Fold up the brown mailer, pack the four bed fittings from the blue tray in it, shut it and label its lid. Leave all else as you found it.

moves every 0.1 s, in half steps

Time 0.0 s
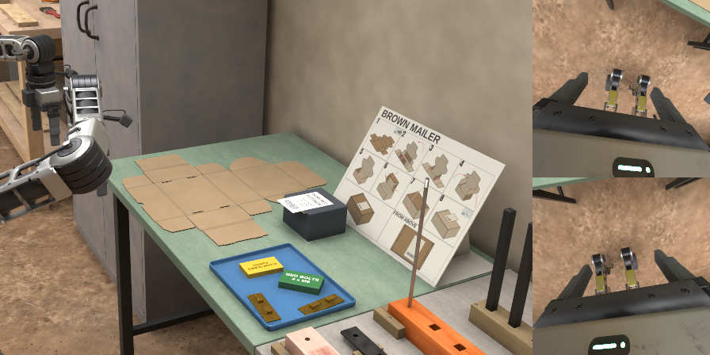C524 R410676625500600500557500418110e422633555 L372669678500600500558500418110e309626710

hold
R500496500 L500496500
R500486500e500484500 L500484500e500484500
R500470500e500468500 L500470500e500468500
R500458500e500458500 L500458500e500458500
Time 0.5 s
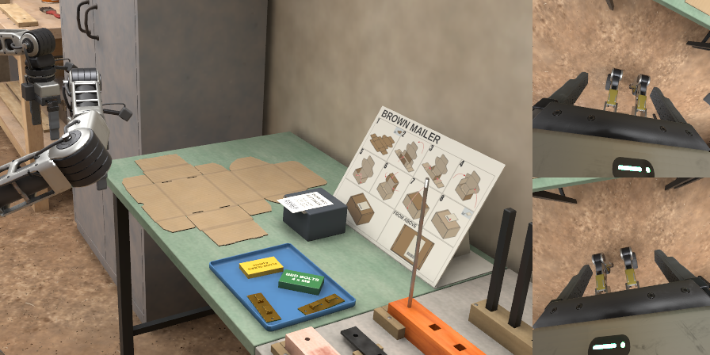C524 R410671625500600500557500418110e422630555 L372664678500600500558500418110e309623710

R500448500e498456501 L500450500e501456497
R500448500e498456501 L500450500e501456497
R500456500e500458500 L500456500e500458500
R500458500e500458500 L500458500e500458500
R500460500e500460500 L500460500e500460500
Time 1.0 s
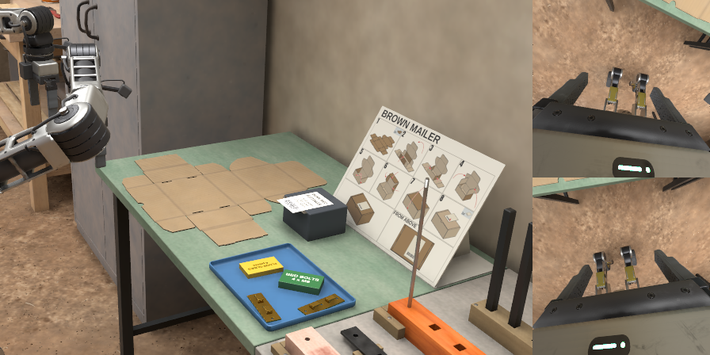C524 R410658625500600500557500418110e422618555 L372651678500600500558500418110e309611710

R500462500e500460500 L500460500e500462500
R500464500e500462500 L500464500e500462500
R500464500e500462500 L500464500e500462500
R500464500e502462499 L500464500e500462500
R500464500e502462499 L500464500e501462502
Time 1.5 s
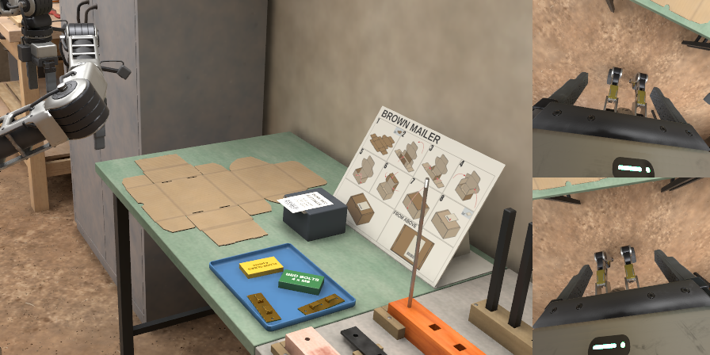C524 R410648625500600500557500418110e422607555 L372641678500600500558500418110e309600710

R500472500e504464499 L500472500e499464504
R500486500 L500486500e499478503
hold
hold
hold
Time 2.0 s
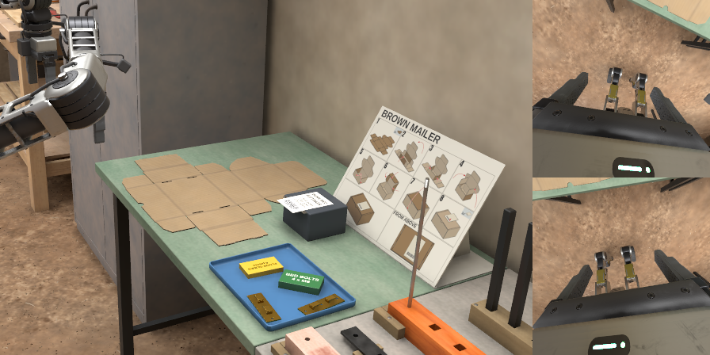C524 R410645625500600500557500418110e422603555 L372639678500600499558500418110e309596710

hold
R500498500
B504500500
B514500500
B527500501
B540500502
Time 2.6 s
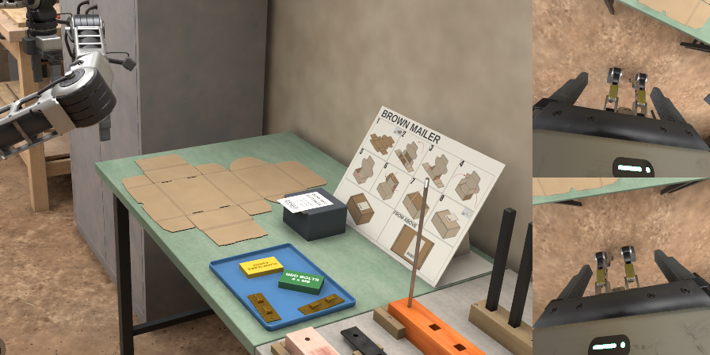C524 R414645628500600500557500418110e427603558 L377638681500600500558500418110e314596713

B550500502
B557500501
B561500502
B563500502
B562500502
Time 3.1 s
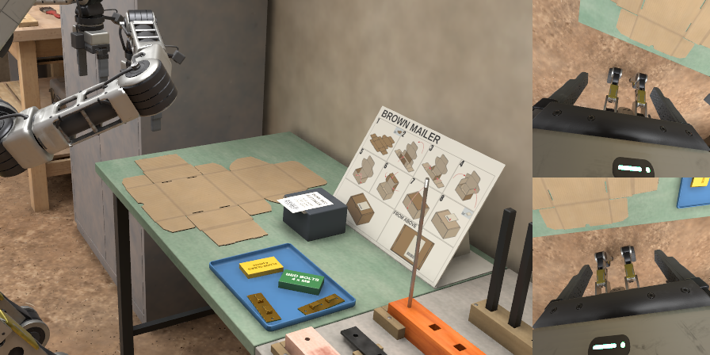C524 R439645647500600500558500418110e452603577 L402638700500600500558500419110e338596731

B559500502
B552500502
B543500501
B533500501
B521500501
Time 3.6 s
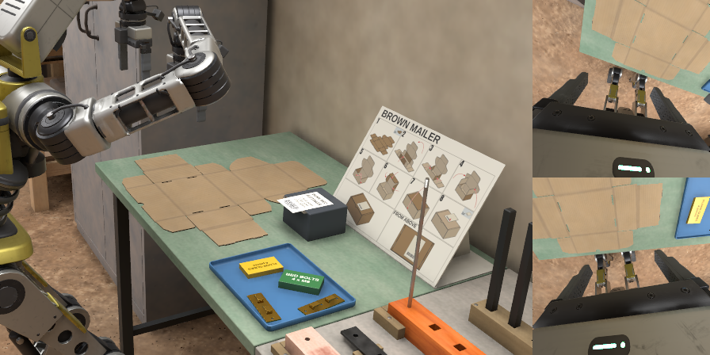C524 R461645663500600500558500419110e474603593 L423639715500600499559500419110e359596747

hold
hold
hold
hold
hold
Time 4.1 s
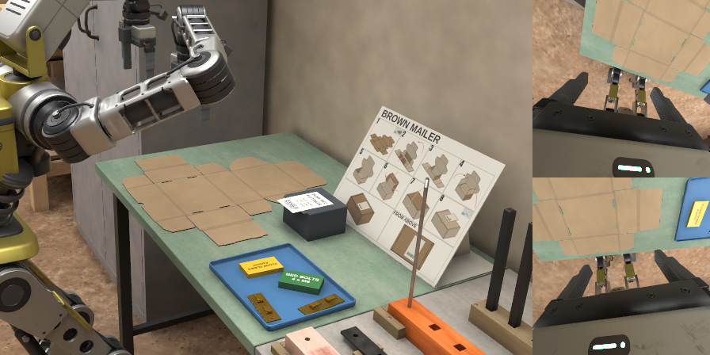C524 R462645664500600500558500419110e476603594 L424638716500600500559500419110e360596747

hold
hold
R512520498500502500495 L510524511500502500495
R527544497500504500487 L520552525500504500487
R539564497500504500500 L530574536500504500500
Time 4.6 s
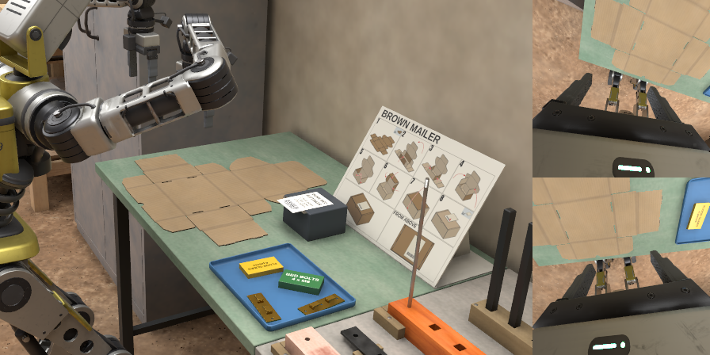C524 R466651664500600500557500418097e477605593 L427646720500600500557500418097e362598749

R545574497500504500492 L534584543500506500493
R549580493500506500500 L535590545500506500500e519538512
R549582495500506500493 L536592547500506500492
R549582495500506500500e509532490 L538590546502506499500
R549582493500506500492 L538590546502506499492
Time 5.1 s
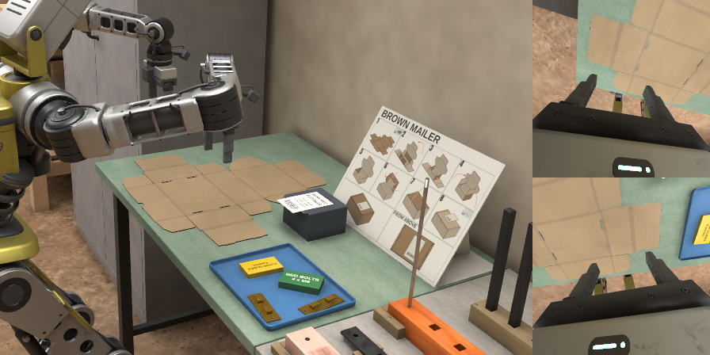C524 R479673662500600500553500415074e481616591 L437670732499600500553500415074e368610752

R549578493501506497500 L537590544501506497500
R545574495501506497496 L534588541499506498496
R537560497500506500500 L527572535500506500500
R527544497 L522552526
R514522497 L512526515501502497500
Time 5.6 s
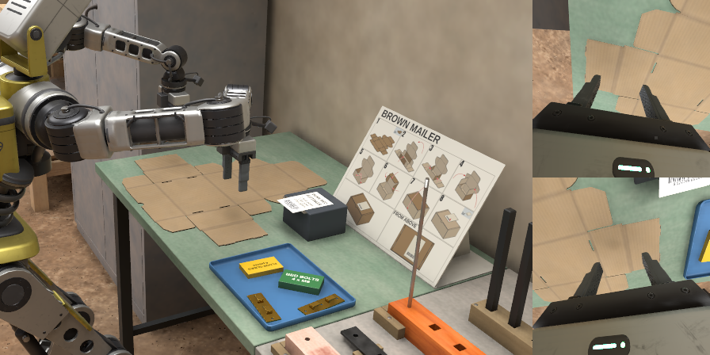C524 R489690661499600499549500413070e482624590 L445690742499600500549500413070e375621753

hold
R500500500 L500500500
hold
hold
hold
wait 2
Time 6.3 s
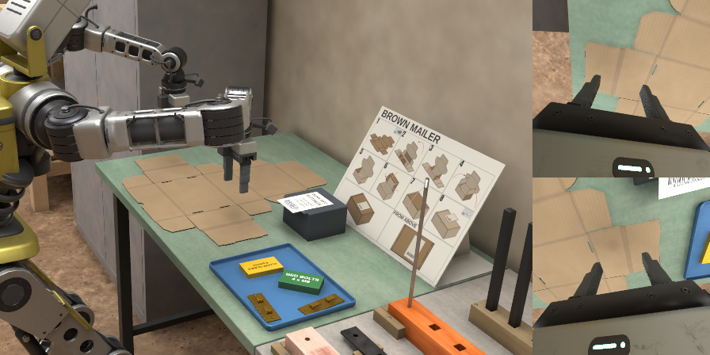C524 R489690661500600500549500413070e482625590 L445690742500600500548500412070e375622753

R519514510500500500483 L518514508500500500483
R539528520500500500460 L541528519500500500460
R557544529500500500466 L559544528501500502466
R567552533500500500470 L566552531500500500470
R566560531 L566560531
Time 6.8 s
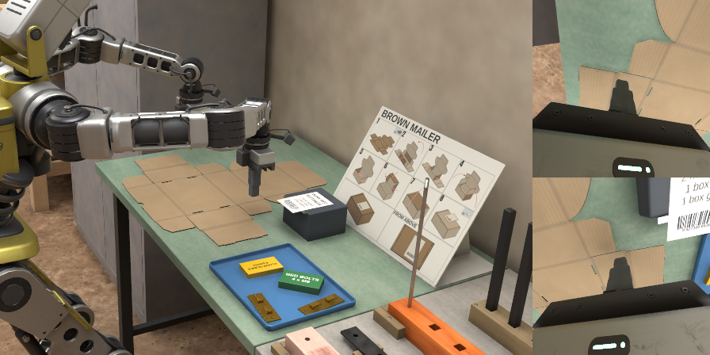C524 R502700668499600500549500413000e483630598 L458700748500600500548500412000e386629748

R557564529 L559564530
R534558518 L538558516
R513550506501500497500 L515550505
R503534501 L503534503
R500522500 L501522502
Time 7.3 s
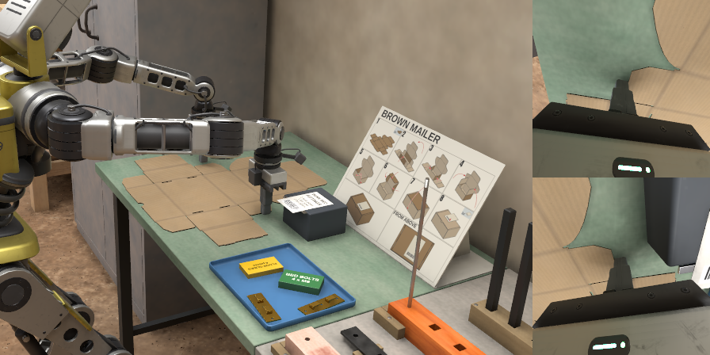C524 R509713671500600500549500413000e483638607 L464713752500600500548500412000e395639740

R500514500 L501514502
R500512500 L500512500
hold
hold
hold
R498504505e499496504 L502502495
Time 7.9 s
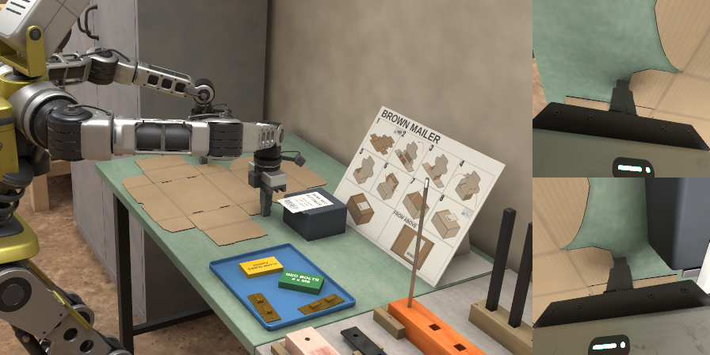C524 R508714671500600500549500413000e482639607 L464714752500600500548500412000e396641740

R497500510e499492509 L505500490
R495498510 L505498490
R498496505 L502496495
R498490505 L502490495
R496482508 L504482492
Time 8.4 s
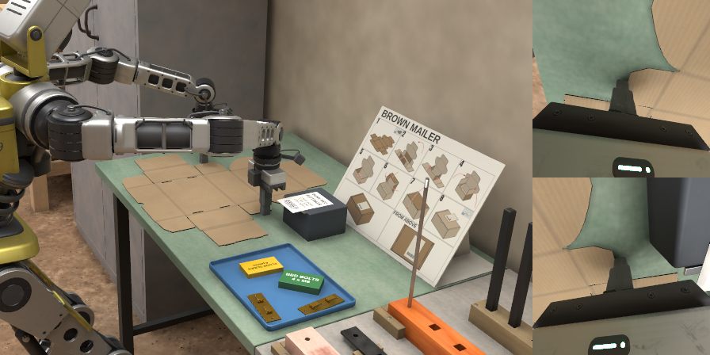C524 R508713671500600499548499412000e482637608 L465713751500600501548501413000e396640740

R495474510505500502500 L506474492495500498500
R494468513508500506500 L507468489492500496500
R491464516510500505500 L509466484490502495500
R488464519510500505500 L511466477490502495500e497478503
R486464526508500506500 L513466472492500494500
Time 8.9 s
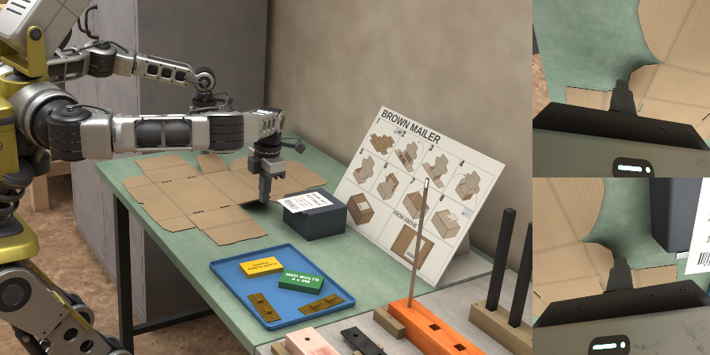C524 R507705674497600505548506412000e483634606 L466704748503600495548494413000e395636741

R484466531508498504500 L516468467492500496500
R480472535 L517474464
R482480528500500500500 L516480469498502501500
R502494493492500496500 L498494505508502504500
R521510458485500493500 L477510542513500508500
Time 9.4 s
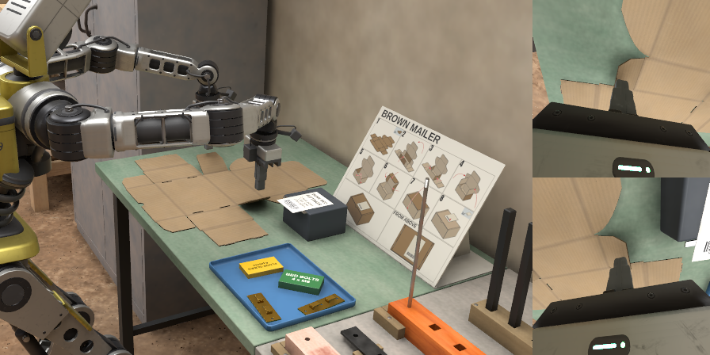C524 R505700677498600503548504412000e482632609 L468700746502600497548496412000e396632739

R527530452 L474530547511500507500
R516546469 L482546532
R507550485 L493548515
R501538497 L499538504
R499522503 L501522497
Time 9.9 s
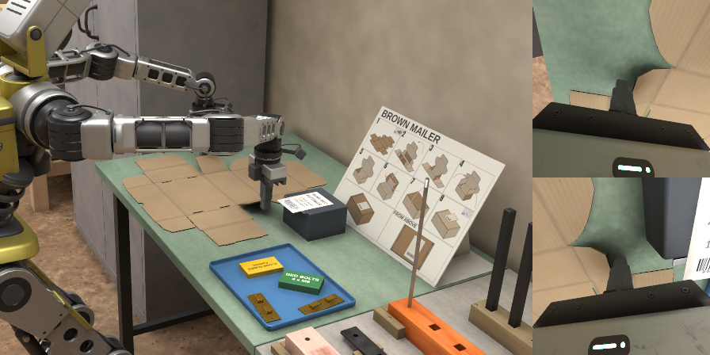C524 R508710671500600500548500412000e483636606 L465710751500600500548500412000e396637740

hold
hold
L500500500
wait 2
R498498505 L504498492
R493494511 L508494487
R490480519 L510482481
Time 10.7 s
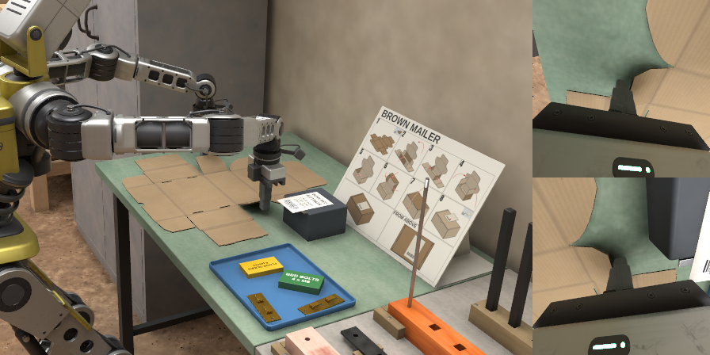C524 R508710672500600500548500412000e482636607 L465710750500600500548500412000e396638739

R487468524 L513468476
R482466532 L518464468
R477470538 L520470461
R474476545 L524478455
R471486551 L525486451497500499500
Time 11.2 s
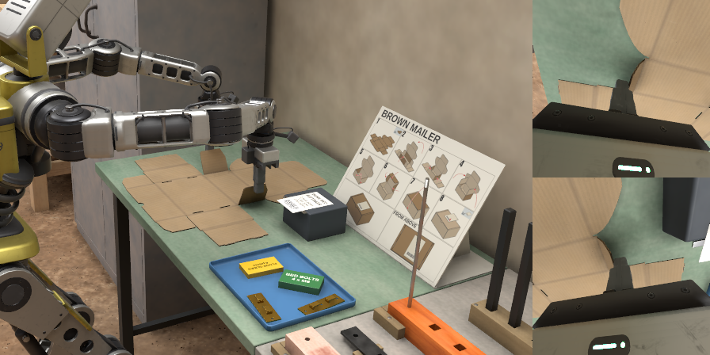C524 R503701681500600500548500412000e481633613 L470702741500600500548501412000e400633736

R473496550506506504500 L526496453492494496500
R476504547513512508500 L524504455487488492500
R477514542521516512500 L523516458479484488500
R478524540525516517500e502522493 L522524460473482489500
R482532534526518518500 L520532465471482489500
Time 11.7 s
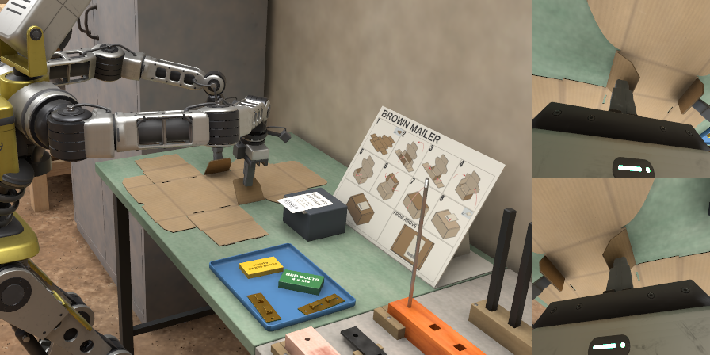C524 R496704693492599514538516409000e480636617 L476704729508599486557484419000e401637734

R485538529523518517500 L515538471473482490500
R490536519517516513500 L510536480478484493500
R494528513512514510500 L507528489483488495500
R498518507506508506500 L502518495
R499512503 L501512497497498499500
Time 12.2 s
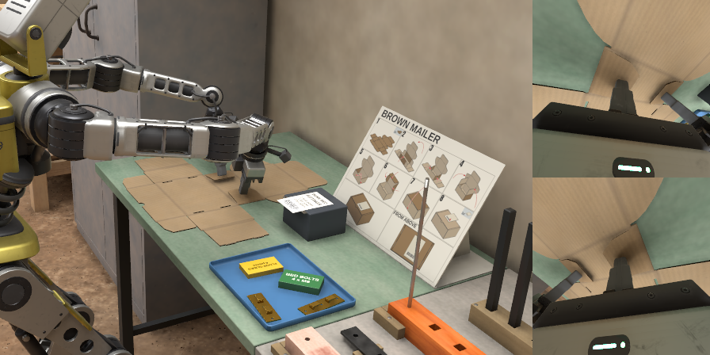C524 R494711698484594530522533408000e480643615 L479712724516594470564467431000e400644734

L500506500500498500500
hold
hold
R506478487500496500500 L492478513500504500500
R515450469499492496500 L483450529504508501500
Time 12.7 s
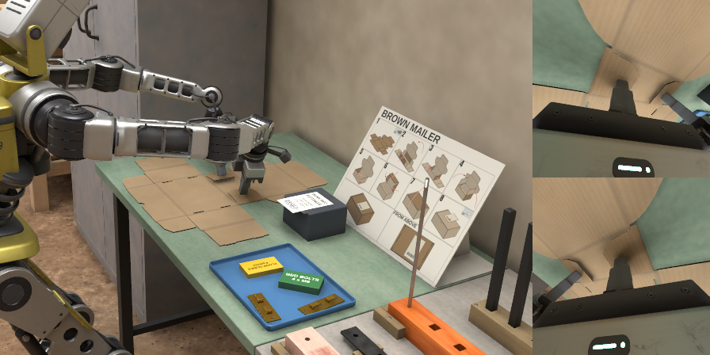C524 R494710697483594530523533409000e481643614 L479710725516594470564467431000e399644735

R526436442489484487500 L466436553516516503500
R525442417478476480500 L445442566529524509500
R506466398471472478500 L417464564534528511500e448442546
R477488389470474481500 L395486544532526512500e430446555
R445500399479484488500e500470430 L385500511522516509500
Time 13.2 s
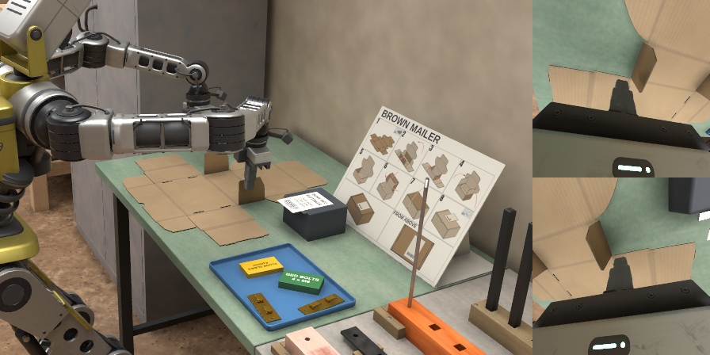C524 R496699674495599509545511412000e483632600 L461699740505599491550489414000e387630747

R422502413489494493500 L387504481511506507500
R409506424492498496500 L390506465506500504500
R405506430493500498500 L392504460503500503500
R404506432 L391506456503500503500e432480522
R407504436496500499500 L393506457504500505500
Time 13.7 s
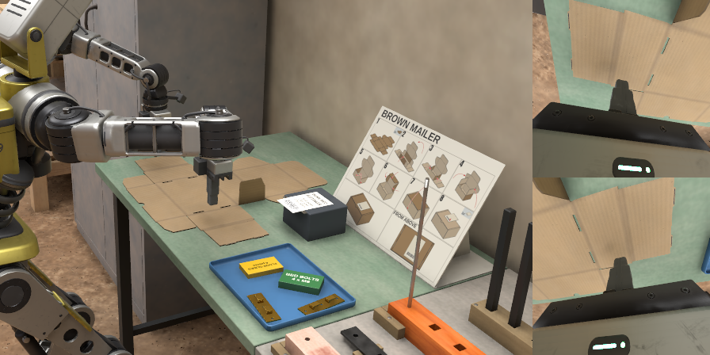C524 R473700653499600503548503412000e482629582 L430700731502600498548497412000e365624757

R421504445496500499500 L413504465503500503500
R441504459496500499500 L436504474
R469504477 L465504485501498502500
hold
hold
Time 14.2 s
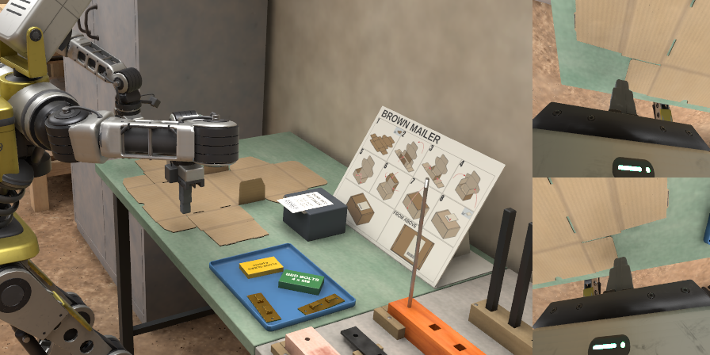C524 R460700644500600501548500412000e480629577 L416700725501600500548500412000e356623759

hold
hold
R500524500 L500522500
R503546501e504512511 L500546500
R503552503 L503554501
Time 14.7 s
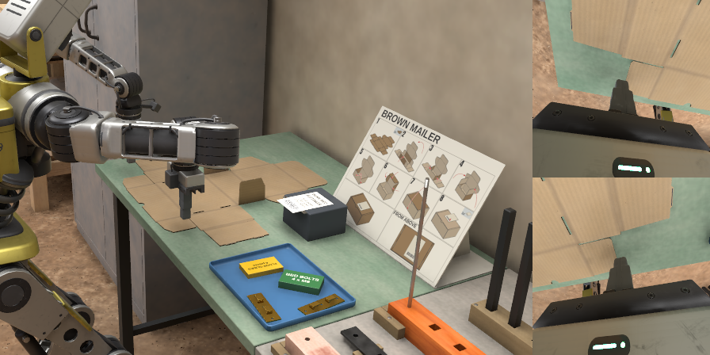C524 R460705644500600500548500412000e481631578 L416705725500600500548500412000e358625759

R503544501 L503546501
R502534499 L500532500
R500522500 L500520500
R500514500 L500514500
R501510502 L500512500
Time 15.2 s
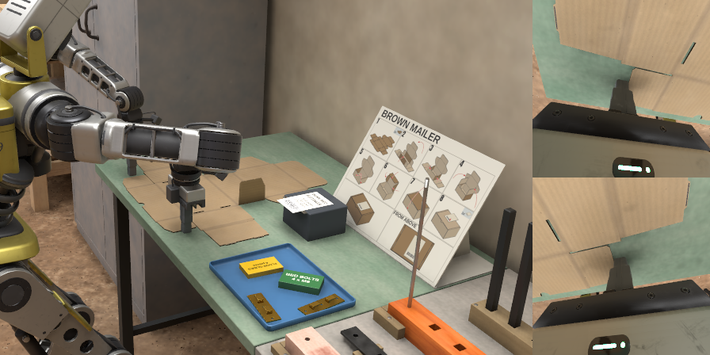C524 R461714644500600500548500412000e481634580 L416714725500600500548500412000e360629759

R498504505 L502506495
R494500508 L506500492
R496498508 L504498492
R498496505 L502496495
R498490505 L504490494
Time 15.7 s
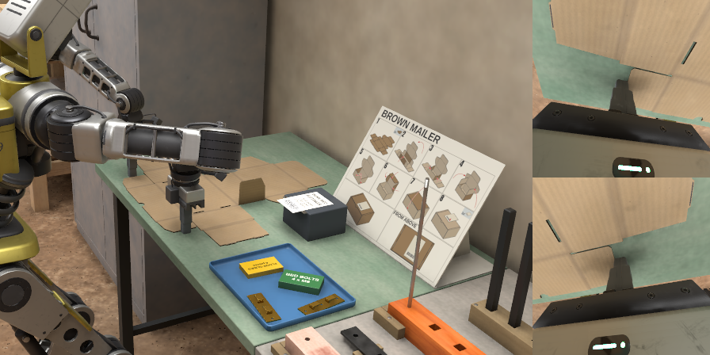C524 R460714645500600499548499412000e482635581 L417714725500600501548501412000e361630759

R496482508 L504482494
R497474510505500502500 L506474492495500498500
R493470511508500504500 L506470487492500494500
R492466513510500505500 L507466485490500495500
R490464519511498507500 L510464480490500495500
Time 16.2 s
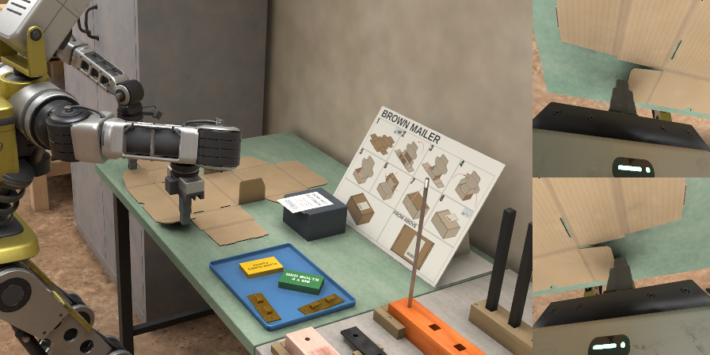C524 R460707647499600503548503412000e481632579 L417708723501600497549497413000e359627759

R486464526510498505500 L514466474492500494500
R483468529 L517468471492500496500e508484497
R482474534 L518472466e521482493
R485480529 L515480471
R504494492493500498500 L496494508508500504500
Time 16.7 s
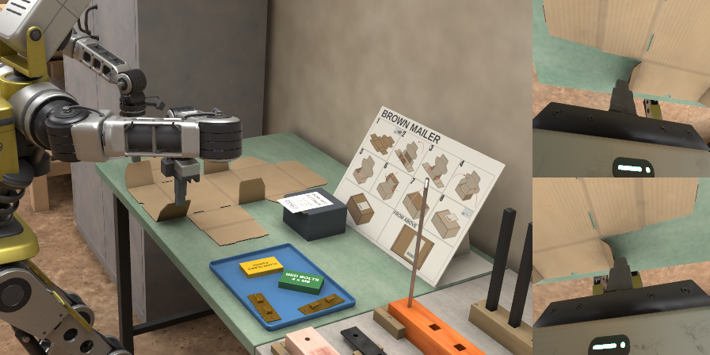C524 R456699653496600507548508413000e482629583 L421699716504600493548492413000e362624758

R523510458487500492500 L477508542515500507500
R526530453489500493500e495504474 L474528547
R518546466e496510478 L482546532
R510548486 L493548515
R501540497 L499540503
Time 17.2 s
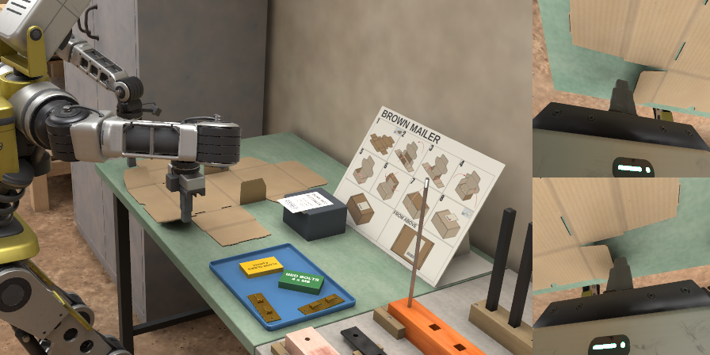C524 R461708645500600500549500413000e481631579 L416708725500600500549499413000e358626759

R499522503 L501522497
hold
R500500500 L500500500
hold
hold
R501498504 L504498488
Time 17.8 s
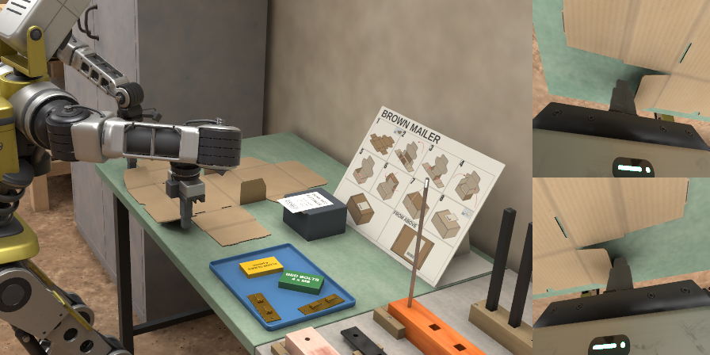C524 R461710645500600500548500413000e481633580 L417711725500600500549500413000e359628759

R503494508500498500500 L511494477501498502500
R498480513 L511482473
R490468520 L512470474500498500500
R482466532 L516464469
R477470538 L521468463
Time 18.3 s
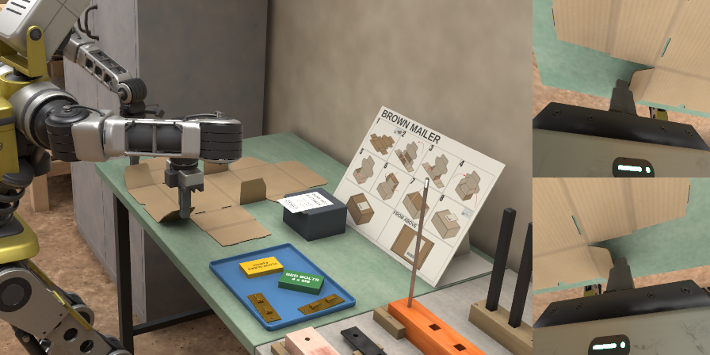C524 R459704649500600499549499413000e482630584 L420705718500600500550500413000e365625757

R476476545 L525476457e541482483
R474484547503500501500 L526486453e543486483
R474494547508506506500 L528494454494494496500e535500485
R474504545513512508500 L526504455485488493500e519510493
R475514543519514512500 L523514458477486489500
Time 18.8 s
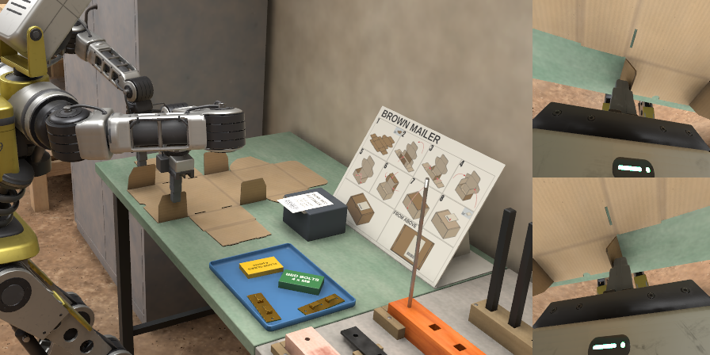C524 R452701661497600505545505411000e483630595 L427701706502600495553495416000e374624754

R478524540525516517500 L522524460472484487500
R482534534526518518500 L520532465472482487500
R484538527523518517500 L516538473473482489500
R490534519518516515500 L510534481478484493500
R494526513512514510500 L507526489486486496500
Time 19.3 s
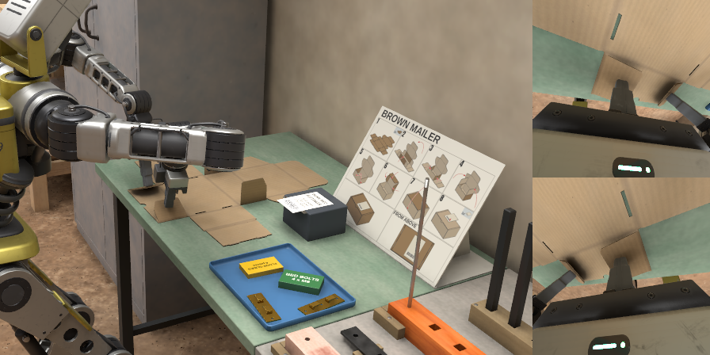C524 R447709670484595526528530409000e483639591 L431710698515595473564470429000e371634756

R496518506506508506500 L504518492493492498500
R498512501 L501512497
hold
R500506500
hold
hold
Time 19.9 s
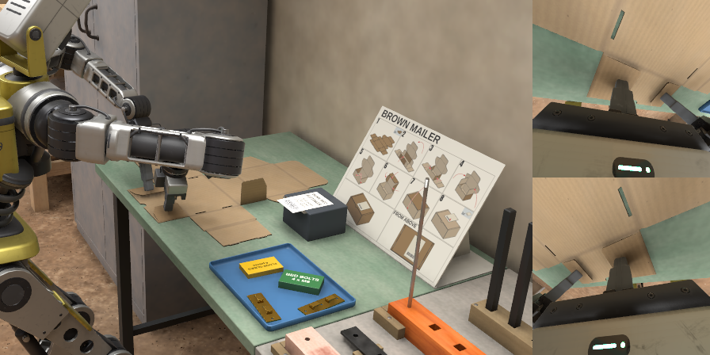C524 R447712671483594530524533409000e483641590 L432712697517594471566467433000e370636756

R507474485499498498500 L493478511500502500500
R515442471499492496500e498460465 L485452524502506499500
R522420460492478488500 L479428535511518500500
R530420460480466480510 L474422539523528505521
R555440487477470483509 L475434532537528502500
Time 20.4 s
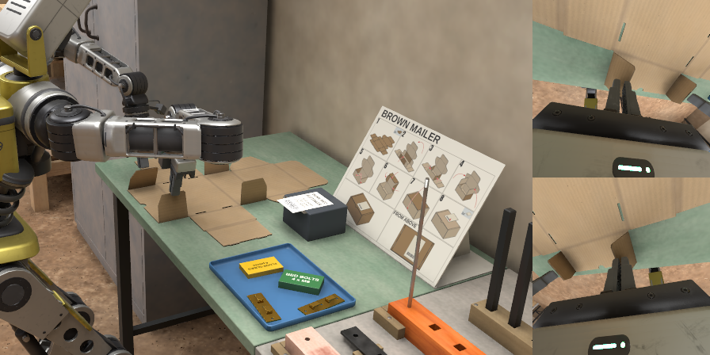C524 R453695663489598519543522412008e482631584 L427696705513597480556476421020e364628758

R581464520480480490515 L478454523546522498538
R598484543482490496500 L484476510545512497500e533448480
R604494554485496499510 L491490499534502494500e536458476
R604498559485498501500 L495498498520500495500e522480486
R604500559486500503510
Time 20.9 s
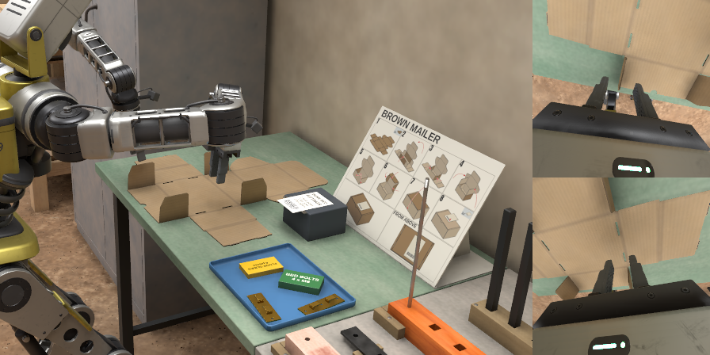C524 R480692676489599503549508413038e483628600 L424692706515598509549500413045e370617754

R596500555488500502500
R590500551489500500500 L500500500
R580500546491500499506
R569500539491500499500
R548500527
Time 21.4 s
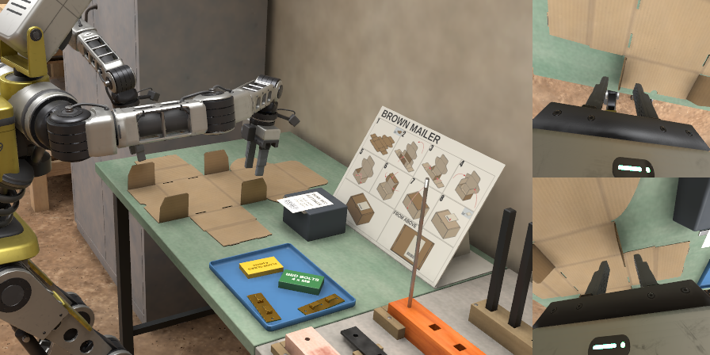C524 R501691688487599494549501413044e477631625 L424692706515598509549500413045e370617754

R521502512497498499500
hold
hold
hold
hold
R501530502500502500497 L502530499500500500497
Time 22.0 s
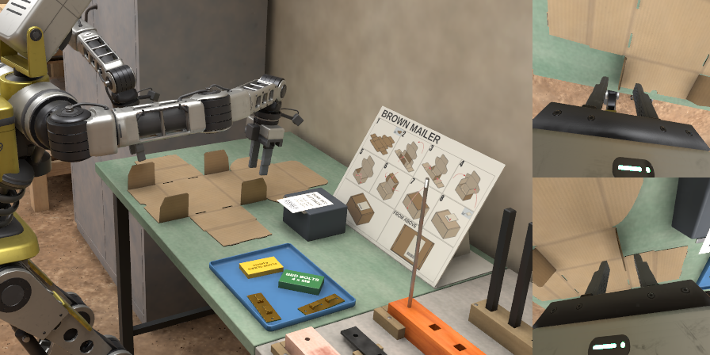C524 R503692689488599493550500413042e476632629 L424692706515598509549500413045e370617754

R499560504500502500496 L503560497500500500496
R499570504 L503570497
R499558503 L502558499
R498536501 L502534499
hold
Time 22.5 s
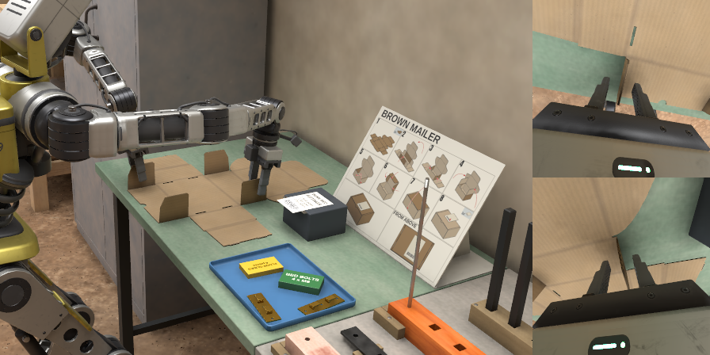C524 R503706690488599493549500413040e474640631 L425706706515598509549500413041e375625753

hold
R501498502500500500460 L500498500500500500460
hold
R500500500 L500500500
hold
hold
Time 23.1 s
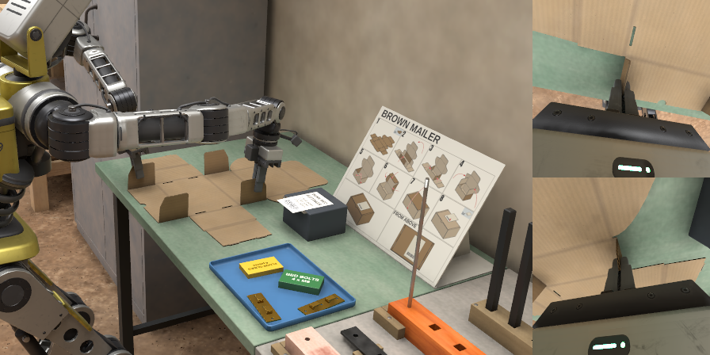C524 R503706690488599493549500413002e474640632 L425706706515598509549500413002e375625753

hold
R500498500504498492505 L501498502496500508505
R497496497509498484500e524476453 L503496503493500515500
R494492494514500474500 L508494504488500526500
R491490493518500466500 L511490507482500534500
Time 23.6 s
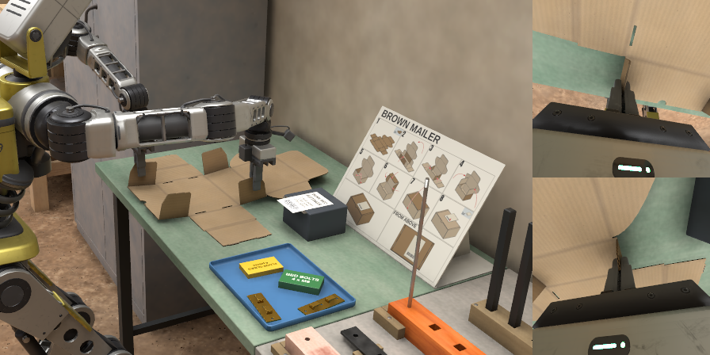C524 R502704689503600501549499413002e478635623 L426704706501600502549501413003e376625753

R487488492520500461505 L514488510478500540500
R483488489524498460500 L517488511477498542500
R481488488525498457500 L519490510475498543505
R479492488523498458500 L520492510477498542500e547526472
R477496489522498460500 L521496512480498535500e543522472
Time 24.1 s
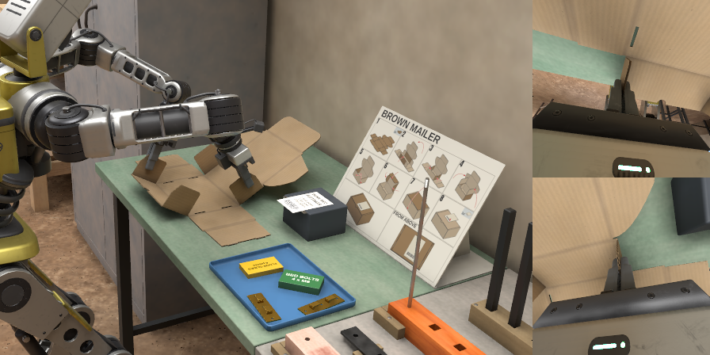C524 R497700686542588523549500413002e482627607 L430701709462590479549500413003e386630748

R477502489520498465500 L524502513488498521500
R473510489 L529510515501498497500
R467518486499496503500 L536516517512498479500
R462524484493496515500 L542522521518498466505
R460530483490496519505 L542526521522496460500
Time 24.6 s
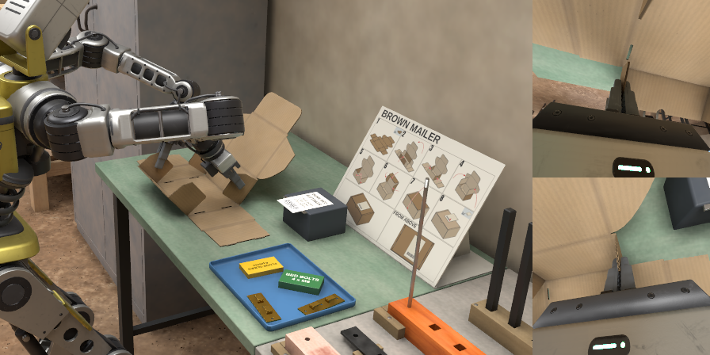C524 R492700683551581529548501412003e482627604 L437702713469594483548500412003e390631745

R460536484487496522500 L542528521524496455500
R463540486487496522500 L539530520524498455500
R467540486487496522500 L536532519524498455500
R470542487488496521500 L536532517524496453500e481486511
R473544490488496521500 L531536516525496457500
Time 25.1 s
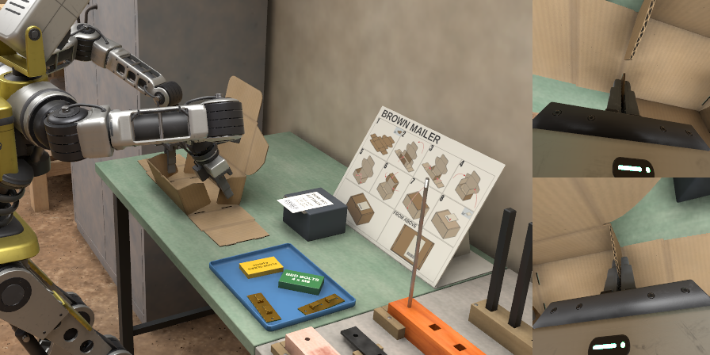C524 R484706679539589522549500413003e483628604 L445707717506600503549500413004e384627749

R478542493490498519500 L526534512520498465505
R486532496 L517526507512498479500
L508518504
hold
hold
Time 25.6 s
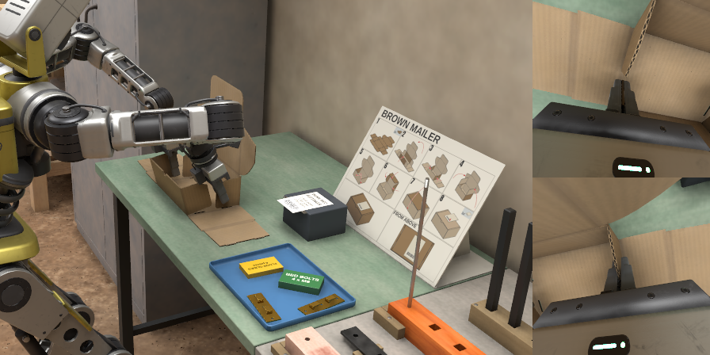C524 R482708678536591520548500412002e483629604 L447709719518598509549500413003e382627750

hold
hold
R499518503
hold
hold
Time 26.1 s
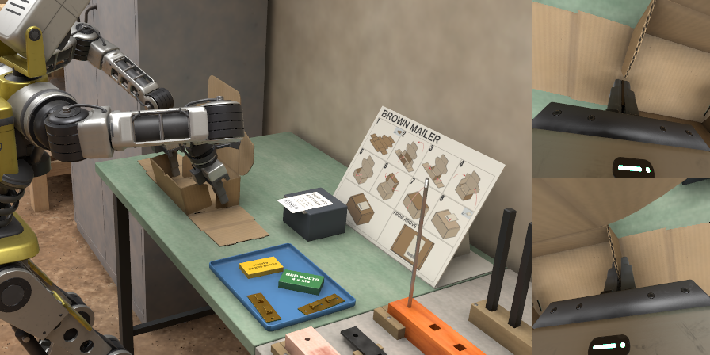C524 R482709678535592519548500412003e483629604 L447709719518598509549500413003e382627750

R501506502498498505490 L510508505506500492490
R500500500497500503500 L518508508510504486500
R500498500499500503500 L521514512513502478500
L519522510516498473500
L517528511516496473500
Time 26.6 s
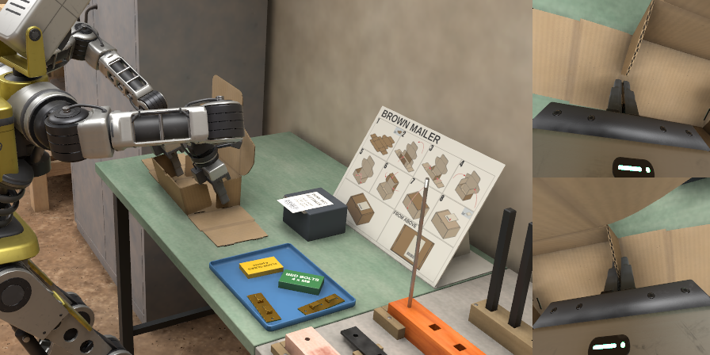C524 R482708677534592518547500412002e483629604 L450710720531594515547499411003e381627750

L513532508515498478500
L510530505511498483500
L506528504509498488524
L504526505
L504524505
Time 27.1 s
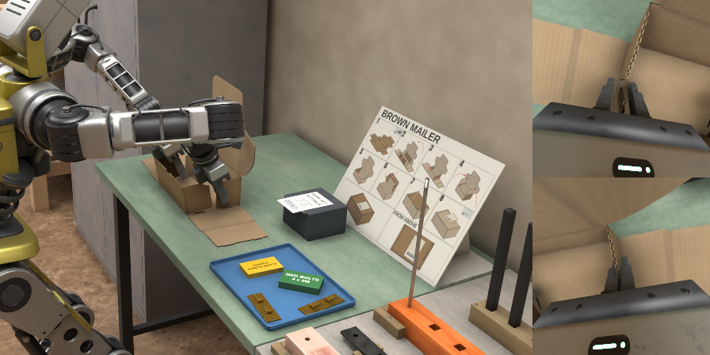C524 R482708677533593518547500412002e483629604 L452711721538590519546500411027e381628751

L503522503
L503522503504498494474
hold
hold
L497522499503498497500
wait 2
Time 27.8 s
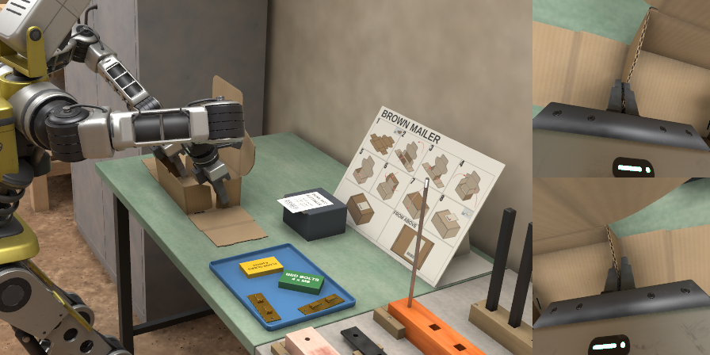C524 R482708677533593518547500412002e483629604 L453711722539590520547500412003e381628751

R498498507500498500522
R498492505
R493466505498498505500
R496438499493498511500
R494414496491500516500
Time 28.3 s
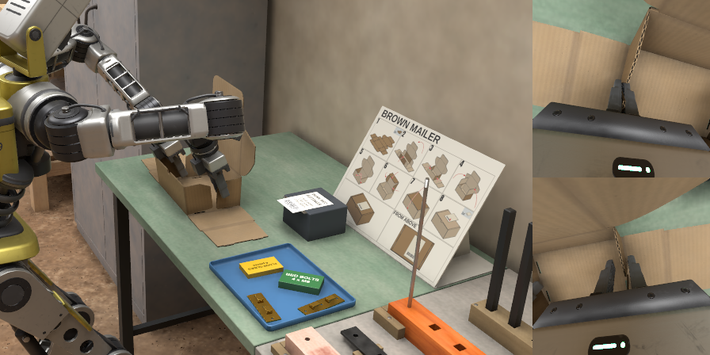C524 R481701677530594516548500412024e482625603 L453711722539590520547499412003e381628750

R494404489488502521493
R507424459488502521500
R522458424490500519492
R533492403491500516500
R538514397493500515500
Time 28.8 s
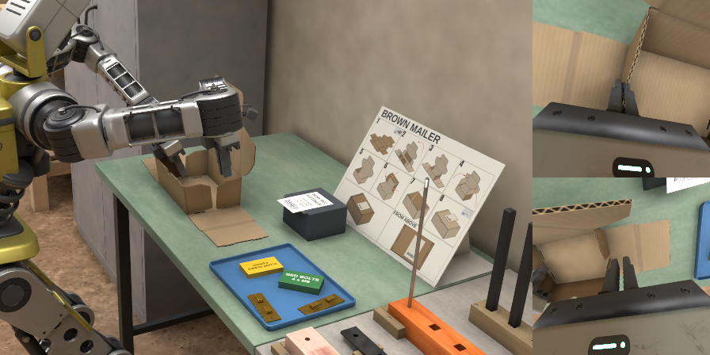C524 R484685663514599508547500412008e481620587 L453711722539590520547499411003e381628751

R541534400492500513500e488520417
R542550409491500512492
R541564419493500511500
R538574427494500508500
R532566442494500506500
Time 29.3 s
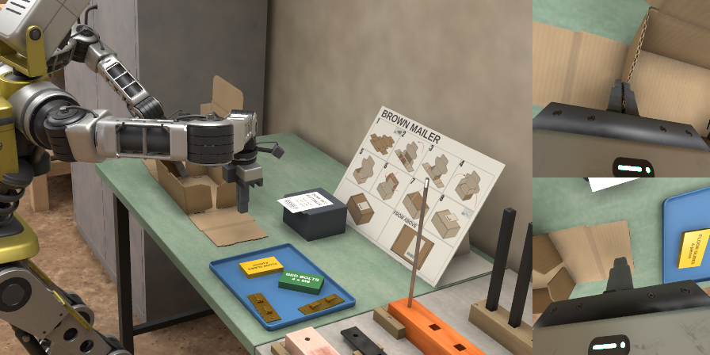C524 R495699639503600502548500412000e478628569 L453711722539590520547499411003e381628751

R523548458496500506500
R513526478
hold
hold
hold
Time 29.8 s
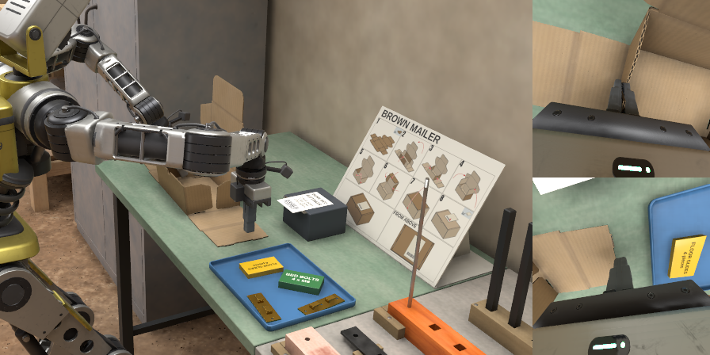C524 R498705633500600500548500412000e477630567 L453711722539590520547499412003e381628750

R497522497500506500500
R493542492500508500500
R493540492500506500500
R497526499
R500516500
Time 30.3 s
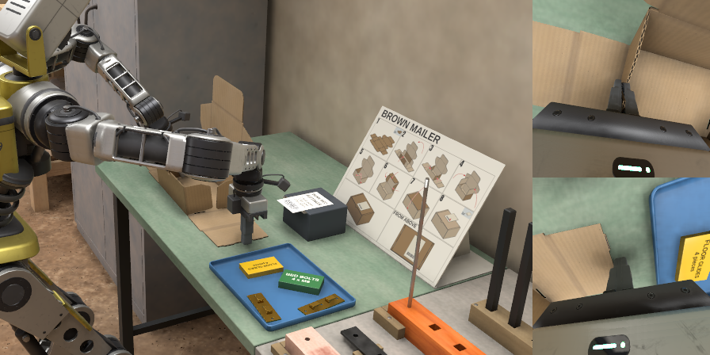C524 R497713632500600500544500410000e477633567 L453711722539590520547499412003e381628750

R501512502
R497508510
R495502515
R496498512
R498494507e501492504
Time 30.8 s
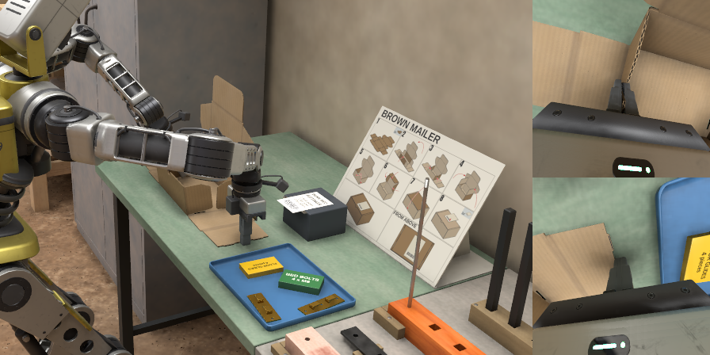C524 R496714633501600500544499410000e478633568 L453711722539590520547499411003e381628751

R498482507e501488502
R497472510e498486501
R495464515505500502500 Le504514499
R490456520508500506500e495488493
R487452528511498507500e497494492
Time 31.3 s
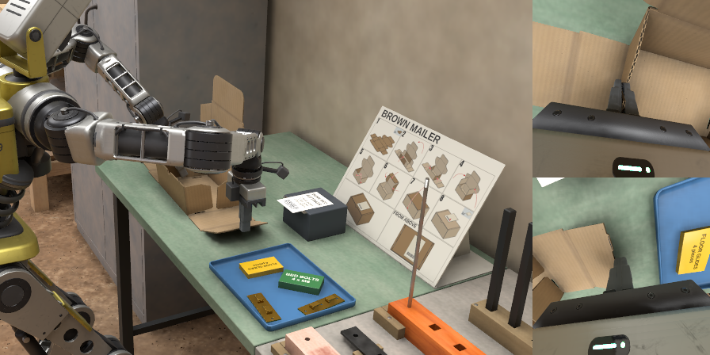C524 R495705635499600503543503410000e477629568 L453711722539590520546499411003e381628751

R484456533508498506500e500494500
R480462539508500504500e503488509
R482472534e504492511
R500502500496498499500e501496504
R518532462488498496500
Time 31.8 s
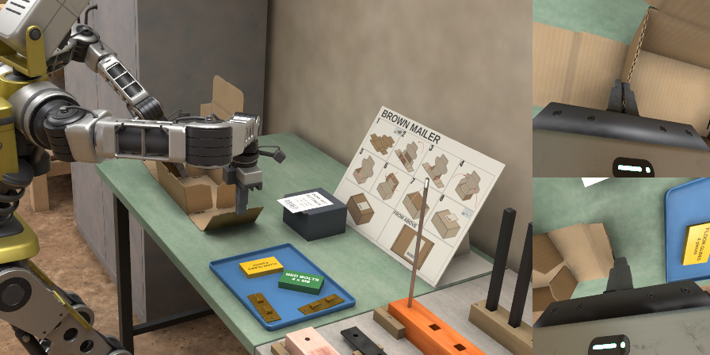C524 R494699639499600503544503410000e478627569 L453711722539590520547499412003e382628750

R523554451490500495500
R517564464
R508560482
R503546497501500502500
R499524509510500505500
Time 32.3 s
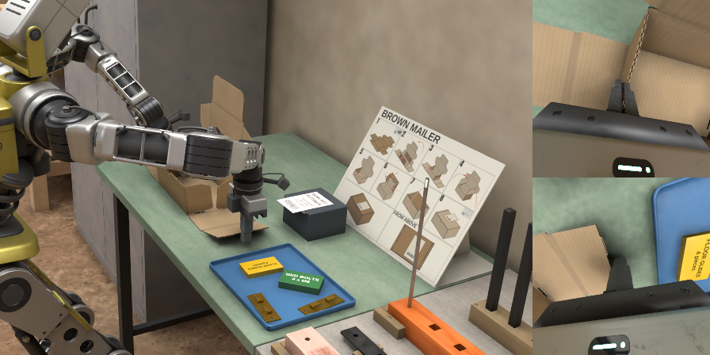C524 R496713633499600501544501410000e477632567 L453711722539590520547499412003e381628750

R495502515520500510500
R493482517528500513500
R492466520531500516500
R490452525533500516500
R485442531533500516500
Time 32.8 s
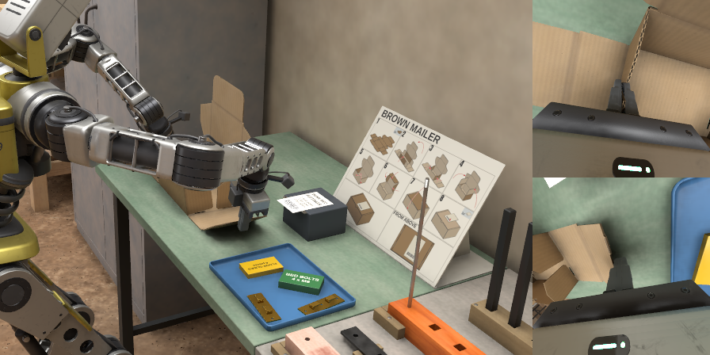C524 R494704638486595528541531415000e474634559 L453711722539590520547499411003e381628750

R482438538531500516500
R481440543529500515500
R478444550525500510500e497490499
R475448556520500508520
R476458553513500508500
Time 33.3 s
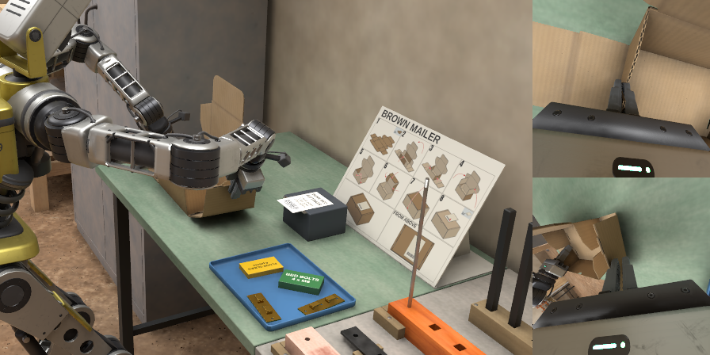C524 R488688650477584549537554425019e472632557 L453711722539590520547500412003e381628750

R479472548509500507539
R479484548508500504500
R479494548508500504524
R480504545508500504500
R481510543505500502500 L500522500
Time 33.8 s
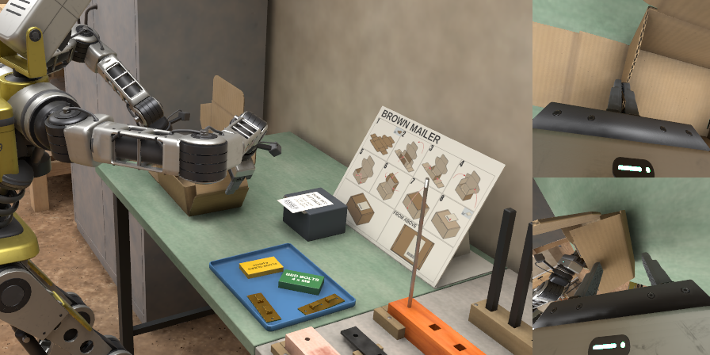C524 R482685662473579555534561429069e476632563 L453711722539590520547500412003e381628750

R480522545506502498500 L504524501500502506500
R479530548506506494500 L511526502495506515500
R480528550506508492500e512494528 L512528504493504517500
R479518548506508492500 L507528502493500517500
R481510541503508490500 L500528500495500515500
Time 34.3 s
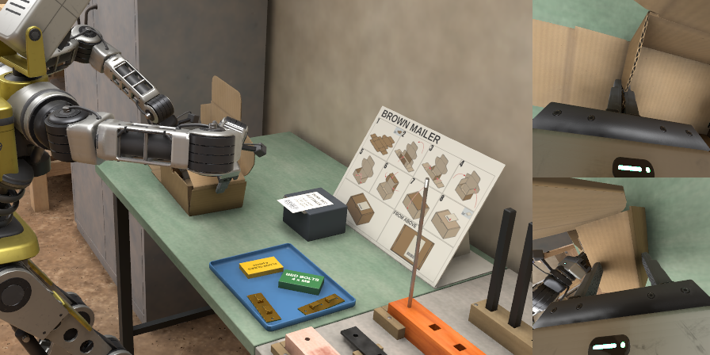C524 R475691675482577561534563430069e479632571 L454712722530594514543500410003e384628749

R487508530499506492500 L497530499494500513500
R494506519
L497526499498498507500
hold
hold
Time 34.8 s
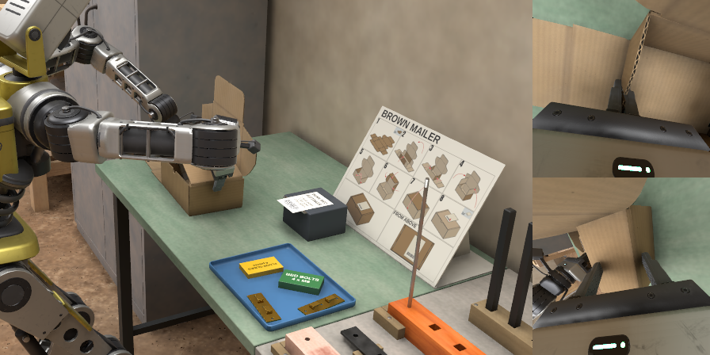C524 R474691678486578561535561429070e480630575 L454713722527595513543500410003e385629748

R506524511492504490497
R510544517484508478493
R510544517474506475500
R508536512469504477496
R508532510469504479500
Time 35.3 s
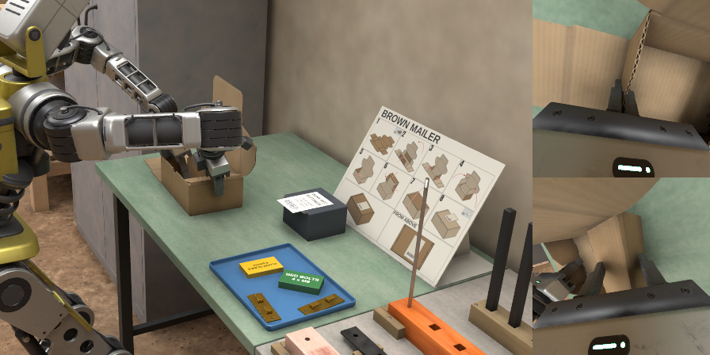C524 R475699680504590543541538417060e482626587 L454713722527596513543500410003e385629748

R507532508470502481490e502476576
R508536506470502481500e499482575
R509538507470500481491
R512542504472500482500
R510538505478500485490
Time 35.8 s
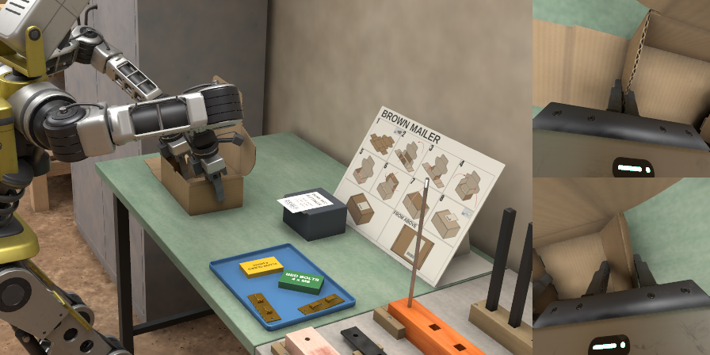C524 R478706679523596514543503410034e481622607 L454713722526596513544500410003e385629748

R512530498489500487485
R512524498501500491490
R513522493503498497490
R511520490500500500490
R509516490501500502490
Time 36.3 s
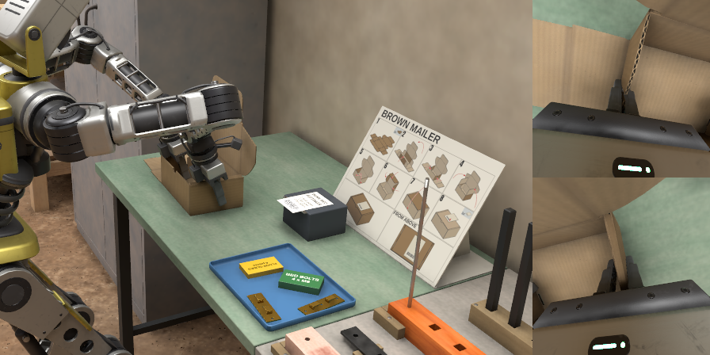C524 R480709677528595514544500410015e481622609 L454713722526596513544500410003e385629748

R507512495498500501491
R506510498498500501493
R504510501498500501494
R503510501498500501495
hold
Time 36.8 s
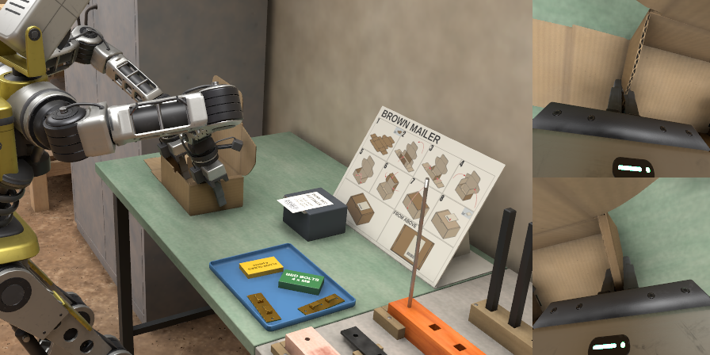C524 R480709676528595514544500410008e481623608 L454713722526596513544500410003e385629748

R503516503
R503522503
R503530503
R503534501
hold
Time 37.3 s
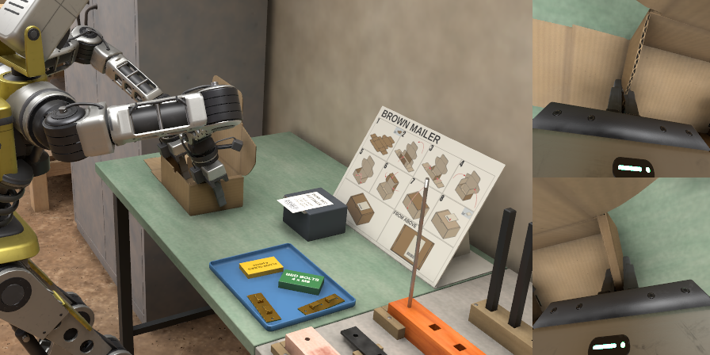C524 R480709676529595514544500410008e481623608 L454713722526596513544500410003e385629748

hold
hold
R503540501501498502509
R503546501
R505544502499500503509
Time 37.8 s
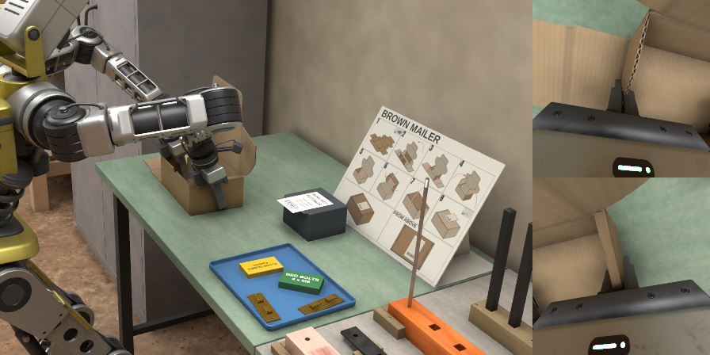C524 R480711676528595513544500410010e481624608 L454713722526596513544500410003e385629748

R505542502
R505540502
hold
hold
hold
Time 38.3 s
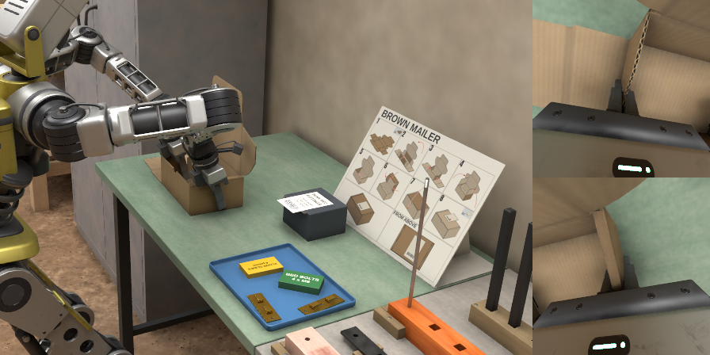C524 R480712676527595513544500410009e482624608 L454713722526596513544500410003e385629748

R507540502
R507544502
R507548502
hold
R507548502
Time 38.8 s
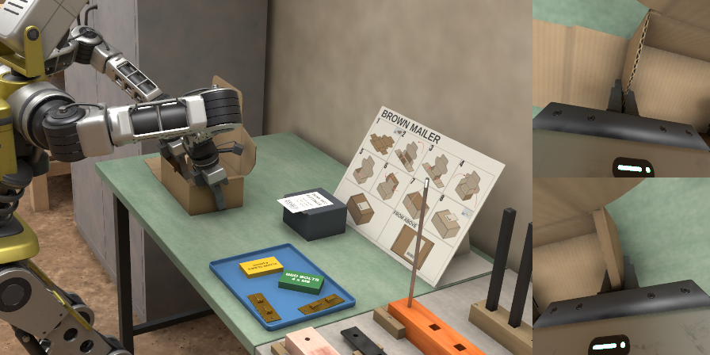C524 R480712676526596513544500410010e482625608 L454713722526596513544500410003e385629748

hold
hold
R507532502501500496490
R508514504
R508502504
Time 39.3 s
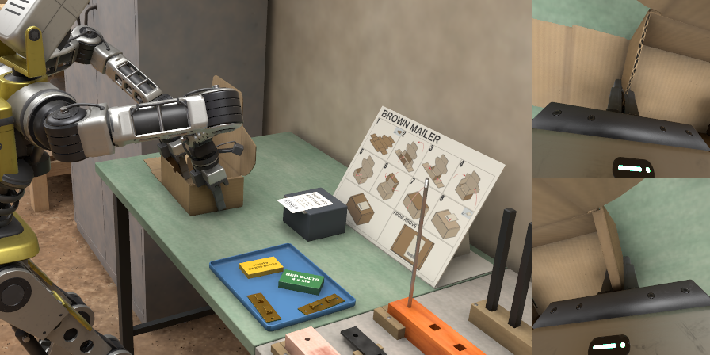C524 R480712676526596512544500410009e482624609 L454713722526596513544500410003e385629748

R508492504
R508490504
R506492504
R506506504
R506518504e499504509
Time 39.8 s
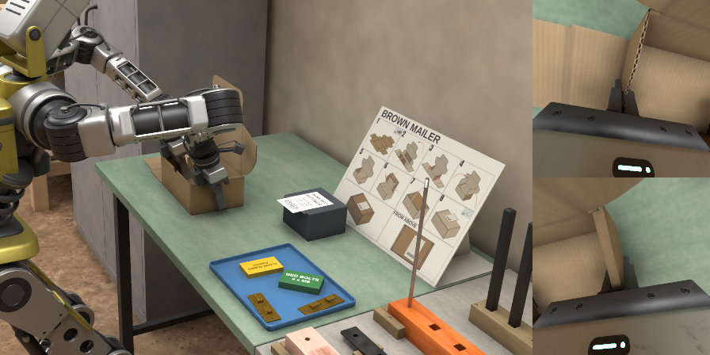C524 R480712676526596513544500410009e482624608 L454713722526596513544500410003e385629748

R503516503
hold
R505514502
hold
R505516502502500495509
R503526503
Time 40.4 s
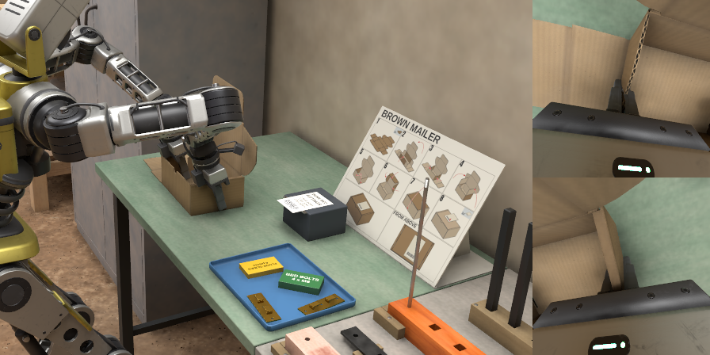C524 R480712676526596513544500410009e481624609 L454713722526596513544500410003e385629748

R503536503
R503542503
R504546501
R504548501501500497509
hold
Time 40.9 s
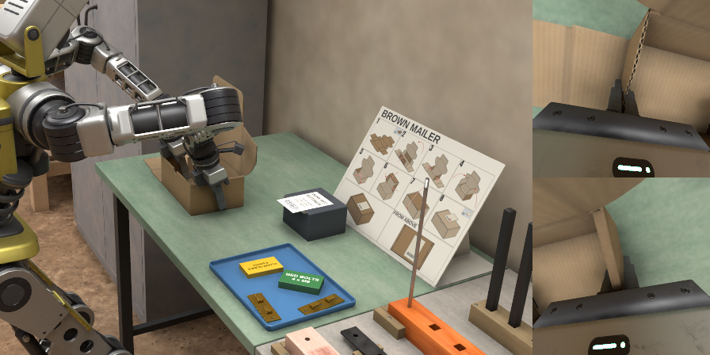C524 R480712676526596513544500410010e481624609 L454713722526596513544500410003e385629748

hold
hold
R504532501501500497490 L497522497499500503522
R504520501 L497516497
R503514503 L494486496498500505500
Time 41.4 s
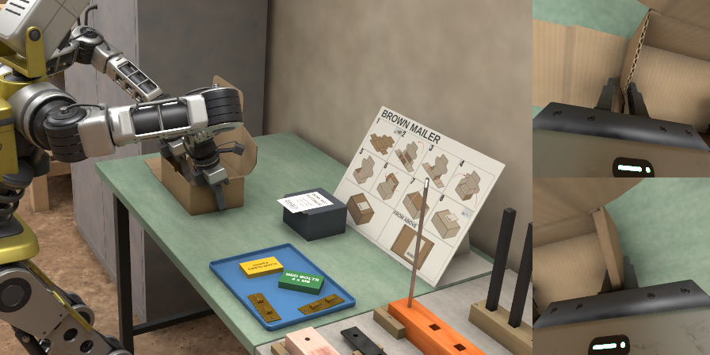C524 R480712676526596513544500410009e481624609 L454713722525596512544500410025e385629748

R503510503 L492448496498500507500
R502508499 L495404498498500505500e482442502
R502506499 L492388501496500506495
L484396521497500510500
L477418549496500512492
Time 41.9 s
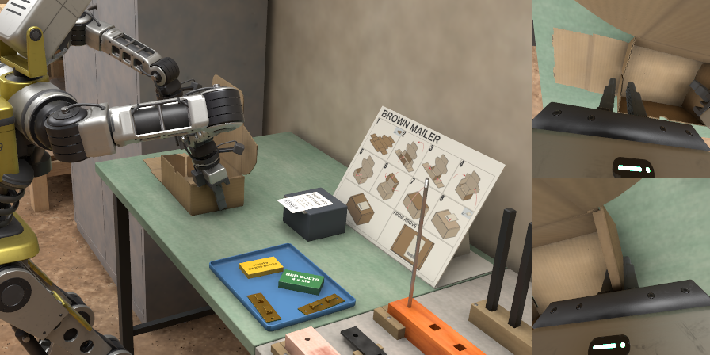C524 R480712677526595514545500410009e481624609 L451688724518598509544500410011e379616749

R502506499 L469460579494500513500
L462502603492500513496
L459532612495500515500
L458548608495500515495e469530520
L460566595494500513500e478532514
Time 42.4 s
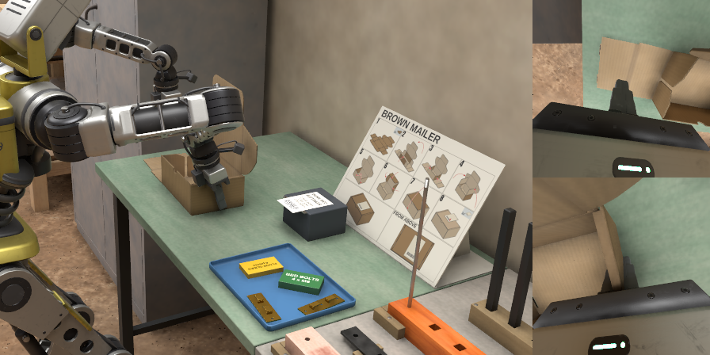C524 R481712677527595514544500410009e481624609 L440692751506600503544500410000e368620756

L462578584495500510500
L469572566496500508500
L477554549498500507500
L488530526
hold
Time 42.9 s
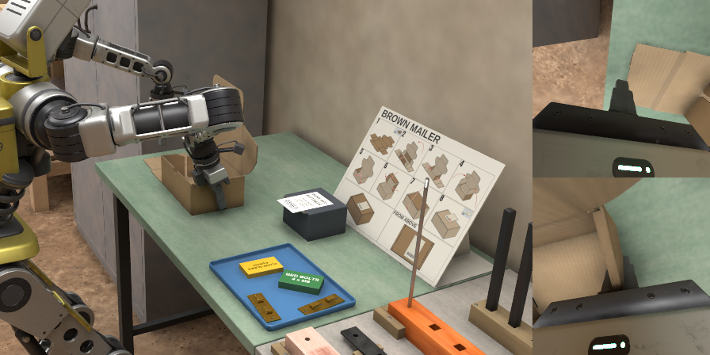C524 R481712677526596513544500410009e481624609 L434706765500600500544500410000e366628757

hold
hold
L499522503500498500500
L498542505500496500500
L499540503
L501524502
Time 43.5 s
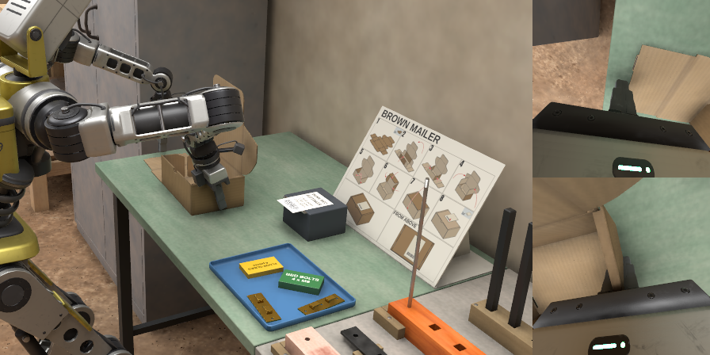C524 R481712677526596513544500410009e481624609 L433712765500600500545500411000e366631757

L500516500
L500514500
L506508492
L507502485
L506496487
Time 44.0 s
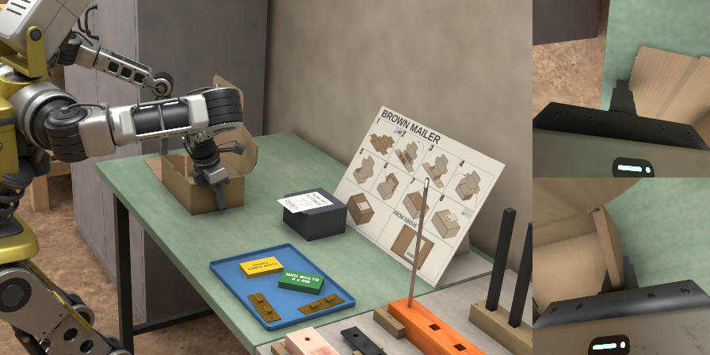C524 R481712677526596513544500410009e481624609 L434714764500600500545500411000e368633757

L502492495
L504482494
L504472492
L506462487495500498500
L508458482492500496500
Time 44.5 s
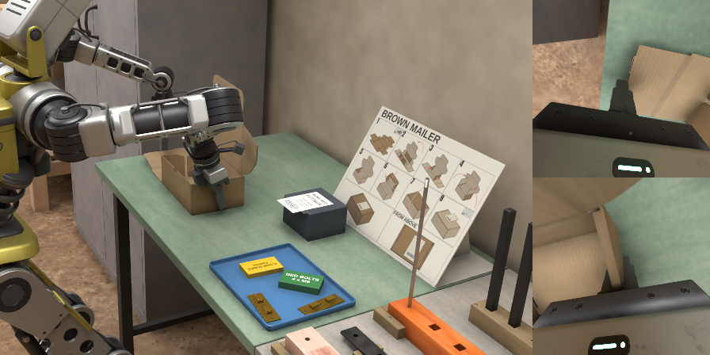C524 R481712677526596513544500410009e481624609 L434709763500600500545500411000e367630757

L514454474490500495500
L516456469490500495500
L519460464492500494500e501480497
L516470467495500498500e507480495
L498500501503500503500
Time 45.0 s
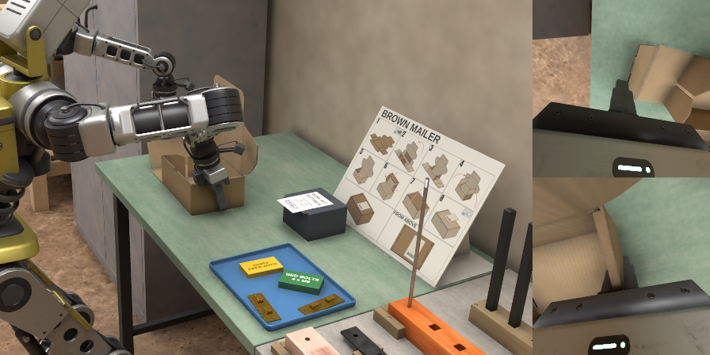C524 R481712677526596513544500410009e481624609 L438697756503600494545493411000e366625757

L482532538511500507500
L477554549510500505500
L483562536
L490558519
L499546504497500499500
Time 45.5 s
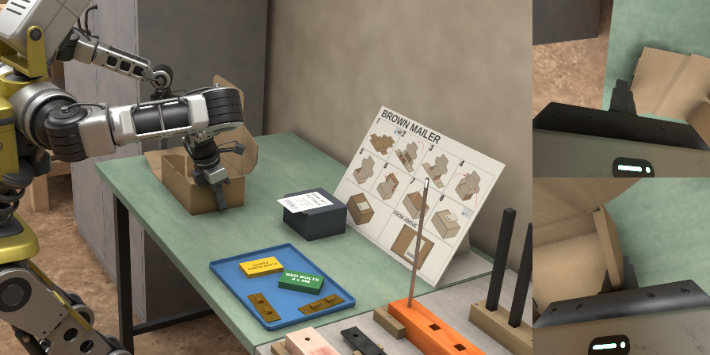C524 R481712677526596513544500410009e481624609 L434710764500600500545500411000e366631757

L506524494490500495500
L508502487481500490500
L507482483474500486500
L507466483467500484500
L511450477467500484500
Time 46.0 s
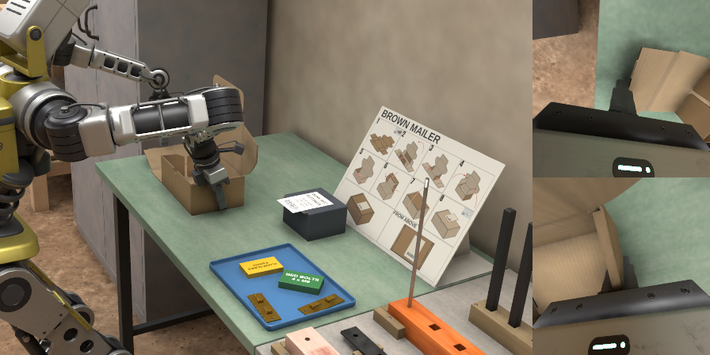C524 R481712677526596513545500410009e481624609 L435709761510598481544478413000e362634759

L515440469467500484500
L519436464469500484500
L521440458471500485500e492492501
L525444451477500489500
L527448446480500492520
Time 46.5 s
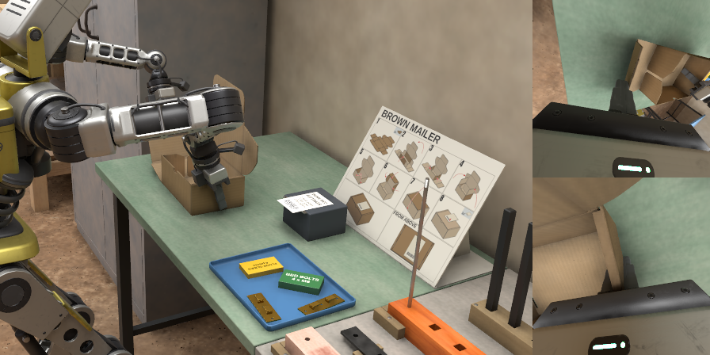C524 R481712677526596513544500410009e481624608 L440693751523587456539450423000e359633759

L526458448485500493500
L524470453490500495540
L524482453492500496525
L524494453492500496530
L522504456492500496500
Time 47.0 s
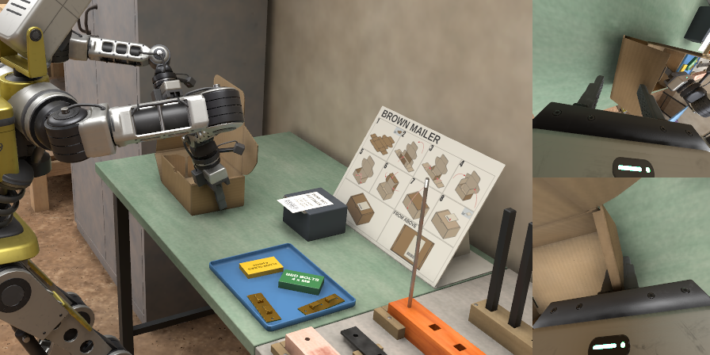C524 R481712677526596513544500410009e481624608 L447685738527581447537441428071e361633759

L521510458494500496500
L523522458498496494500e508506497
L524530453501494491500e508508499
L523526451503492490500e506504498
L524516453505492490500
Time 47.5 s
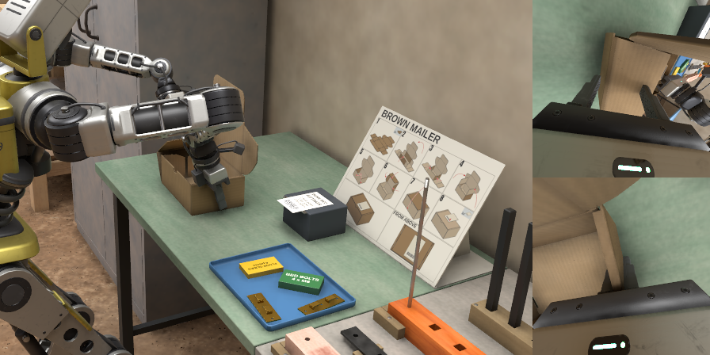C524 R481712677526596513544500410009e481624609 L453690725535578447535437431070e364635758

L520508461506494492500
L515506471507494495500
L508504487
L502502495
L500502500500500500500
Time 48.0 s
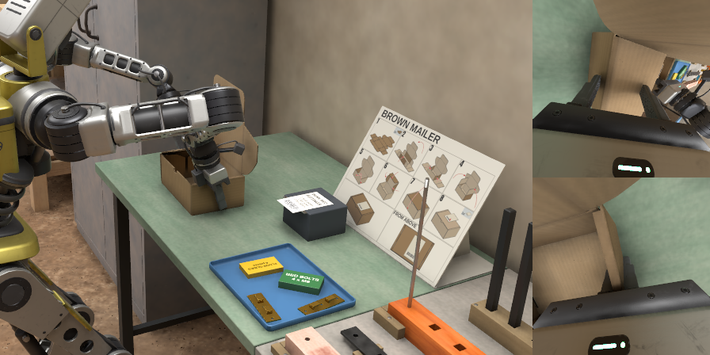C524 R481712677526596513544500410009e481624609 L457691719540578452536438430070e365634758

hold
hold
L505522496515496499497
L510540492528494501493
L510540492534496507500
L508534497538498512496e553454475
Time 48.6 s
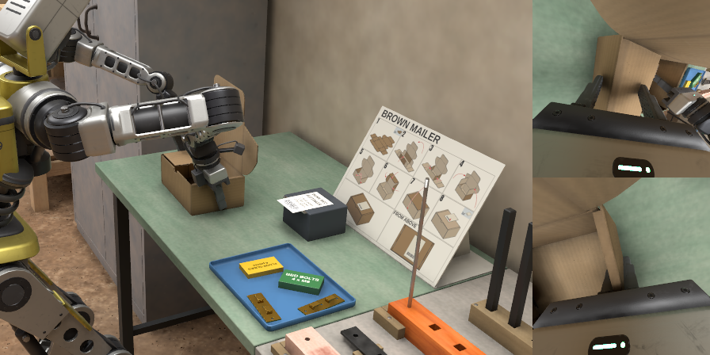C524 R481712677526596513544500410009e481624609 L458697718540585467539451422064e370630756

L506530500538498512500
L506528500536498513491
L506532504534498513493
L508534504534500511491
L505538509533500509500
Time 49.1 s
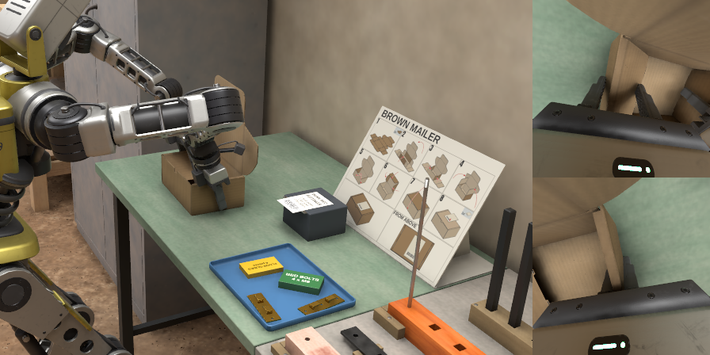C524 R481712676526596513544500410009e481624609 L459704719529596499544486411052e385621747

L502532512529498509477
L502526512518500502500
L503520509507502495485
L497516516502500495500
L495518517502500499490
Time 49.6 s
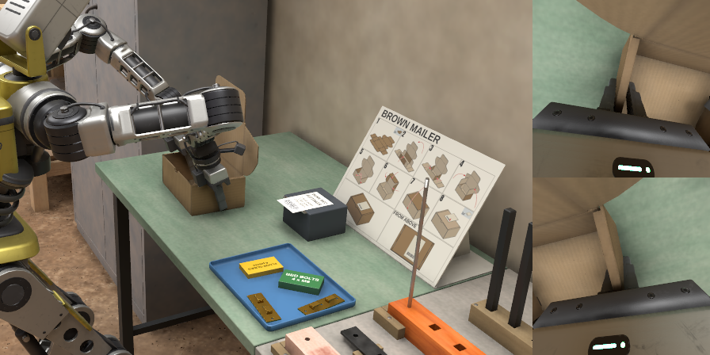C524 R481712676526596512543500410009e481624608 L459708723528595513544499410018e388620744

L496518512503500501491
L497516510503498501492
L499512503501498502490
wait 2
L499514503
L499520503
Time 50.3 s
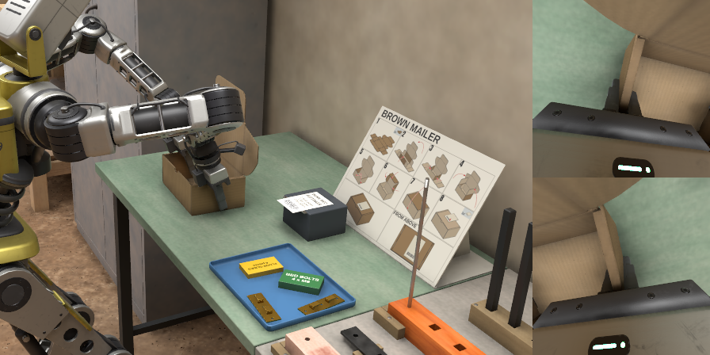C524 R481712676526596512543500410009e481624609 L459709724528595514544500410009e388620745

L499526503
L499532503
L497538503
hold
R499506503502498495500
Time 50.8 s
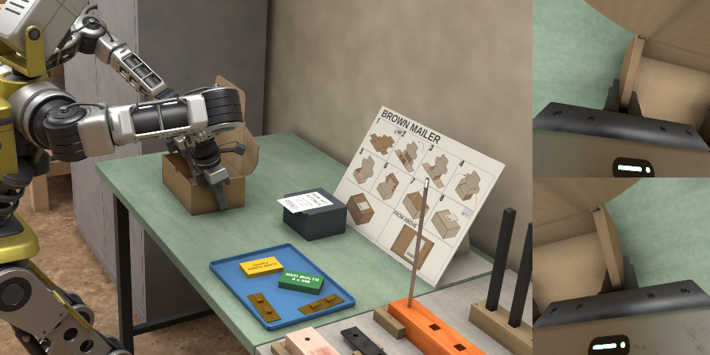C524 R481712676526596512543500410009e481624609 L459709724528595514544500410009e388620745

hold
hold
hold
L497544503499500503509
L497550503
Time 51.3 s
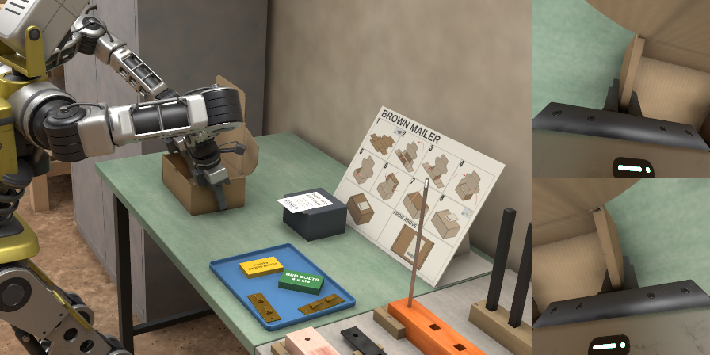C524 R481712676526596512543500410009e481624609 L458711724528595514544500410010e388621745

L499554504
L501540504499498498509
hold
hold
hold
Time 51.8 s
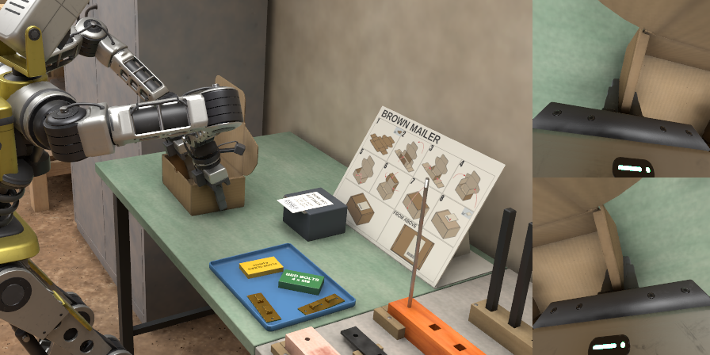C524 R481712676526596512543500410009e481624609 L458712724527595513544500410010e389622745

R501504504502498495512 L502520506501500497512
R501498502501498497500 L502500506500500500500
R501472502498498505500 L499468504496498508500
R499442498493500515500 L499430503492498518500
R496410495488500526500 L492398501487498528500
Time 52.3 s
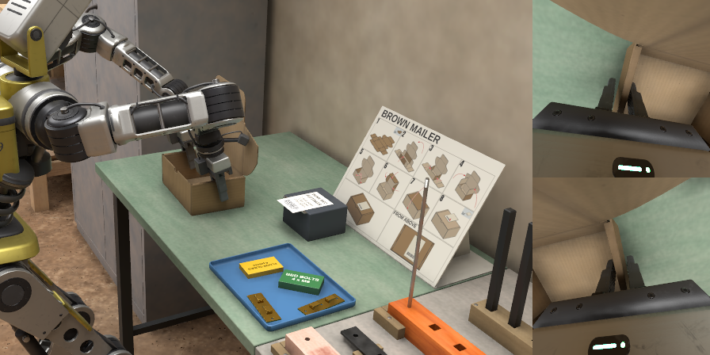C524 R481703676518598509544500410021e481621607 L457702724516598509545500410022e388619745

R497398486484500531513 L482388504480496535500
R504410458487500528500 L467406527468482524500
R514434427490500520517 L453432553458464508503
R523464403 L442454576454452497500
R529486392497502503516e490500395 L441468585452448492500
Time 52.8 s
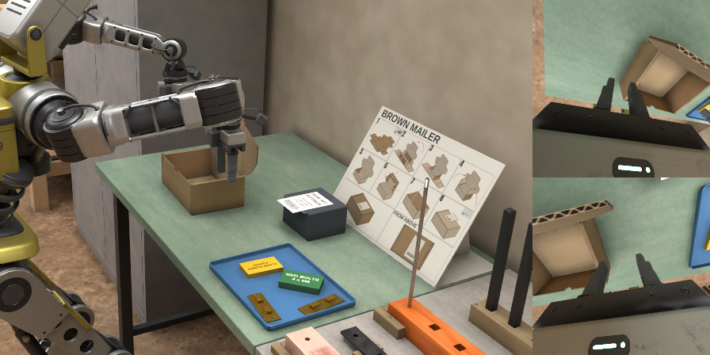C524 R484685659500600500544500410065e480615591 L446682737508597477568477430025e374617752

R532500387e484506395 L460476578453446493500
R534506388 L484478563454446497500
R538518391 L504484541454446502500
R541530394500502500500 L514488522453446504503
R542536398 L521488516451446507500
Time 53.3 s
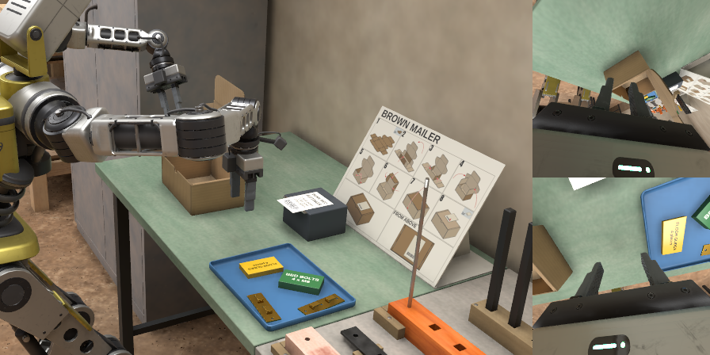C524 R495689630500600501543501409067e474621564 L444676749529579447590458487028e359625759

R540538399 L527488516451448507500e494522502
R541540400498502501500 L531486516451448505500e494518502
R540540403 L532488518451446505500
R535532420 L535486520451446507500
R525524440 L535486520451448507500
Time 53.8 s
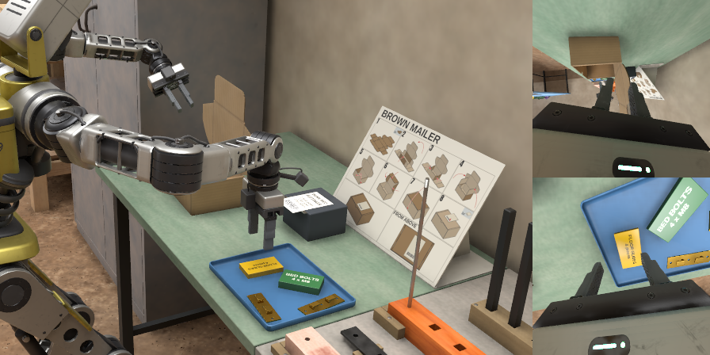C524 R505698606500600500542501409067e465630548 L453672754556553437582472549028e358631760

R515512469 L535488521453448504500
R503504490 L533488522453448504503
R500500500 L528490520459456504500
L521492516472468504500
L512496509484482502500
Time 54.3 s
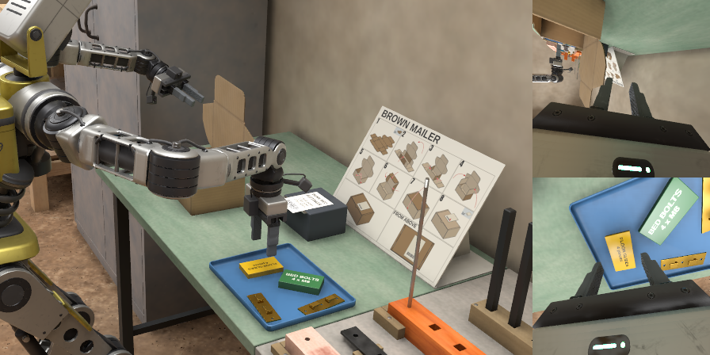C524 R506699603500600500542500409067e464631546 L460670760577535447557499582031e353636760

hold
hold
hold
hold
R497528499
R495556498500502500500
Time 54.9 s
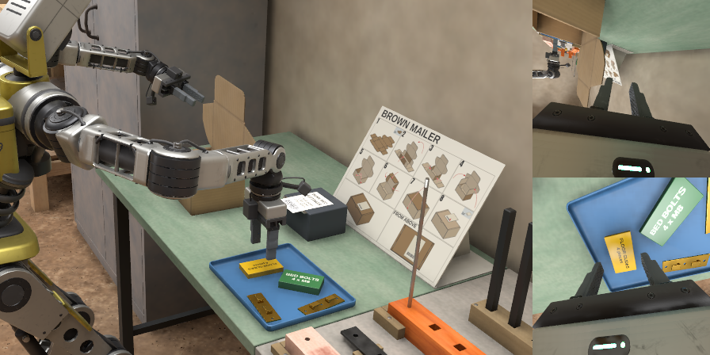C524 R505703603500600500542500409067e464632546 L460670760578534448556500583031e353637760

R495562498
R497550499
R499530498
hold
hold
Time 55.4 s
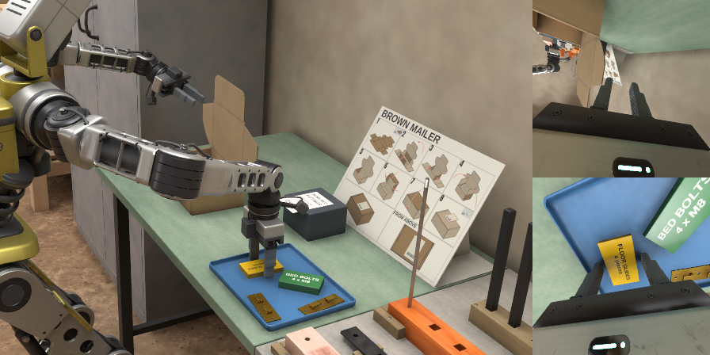C524 R505712602500600500541500409067e465633547 L460670760578534448556500583031e353637760

R500500500500500500460
R501500502500500500460
R500500500500500500460
R500500500500500500490
R500500500500500500490
R500500500500500500490
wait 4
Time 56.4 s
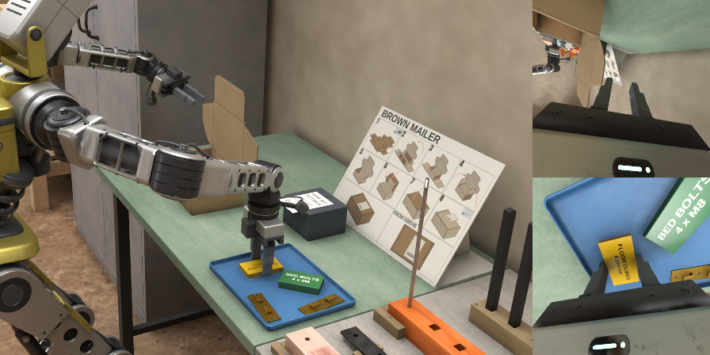C524 R505712602500600500541500409048e465633548 L460670760578534448556500583031e353637760

R500466500
R498432505
R490414525
R481414549
R473432578500498500500
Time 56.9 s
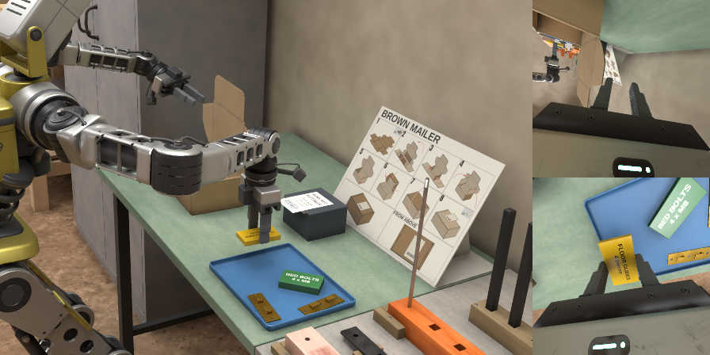C524 R502693610500600500541500409048e465631547 L460670760578534448556500583031e353637760

R463456598
R460470608500498500500
R459472610
R459474610501498502500
R459478610
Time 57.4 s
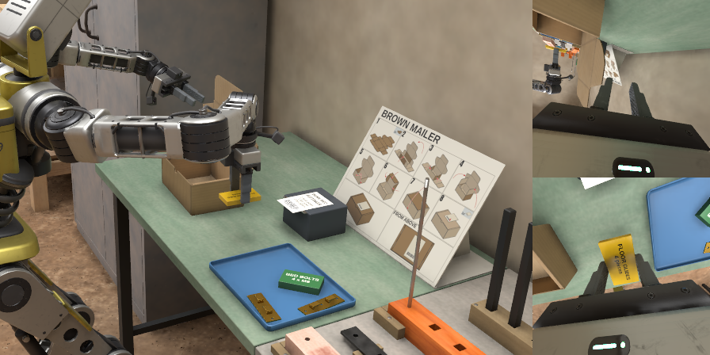C524 R491685639500600499543500410048e476623567 L460670760578534448556500583031e353637760

R459486610
R457496611502498499500e522478605
R457500611e515480607
R457500611e507488610
R457502611e499494611
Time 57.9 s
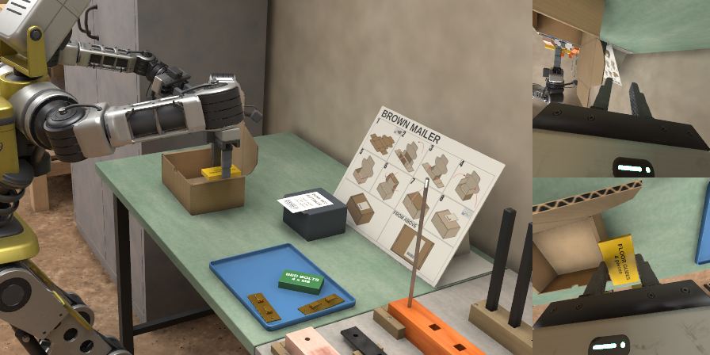C524 R479684669500600499543500410048e481618595 L460670760578534448556500583031e353637760

R457502611
R457500611
R460500608500498500500
R466500591
R475502566
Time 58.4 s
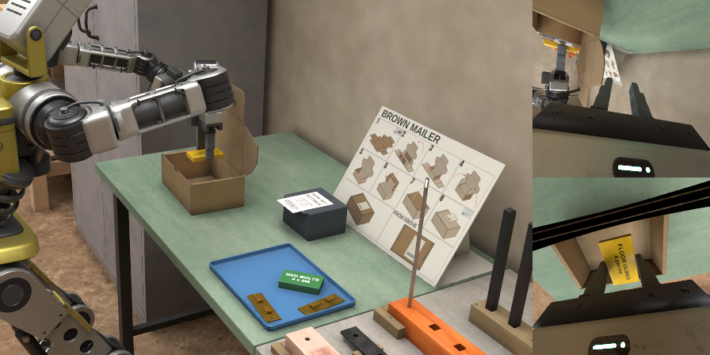C524 R468685697500600499544499410048e476619625 L460670760578534448556500583031e353637760

R487500534
hold
hold
R502500499
R500506500
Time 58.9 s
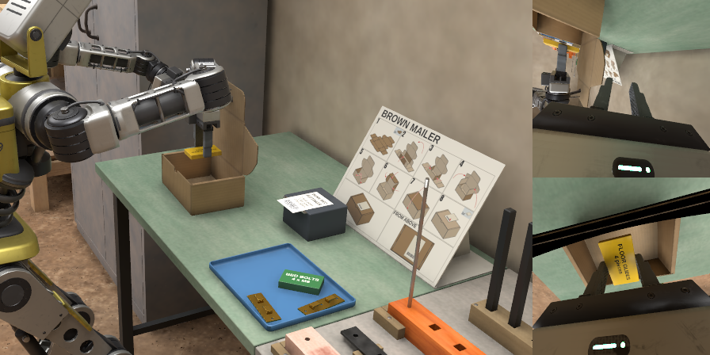C524 R467685700500600500544500410048e474620629 L460670760578534448556500583031e353637760

R500530500
R500560500
R502586499e503538508
R500596500e501542508
R500584500
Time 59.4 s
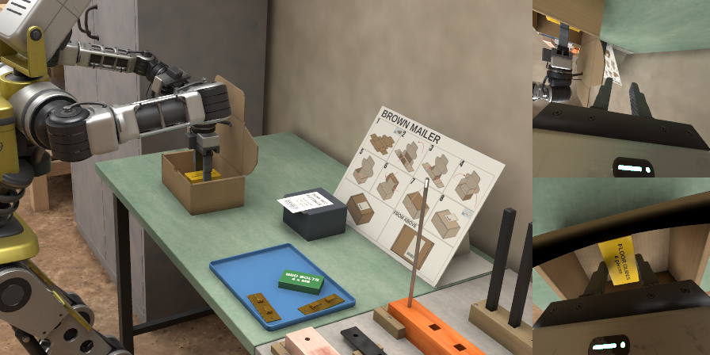C524 R467704699500600499544499410048e474628631 L460670760578534448556500583031e353637760

R500564500502500499500
R502540499
R500520500
R500508500
R500506500
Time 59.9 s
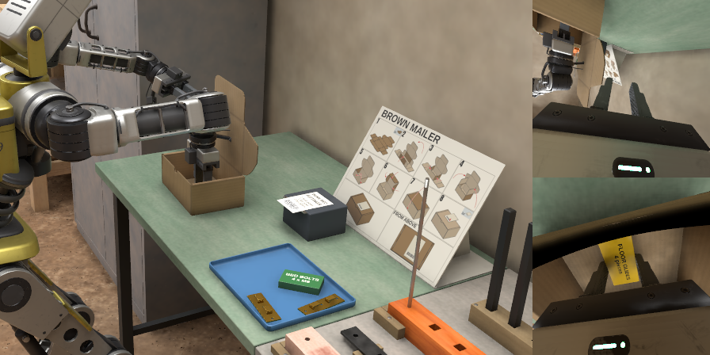C524 R467712699500600500544500410048e474633632 L460670760578534448556500583031e353637760

hold
hold
R500500500500500500512
hold
hold
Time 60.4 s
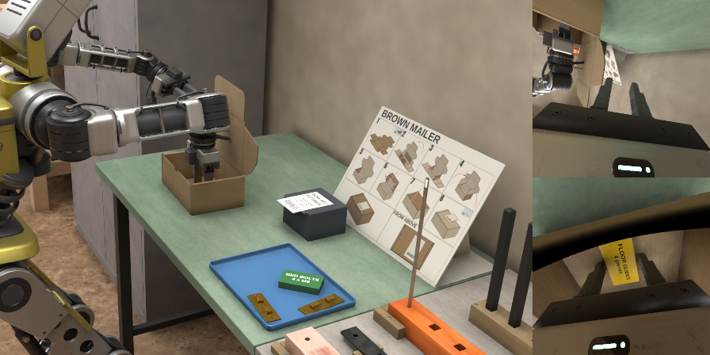C524 R467712699500600500544500410060e474634632 L460670760578534448556500583031e353637760

hold
R500494500
R500466500
R500430500
R501400497
R507390485500502500503
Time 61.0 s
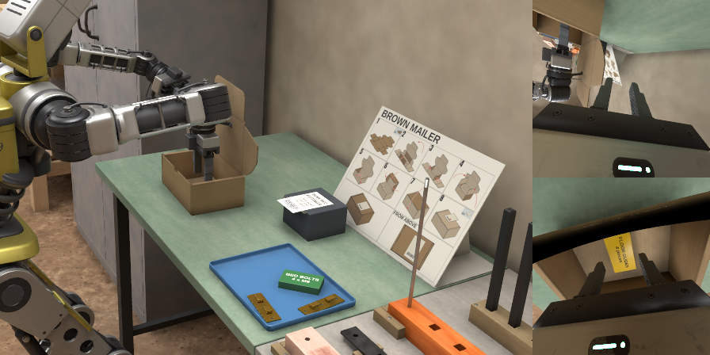C524 R467699699500600500544500410060e475627629 L460670760578534448556500583031e353637760

R519412451500506500500
R534446416498512501500e524460413
R543474393498518501500e524472396
R544490385498518501503
R545498382498518501500
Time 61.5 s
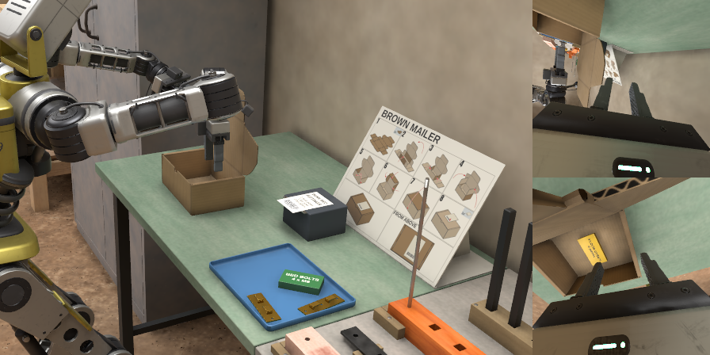C524 R476685677500600500534500406066e481617606 L460670760578534448556500583031e353637760

R545498382498518501500
R546498384500518500500
R546498386500518500503e485508386
R551504386498520501500e478510397
R554510389498520501500
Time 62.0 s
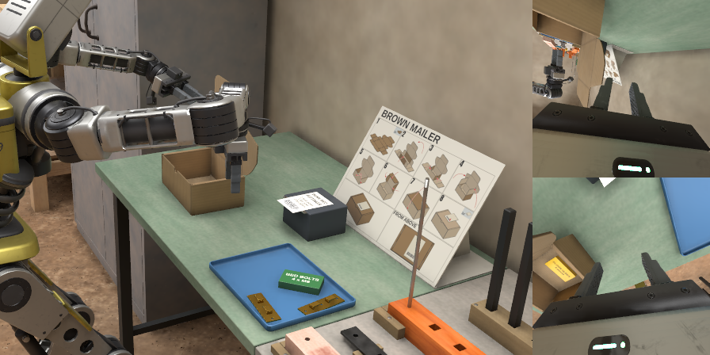C524 R489684646500600500517500401069e479620575 L460670760578534448556500583031e353637760

R560520394498522501500
R565526396498524501500
R568528399498524501500
R568528399500524500500
R568528399499524498500
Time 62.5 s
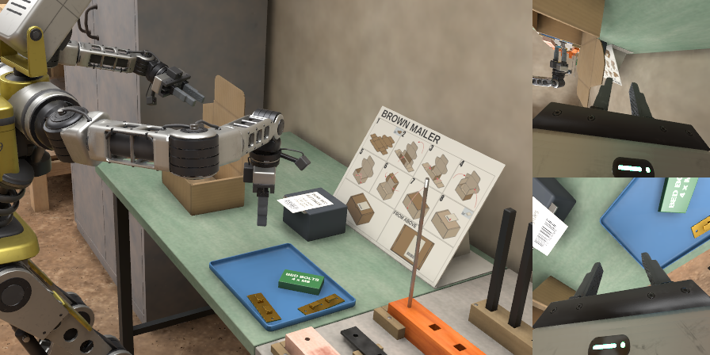C524 R507691618499600500495500400069e471628556 L460670760578534448556500583031e353637760

R566528400499522498500e478512468
R567526402499522498500
R566526404499524498500
R556524418498520501500
R542516438498514501500
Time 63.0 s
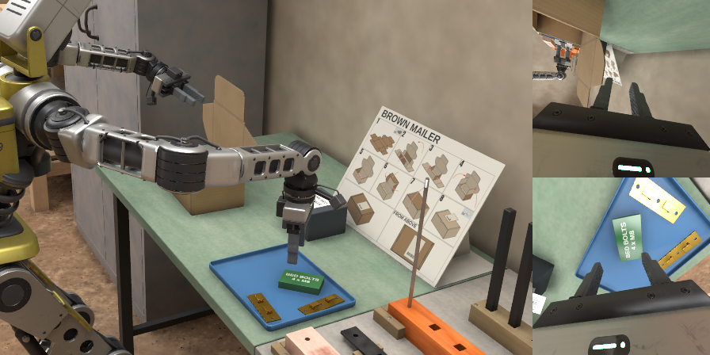C524 R524698592499600500474500403069e467631550 L460670760578534448556500583031e353637760

R523508469499508498500
R507502491
hold
hold
hold
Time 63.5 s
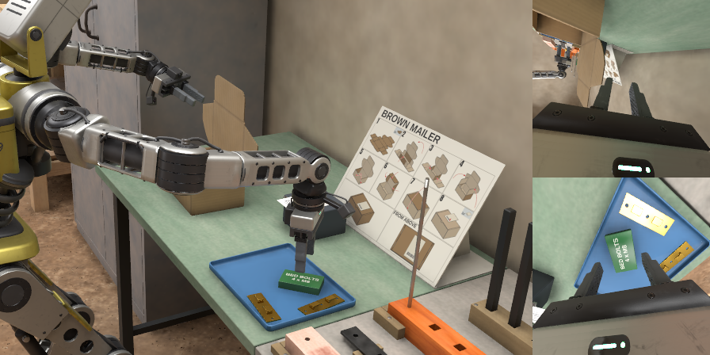C524 R527699588500600500471500404069e467631550 L460670760578534448556500583031e353637760

R497528499
R495556498500502500500
R496564499
R498550501
R500528500
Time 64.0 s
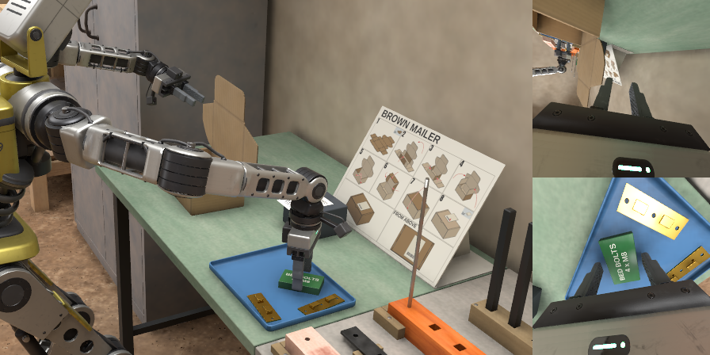C524 R526711588500600500470500405069e468634551 L460670760578534448556500583031e353637760

R499510498
hold
R500500500500500500460
R502500499500500500460
R500500500500500500460
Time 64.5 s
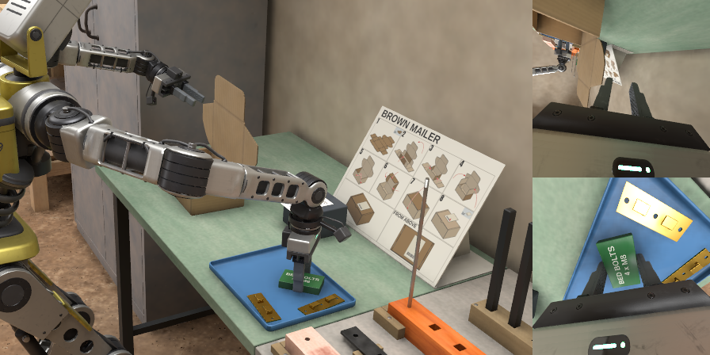C524 R526712588500600500470500405051e468634551 L460670760578534448556500583031e353637760

R500500500500500500490
R500500500500500500490
R500500500500500500490
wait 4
R500464500
R498426505
R483410529500494500500
R463416558500486500500e494480496
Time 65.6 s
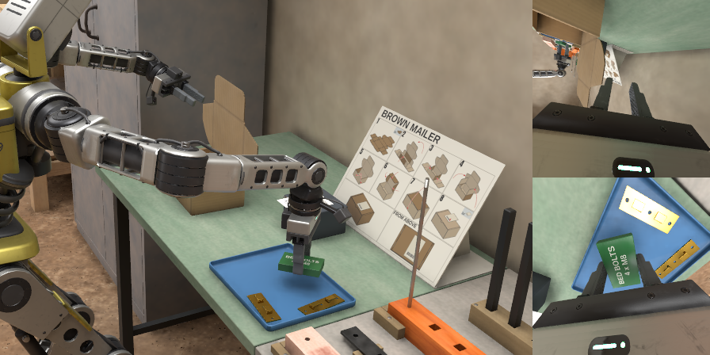C524 R525700590500600500472500404051e467632549 L460670760578534448556500583031e353637760

R446440581500480500500e505480507
R435464598501476502500e512484517
R431478605501476502500e522482531
R430480608501476502500
R429478606500474500500
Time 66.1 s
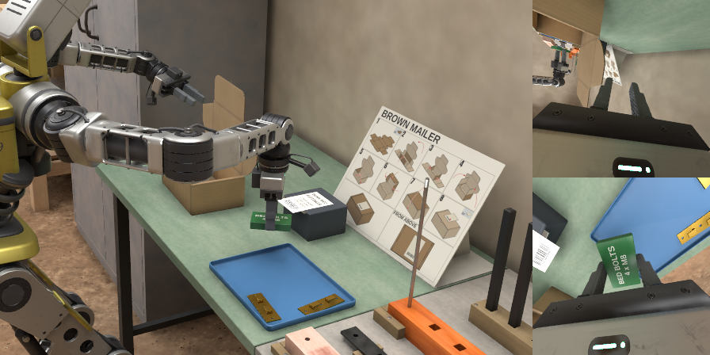C524 R508689616500600500492500400051e470627555 L461670760578534448556500583031e353637760

R431480605500474500500
R432480607501474502500
R435482608501476502500e531472576
R438486611502478499500e529468592
R445492615502480499500
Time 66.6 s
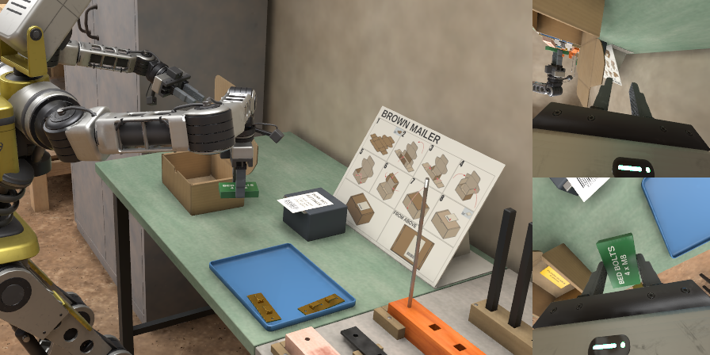C524 R490684645500600499515499401051e478620574 L461670760578534448556500583031e353637760

R450496616501480502500
R453500619501480502500
R453502619502482499500
R453502619502482499500e493494617
R455500618502482499500e483496619
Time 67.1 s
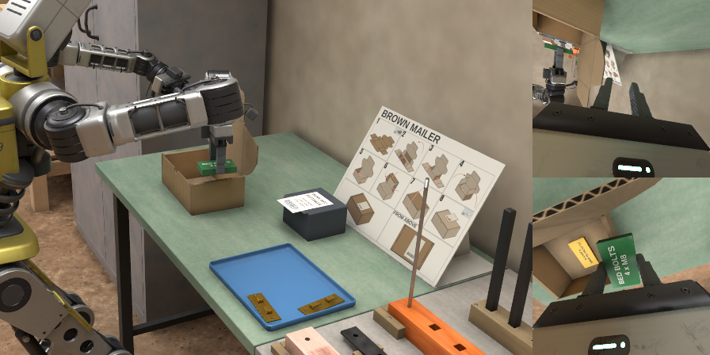C524 R476684677500600499533499406051e481618606 L461670760578534448556500583031e353637760

R456500615502482499500e475504613
R463500598502484499500e472510595
R473500573500488500500e474508569
R486500539
R498498513
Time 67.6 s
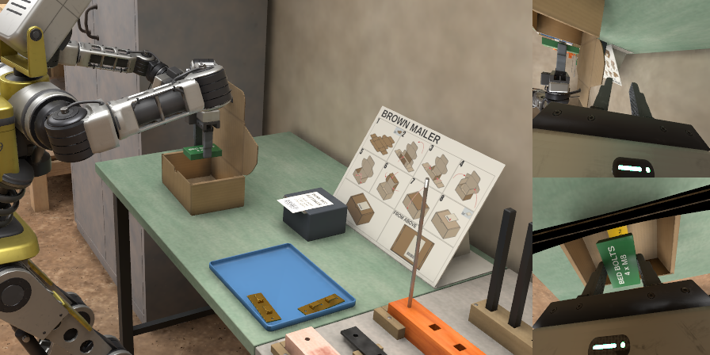C524 R467685700500600499544499410051e474619629 L460670760578534448556500583031e353637760

R503498501502500499500
hold
R501504497
R502524499
R502550499
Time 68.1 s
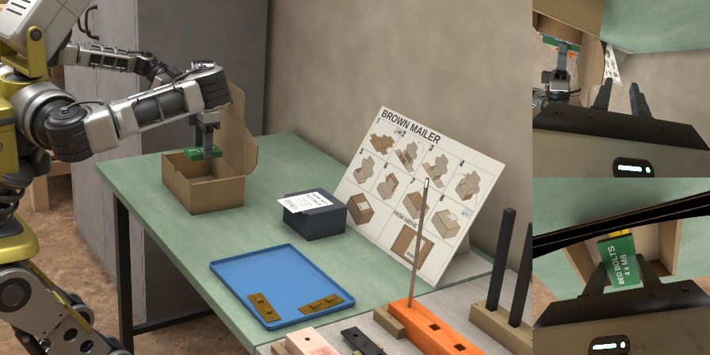C524 R467687700500600500544500410051e474620629 L460670760578534448556500583031e353637760

R500574500
R499586498
R499576498
R500554500
R501532502
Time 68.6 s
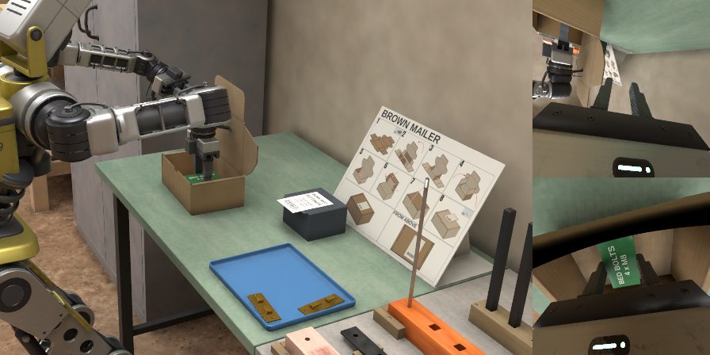C524 R467706700500600500544500410051e475630631 L461670760578534448556500583031e353637760

R500516500
R500508500
R499506498
hold
R500500500
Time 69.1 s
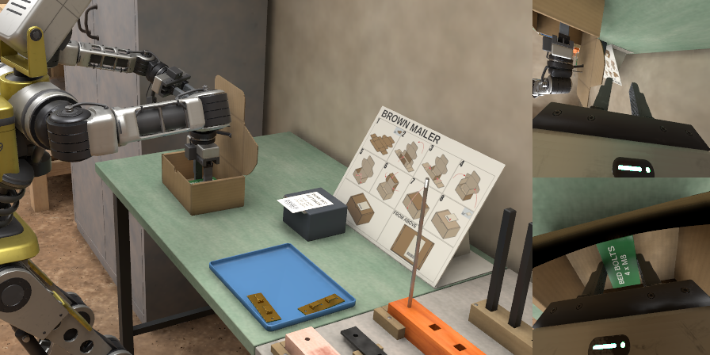C524 R467709700500600500544500410051e475632631 L460670760578534448556500583031e353637760

hold
hold
R500500500500500500512
hold
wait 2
R500494500
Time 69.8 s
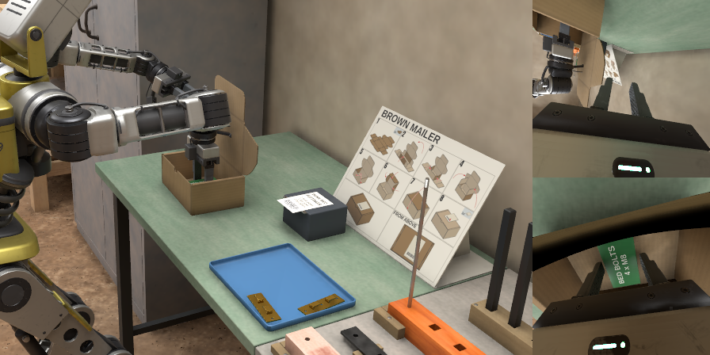C524 R467709700500600500544500410063e474632631 L460670760578534448556500583031e353637760

R500468500
R501434497
R503408490e503444480
R509398478500506500492
R520424450500528500500
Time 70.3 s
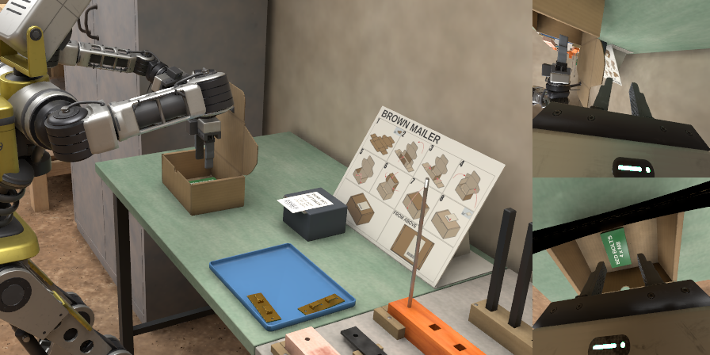C524 R469689696501600500540500409055e475622627 L460670760578534448556500583031e353637760

R531460421498554501492
R539484401499566503500
R542492392501568502492
R543496387500568500500e510486390
R543496389498568501492
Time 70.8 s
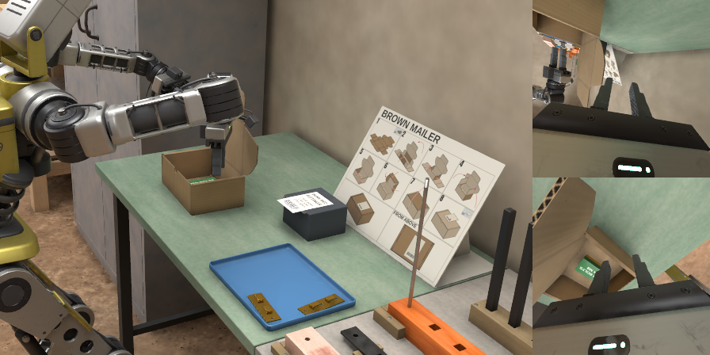C524 R480685668500600501480501402031e481616600 L461670760578534448556500583031e353637760

R543496389498568501500
R543498389498568501495
R546500392500566500500
R552504395500566500500e476512409
R557512399498568501500
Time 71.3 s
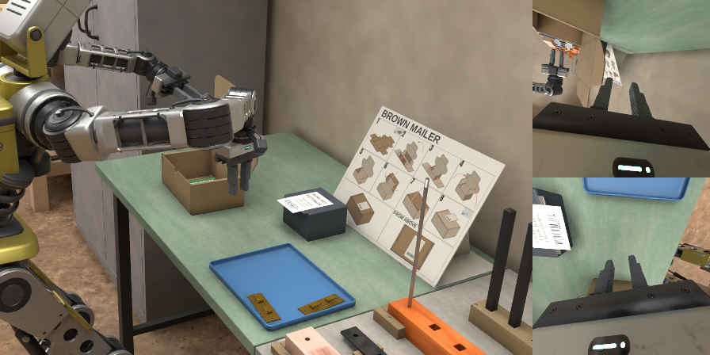C524 R493685639500600501425500433026e477618571 L460670760578534448556500583031e353637760

R563516403498568501500
R566520406497568499500
R566520406497568499500
R566520406500568500500
R566522406500568500500
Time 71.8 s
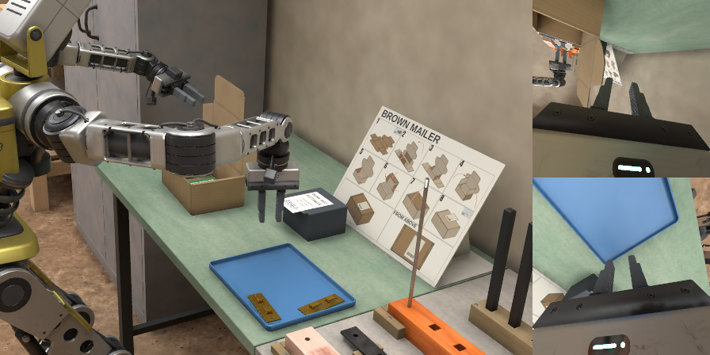C524 R511690613500600501400500492026e470625555 L460670760578534448556500583031e353637760

R566522406497568499500e486510478
R567520408497568499500
R568518410499568498500
R564520407500568500500
R564520407500568500500
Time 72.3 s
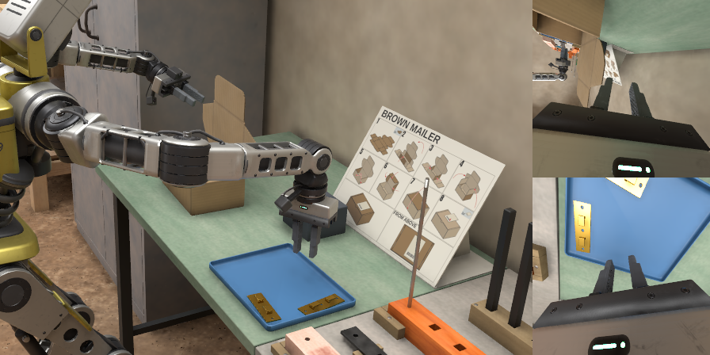C524 R529696588499600500416499555026e468629551 L460670760578534448556500583031e353637760

R564520411499566498500
R555516427499554498500
R542510445499540498500
R524504472499522498500
R509502490
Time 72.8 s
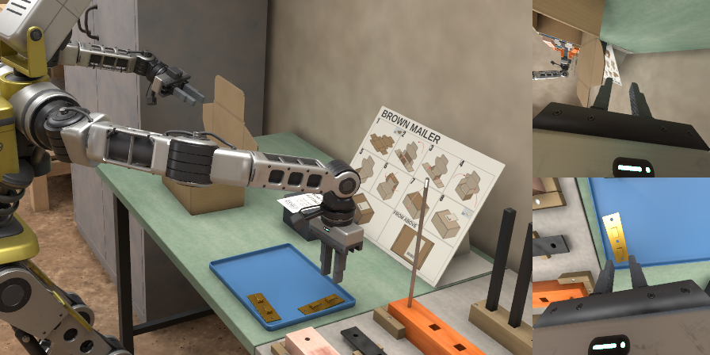C524 R540699573500600500443499582026e471630556 L460670760578534448556500583031e353637760

hold
R501500502
hold
hold
R497530499500498500500
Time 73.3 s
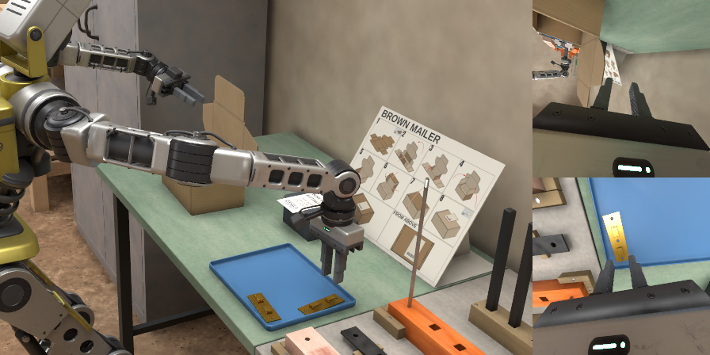C524 R540700573500600500442500582026e471630556 L460670760578534448556500583031e353637760

R497558497
R499562496498498501500
R499550498
R500528500
hold
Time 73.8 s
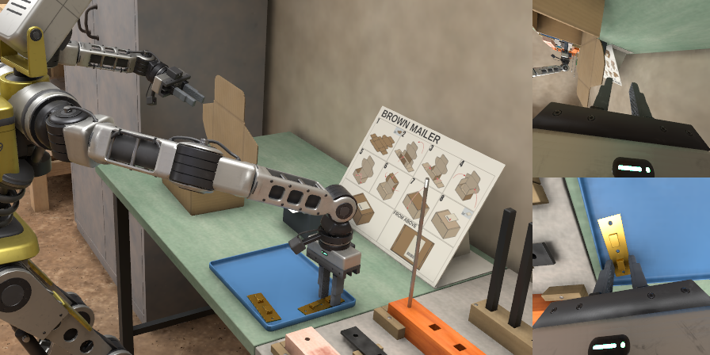C524 R540712572500600499441500581026e473634558 L461670760578534448556500583031e353637760

R500500500
R500500500502500499474
hold
R500500500500500500500
hold
hold
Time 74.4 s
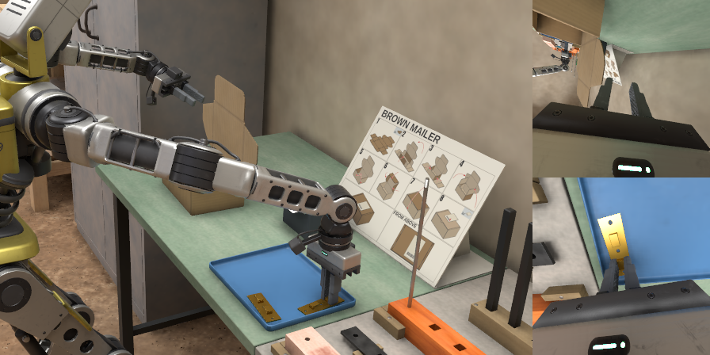C524 R540712572500600500441500581011e473634558 L460670760578534448556500583031e353637760

hold
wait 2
R500464500
R497428503500498500500
R485414522500484500500
R469422545500468500500
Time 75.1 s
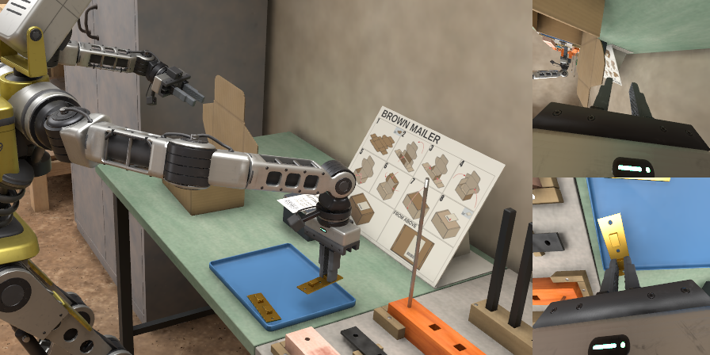C524 R538698576501600500435500576011e470631554 L460670760578534448556500583031e353637760

R451444571500450500500
R436470589499436503500
R431484599499428503500
R430486601501426502500e501488504
R428484602503426501500
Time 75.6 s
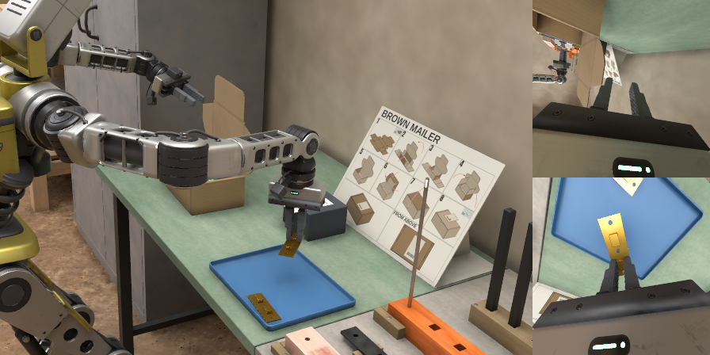C524 R520690600501600500403501524011e467629551 L461670760578534448556500583031e353637760

R428484602501426502500
R428486602501428502500
R428486602501428502500
R430486601501428502500e526474548
R430486601501428502500
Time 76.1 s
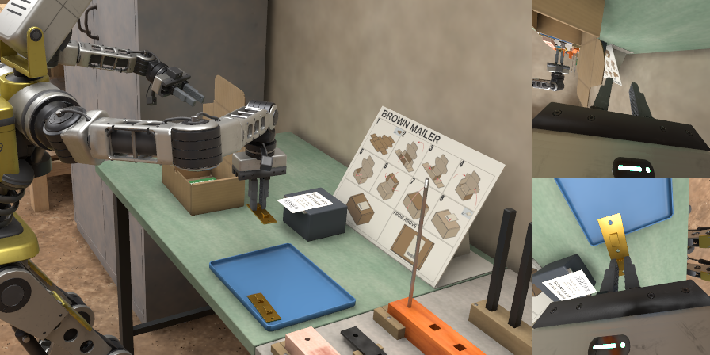C524 R501686627500600500410500456011e473624560 L461670760578534448556500583031e353637760

R431486603500428500500
R433488603500428500500
R436492606501434502500
R440496611501442502500e524480602
R443498614501444502500e517482608
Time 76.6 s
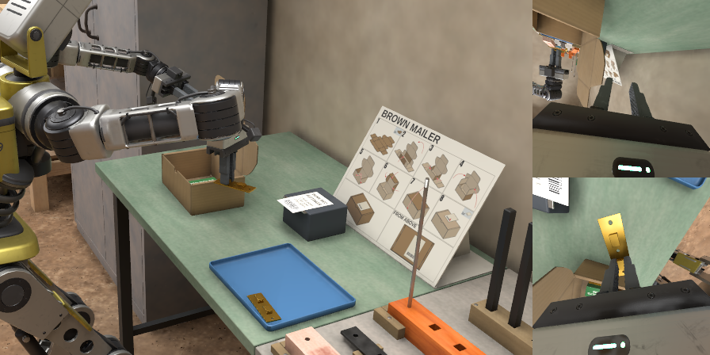C524 R483684657500600499452499412011e480618583 L461670760578534448556500583031e353637760

R445500613502444499500e509490614
R445502613502446499500e501498614
R445500613502446499500e490498616
R445500613502444499500
R445500615502444499500
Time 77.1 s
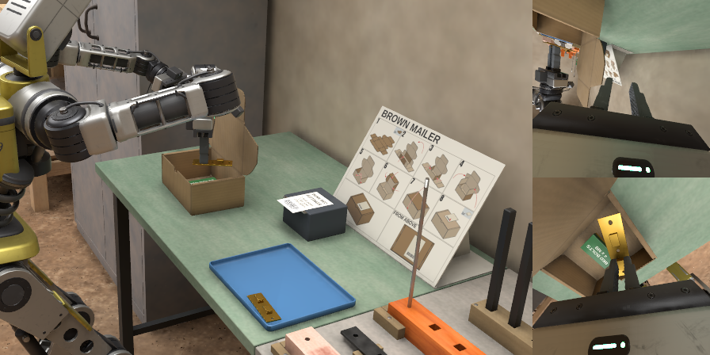C524 R467684687500600500504500400011e479617614 L460670760578534448556500583031e353637760

R445502615500446500500
R448500610500446500500
R456500592502454499500
R465500570502466499500
R484500538502482499500
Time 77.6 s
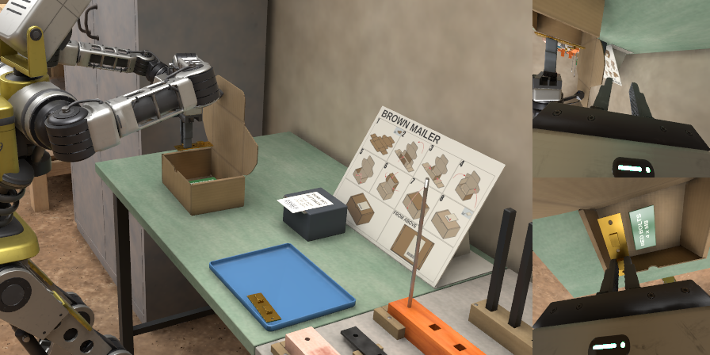C524 R455685712500600499544499410011e467622640 L460670760578534448556500583031e353637760

hold
hold
R502498499
R500504500
R500528500
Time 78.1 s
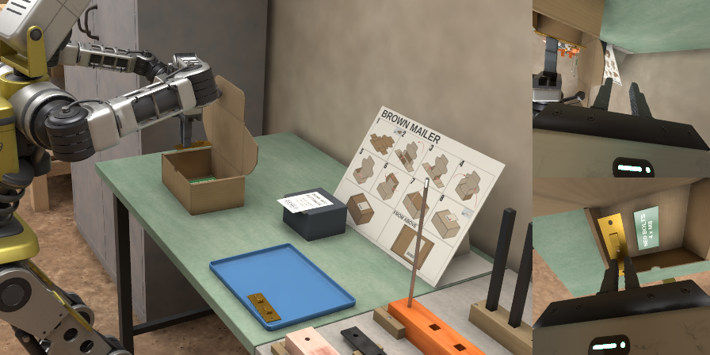C524 R455686712500600500544500410011e467622641 L460670760578534448556500583031e353637760

R502560499
R502586499
R500598500
R500586500
R500564500
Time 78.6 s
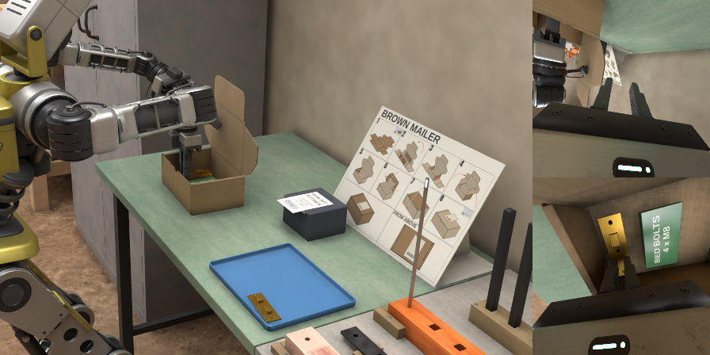C524 R455708712500600500544500410011e467634643 L461670760578534448556500583031e353637760

R500536500
R500518500e498500505
R500508500e497498503
R500506500
hold
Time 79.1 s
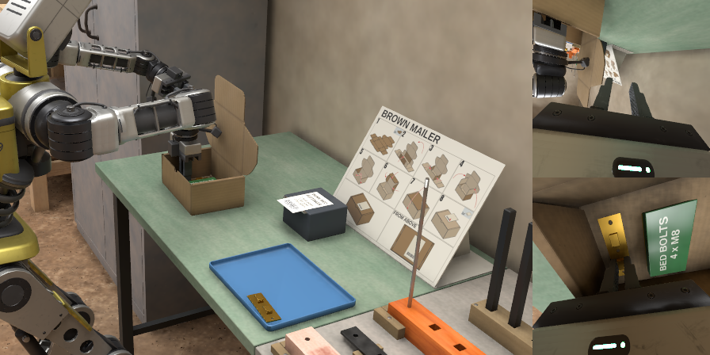C524 R455712712500600500544500410011e466636644 L460670760578534448556500583031e353637760

hold
hold
R500500500500500500512
hold
hold
hold
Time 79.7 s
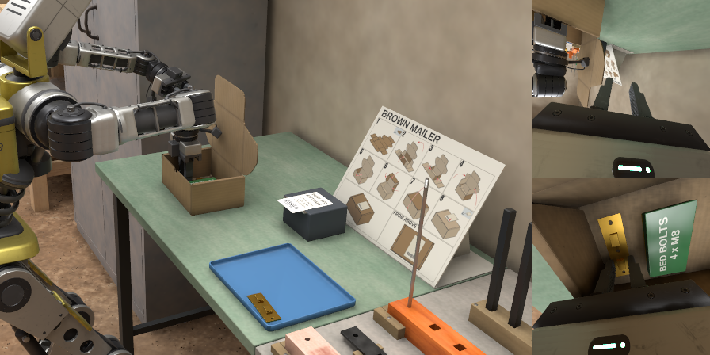C524 R455712712500600500544500410023e466636644 L460670760578534448556500583031e353637760

R500482500
R500450500
R502416499
R502394495
R511400473498506501500
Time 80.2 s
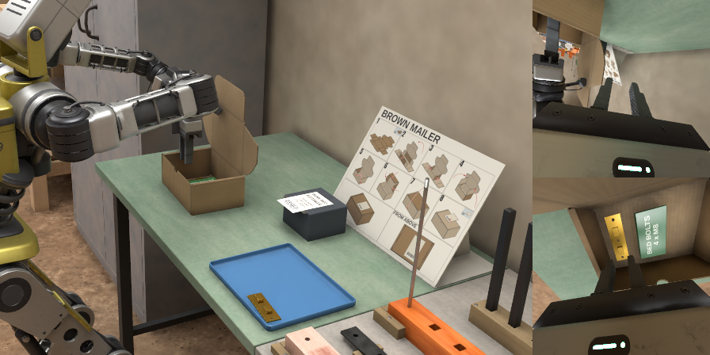C524 R455693711500600500544500410023e467628642 L460670760578534448556500583031e353637760

R529426439498516501500
R546458409500526500500
R552482395500528500500
R554496389498530501500e538482393
R554500389498530501500e529484390
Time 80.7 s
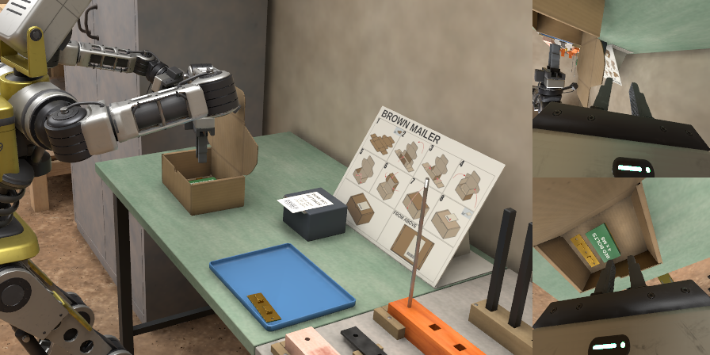C524 R468685686500600500521500402023e478619618 L460670760578534448556500583031e353637760

R554498389500530500500
R554498389498530501500
R554498389498530501500
R554498389498530501500
R552500390498530501500
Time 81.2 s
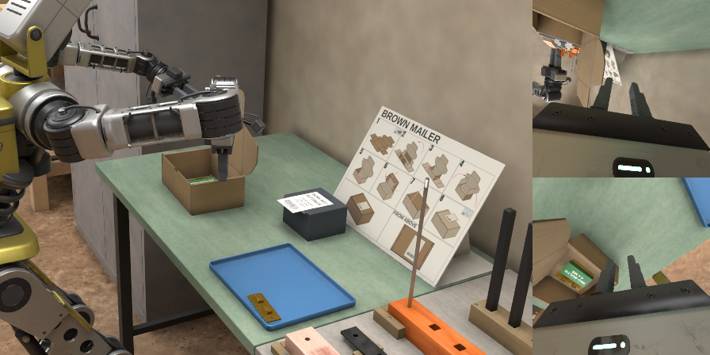C524 R483684656500600500493500400023e481619587 L460670760578534448556500583031e353637760

R550504389498530501500e479512395
R544508386500534500500e470512398
R536514385500540500500
R527520384498544501500
R524524383498544501500
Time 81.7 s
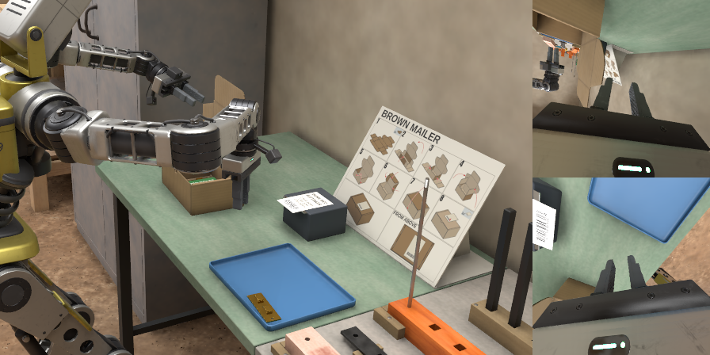C524 R493688625500600500458500409023e472625559 L460670760578534448556500583031e353637760

R524524383500544500500
R524524383497546499500
R525526385497546499500
R525526385498546501500
R524524383500546500500
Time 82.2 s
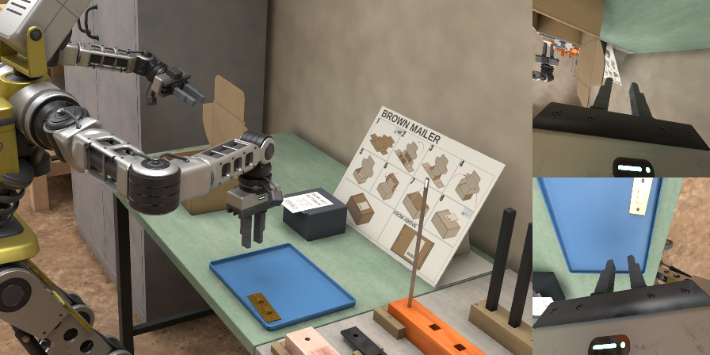C524 R500694593500600500424500436023e456635539 L460670760578534448556500583031e353637760

R522524384500544500500
R520522395498540501500
R517518416497532499500e466520482
R512512445499522498500
hold
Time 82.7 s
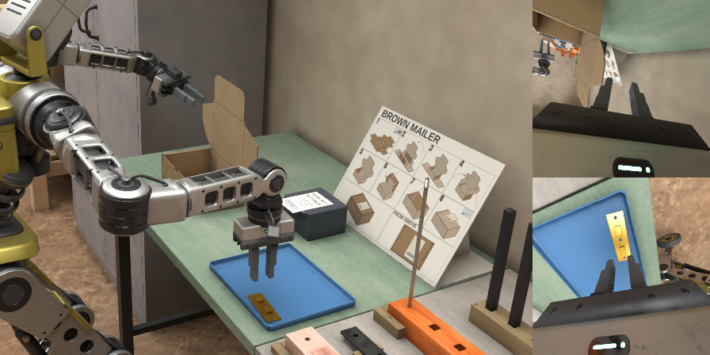C524 R505699571500600500408500461023e444641531 L460670760578534448556500583031e353636760

R501502496
hold
hold
R497528499
R495556498500502500500
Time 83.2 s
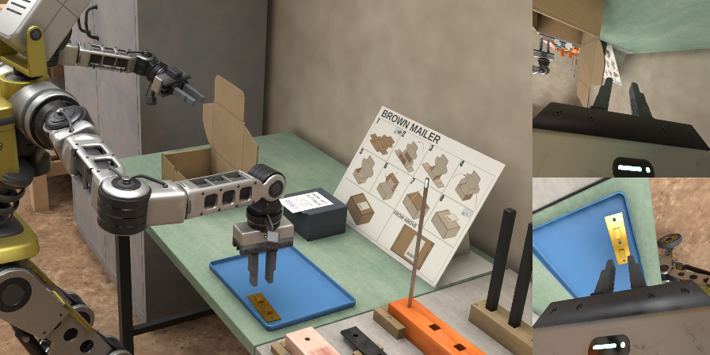C524 R504703571500600500408500461023e444641531 L460670760578534448556500583031e353637760

R497562497
R499550498500500500500
R500528500
hold
R500500500
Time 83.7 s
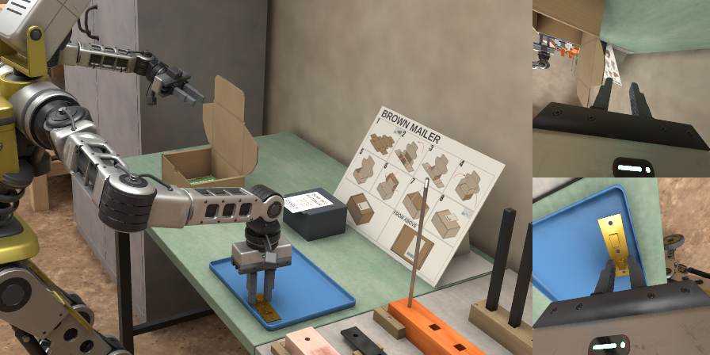C524 R504712570500600500408500461023e446640532 L460670760578534448556500583031e353637760

R500500500500500500477
hold
hold
hold
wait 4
R500466500
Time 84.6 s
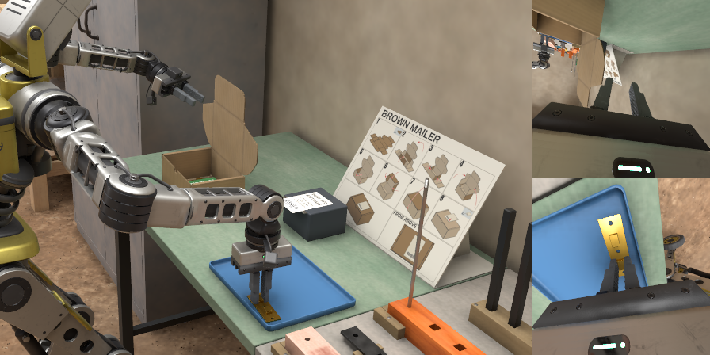C524 R504712570500600500408500461011e446640532 L461670760578534448556500583031e353637760

R499432504500498500500
R495416527500490500500e501508502
R490418555500480500500
R486440586500468500500
R479466607498458501500
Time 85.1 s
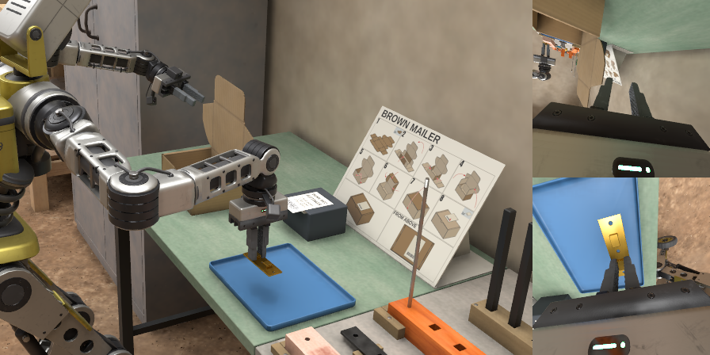C524 R501693584500600500417500445011e448639533 L460670760578534448556500583031e353636760

R478480616501454502500
R478482616501456502500
R478484616500456500500
R478484616502454499500
R478482616502454499500
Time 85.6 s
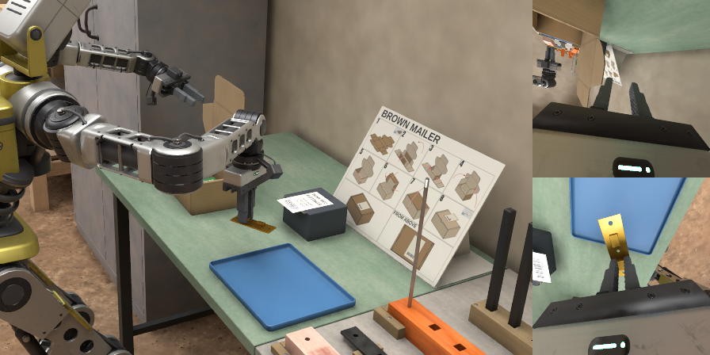C524 R495688616500600499448500415011e465630548 L461670760578534448556500583031e353636760

R478482616500456500500e558460585
R476484617501456502500e552460592
R473484616503454501500e543466597
R466488614502452499500e535474598
R461492612502452499500e528480603
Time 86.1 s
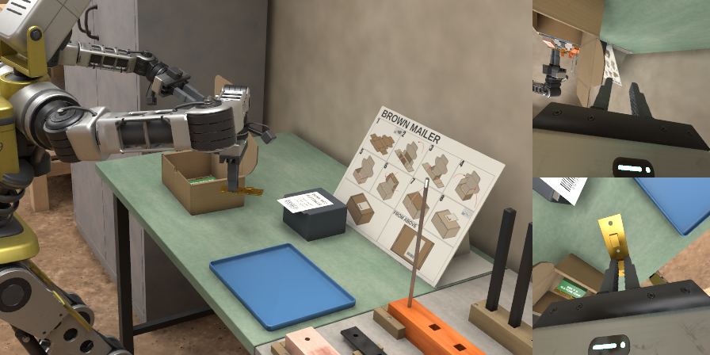C524 R487684647500600500489500401011e478621574 L461670760578534448556500583031e353637760

R454498608500450500500e522488603
R449502607500450500500e514490605
R447502606502450499500e505492604
R448502604502452499500e498498603
R456500586502460499500e493502587
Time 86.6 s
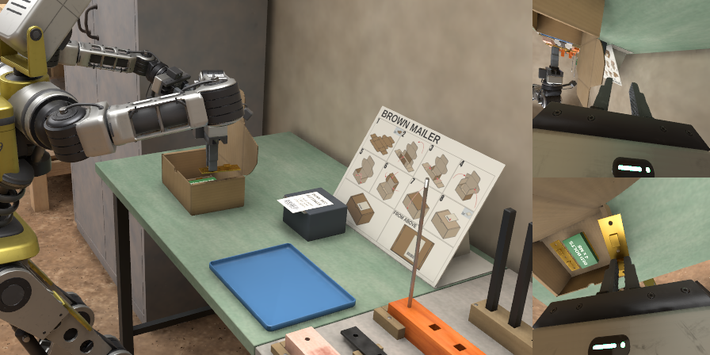C524 R473684676500600499534499406011e481618603 L460670760578534448556500583031e353637760

R468500565500470500500e491502565
R484500533500482500500
hold
hold
hold
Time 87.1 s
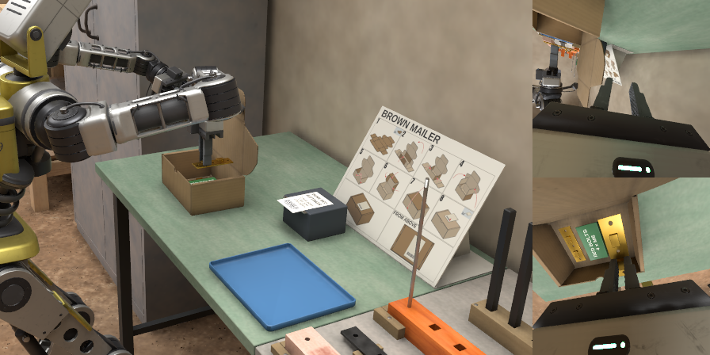C524 R470685682500600500545500410011e480619612 L460670760578534448556500583031e353637760

R500500500
hold
R501516502
R499544503
R499572503
R499592503
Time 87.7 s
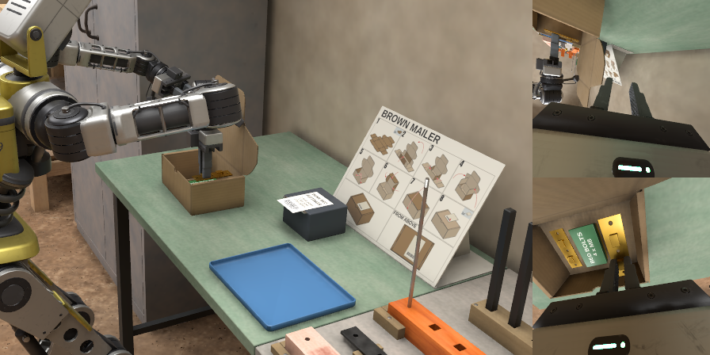C524 R469696683500600499544499410011e480623613 L460670760578534448556500583031e353637760

R500594500
R500576500
R500550500
R500528500
R500512500
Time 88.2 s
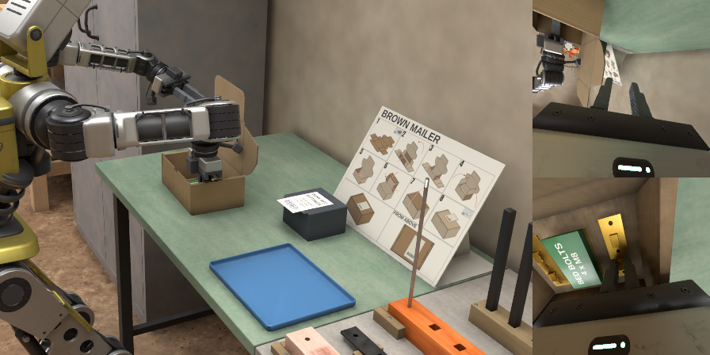C524 R469712683500600499544499410011e481633616 L460670760578534448556500583031e353637760

R500506500
R500504500
Re499494503
hold
R500500500
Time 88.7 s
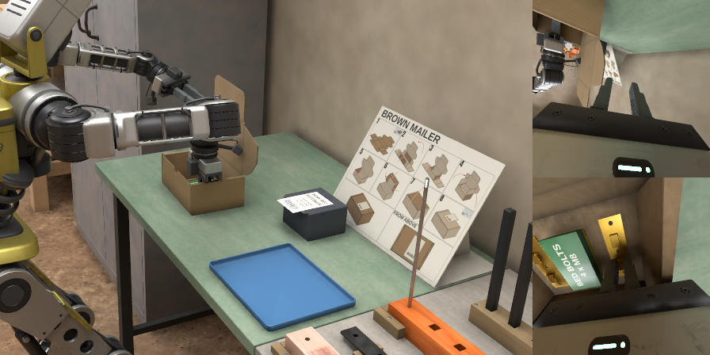C524 R469712683500600500544500410011e481632616 L460670760578534448556500583031e353637760

hold
R500500500500500500512
hold
hold
hold
R500482500
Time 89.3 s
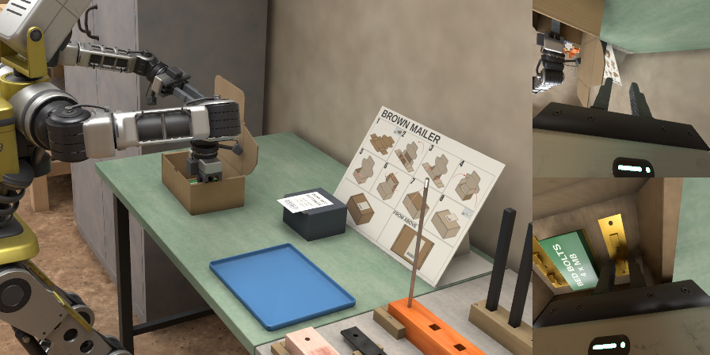C524 R469712683500600500544500410023e481632616 L460670760578534448556500583031e353637760

R500450500
R500416500 L502496495501502502500
R500394500 L506490487504508505500
R508398482506508504500 L509484478506514506504
R524420449513520512500 L511480471505520509500
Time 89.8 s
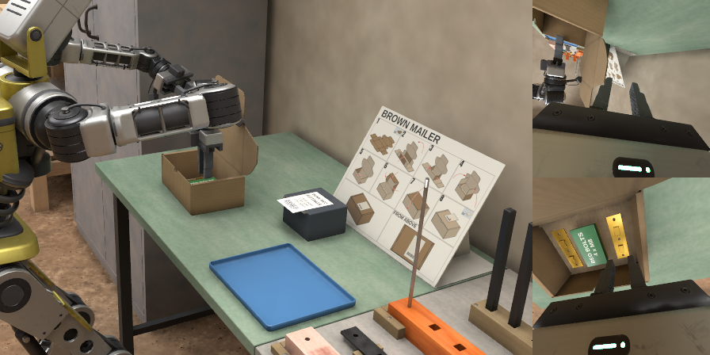C524 R470691682499600502543502410023e481622610 L462668757574537444560500580035e356635760

R540446422519532519500e509490371 L513474466508524510504e547468488
R546466409525538523500e498508352 L516470462509526514500
R549478404526542525500e483522347 L517468460509528514504
R552480401526542525500 L517470458509528514500
R551480418526544525503 L519474457510526511500
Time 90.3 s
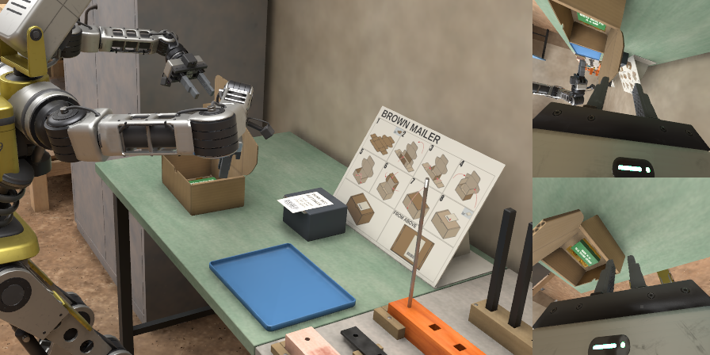C524 R483680658484595527506528404023e478625572 L466660747553550432578502563043e371627755

R548482445525548529500 L520482455512524510500
R543484476525550536500 L522492454512522510500
R534488501525550540500 L524496453512518509500
R530488513525550540500 L523504451513514506500
R532486518524552538500 L521512452510512505500
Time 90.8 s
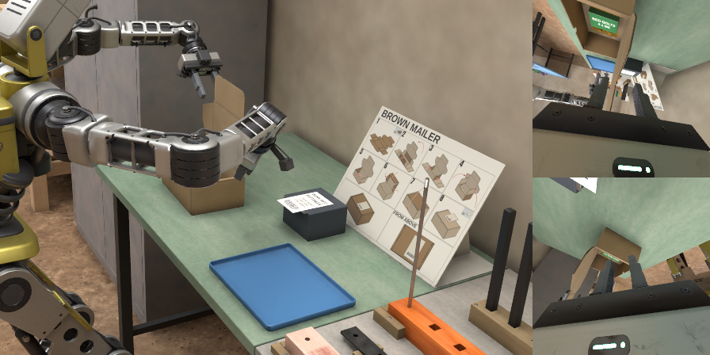C524 R493676652475578558452542423026e472632557 L472658734535561430588503547043e385623747

R535488520525552540500 L520520455508508504500
R535488521525550540500 L517528460
R535486521525550540503 L513530466502500499497
R536486519525552540500 L511524471
R536488519525552540500 L509518478499500498500
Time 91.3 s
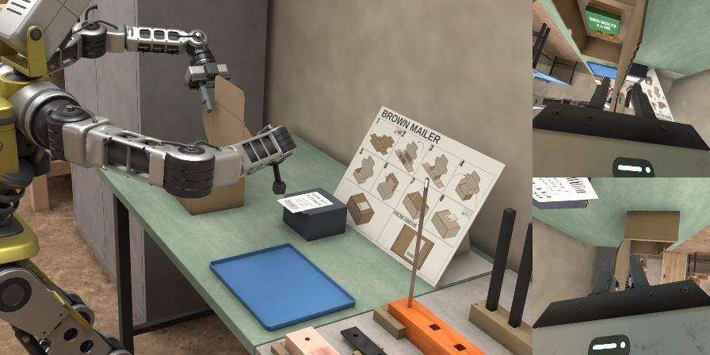C524 R503672657485553583410527466029e470635553 L476664724532565431590503544040e389624745

R535488520524550538500 L505514483
R534488530523546534500e502502499 L503508490501500497460
R534490543519538529500e512498517 L499502496503500497500
R526492556514526521500 L497500499501500497500
R517498564
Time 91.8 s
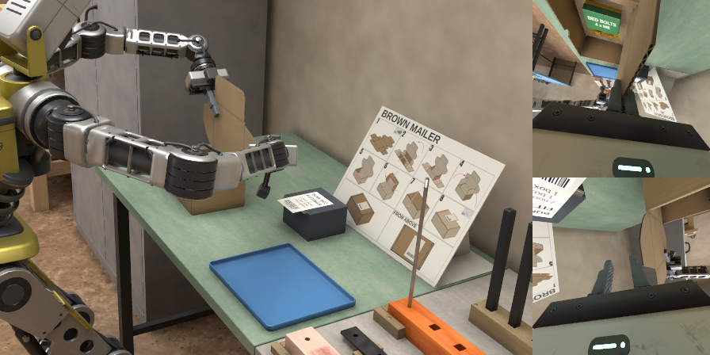C524 R512670667506535594400500506029e471636556 L477666721533564431590501544003e388624746

R506500551
R501500525
hold
hold
hold
hold
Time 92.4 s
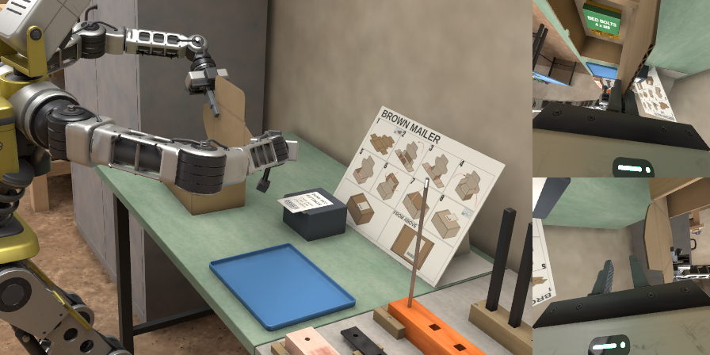C524 R513670674506534594400500507029e474636561 L477666721533565431590501544003e388624746

R486500496500500500511
R470500494500500500523
R457500492500496500500
R449500493500492500512
R452500502500486500500
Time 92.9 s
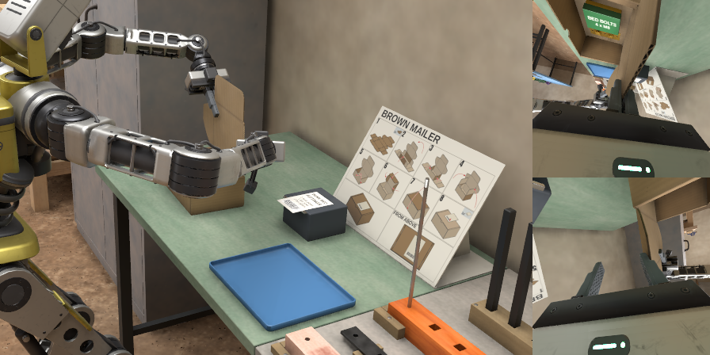C524 R503670672503534594400500503064e472636557 L477666721533565431590501543003e388624746

R460500512500482500508
R463500526500478500500
R467500537500476500500
R470500547500474500500
R473500550500474500496
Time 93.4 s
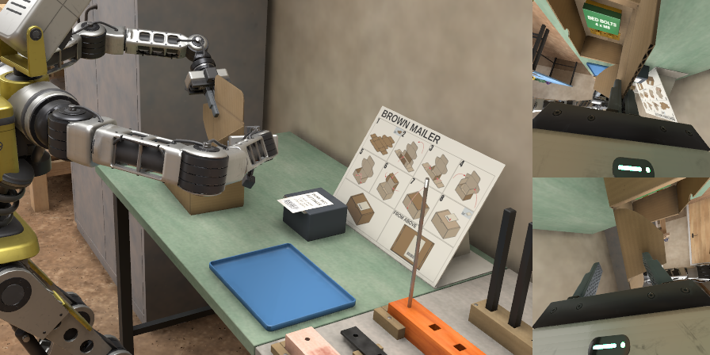C524 R494670681483534592402500481071e475638563 L477666721533565431590501543003e388624746

R478500550501474502500e525504557
R483500547500474500476e524502561
R484500540500474500500
R484500531500474500477
R489498527500482500500
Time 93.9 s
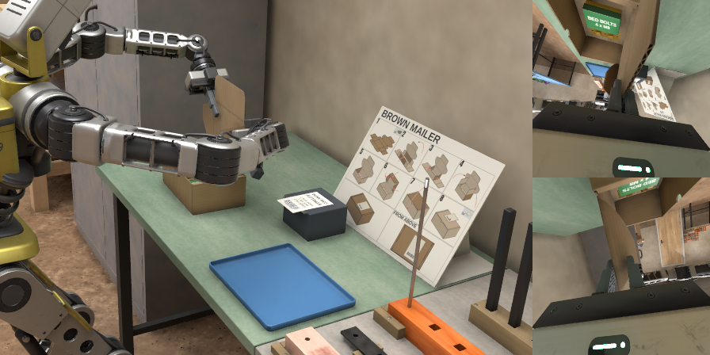C524 R489670691460534585409500458020e481639578 L477666722534565431590501544003e388625746

R492500524500492500479
R502500516
R501500510
R503500508
hold
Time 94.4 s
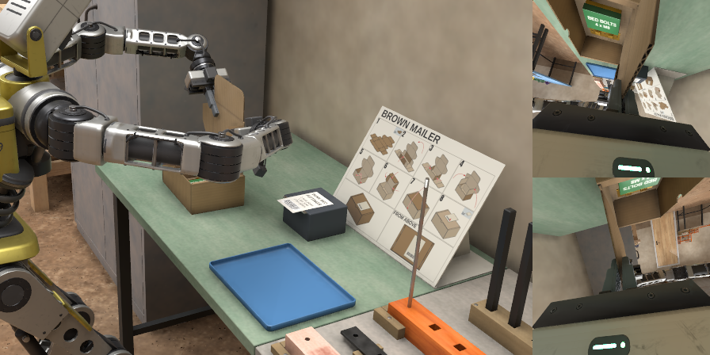C524 R489670693458534584411500455006e482640582 L476666722533565431590501544003e388625746

hold
L502500493499500498520
hold
L502502495
hold
L495492510
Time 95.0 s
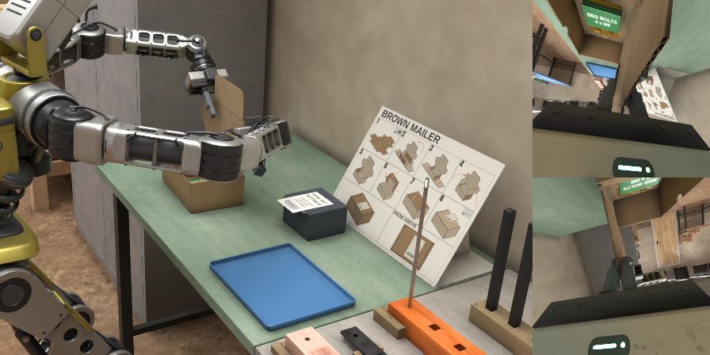C524 R489670694458534584410500456006e482640583 L477666721533564431590500544023e388625746

L487474530
L480458552499496498500e484478510
L479454567497488497503
L489466576494474494505
L505486579488458491500
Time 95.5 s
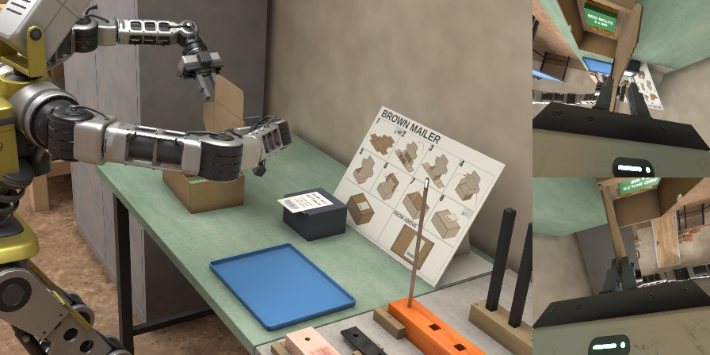C524 R489670694458534584410500456006e482640583 L473657735542562433585499553028e381621750

L517512570482450485500
L519538559476452481500
L517554543477462476503
L515558524479472476500
L500546511485482482510
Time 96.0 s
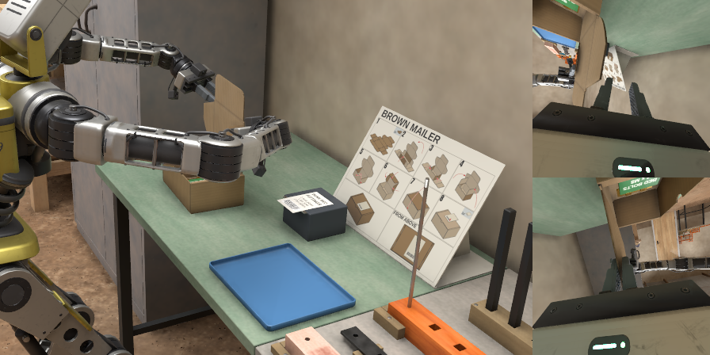C524 R489670694458534584410500456006e482640583 L477667749574539446559500581031e368634757

L474522499494492489500
L459504485499500496512
L455500474500506500500e455488512
L462500465500512500512
L476500462500516500500
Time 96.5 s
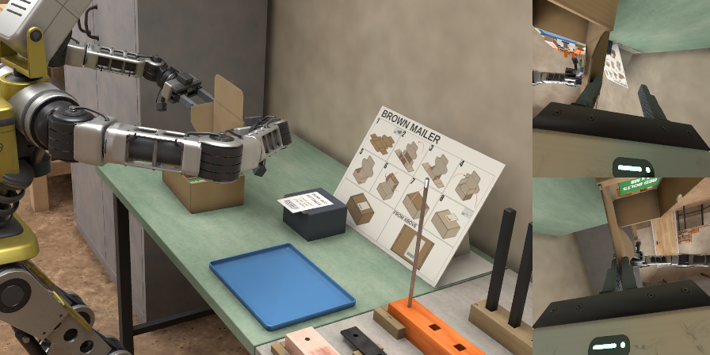C524 R489670694458534584411500455006e482640583 L468670745576534445559500581064e357636760

L492500458501520502508
L503500454501524502500
L512500449500526500500
L519502446498526501500
L524502447498528501497
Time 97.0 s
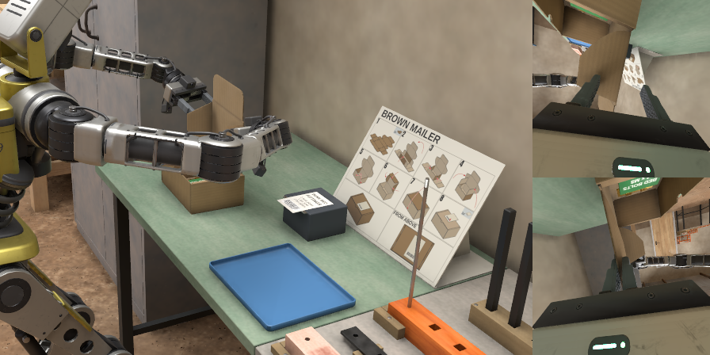C524 R489670694457534584411500455006e482640583 L469670733563534430574500567072e365637758

L526500453500528500500
L523500458500528500476
L516500462500528500500
L512500468500522500476
L513500476502512499500
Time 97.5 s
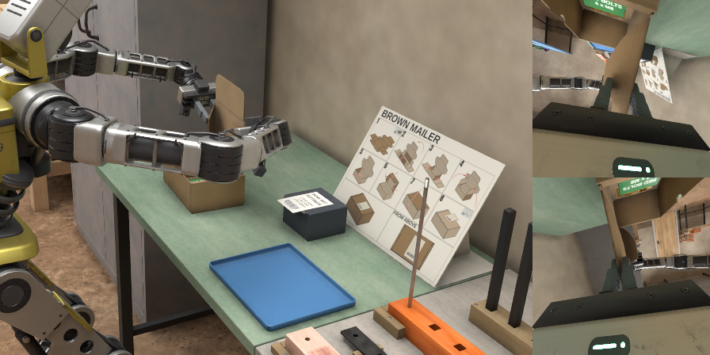C524 R489670694458534584411500455006e482640583 L474670723544534417589500547021e381639751

L512500481500506500479
L514500491500502500500
L511500496
hold
hold
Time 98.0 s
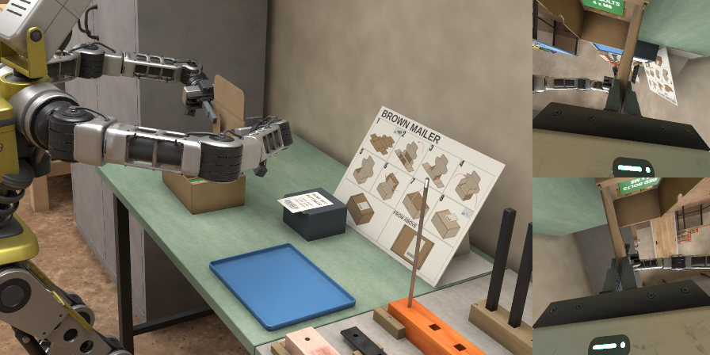C524 R489670693458534584411500455006e482640583 L476670721540534415590500543007e385640748

hold
R493500505504504492500 L499500492504498492500
R487500500507504485500 L492502490507498485500e473492518
R478504497512504474500 L484502485512498474500
R472506493516502467500 L476506481516496467500
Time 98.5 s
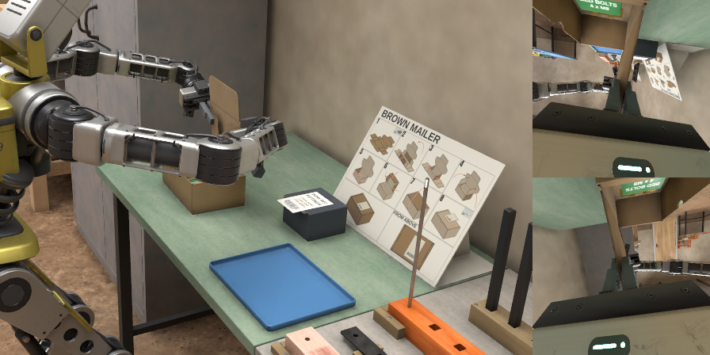C524 R487670692462534586411512456006e481640579 L474670720544534417590488542007e380639752

R465510491519502459500 L471510478519498459500
R464514489522502456500 L469512479520498455500
R464518489524502453500 L469518479521498452500
R464520489522502456500 L471520478520498455500
R468522492522502460500 L474520480517500458500
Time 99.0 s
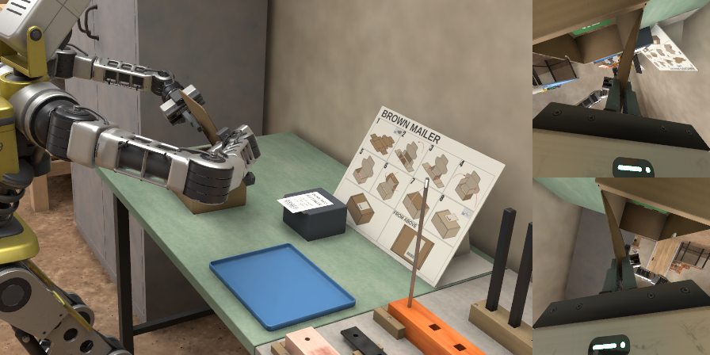C524 R479674688475530592425555462006e477645568 L465674716558530424576445536007e363645758

R472522493519502464500 L477520483516500460500
R477520495518502468500 L481520483513500466500e467530501
R482518498515502476500 L486516486510500473500
R489510500508502487500 L494508489503500484500
L499502492
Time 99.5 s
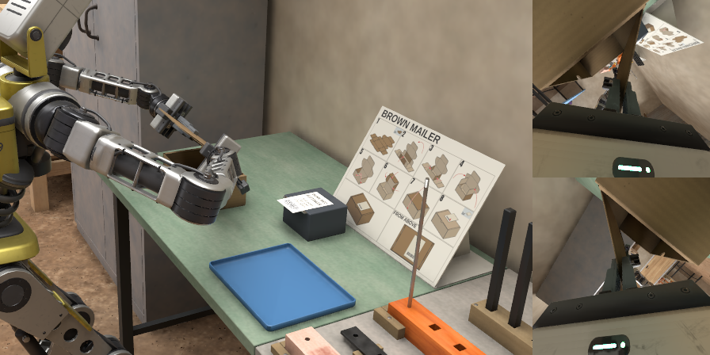C524 R474678686482523596443576471006e473652563 L461679714564524427559424527007e355651758

R498500505503500501500
R498500505
hold
R498502505503502501520
R496506508
R499508503503500501500
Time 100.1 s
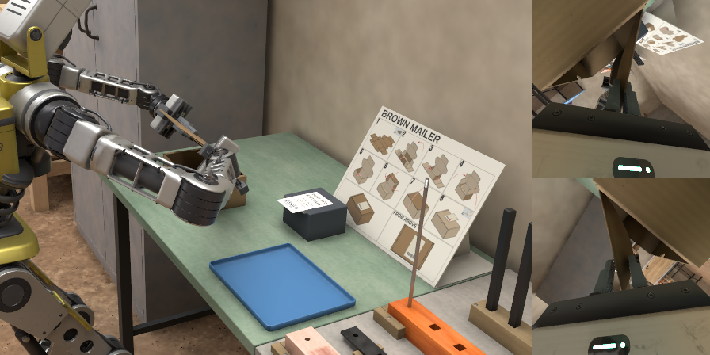C524 R473679686483523596442577471026e473653563 L461679713564524427559424527007e355651758

R507498472
R516486439
R528460430e474464444
R534438446499498498503
R519440483487494488500
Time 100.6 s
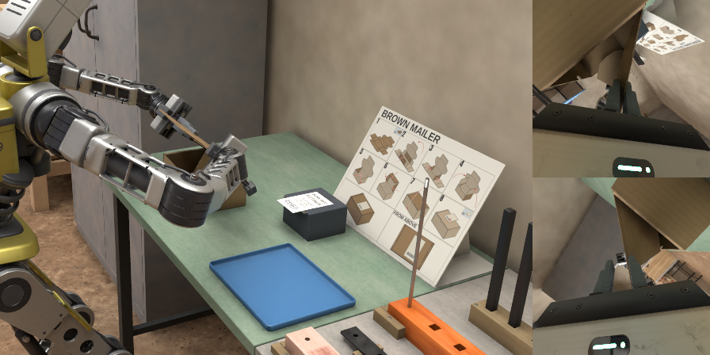C524 R479671674482523596443577471029e468647553 L461678713564523427559424527007e355651758

R500454517473490478505e523462522
R483472536461486469500
R476490538454482461505
R474496539450482456500 L500500500497498499500
R475498537448484455505
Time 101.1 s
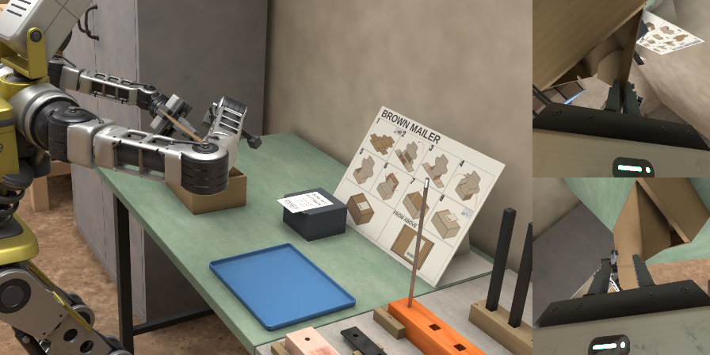C524 R475665681482560578474574438039e477636567 L461678713564523427558424527007e355652758

R474494535448482455500
R473492533448482455509
R462490535449476459500
R446486538449470465511
R434482541449464471500
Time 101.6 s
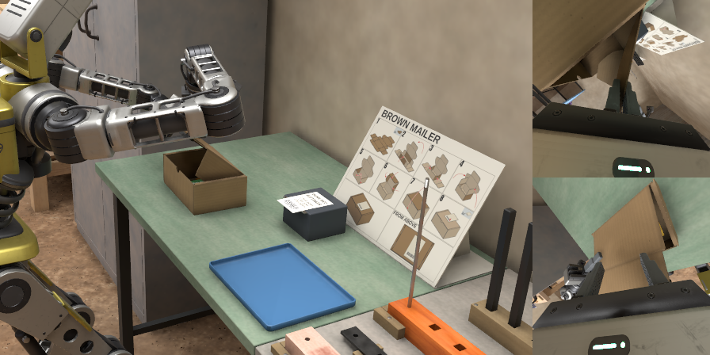C524 R465662691501592539514538409064e481618600 L461679713565523427558423527007e355652758

R427478541448460474506
R434480536457464479500
R449484529467472484500
R471492515480484490500
hold
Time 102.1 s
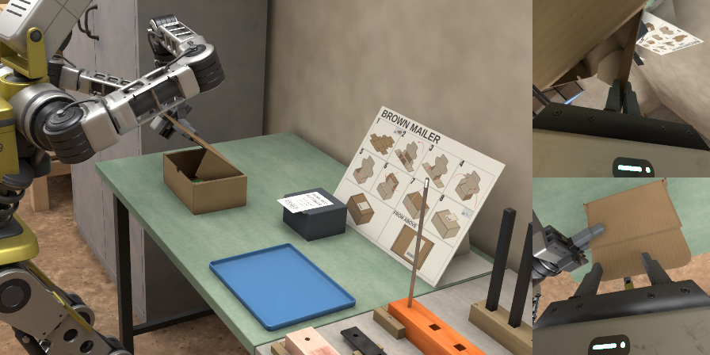C524 R450658699512599506544500410070e470608629 L461679713565523427558423527007e355652758

R500500500
hold
hold
R492512490
R485524482e507498489
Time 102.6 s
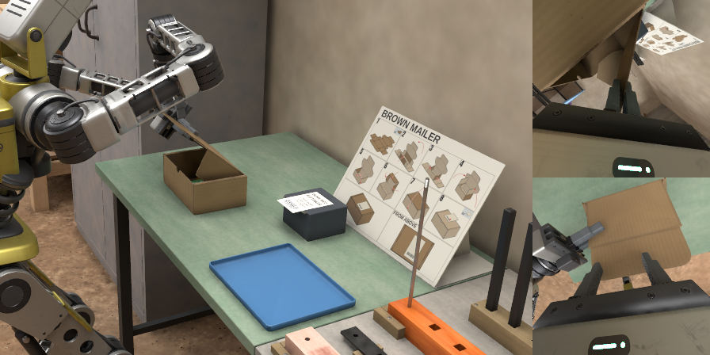C524 R449658698513599506544500410070e470608628 L461679713565523427558423527007e355652758

R484526485e506498492
R483526489502500499500e506506498 L498500501497500497500
R482536492
R485544493499500498500
R492550496499500498500
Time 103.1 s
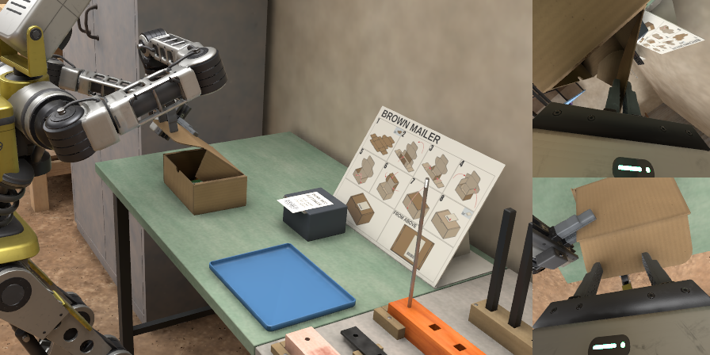C524 R445667695514599507544500410070e471610628 L460679713565523427557422527007e354652758

R500554500
R508552504502500499500
R513548506501500497500
R520542510
R526536512
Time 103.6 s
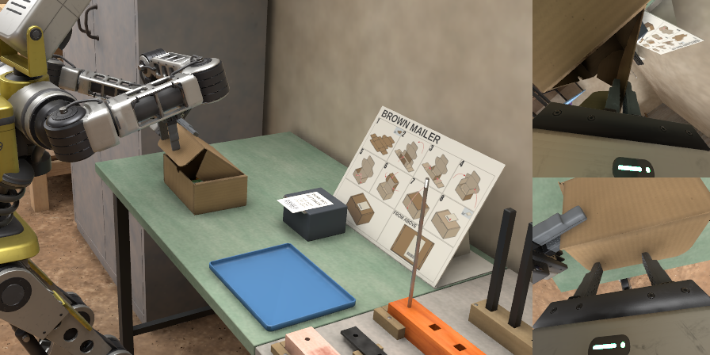C524 R447679696515599508544500410070e473616629 L461679713565523428557423527007e354652758

R527530511499500498500 L500498500497500499500
R527526511 L497500499499500496500
R520518508 L494506496502502489500
R510512505 L490510495505502483500
R502510499 L487516492507502478500
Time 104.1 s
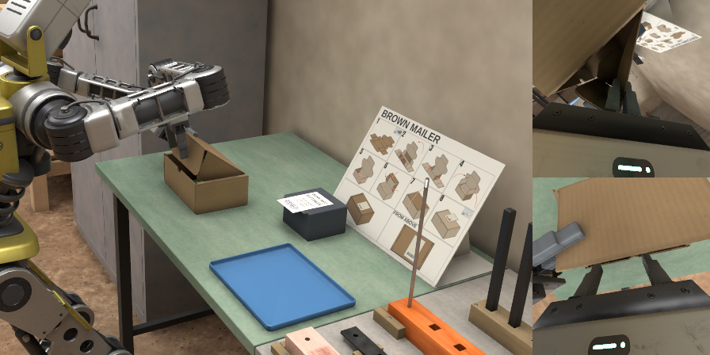C524 R451685698515599507545500411070e473619630 L460680713567521429552419525007e353654758

R497510497 L486518490510502475500
R494510496 L488520490510502475500
R492508496 L489518493507502478500e483544487
R492508496 L489518493506502481500e484546485
R493506498 L492516494507502483500e486538486
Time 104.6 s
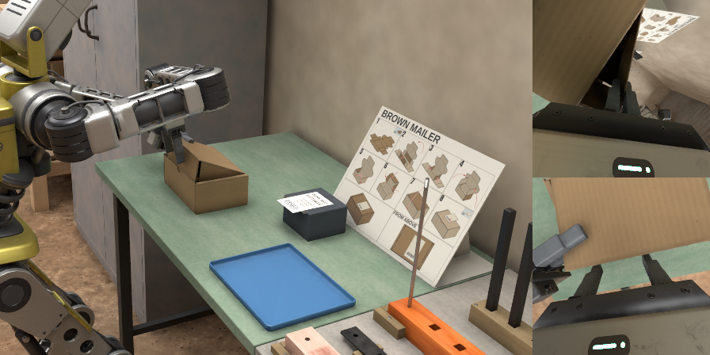C524 R449687697516599507545500410070e474620630 L458685712570514430535408516007e349663755

L494510496502502489500e492522490
hold
R500500500
L497502497
R499496498500500500496
R499474492 L497502499
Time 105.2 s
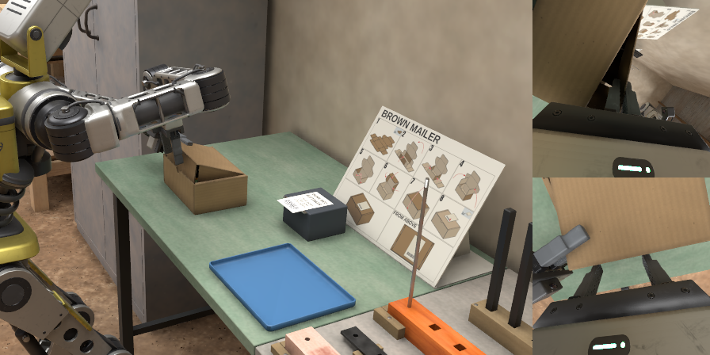C524 R449688697516598507544500410066e473620630 L457686711570513430531406514007e348665754

R502450487500498500496
R514440485
R529446487500500500500
R553478494504500494500
R565512502506500487500e509500478 L499500498497500499517
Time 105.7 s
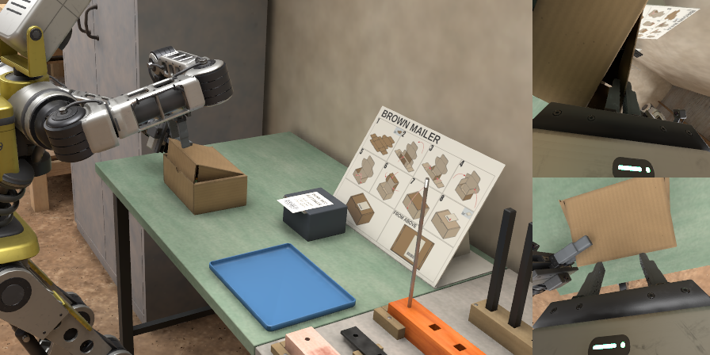C524 R455676694518598509545500411062e475615623 L457686711570513430531406514007e348665754

R539528501e504504492
R508524499501500496497 L499496503
R495518498502500499497 L493494515e490510495
R495512498500500500500 L485492531e481514494
R497508499 L478494546e475512494
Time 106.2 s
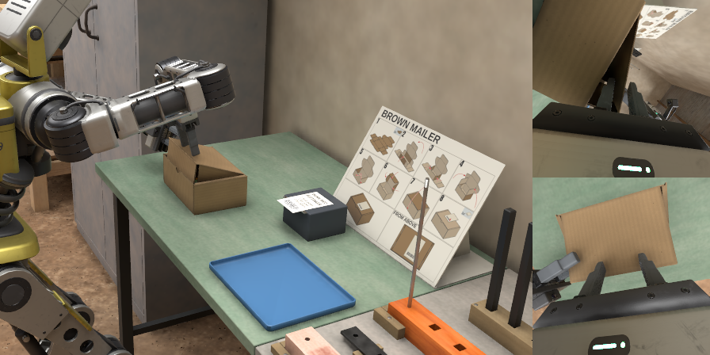C524 R460681694522597511545500411059e476616622 L455685714570512430531406515025e346667754

L474492558e473510495
L471492561
L475494556499500504496
R497508499499500503500 L494496538498496524500
R495516498496500508500 L513498519493490545496
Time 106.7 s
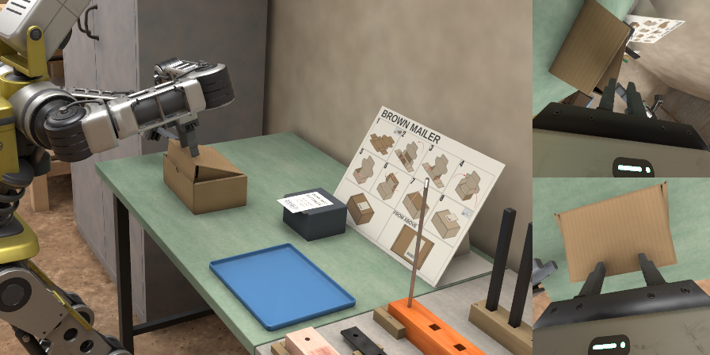C524 R459682694521597511545500411059e476616623 L450683728570516431537409516020e341665754

R494526496494500513500 L522500509490486557500
R492532496492500513500 L522502509492486560495
R494536496494500513500 L522500509492486560500
R495534498494500513500 L520500508492486560497
R497530499495500510500 L520500508491486563500
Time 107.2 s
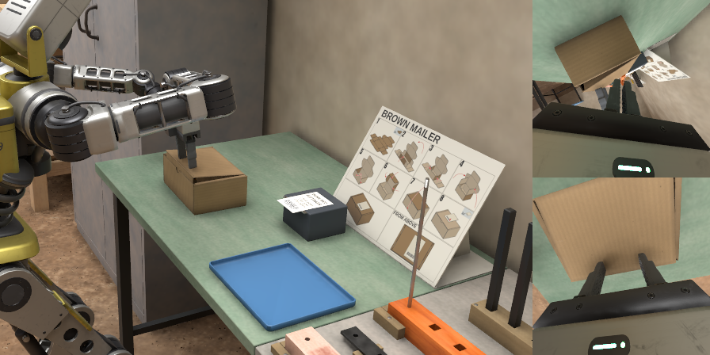C524 R458690693509599505545500411059e477623624 L455683731561547436576443530006e350652759

R500524500496500508500 L518498508491486563500
R500518500496500506500 L518496508492486560500
R500512500498500505500 L515496507493486558494
R500506500 L512498504494488549500e560464485
L510498503496492536500
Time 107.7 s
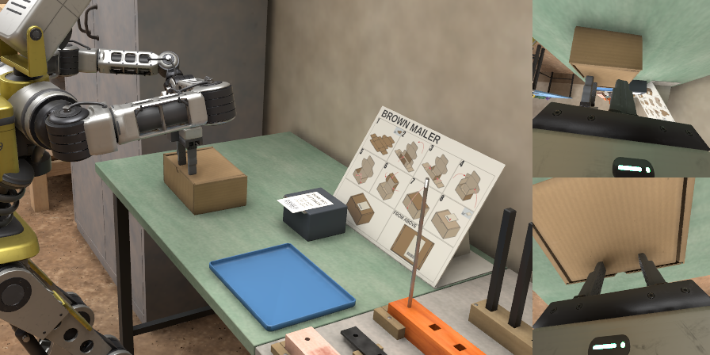C524 R457694693504600502545500411059e477626624 L460683733536569437590492543000e368641757

L505498502496496518500
hold
hold
hold
R502474499502500495500
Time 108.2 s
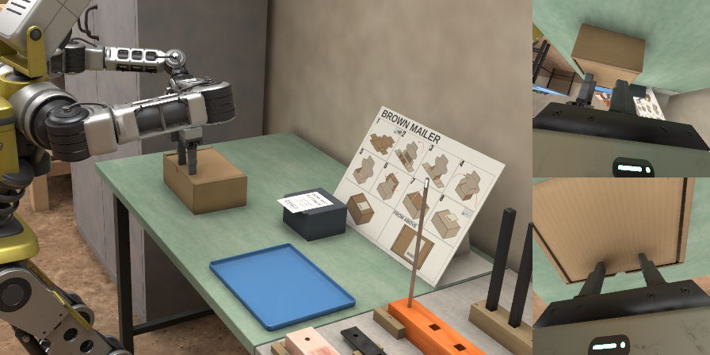C524 R457693693504600502545500411059e477626624 L460682733532571437589500545000e372640755

R504444494507502489500
R519434476521512493500
R537448455535522502500
R552470437543528512500
R555488429549532519497
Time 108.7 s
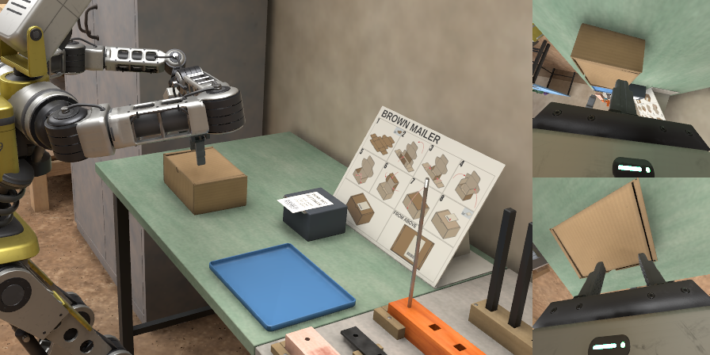C524 R466681682505596528528526408059e482622602 L460682733532570437589500545000e372640755

R554494430550536522500
R552492432550536522500
R556492436550536522500
R558494437550536522500
R566498434550536522500
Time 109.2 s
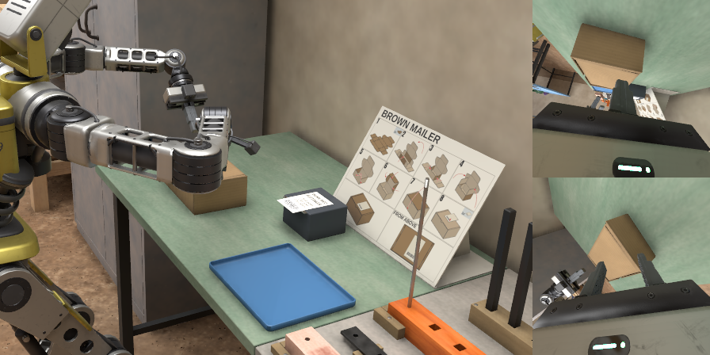C524 R481679664504573569489569428056e473634558 L460682733532570437589500545000e372640755

R571500432550534520497
R568502435542528517500
R562502442534524513500
R558504448529522511500
R555508451525518510500
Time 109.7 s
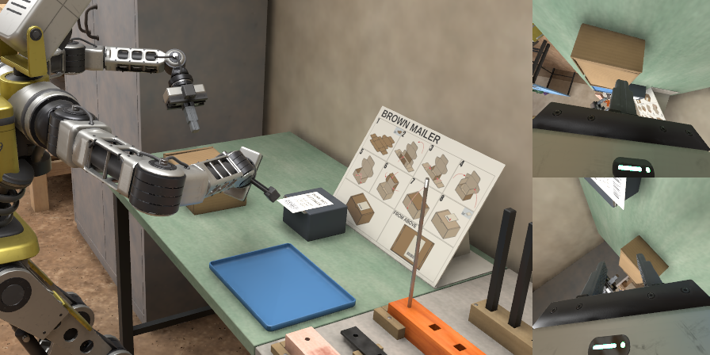C524 R499680648514546588464585462053e457636540 L460682733532570437589500545000e372640755

R552510456522516509500
R550510461522514509500
R550518478515510505500
R547526500
R529522511
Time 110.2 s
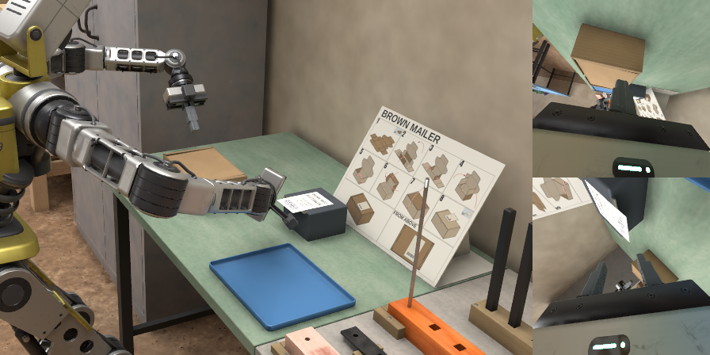C524 R512685642520536591456587476053e458637540 L460682733532571437589500545000e372640755

hold
R500500500
hold
hold
R519516512500502500500
R540530522
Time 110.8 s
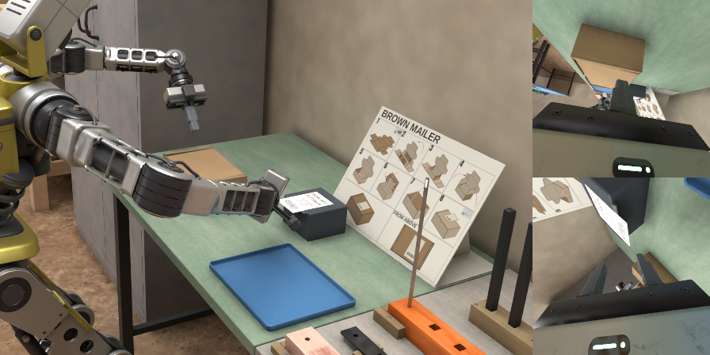C524 R514686644521535591456587476053e460639542 L460682733532571437589500545000e372640755

R545532524
R539524520
R521514512
R508506504
hold
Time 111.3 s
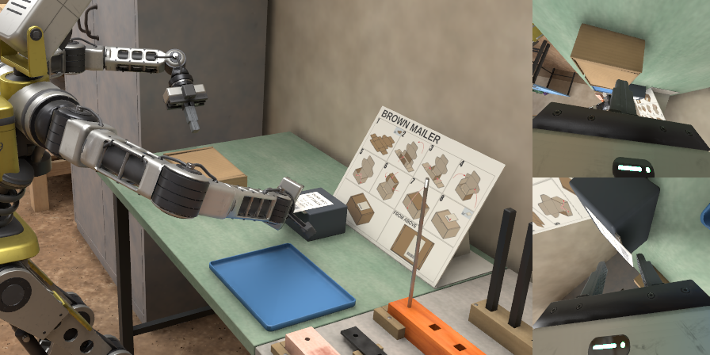C524 R522692648521535591456587476053e466642549 L460682733532571437589500545000e372640755

R500500500501500502469
hold
R500500500500500500500
hold
hold
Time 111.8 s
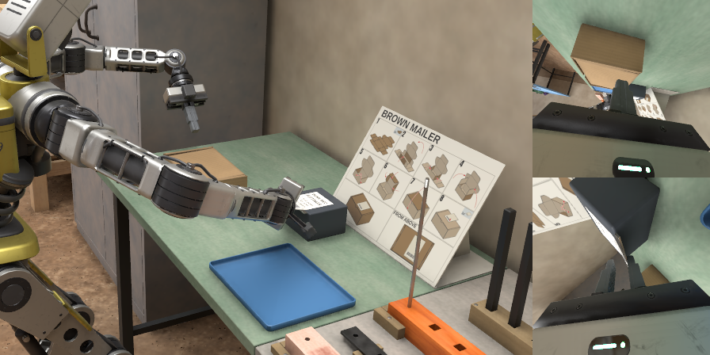C524 R522692648521535591456587476022e466642549 L460682733532571437589500545000e372640755

R500500500500500500478
hold
hold
hold
hold
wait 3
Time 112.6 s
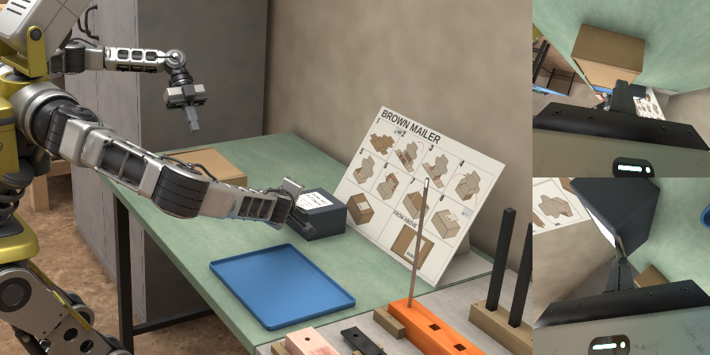C524 R522692648521535591456587477000e466642549 L460682733532571437589500545000e372640755

R500470500496500508500
R501438502491500516500
R501416502490500519500
R499408504490500519500
R485420524492500518500e504466505 Le498500501
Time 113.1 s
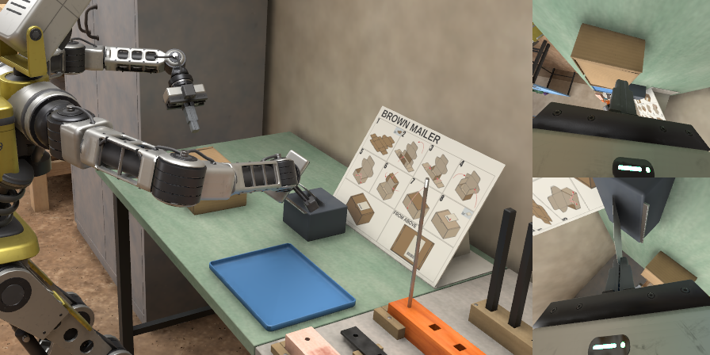C524 R522675649516544589446579471000e466635548 L460682733532571437589500545000e372640755

R466440546494502513500
R449466565496502508500
R440490575
R432500577499500503500
R431500574e522464539
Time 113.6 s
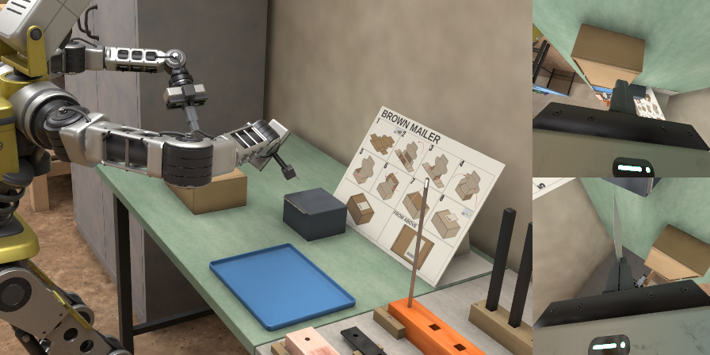C524 R508667665513548586440574468000e470629554 L460682733532571437589500545000e372640755

R436500563501500502500e519462536
R442500552501502502500e516458539
R447502547499502504500e515460541
R448502544e515484537
R449502542499500503500e517514530
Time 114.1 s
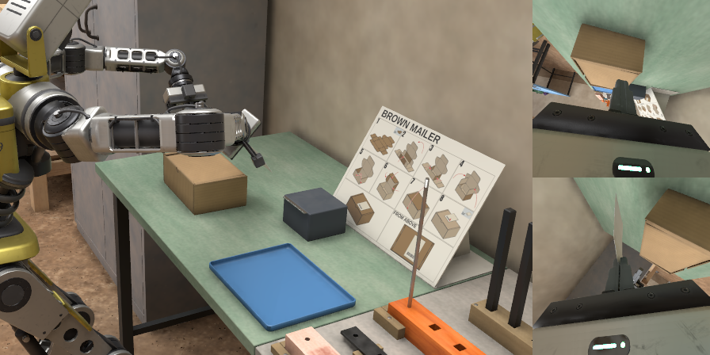C524 R492668680513549586439572468000e474620564 L460683733532571437589500545000e372640755

R449502542
R440502551
R430500561501502502500
R439500556
R453500542499500503500
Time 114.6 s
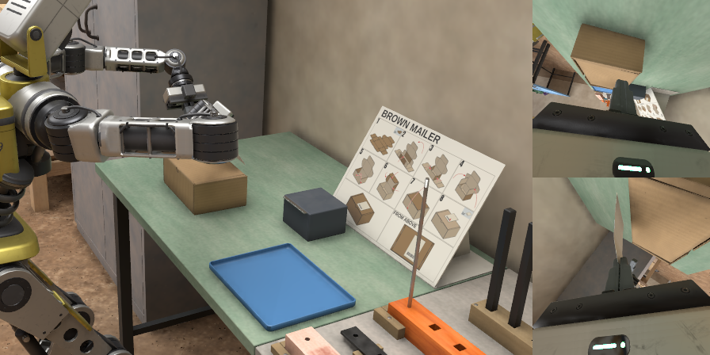C524 R476668694513550586438571468000e480628577 L460682733532571437589500545000e372640755

R472500523499500503500
hold
hold
hold
hold
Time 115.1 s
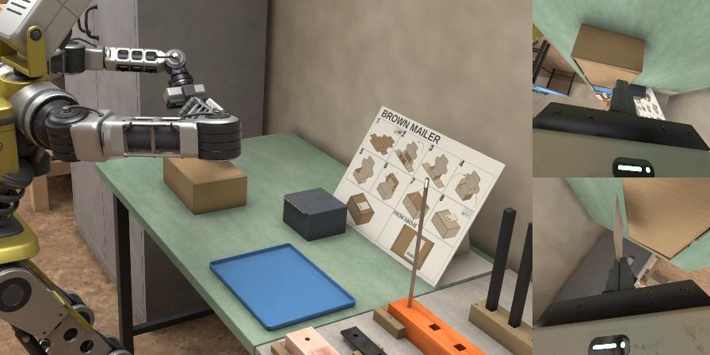C524 R472668697512550586437571468000e481628580 L460682733532571437589500545000e372640755

R500506500499500503500e499492504
R499512498496502508500
R492518494495502510500
R482526492495500510500
R474532488494500513500
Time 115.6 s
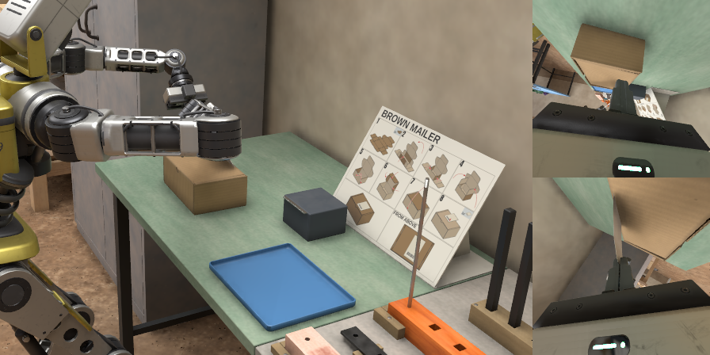C524 R470672696510553584432565466000e481628581 L460682733532571437589500545000e372640755

R471536485494500513500 L503500497
R471540485493500511500 L513502478
R476542487494500508500 L524506455
R482540492 L534508435
R487536494 L542510421
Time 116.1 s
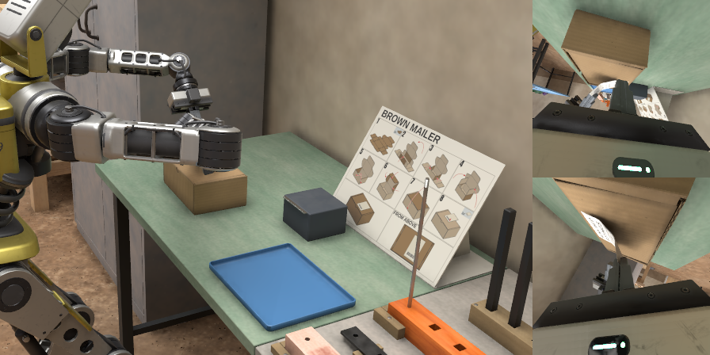C524 R464683692505558581427558463000e482634581 L465683724532571437589500545000e376640754

R495526498 L544510416
R497516499 L543510419
L535506432e536496476
R500502500 L526506453e527494482
L513502476
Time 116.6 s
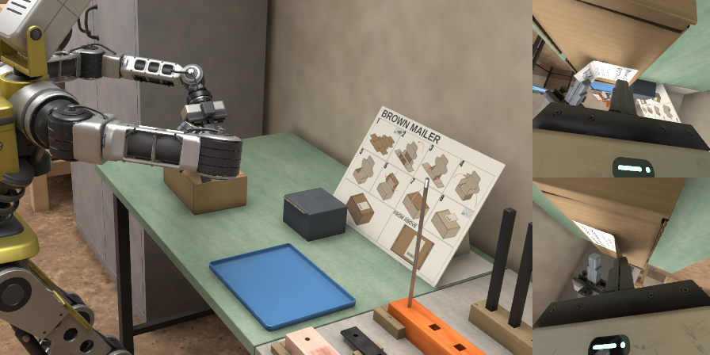C524 R463687692505558581427558463000e482638581 L475686705532571437589500545000e387640747

hold
hold
hold
L508512487
L514522474
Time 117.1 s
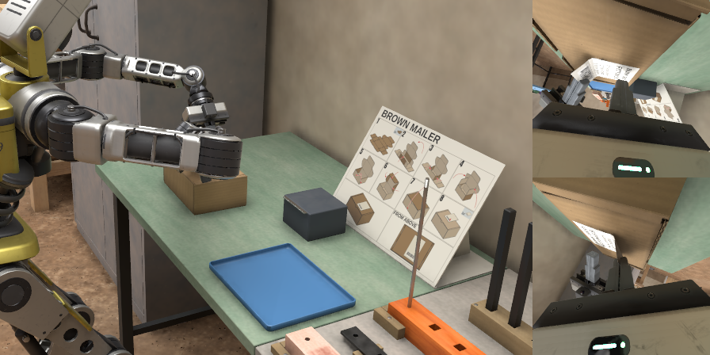C524 R463687692505558581427558463000e482638581 L477687703532571437589500545000e388641746

L511524477
L504520488
L502518495
L501514497
L500512500
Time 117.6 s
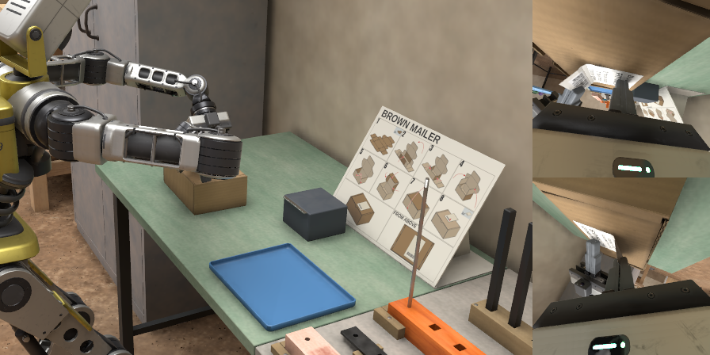C524 R463686692505558581427558463000e482637581 L478691700532570437589500545000e390643745

hold
hold
R503498501501500502516
R508496504
R508496504e501486504
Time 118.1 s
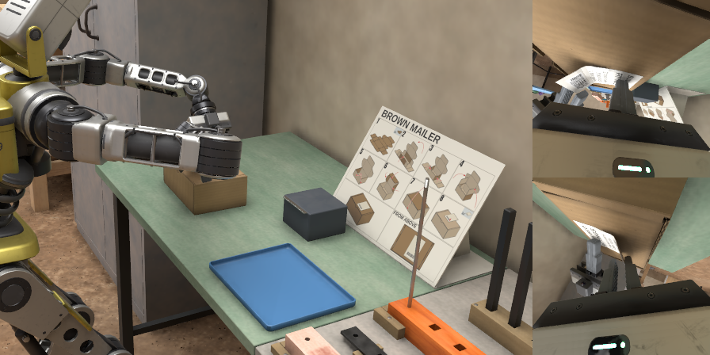C524 R463686692505558581427557464016e482637581 L478691700532570436589500545000e390644745

R505496496499500498503e500484500
R508484469496502495500e492480473 Le504502499
R523472441491506493512
R556468425483516483500
R593470420473524471512
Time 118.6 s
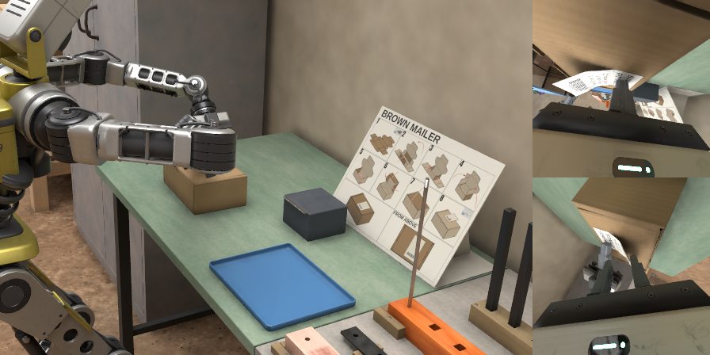C524 R470681682514562577429560464031e479630571 L478691700532570436589499545000e390644745

R608472417467526467500e478462455 L500504500
R606472417467526467507e480468462 L497498499
R590476430473522471500e485482476 L484492491
R570482445479518478500e490492484 L469490485
R540490469489512487500e495492491 L465498485
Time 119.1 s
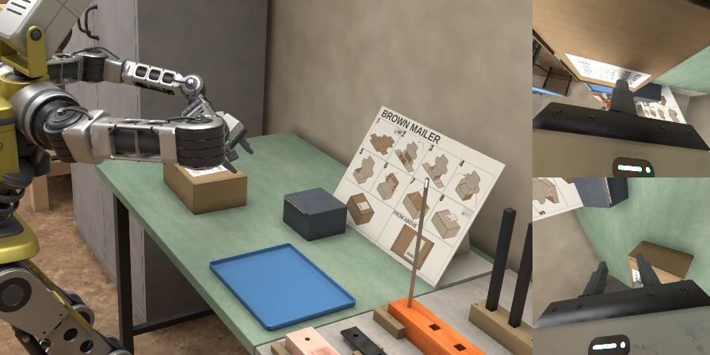C524 R494674662546571554439569461050e474624562 L475690698532571437589500545000e387642747

R513496489496504495500e498496501 L467508484
L480514490
R500500500 L492514496
L499510498
L499508498
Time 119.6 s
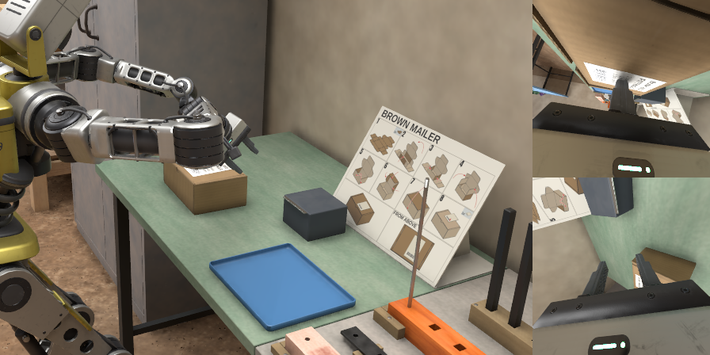C524 R496673661548571552440570461050e474624561 L470691696533570437589499545000e384642749

L497502497
L492496494
L480490490
L469488485
L464498483
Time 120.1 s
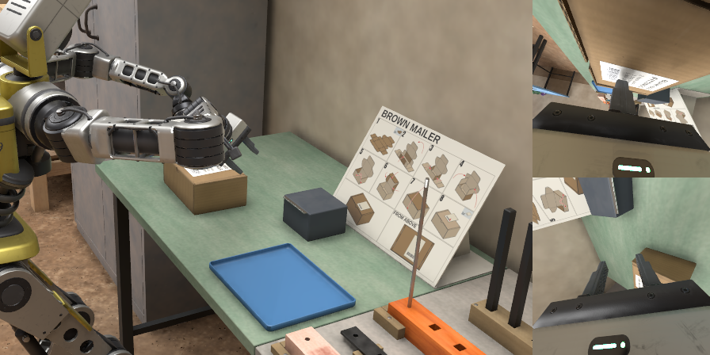C524 R496674661548571552440570461050e474624561 L465690693532571437589500545000e381641751

L469508484
L481514490
L493516498
L500512500
hold
hold
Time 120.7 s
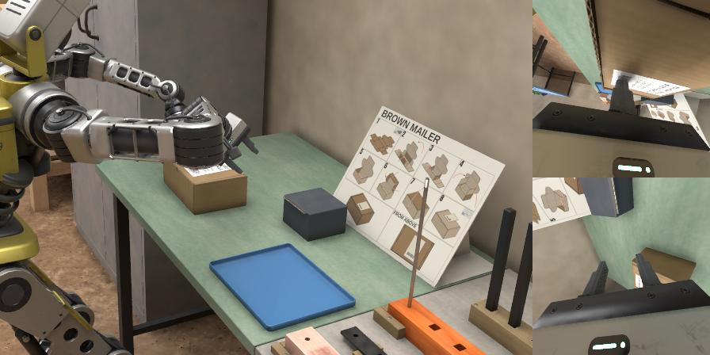C524 R496673661548571552440570461050e474624561 L462692692532570437589499545000e378641752

L496480508
L490452520501500502517
L480436550
L466442578500500500524
L461452593
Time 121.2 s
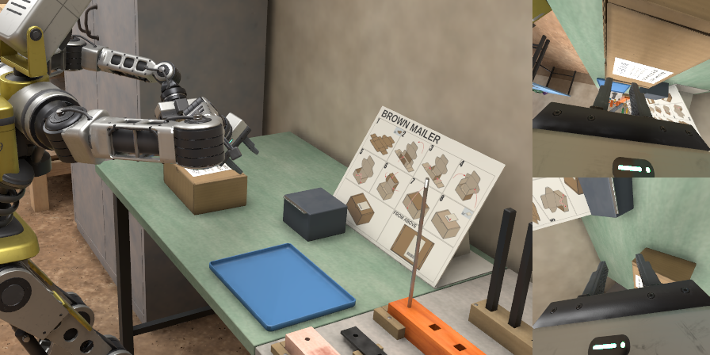C524 R496674661548571552440570461050e474624561 L457681702532571437589500545034e371636756

L458458596500500500517
L458460598e445484513
L460464595501500502509e453480510
L466470578e469488507
L476478557
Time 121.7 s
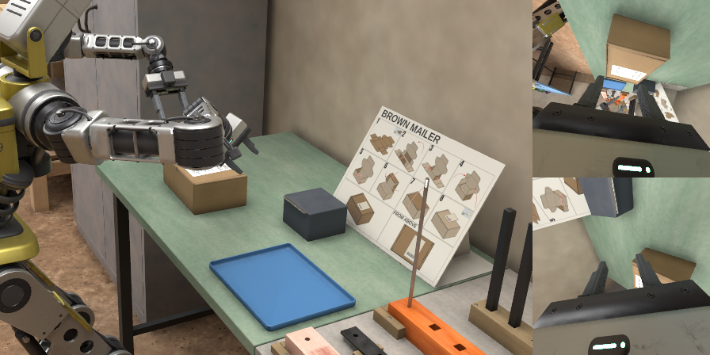C524 R496674661548571552440570461050e474624561 L446670726532571437589500545060e357633760

L487488530
L495498510
hold
hold
hold
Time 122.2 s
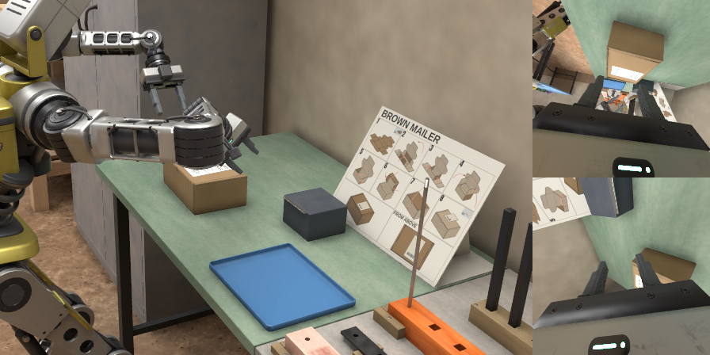C524 R496674661548571552440570461050e474624561 L444669731532571437589500545060e355633760

hold
hold
hold
hold
hold
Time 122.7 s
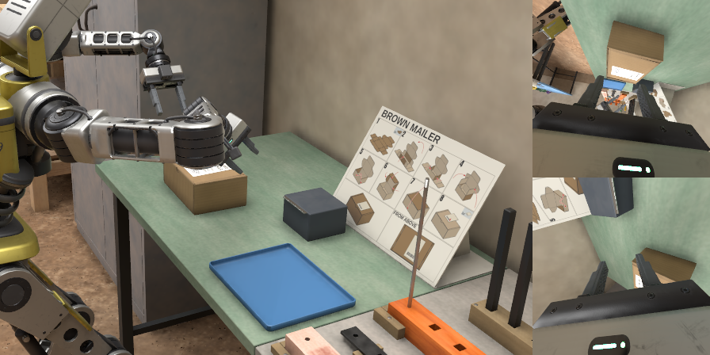C524 R496674661548571552440570461050e474624561 L445669731532571437589500545060e355633760

done
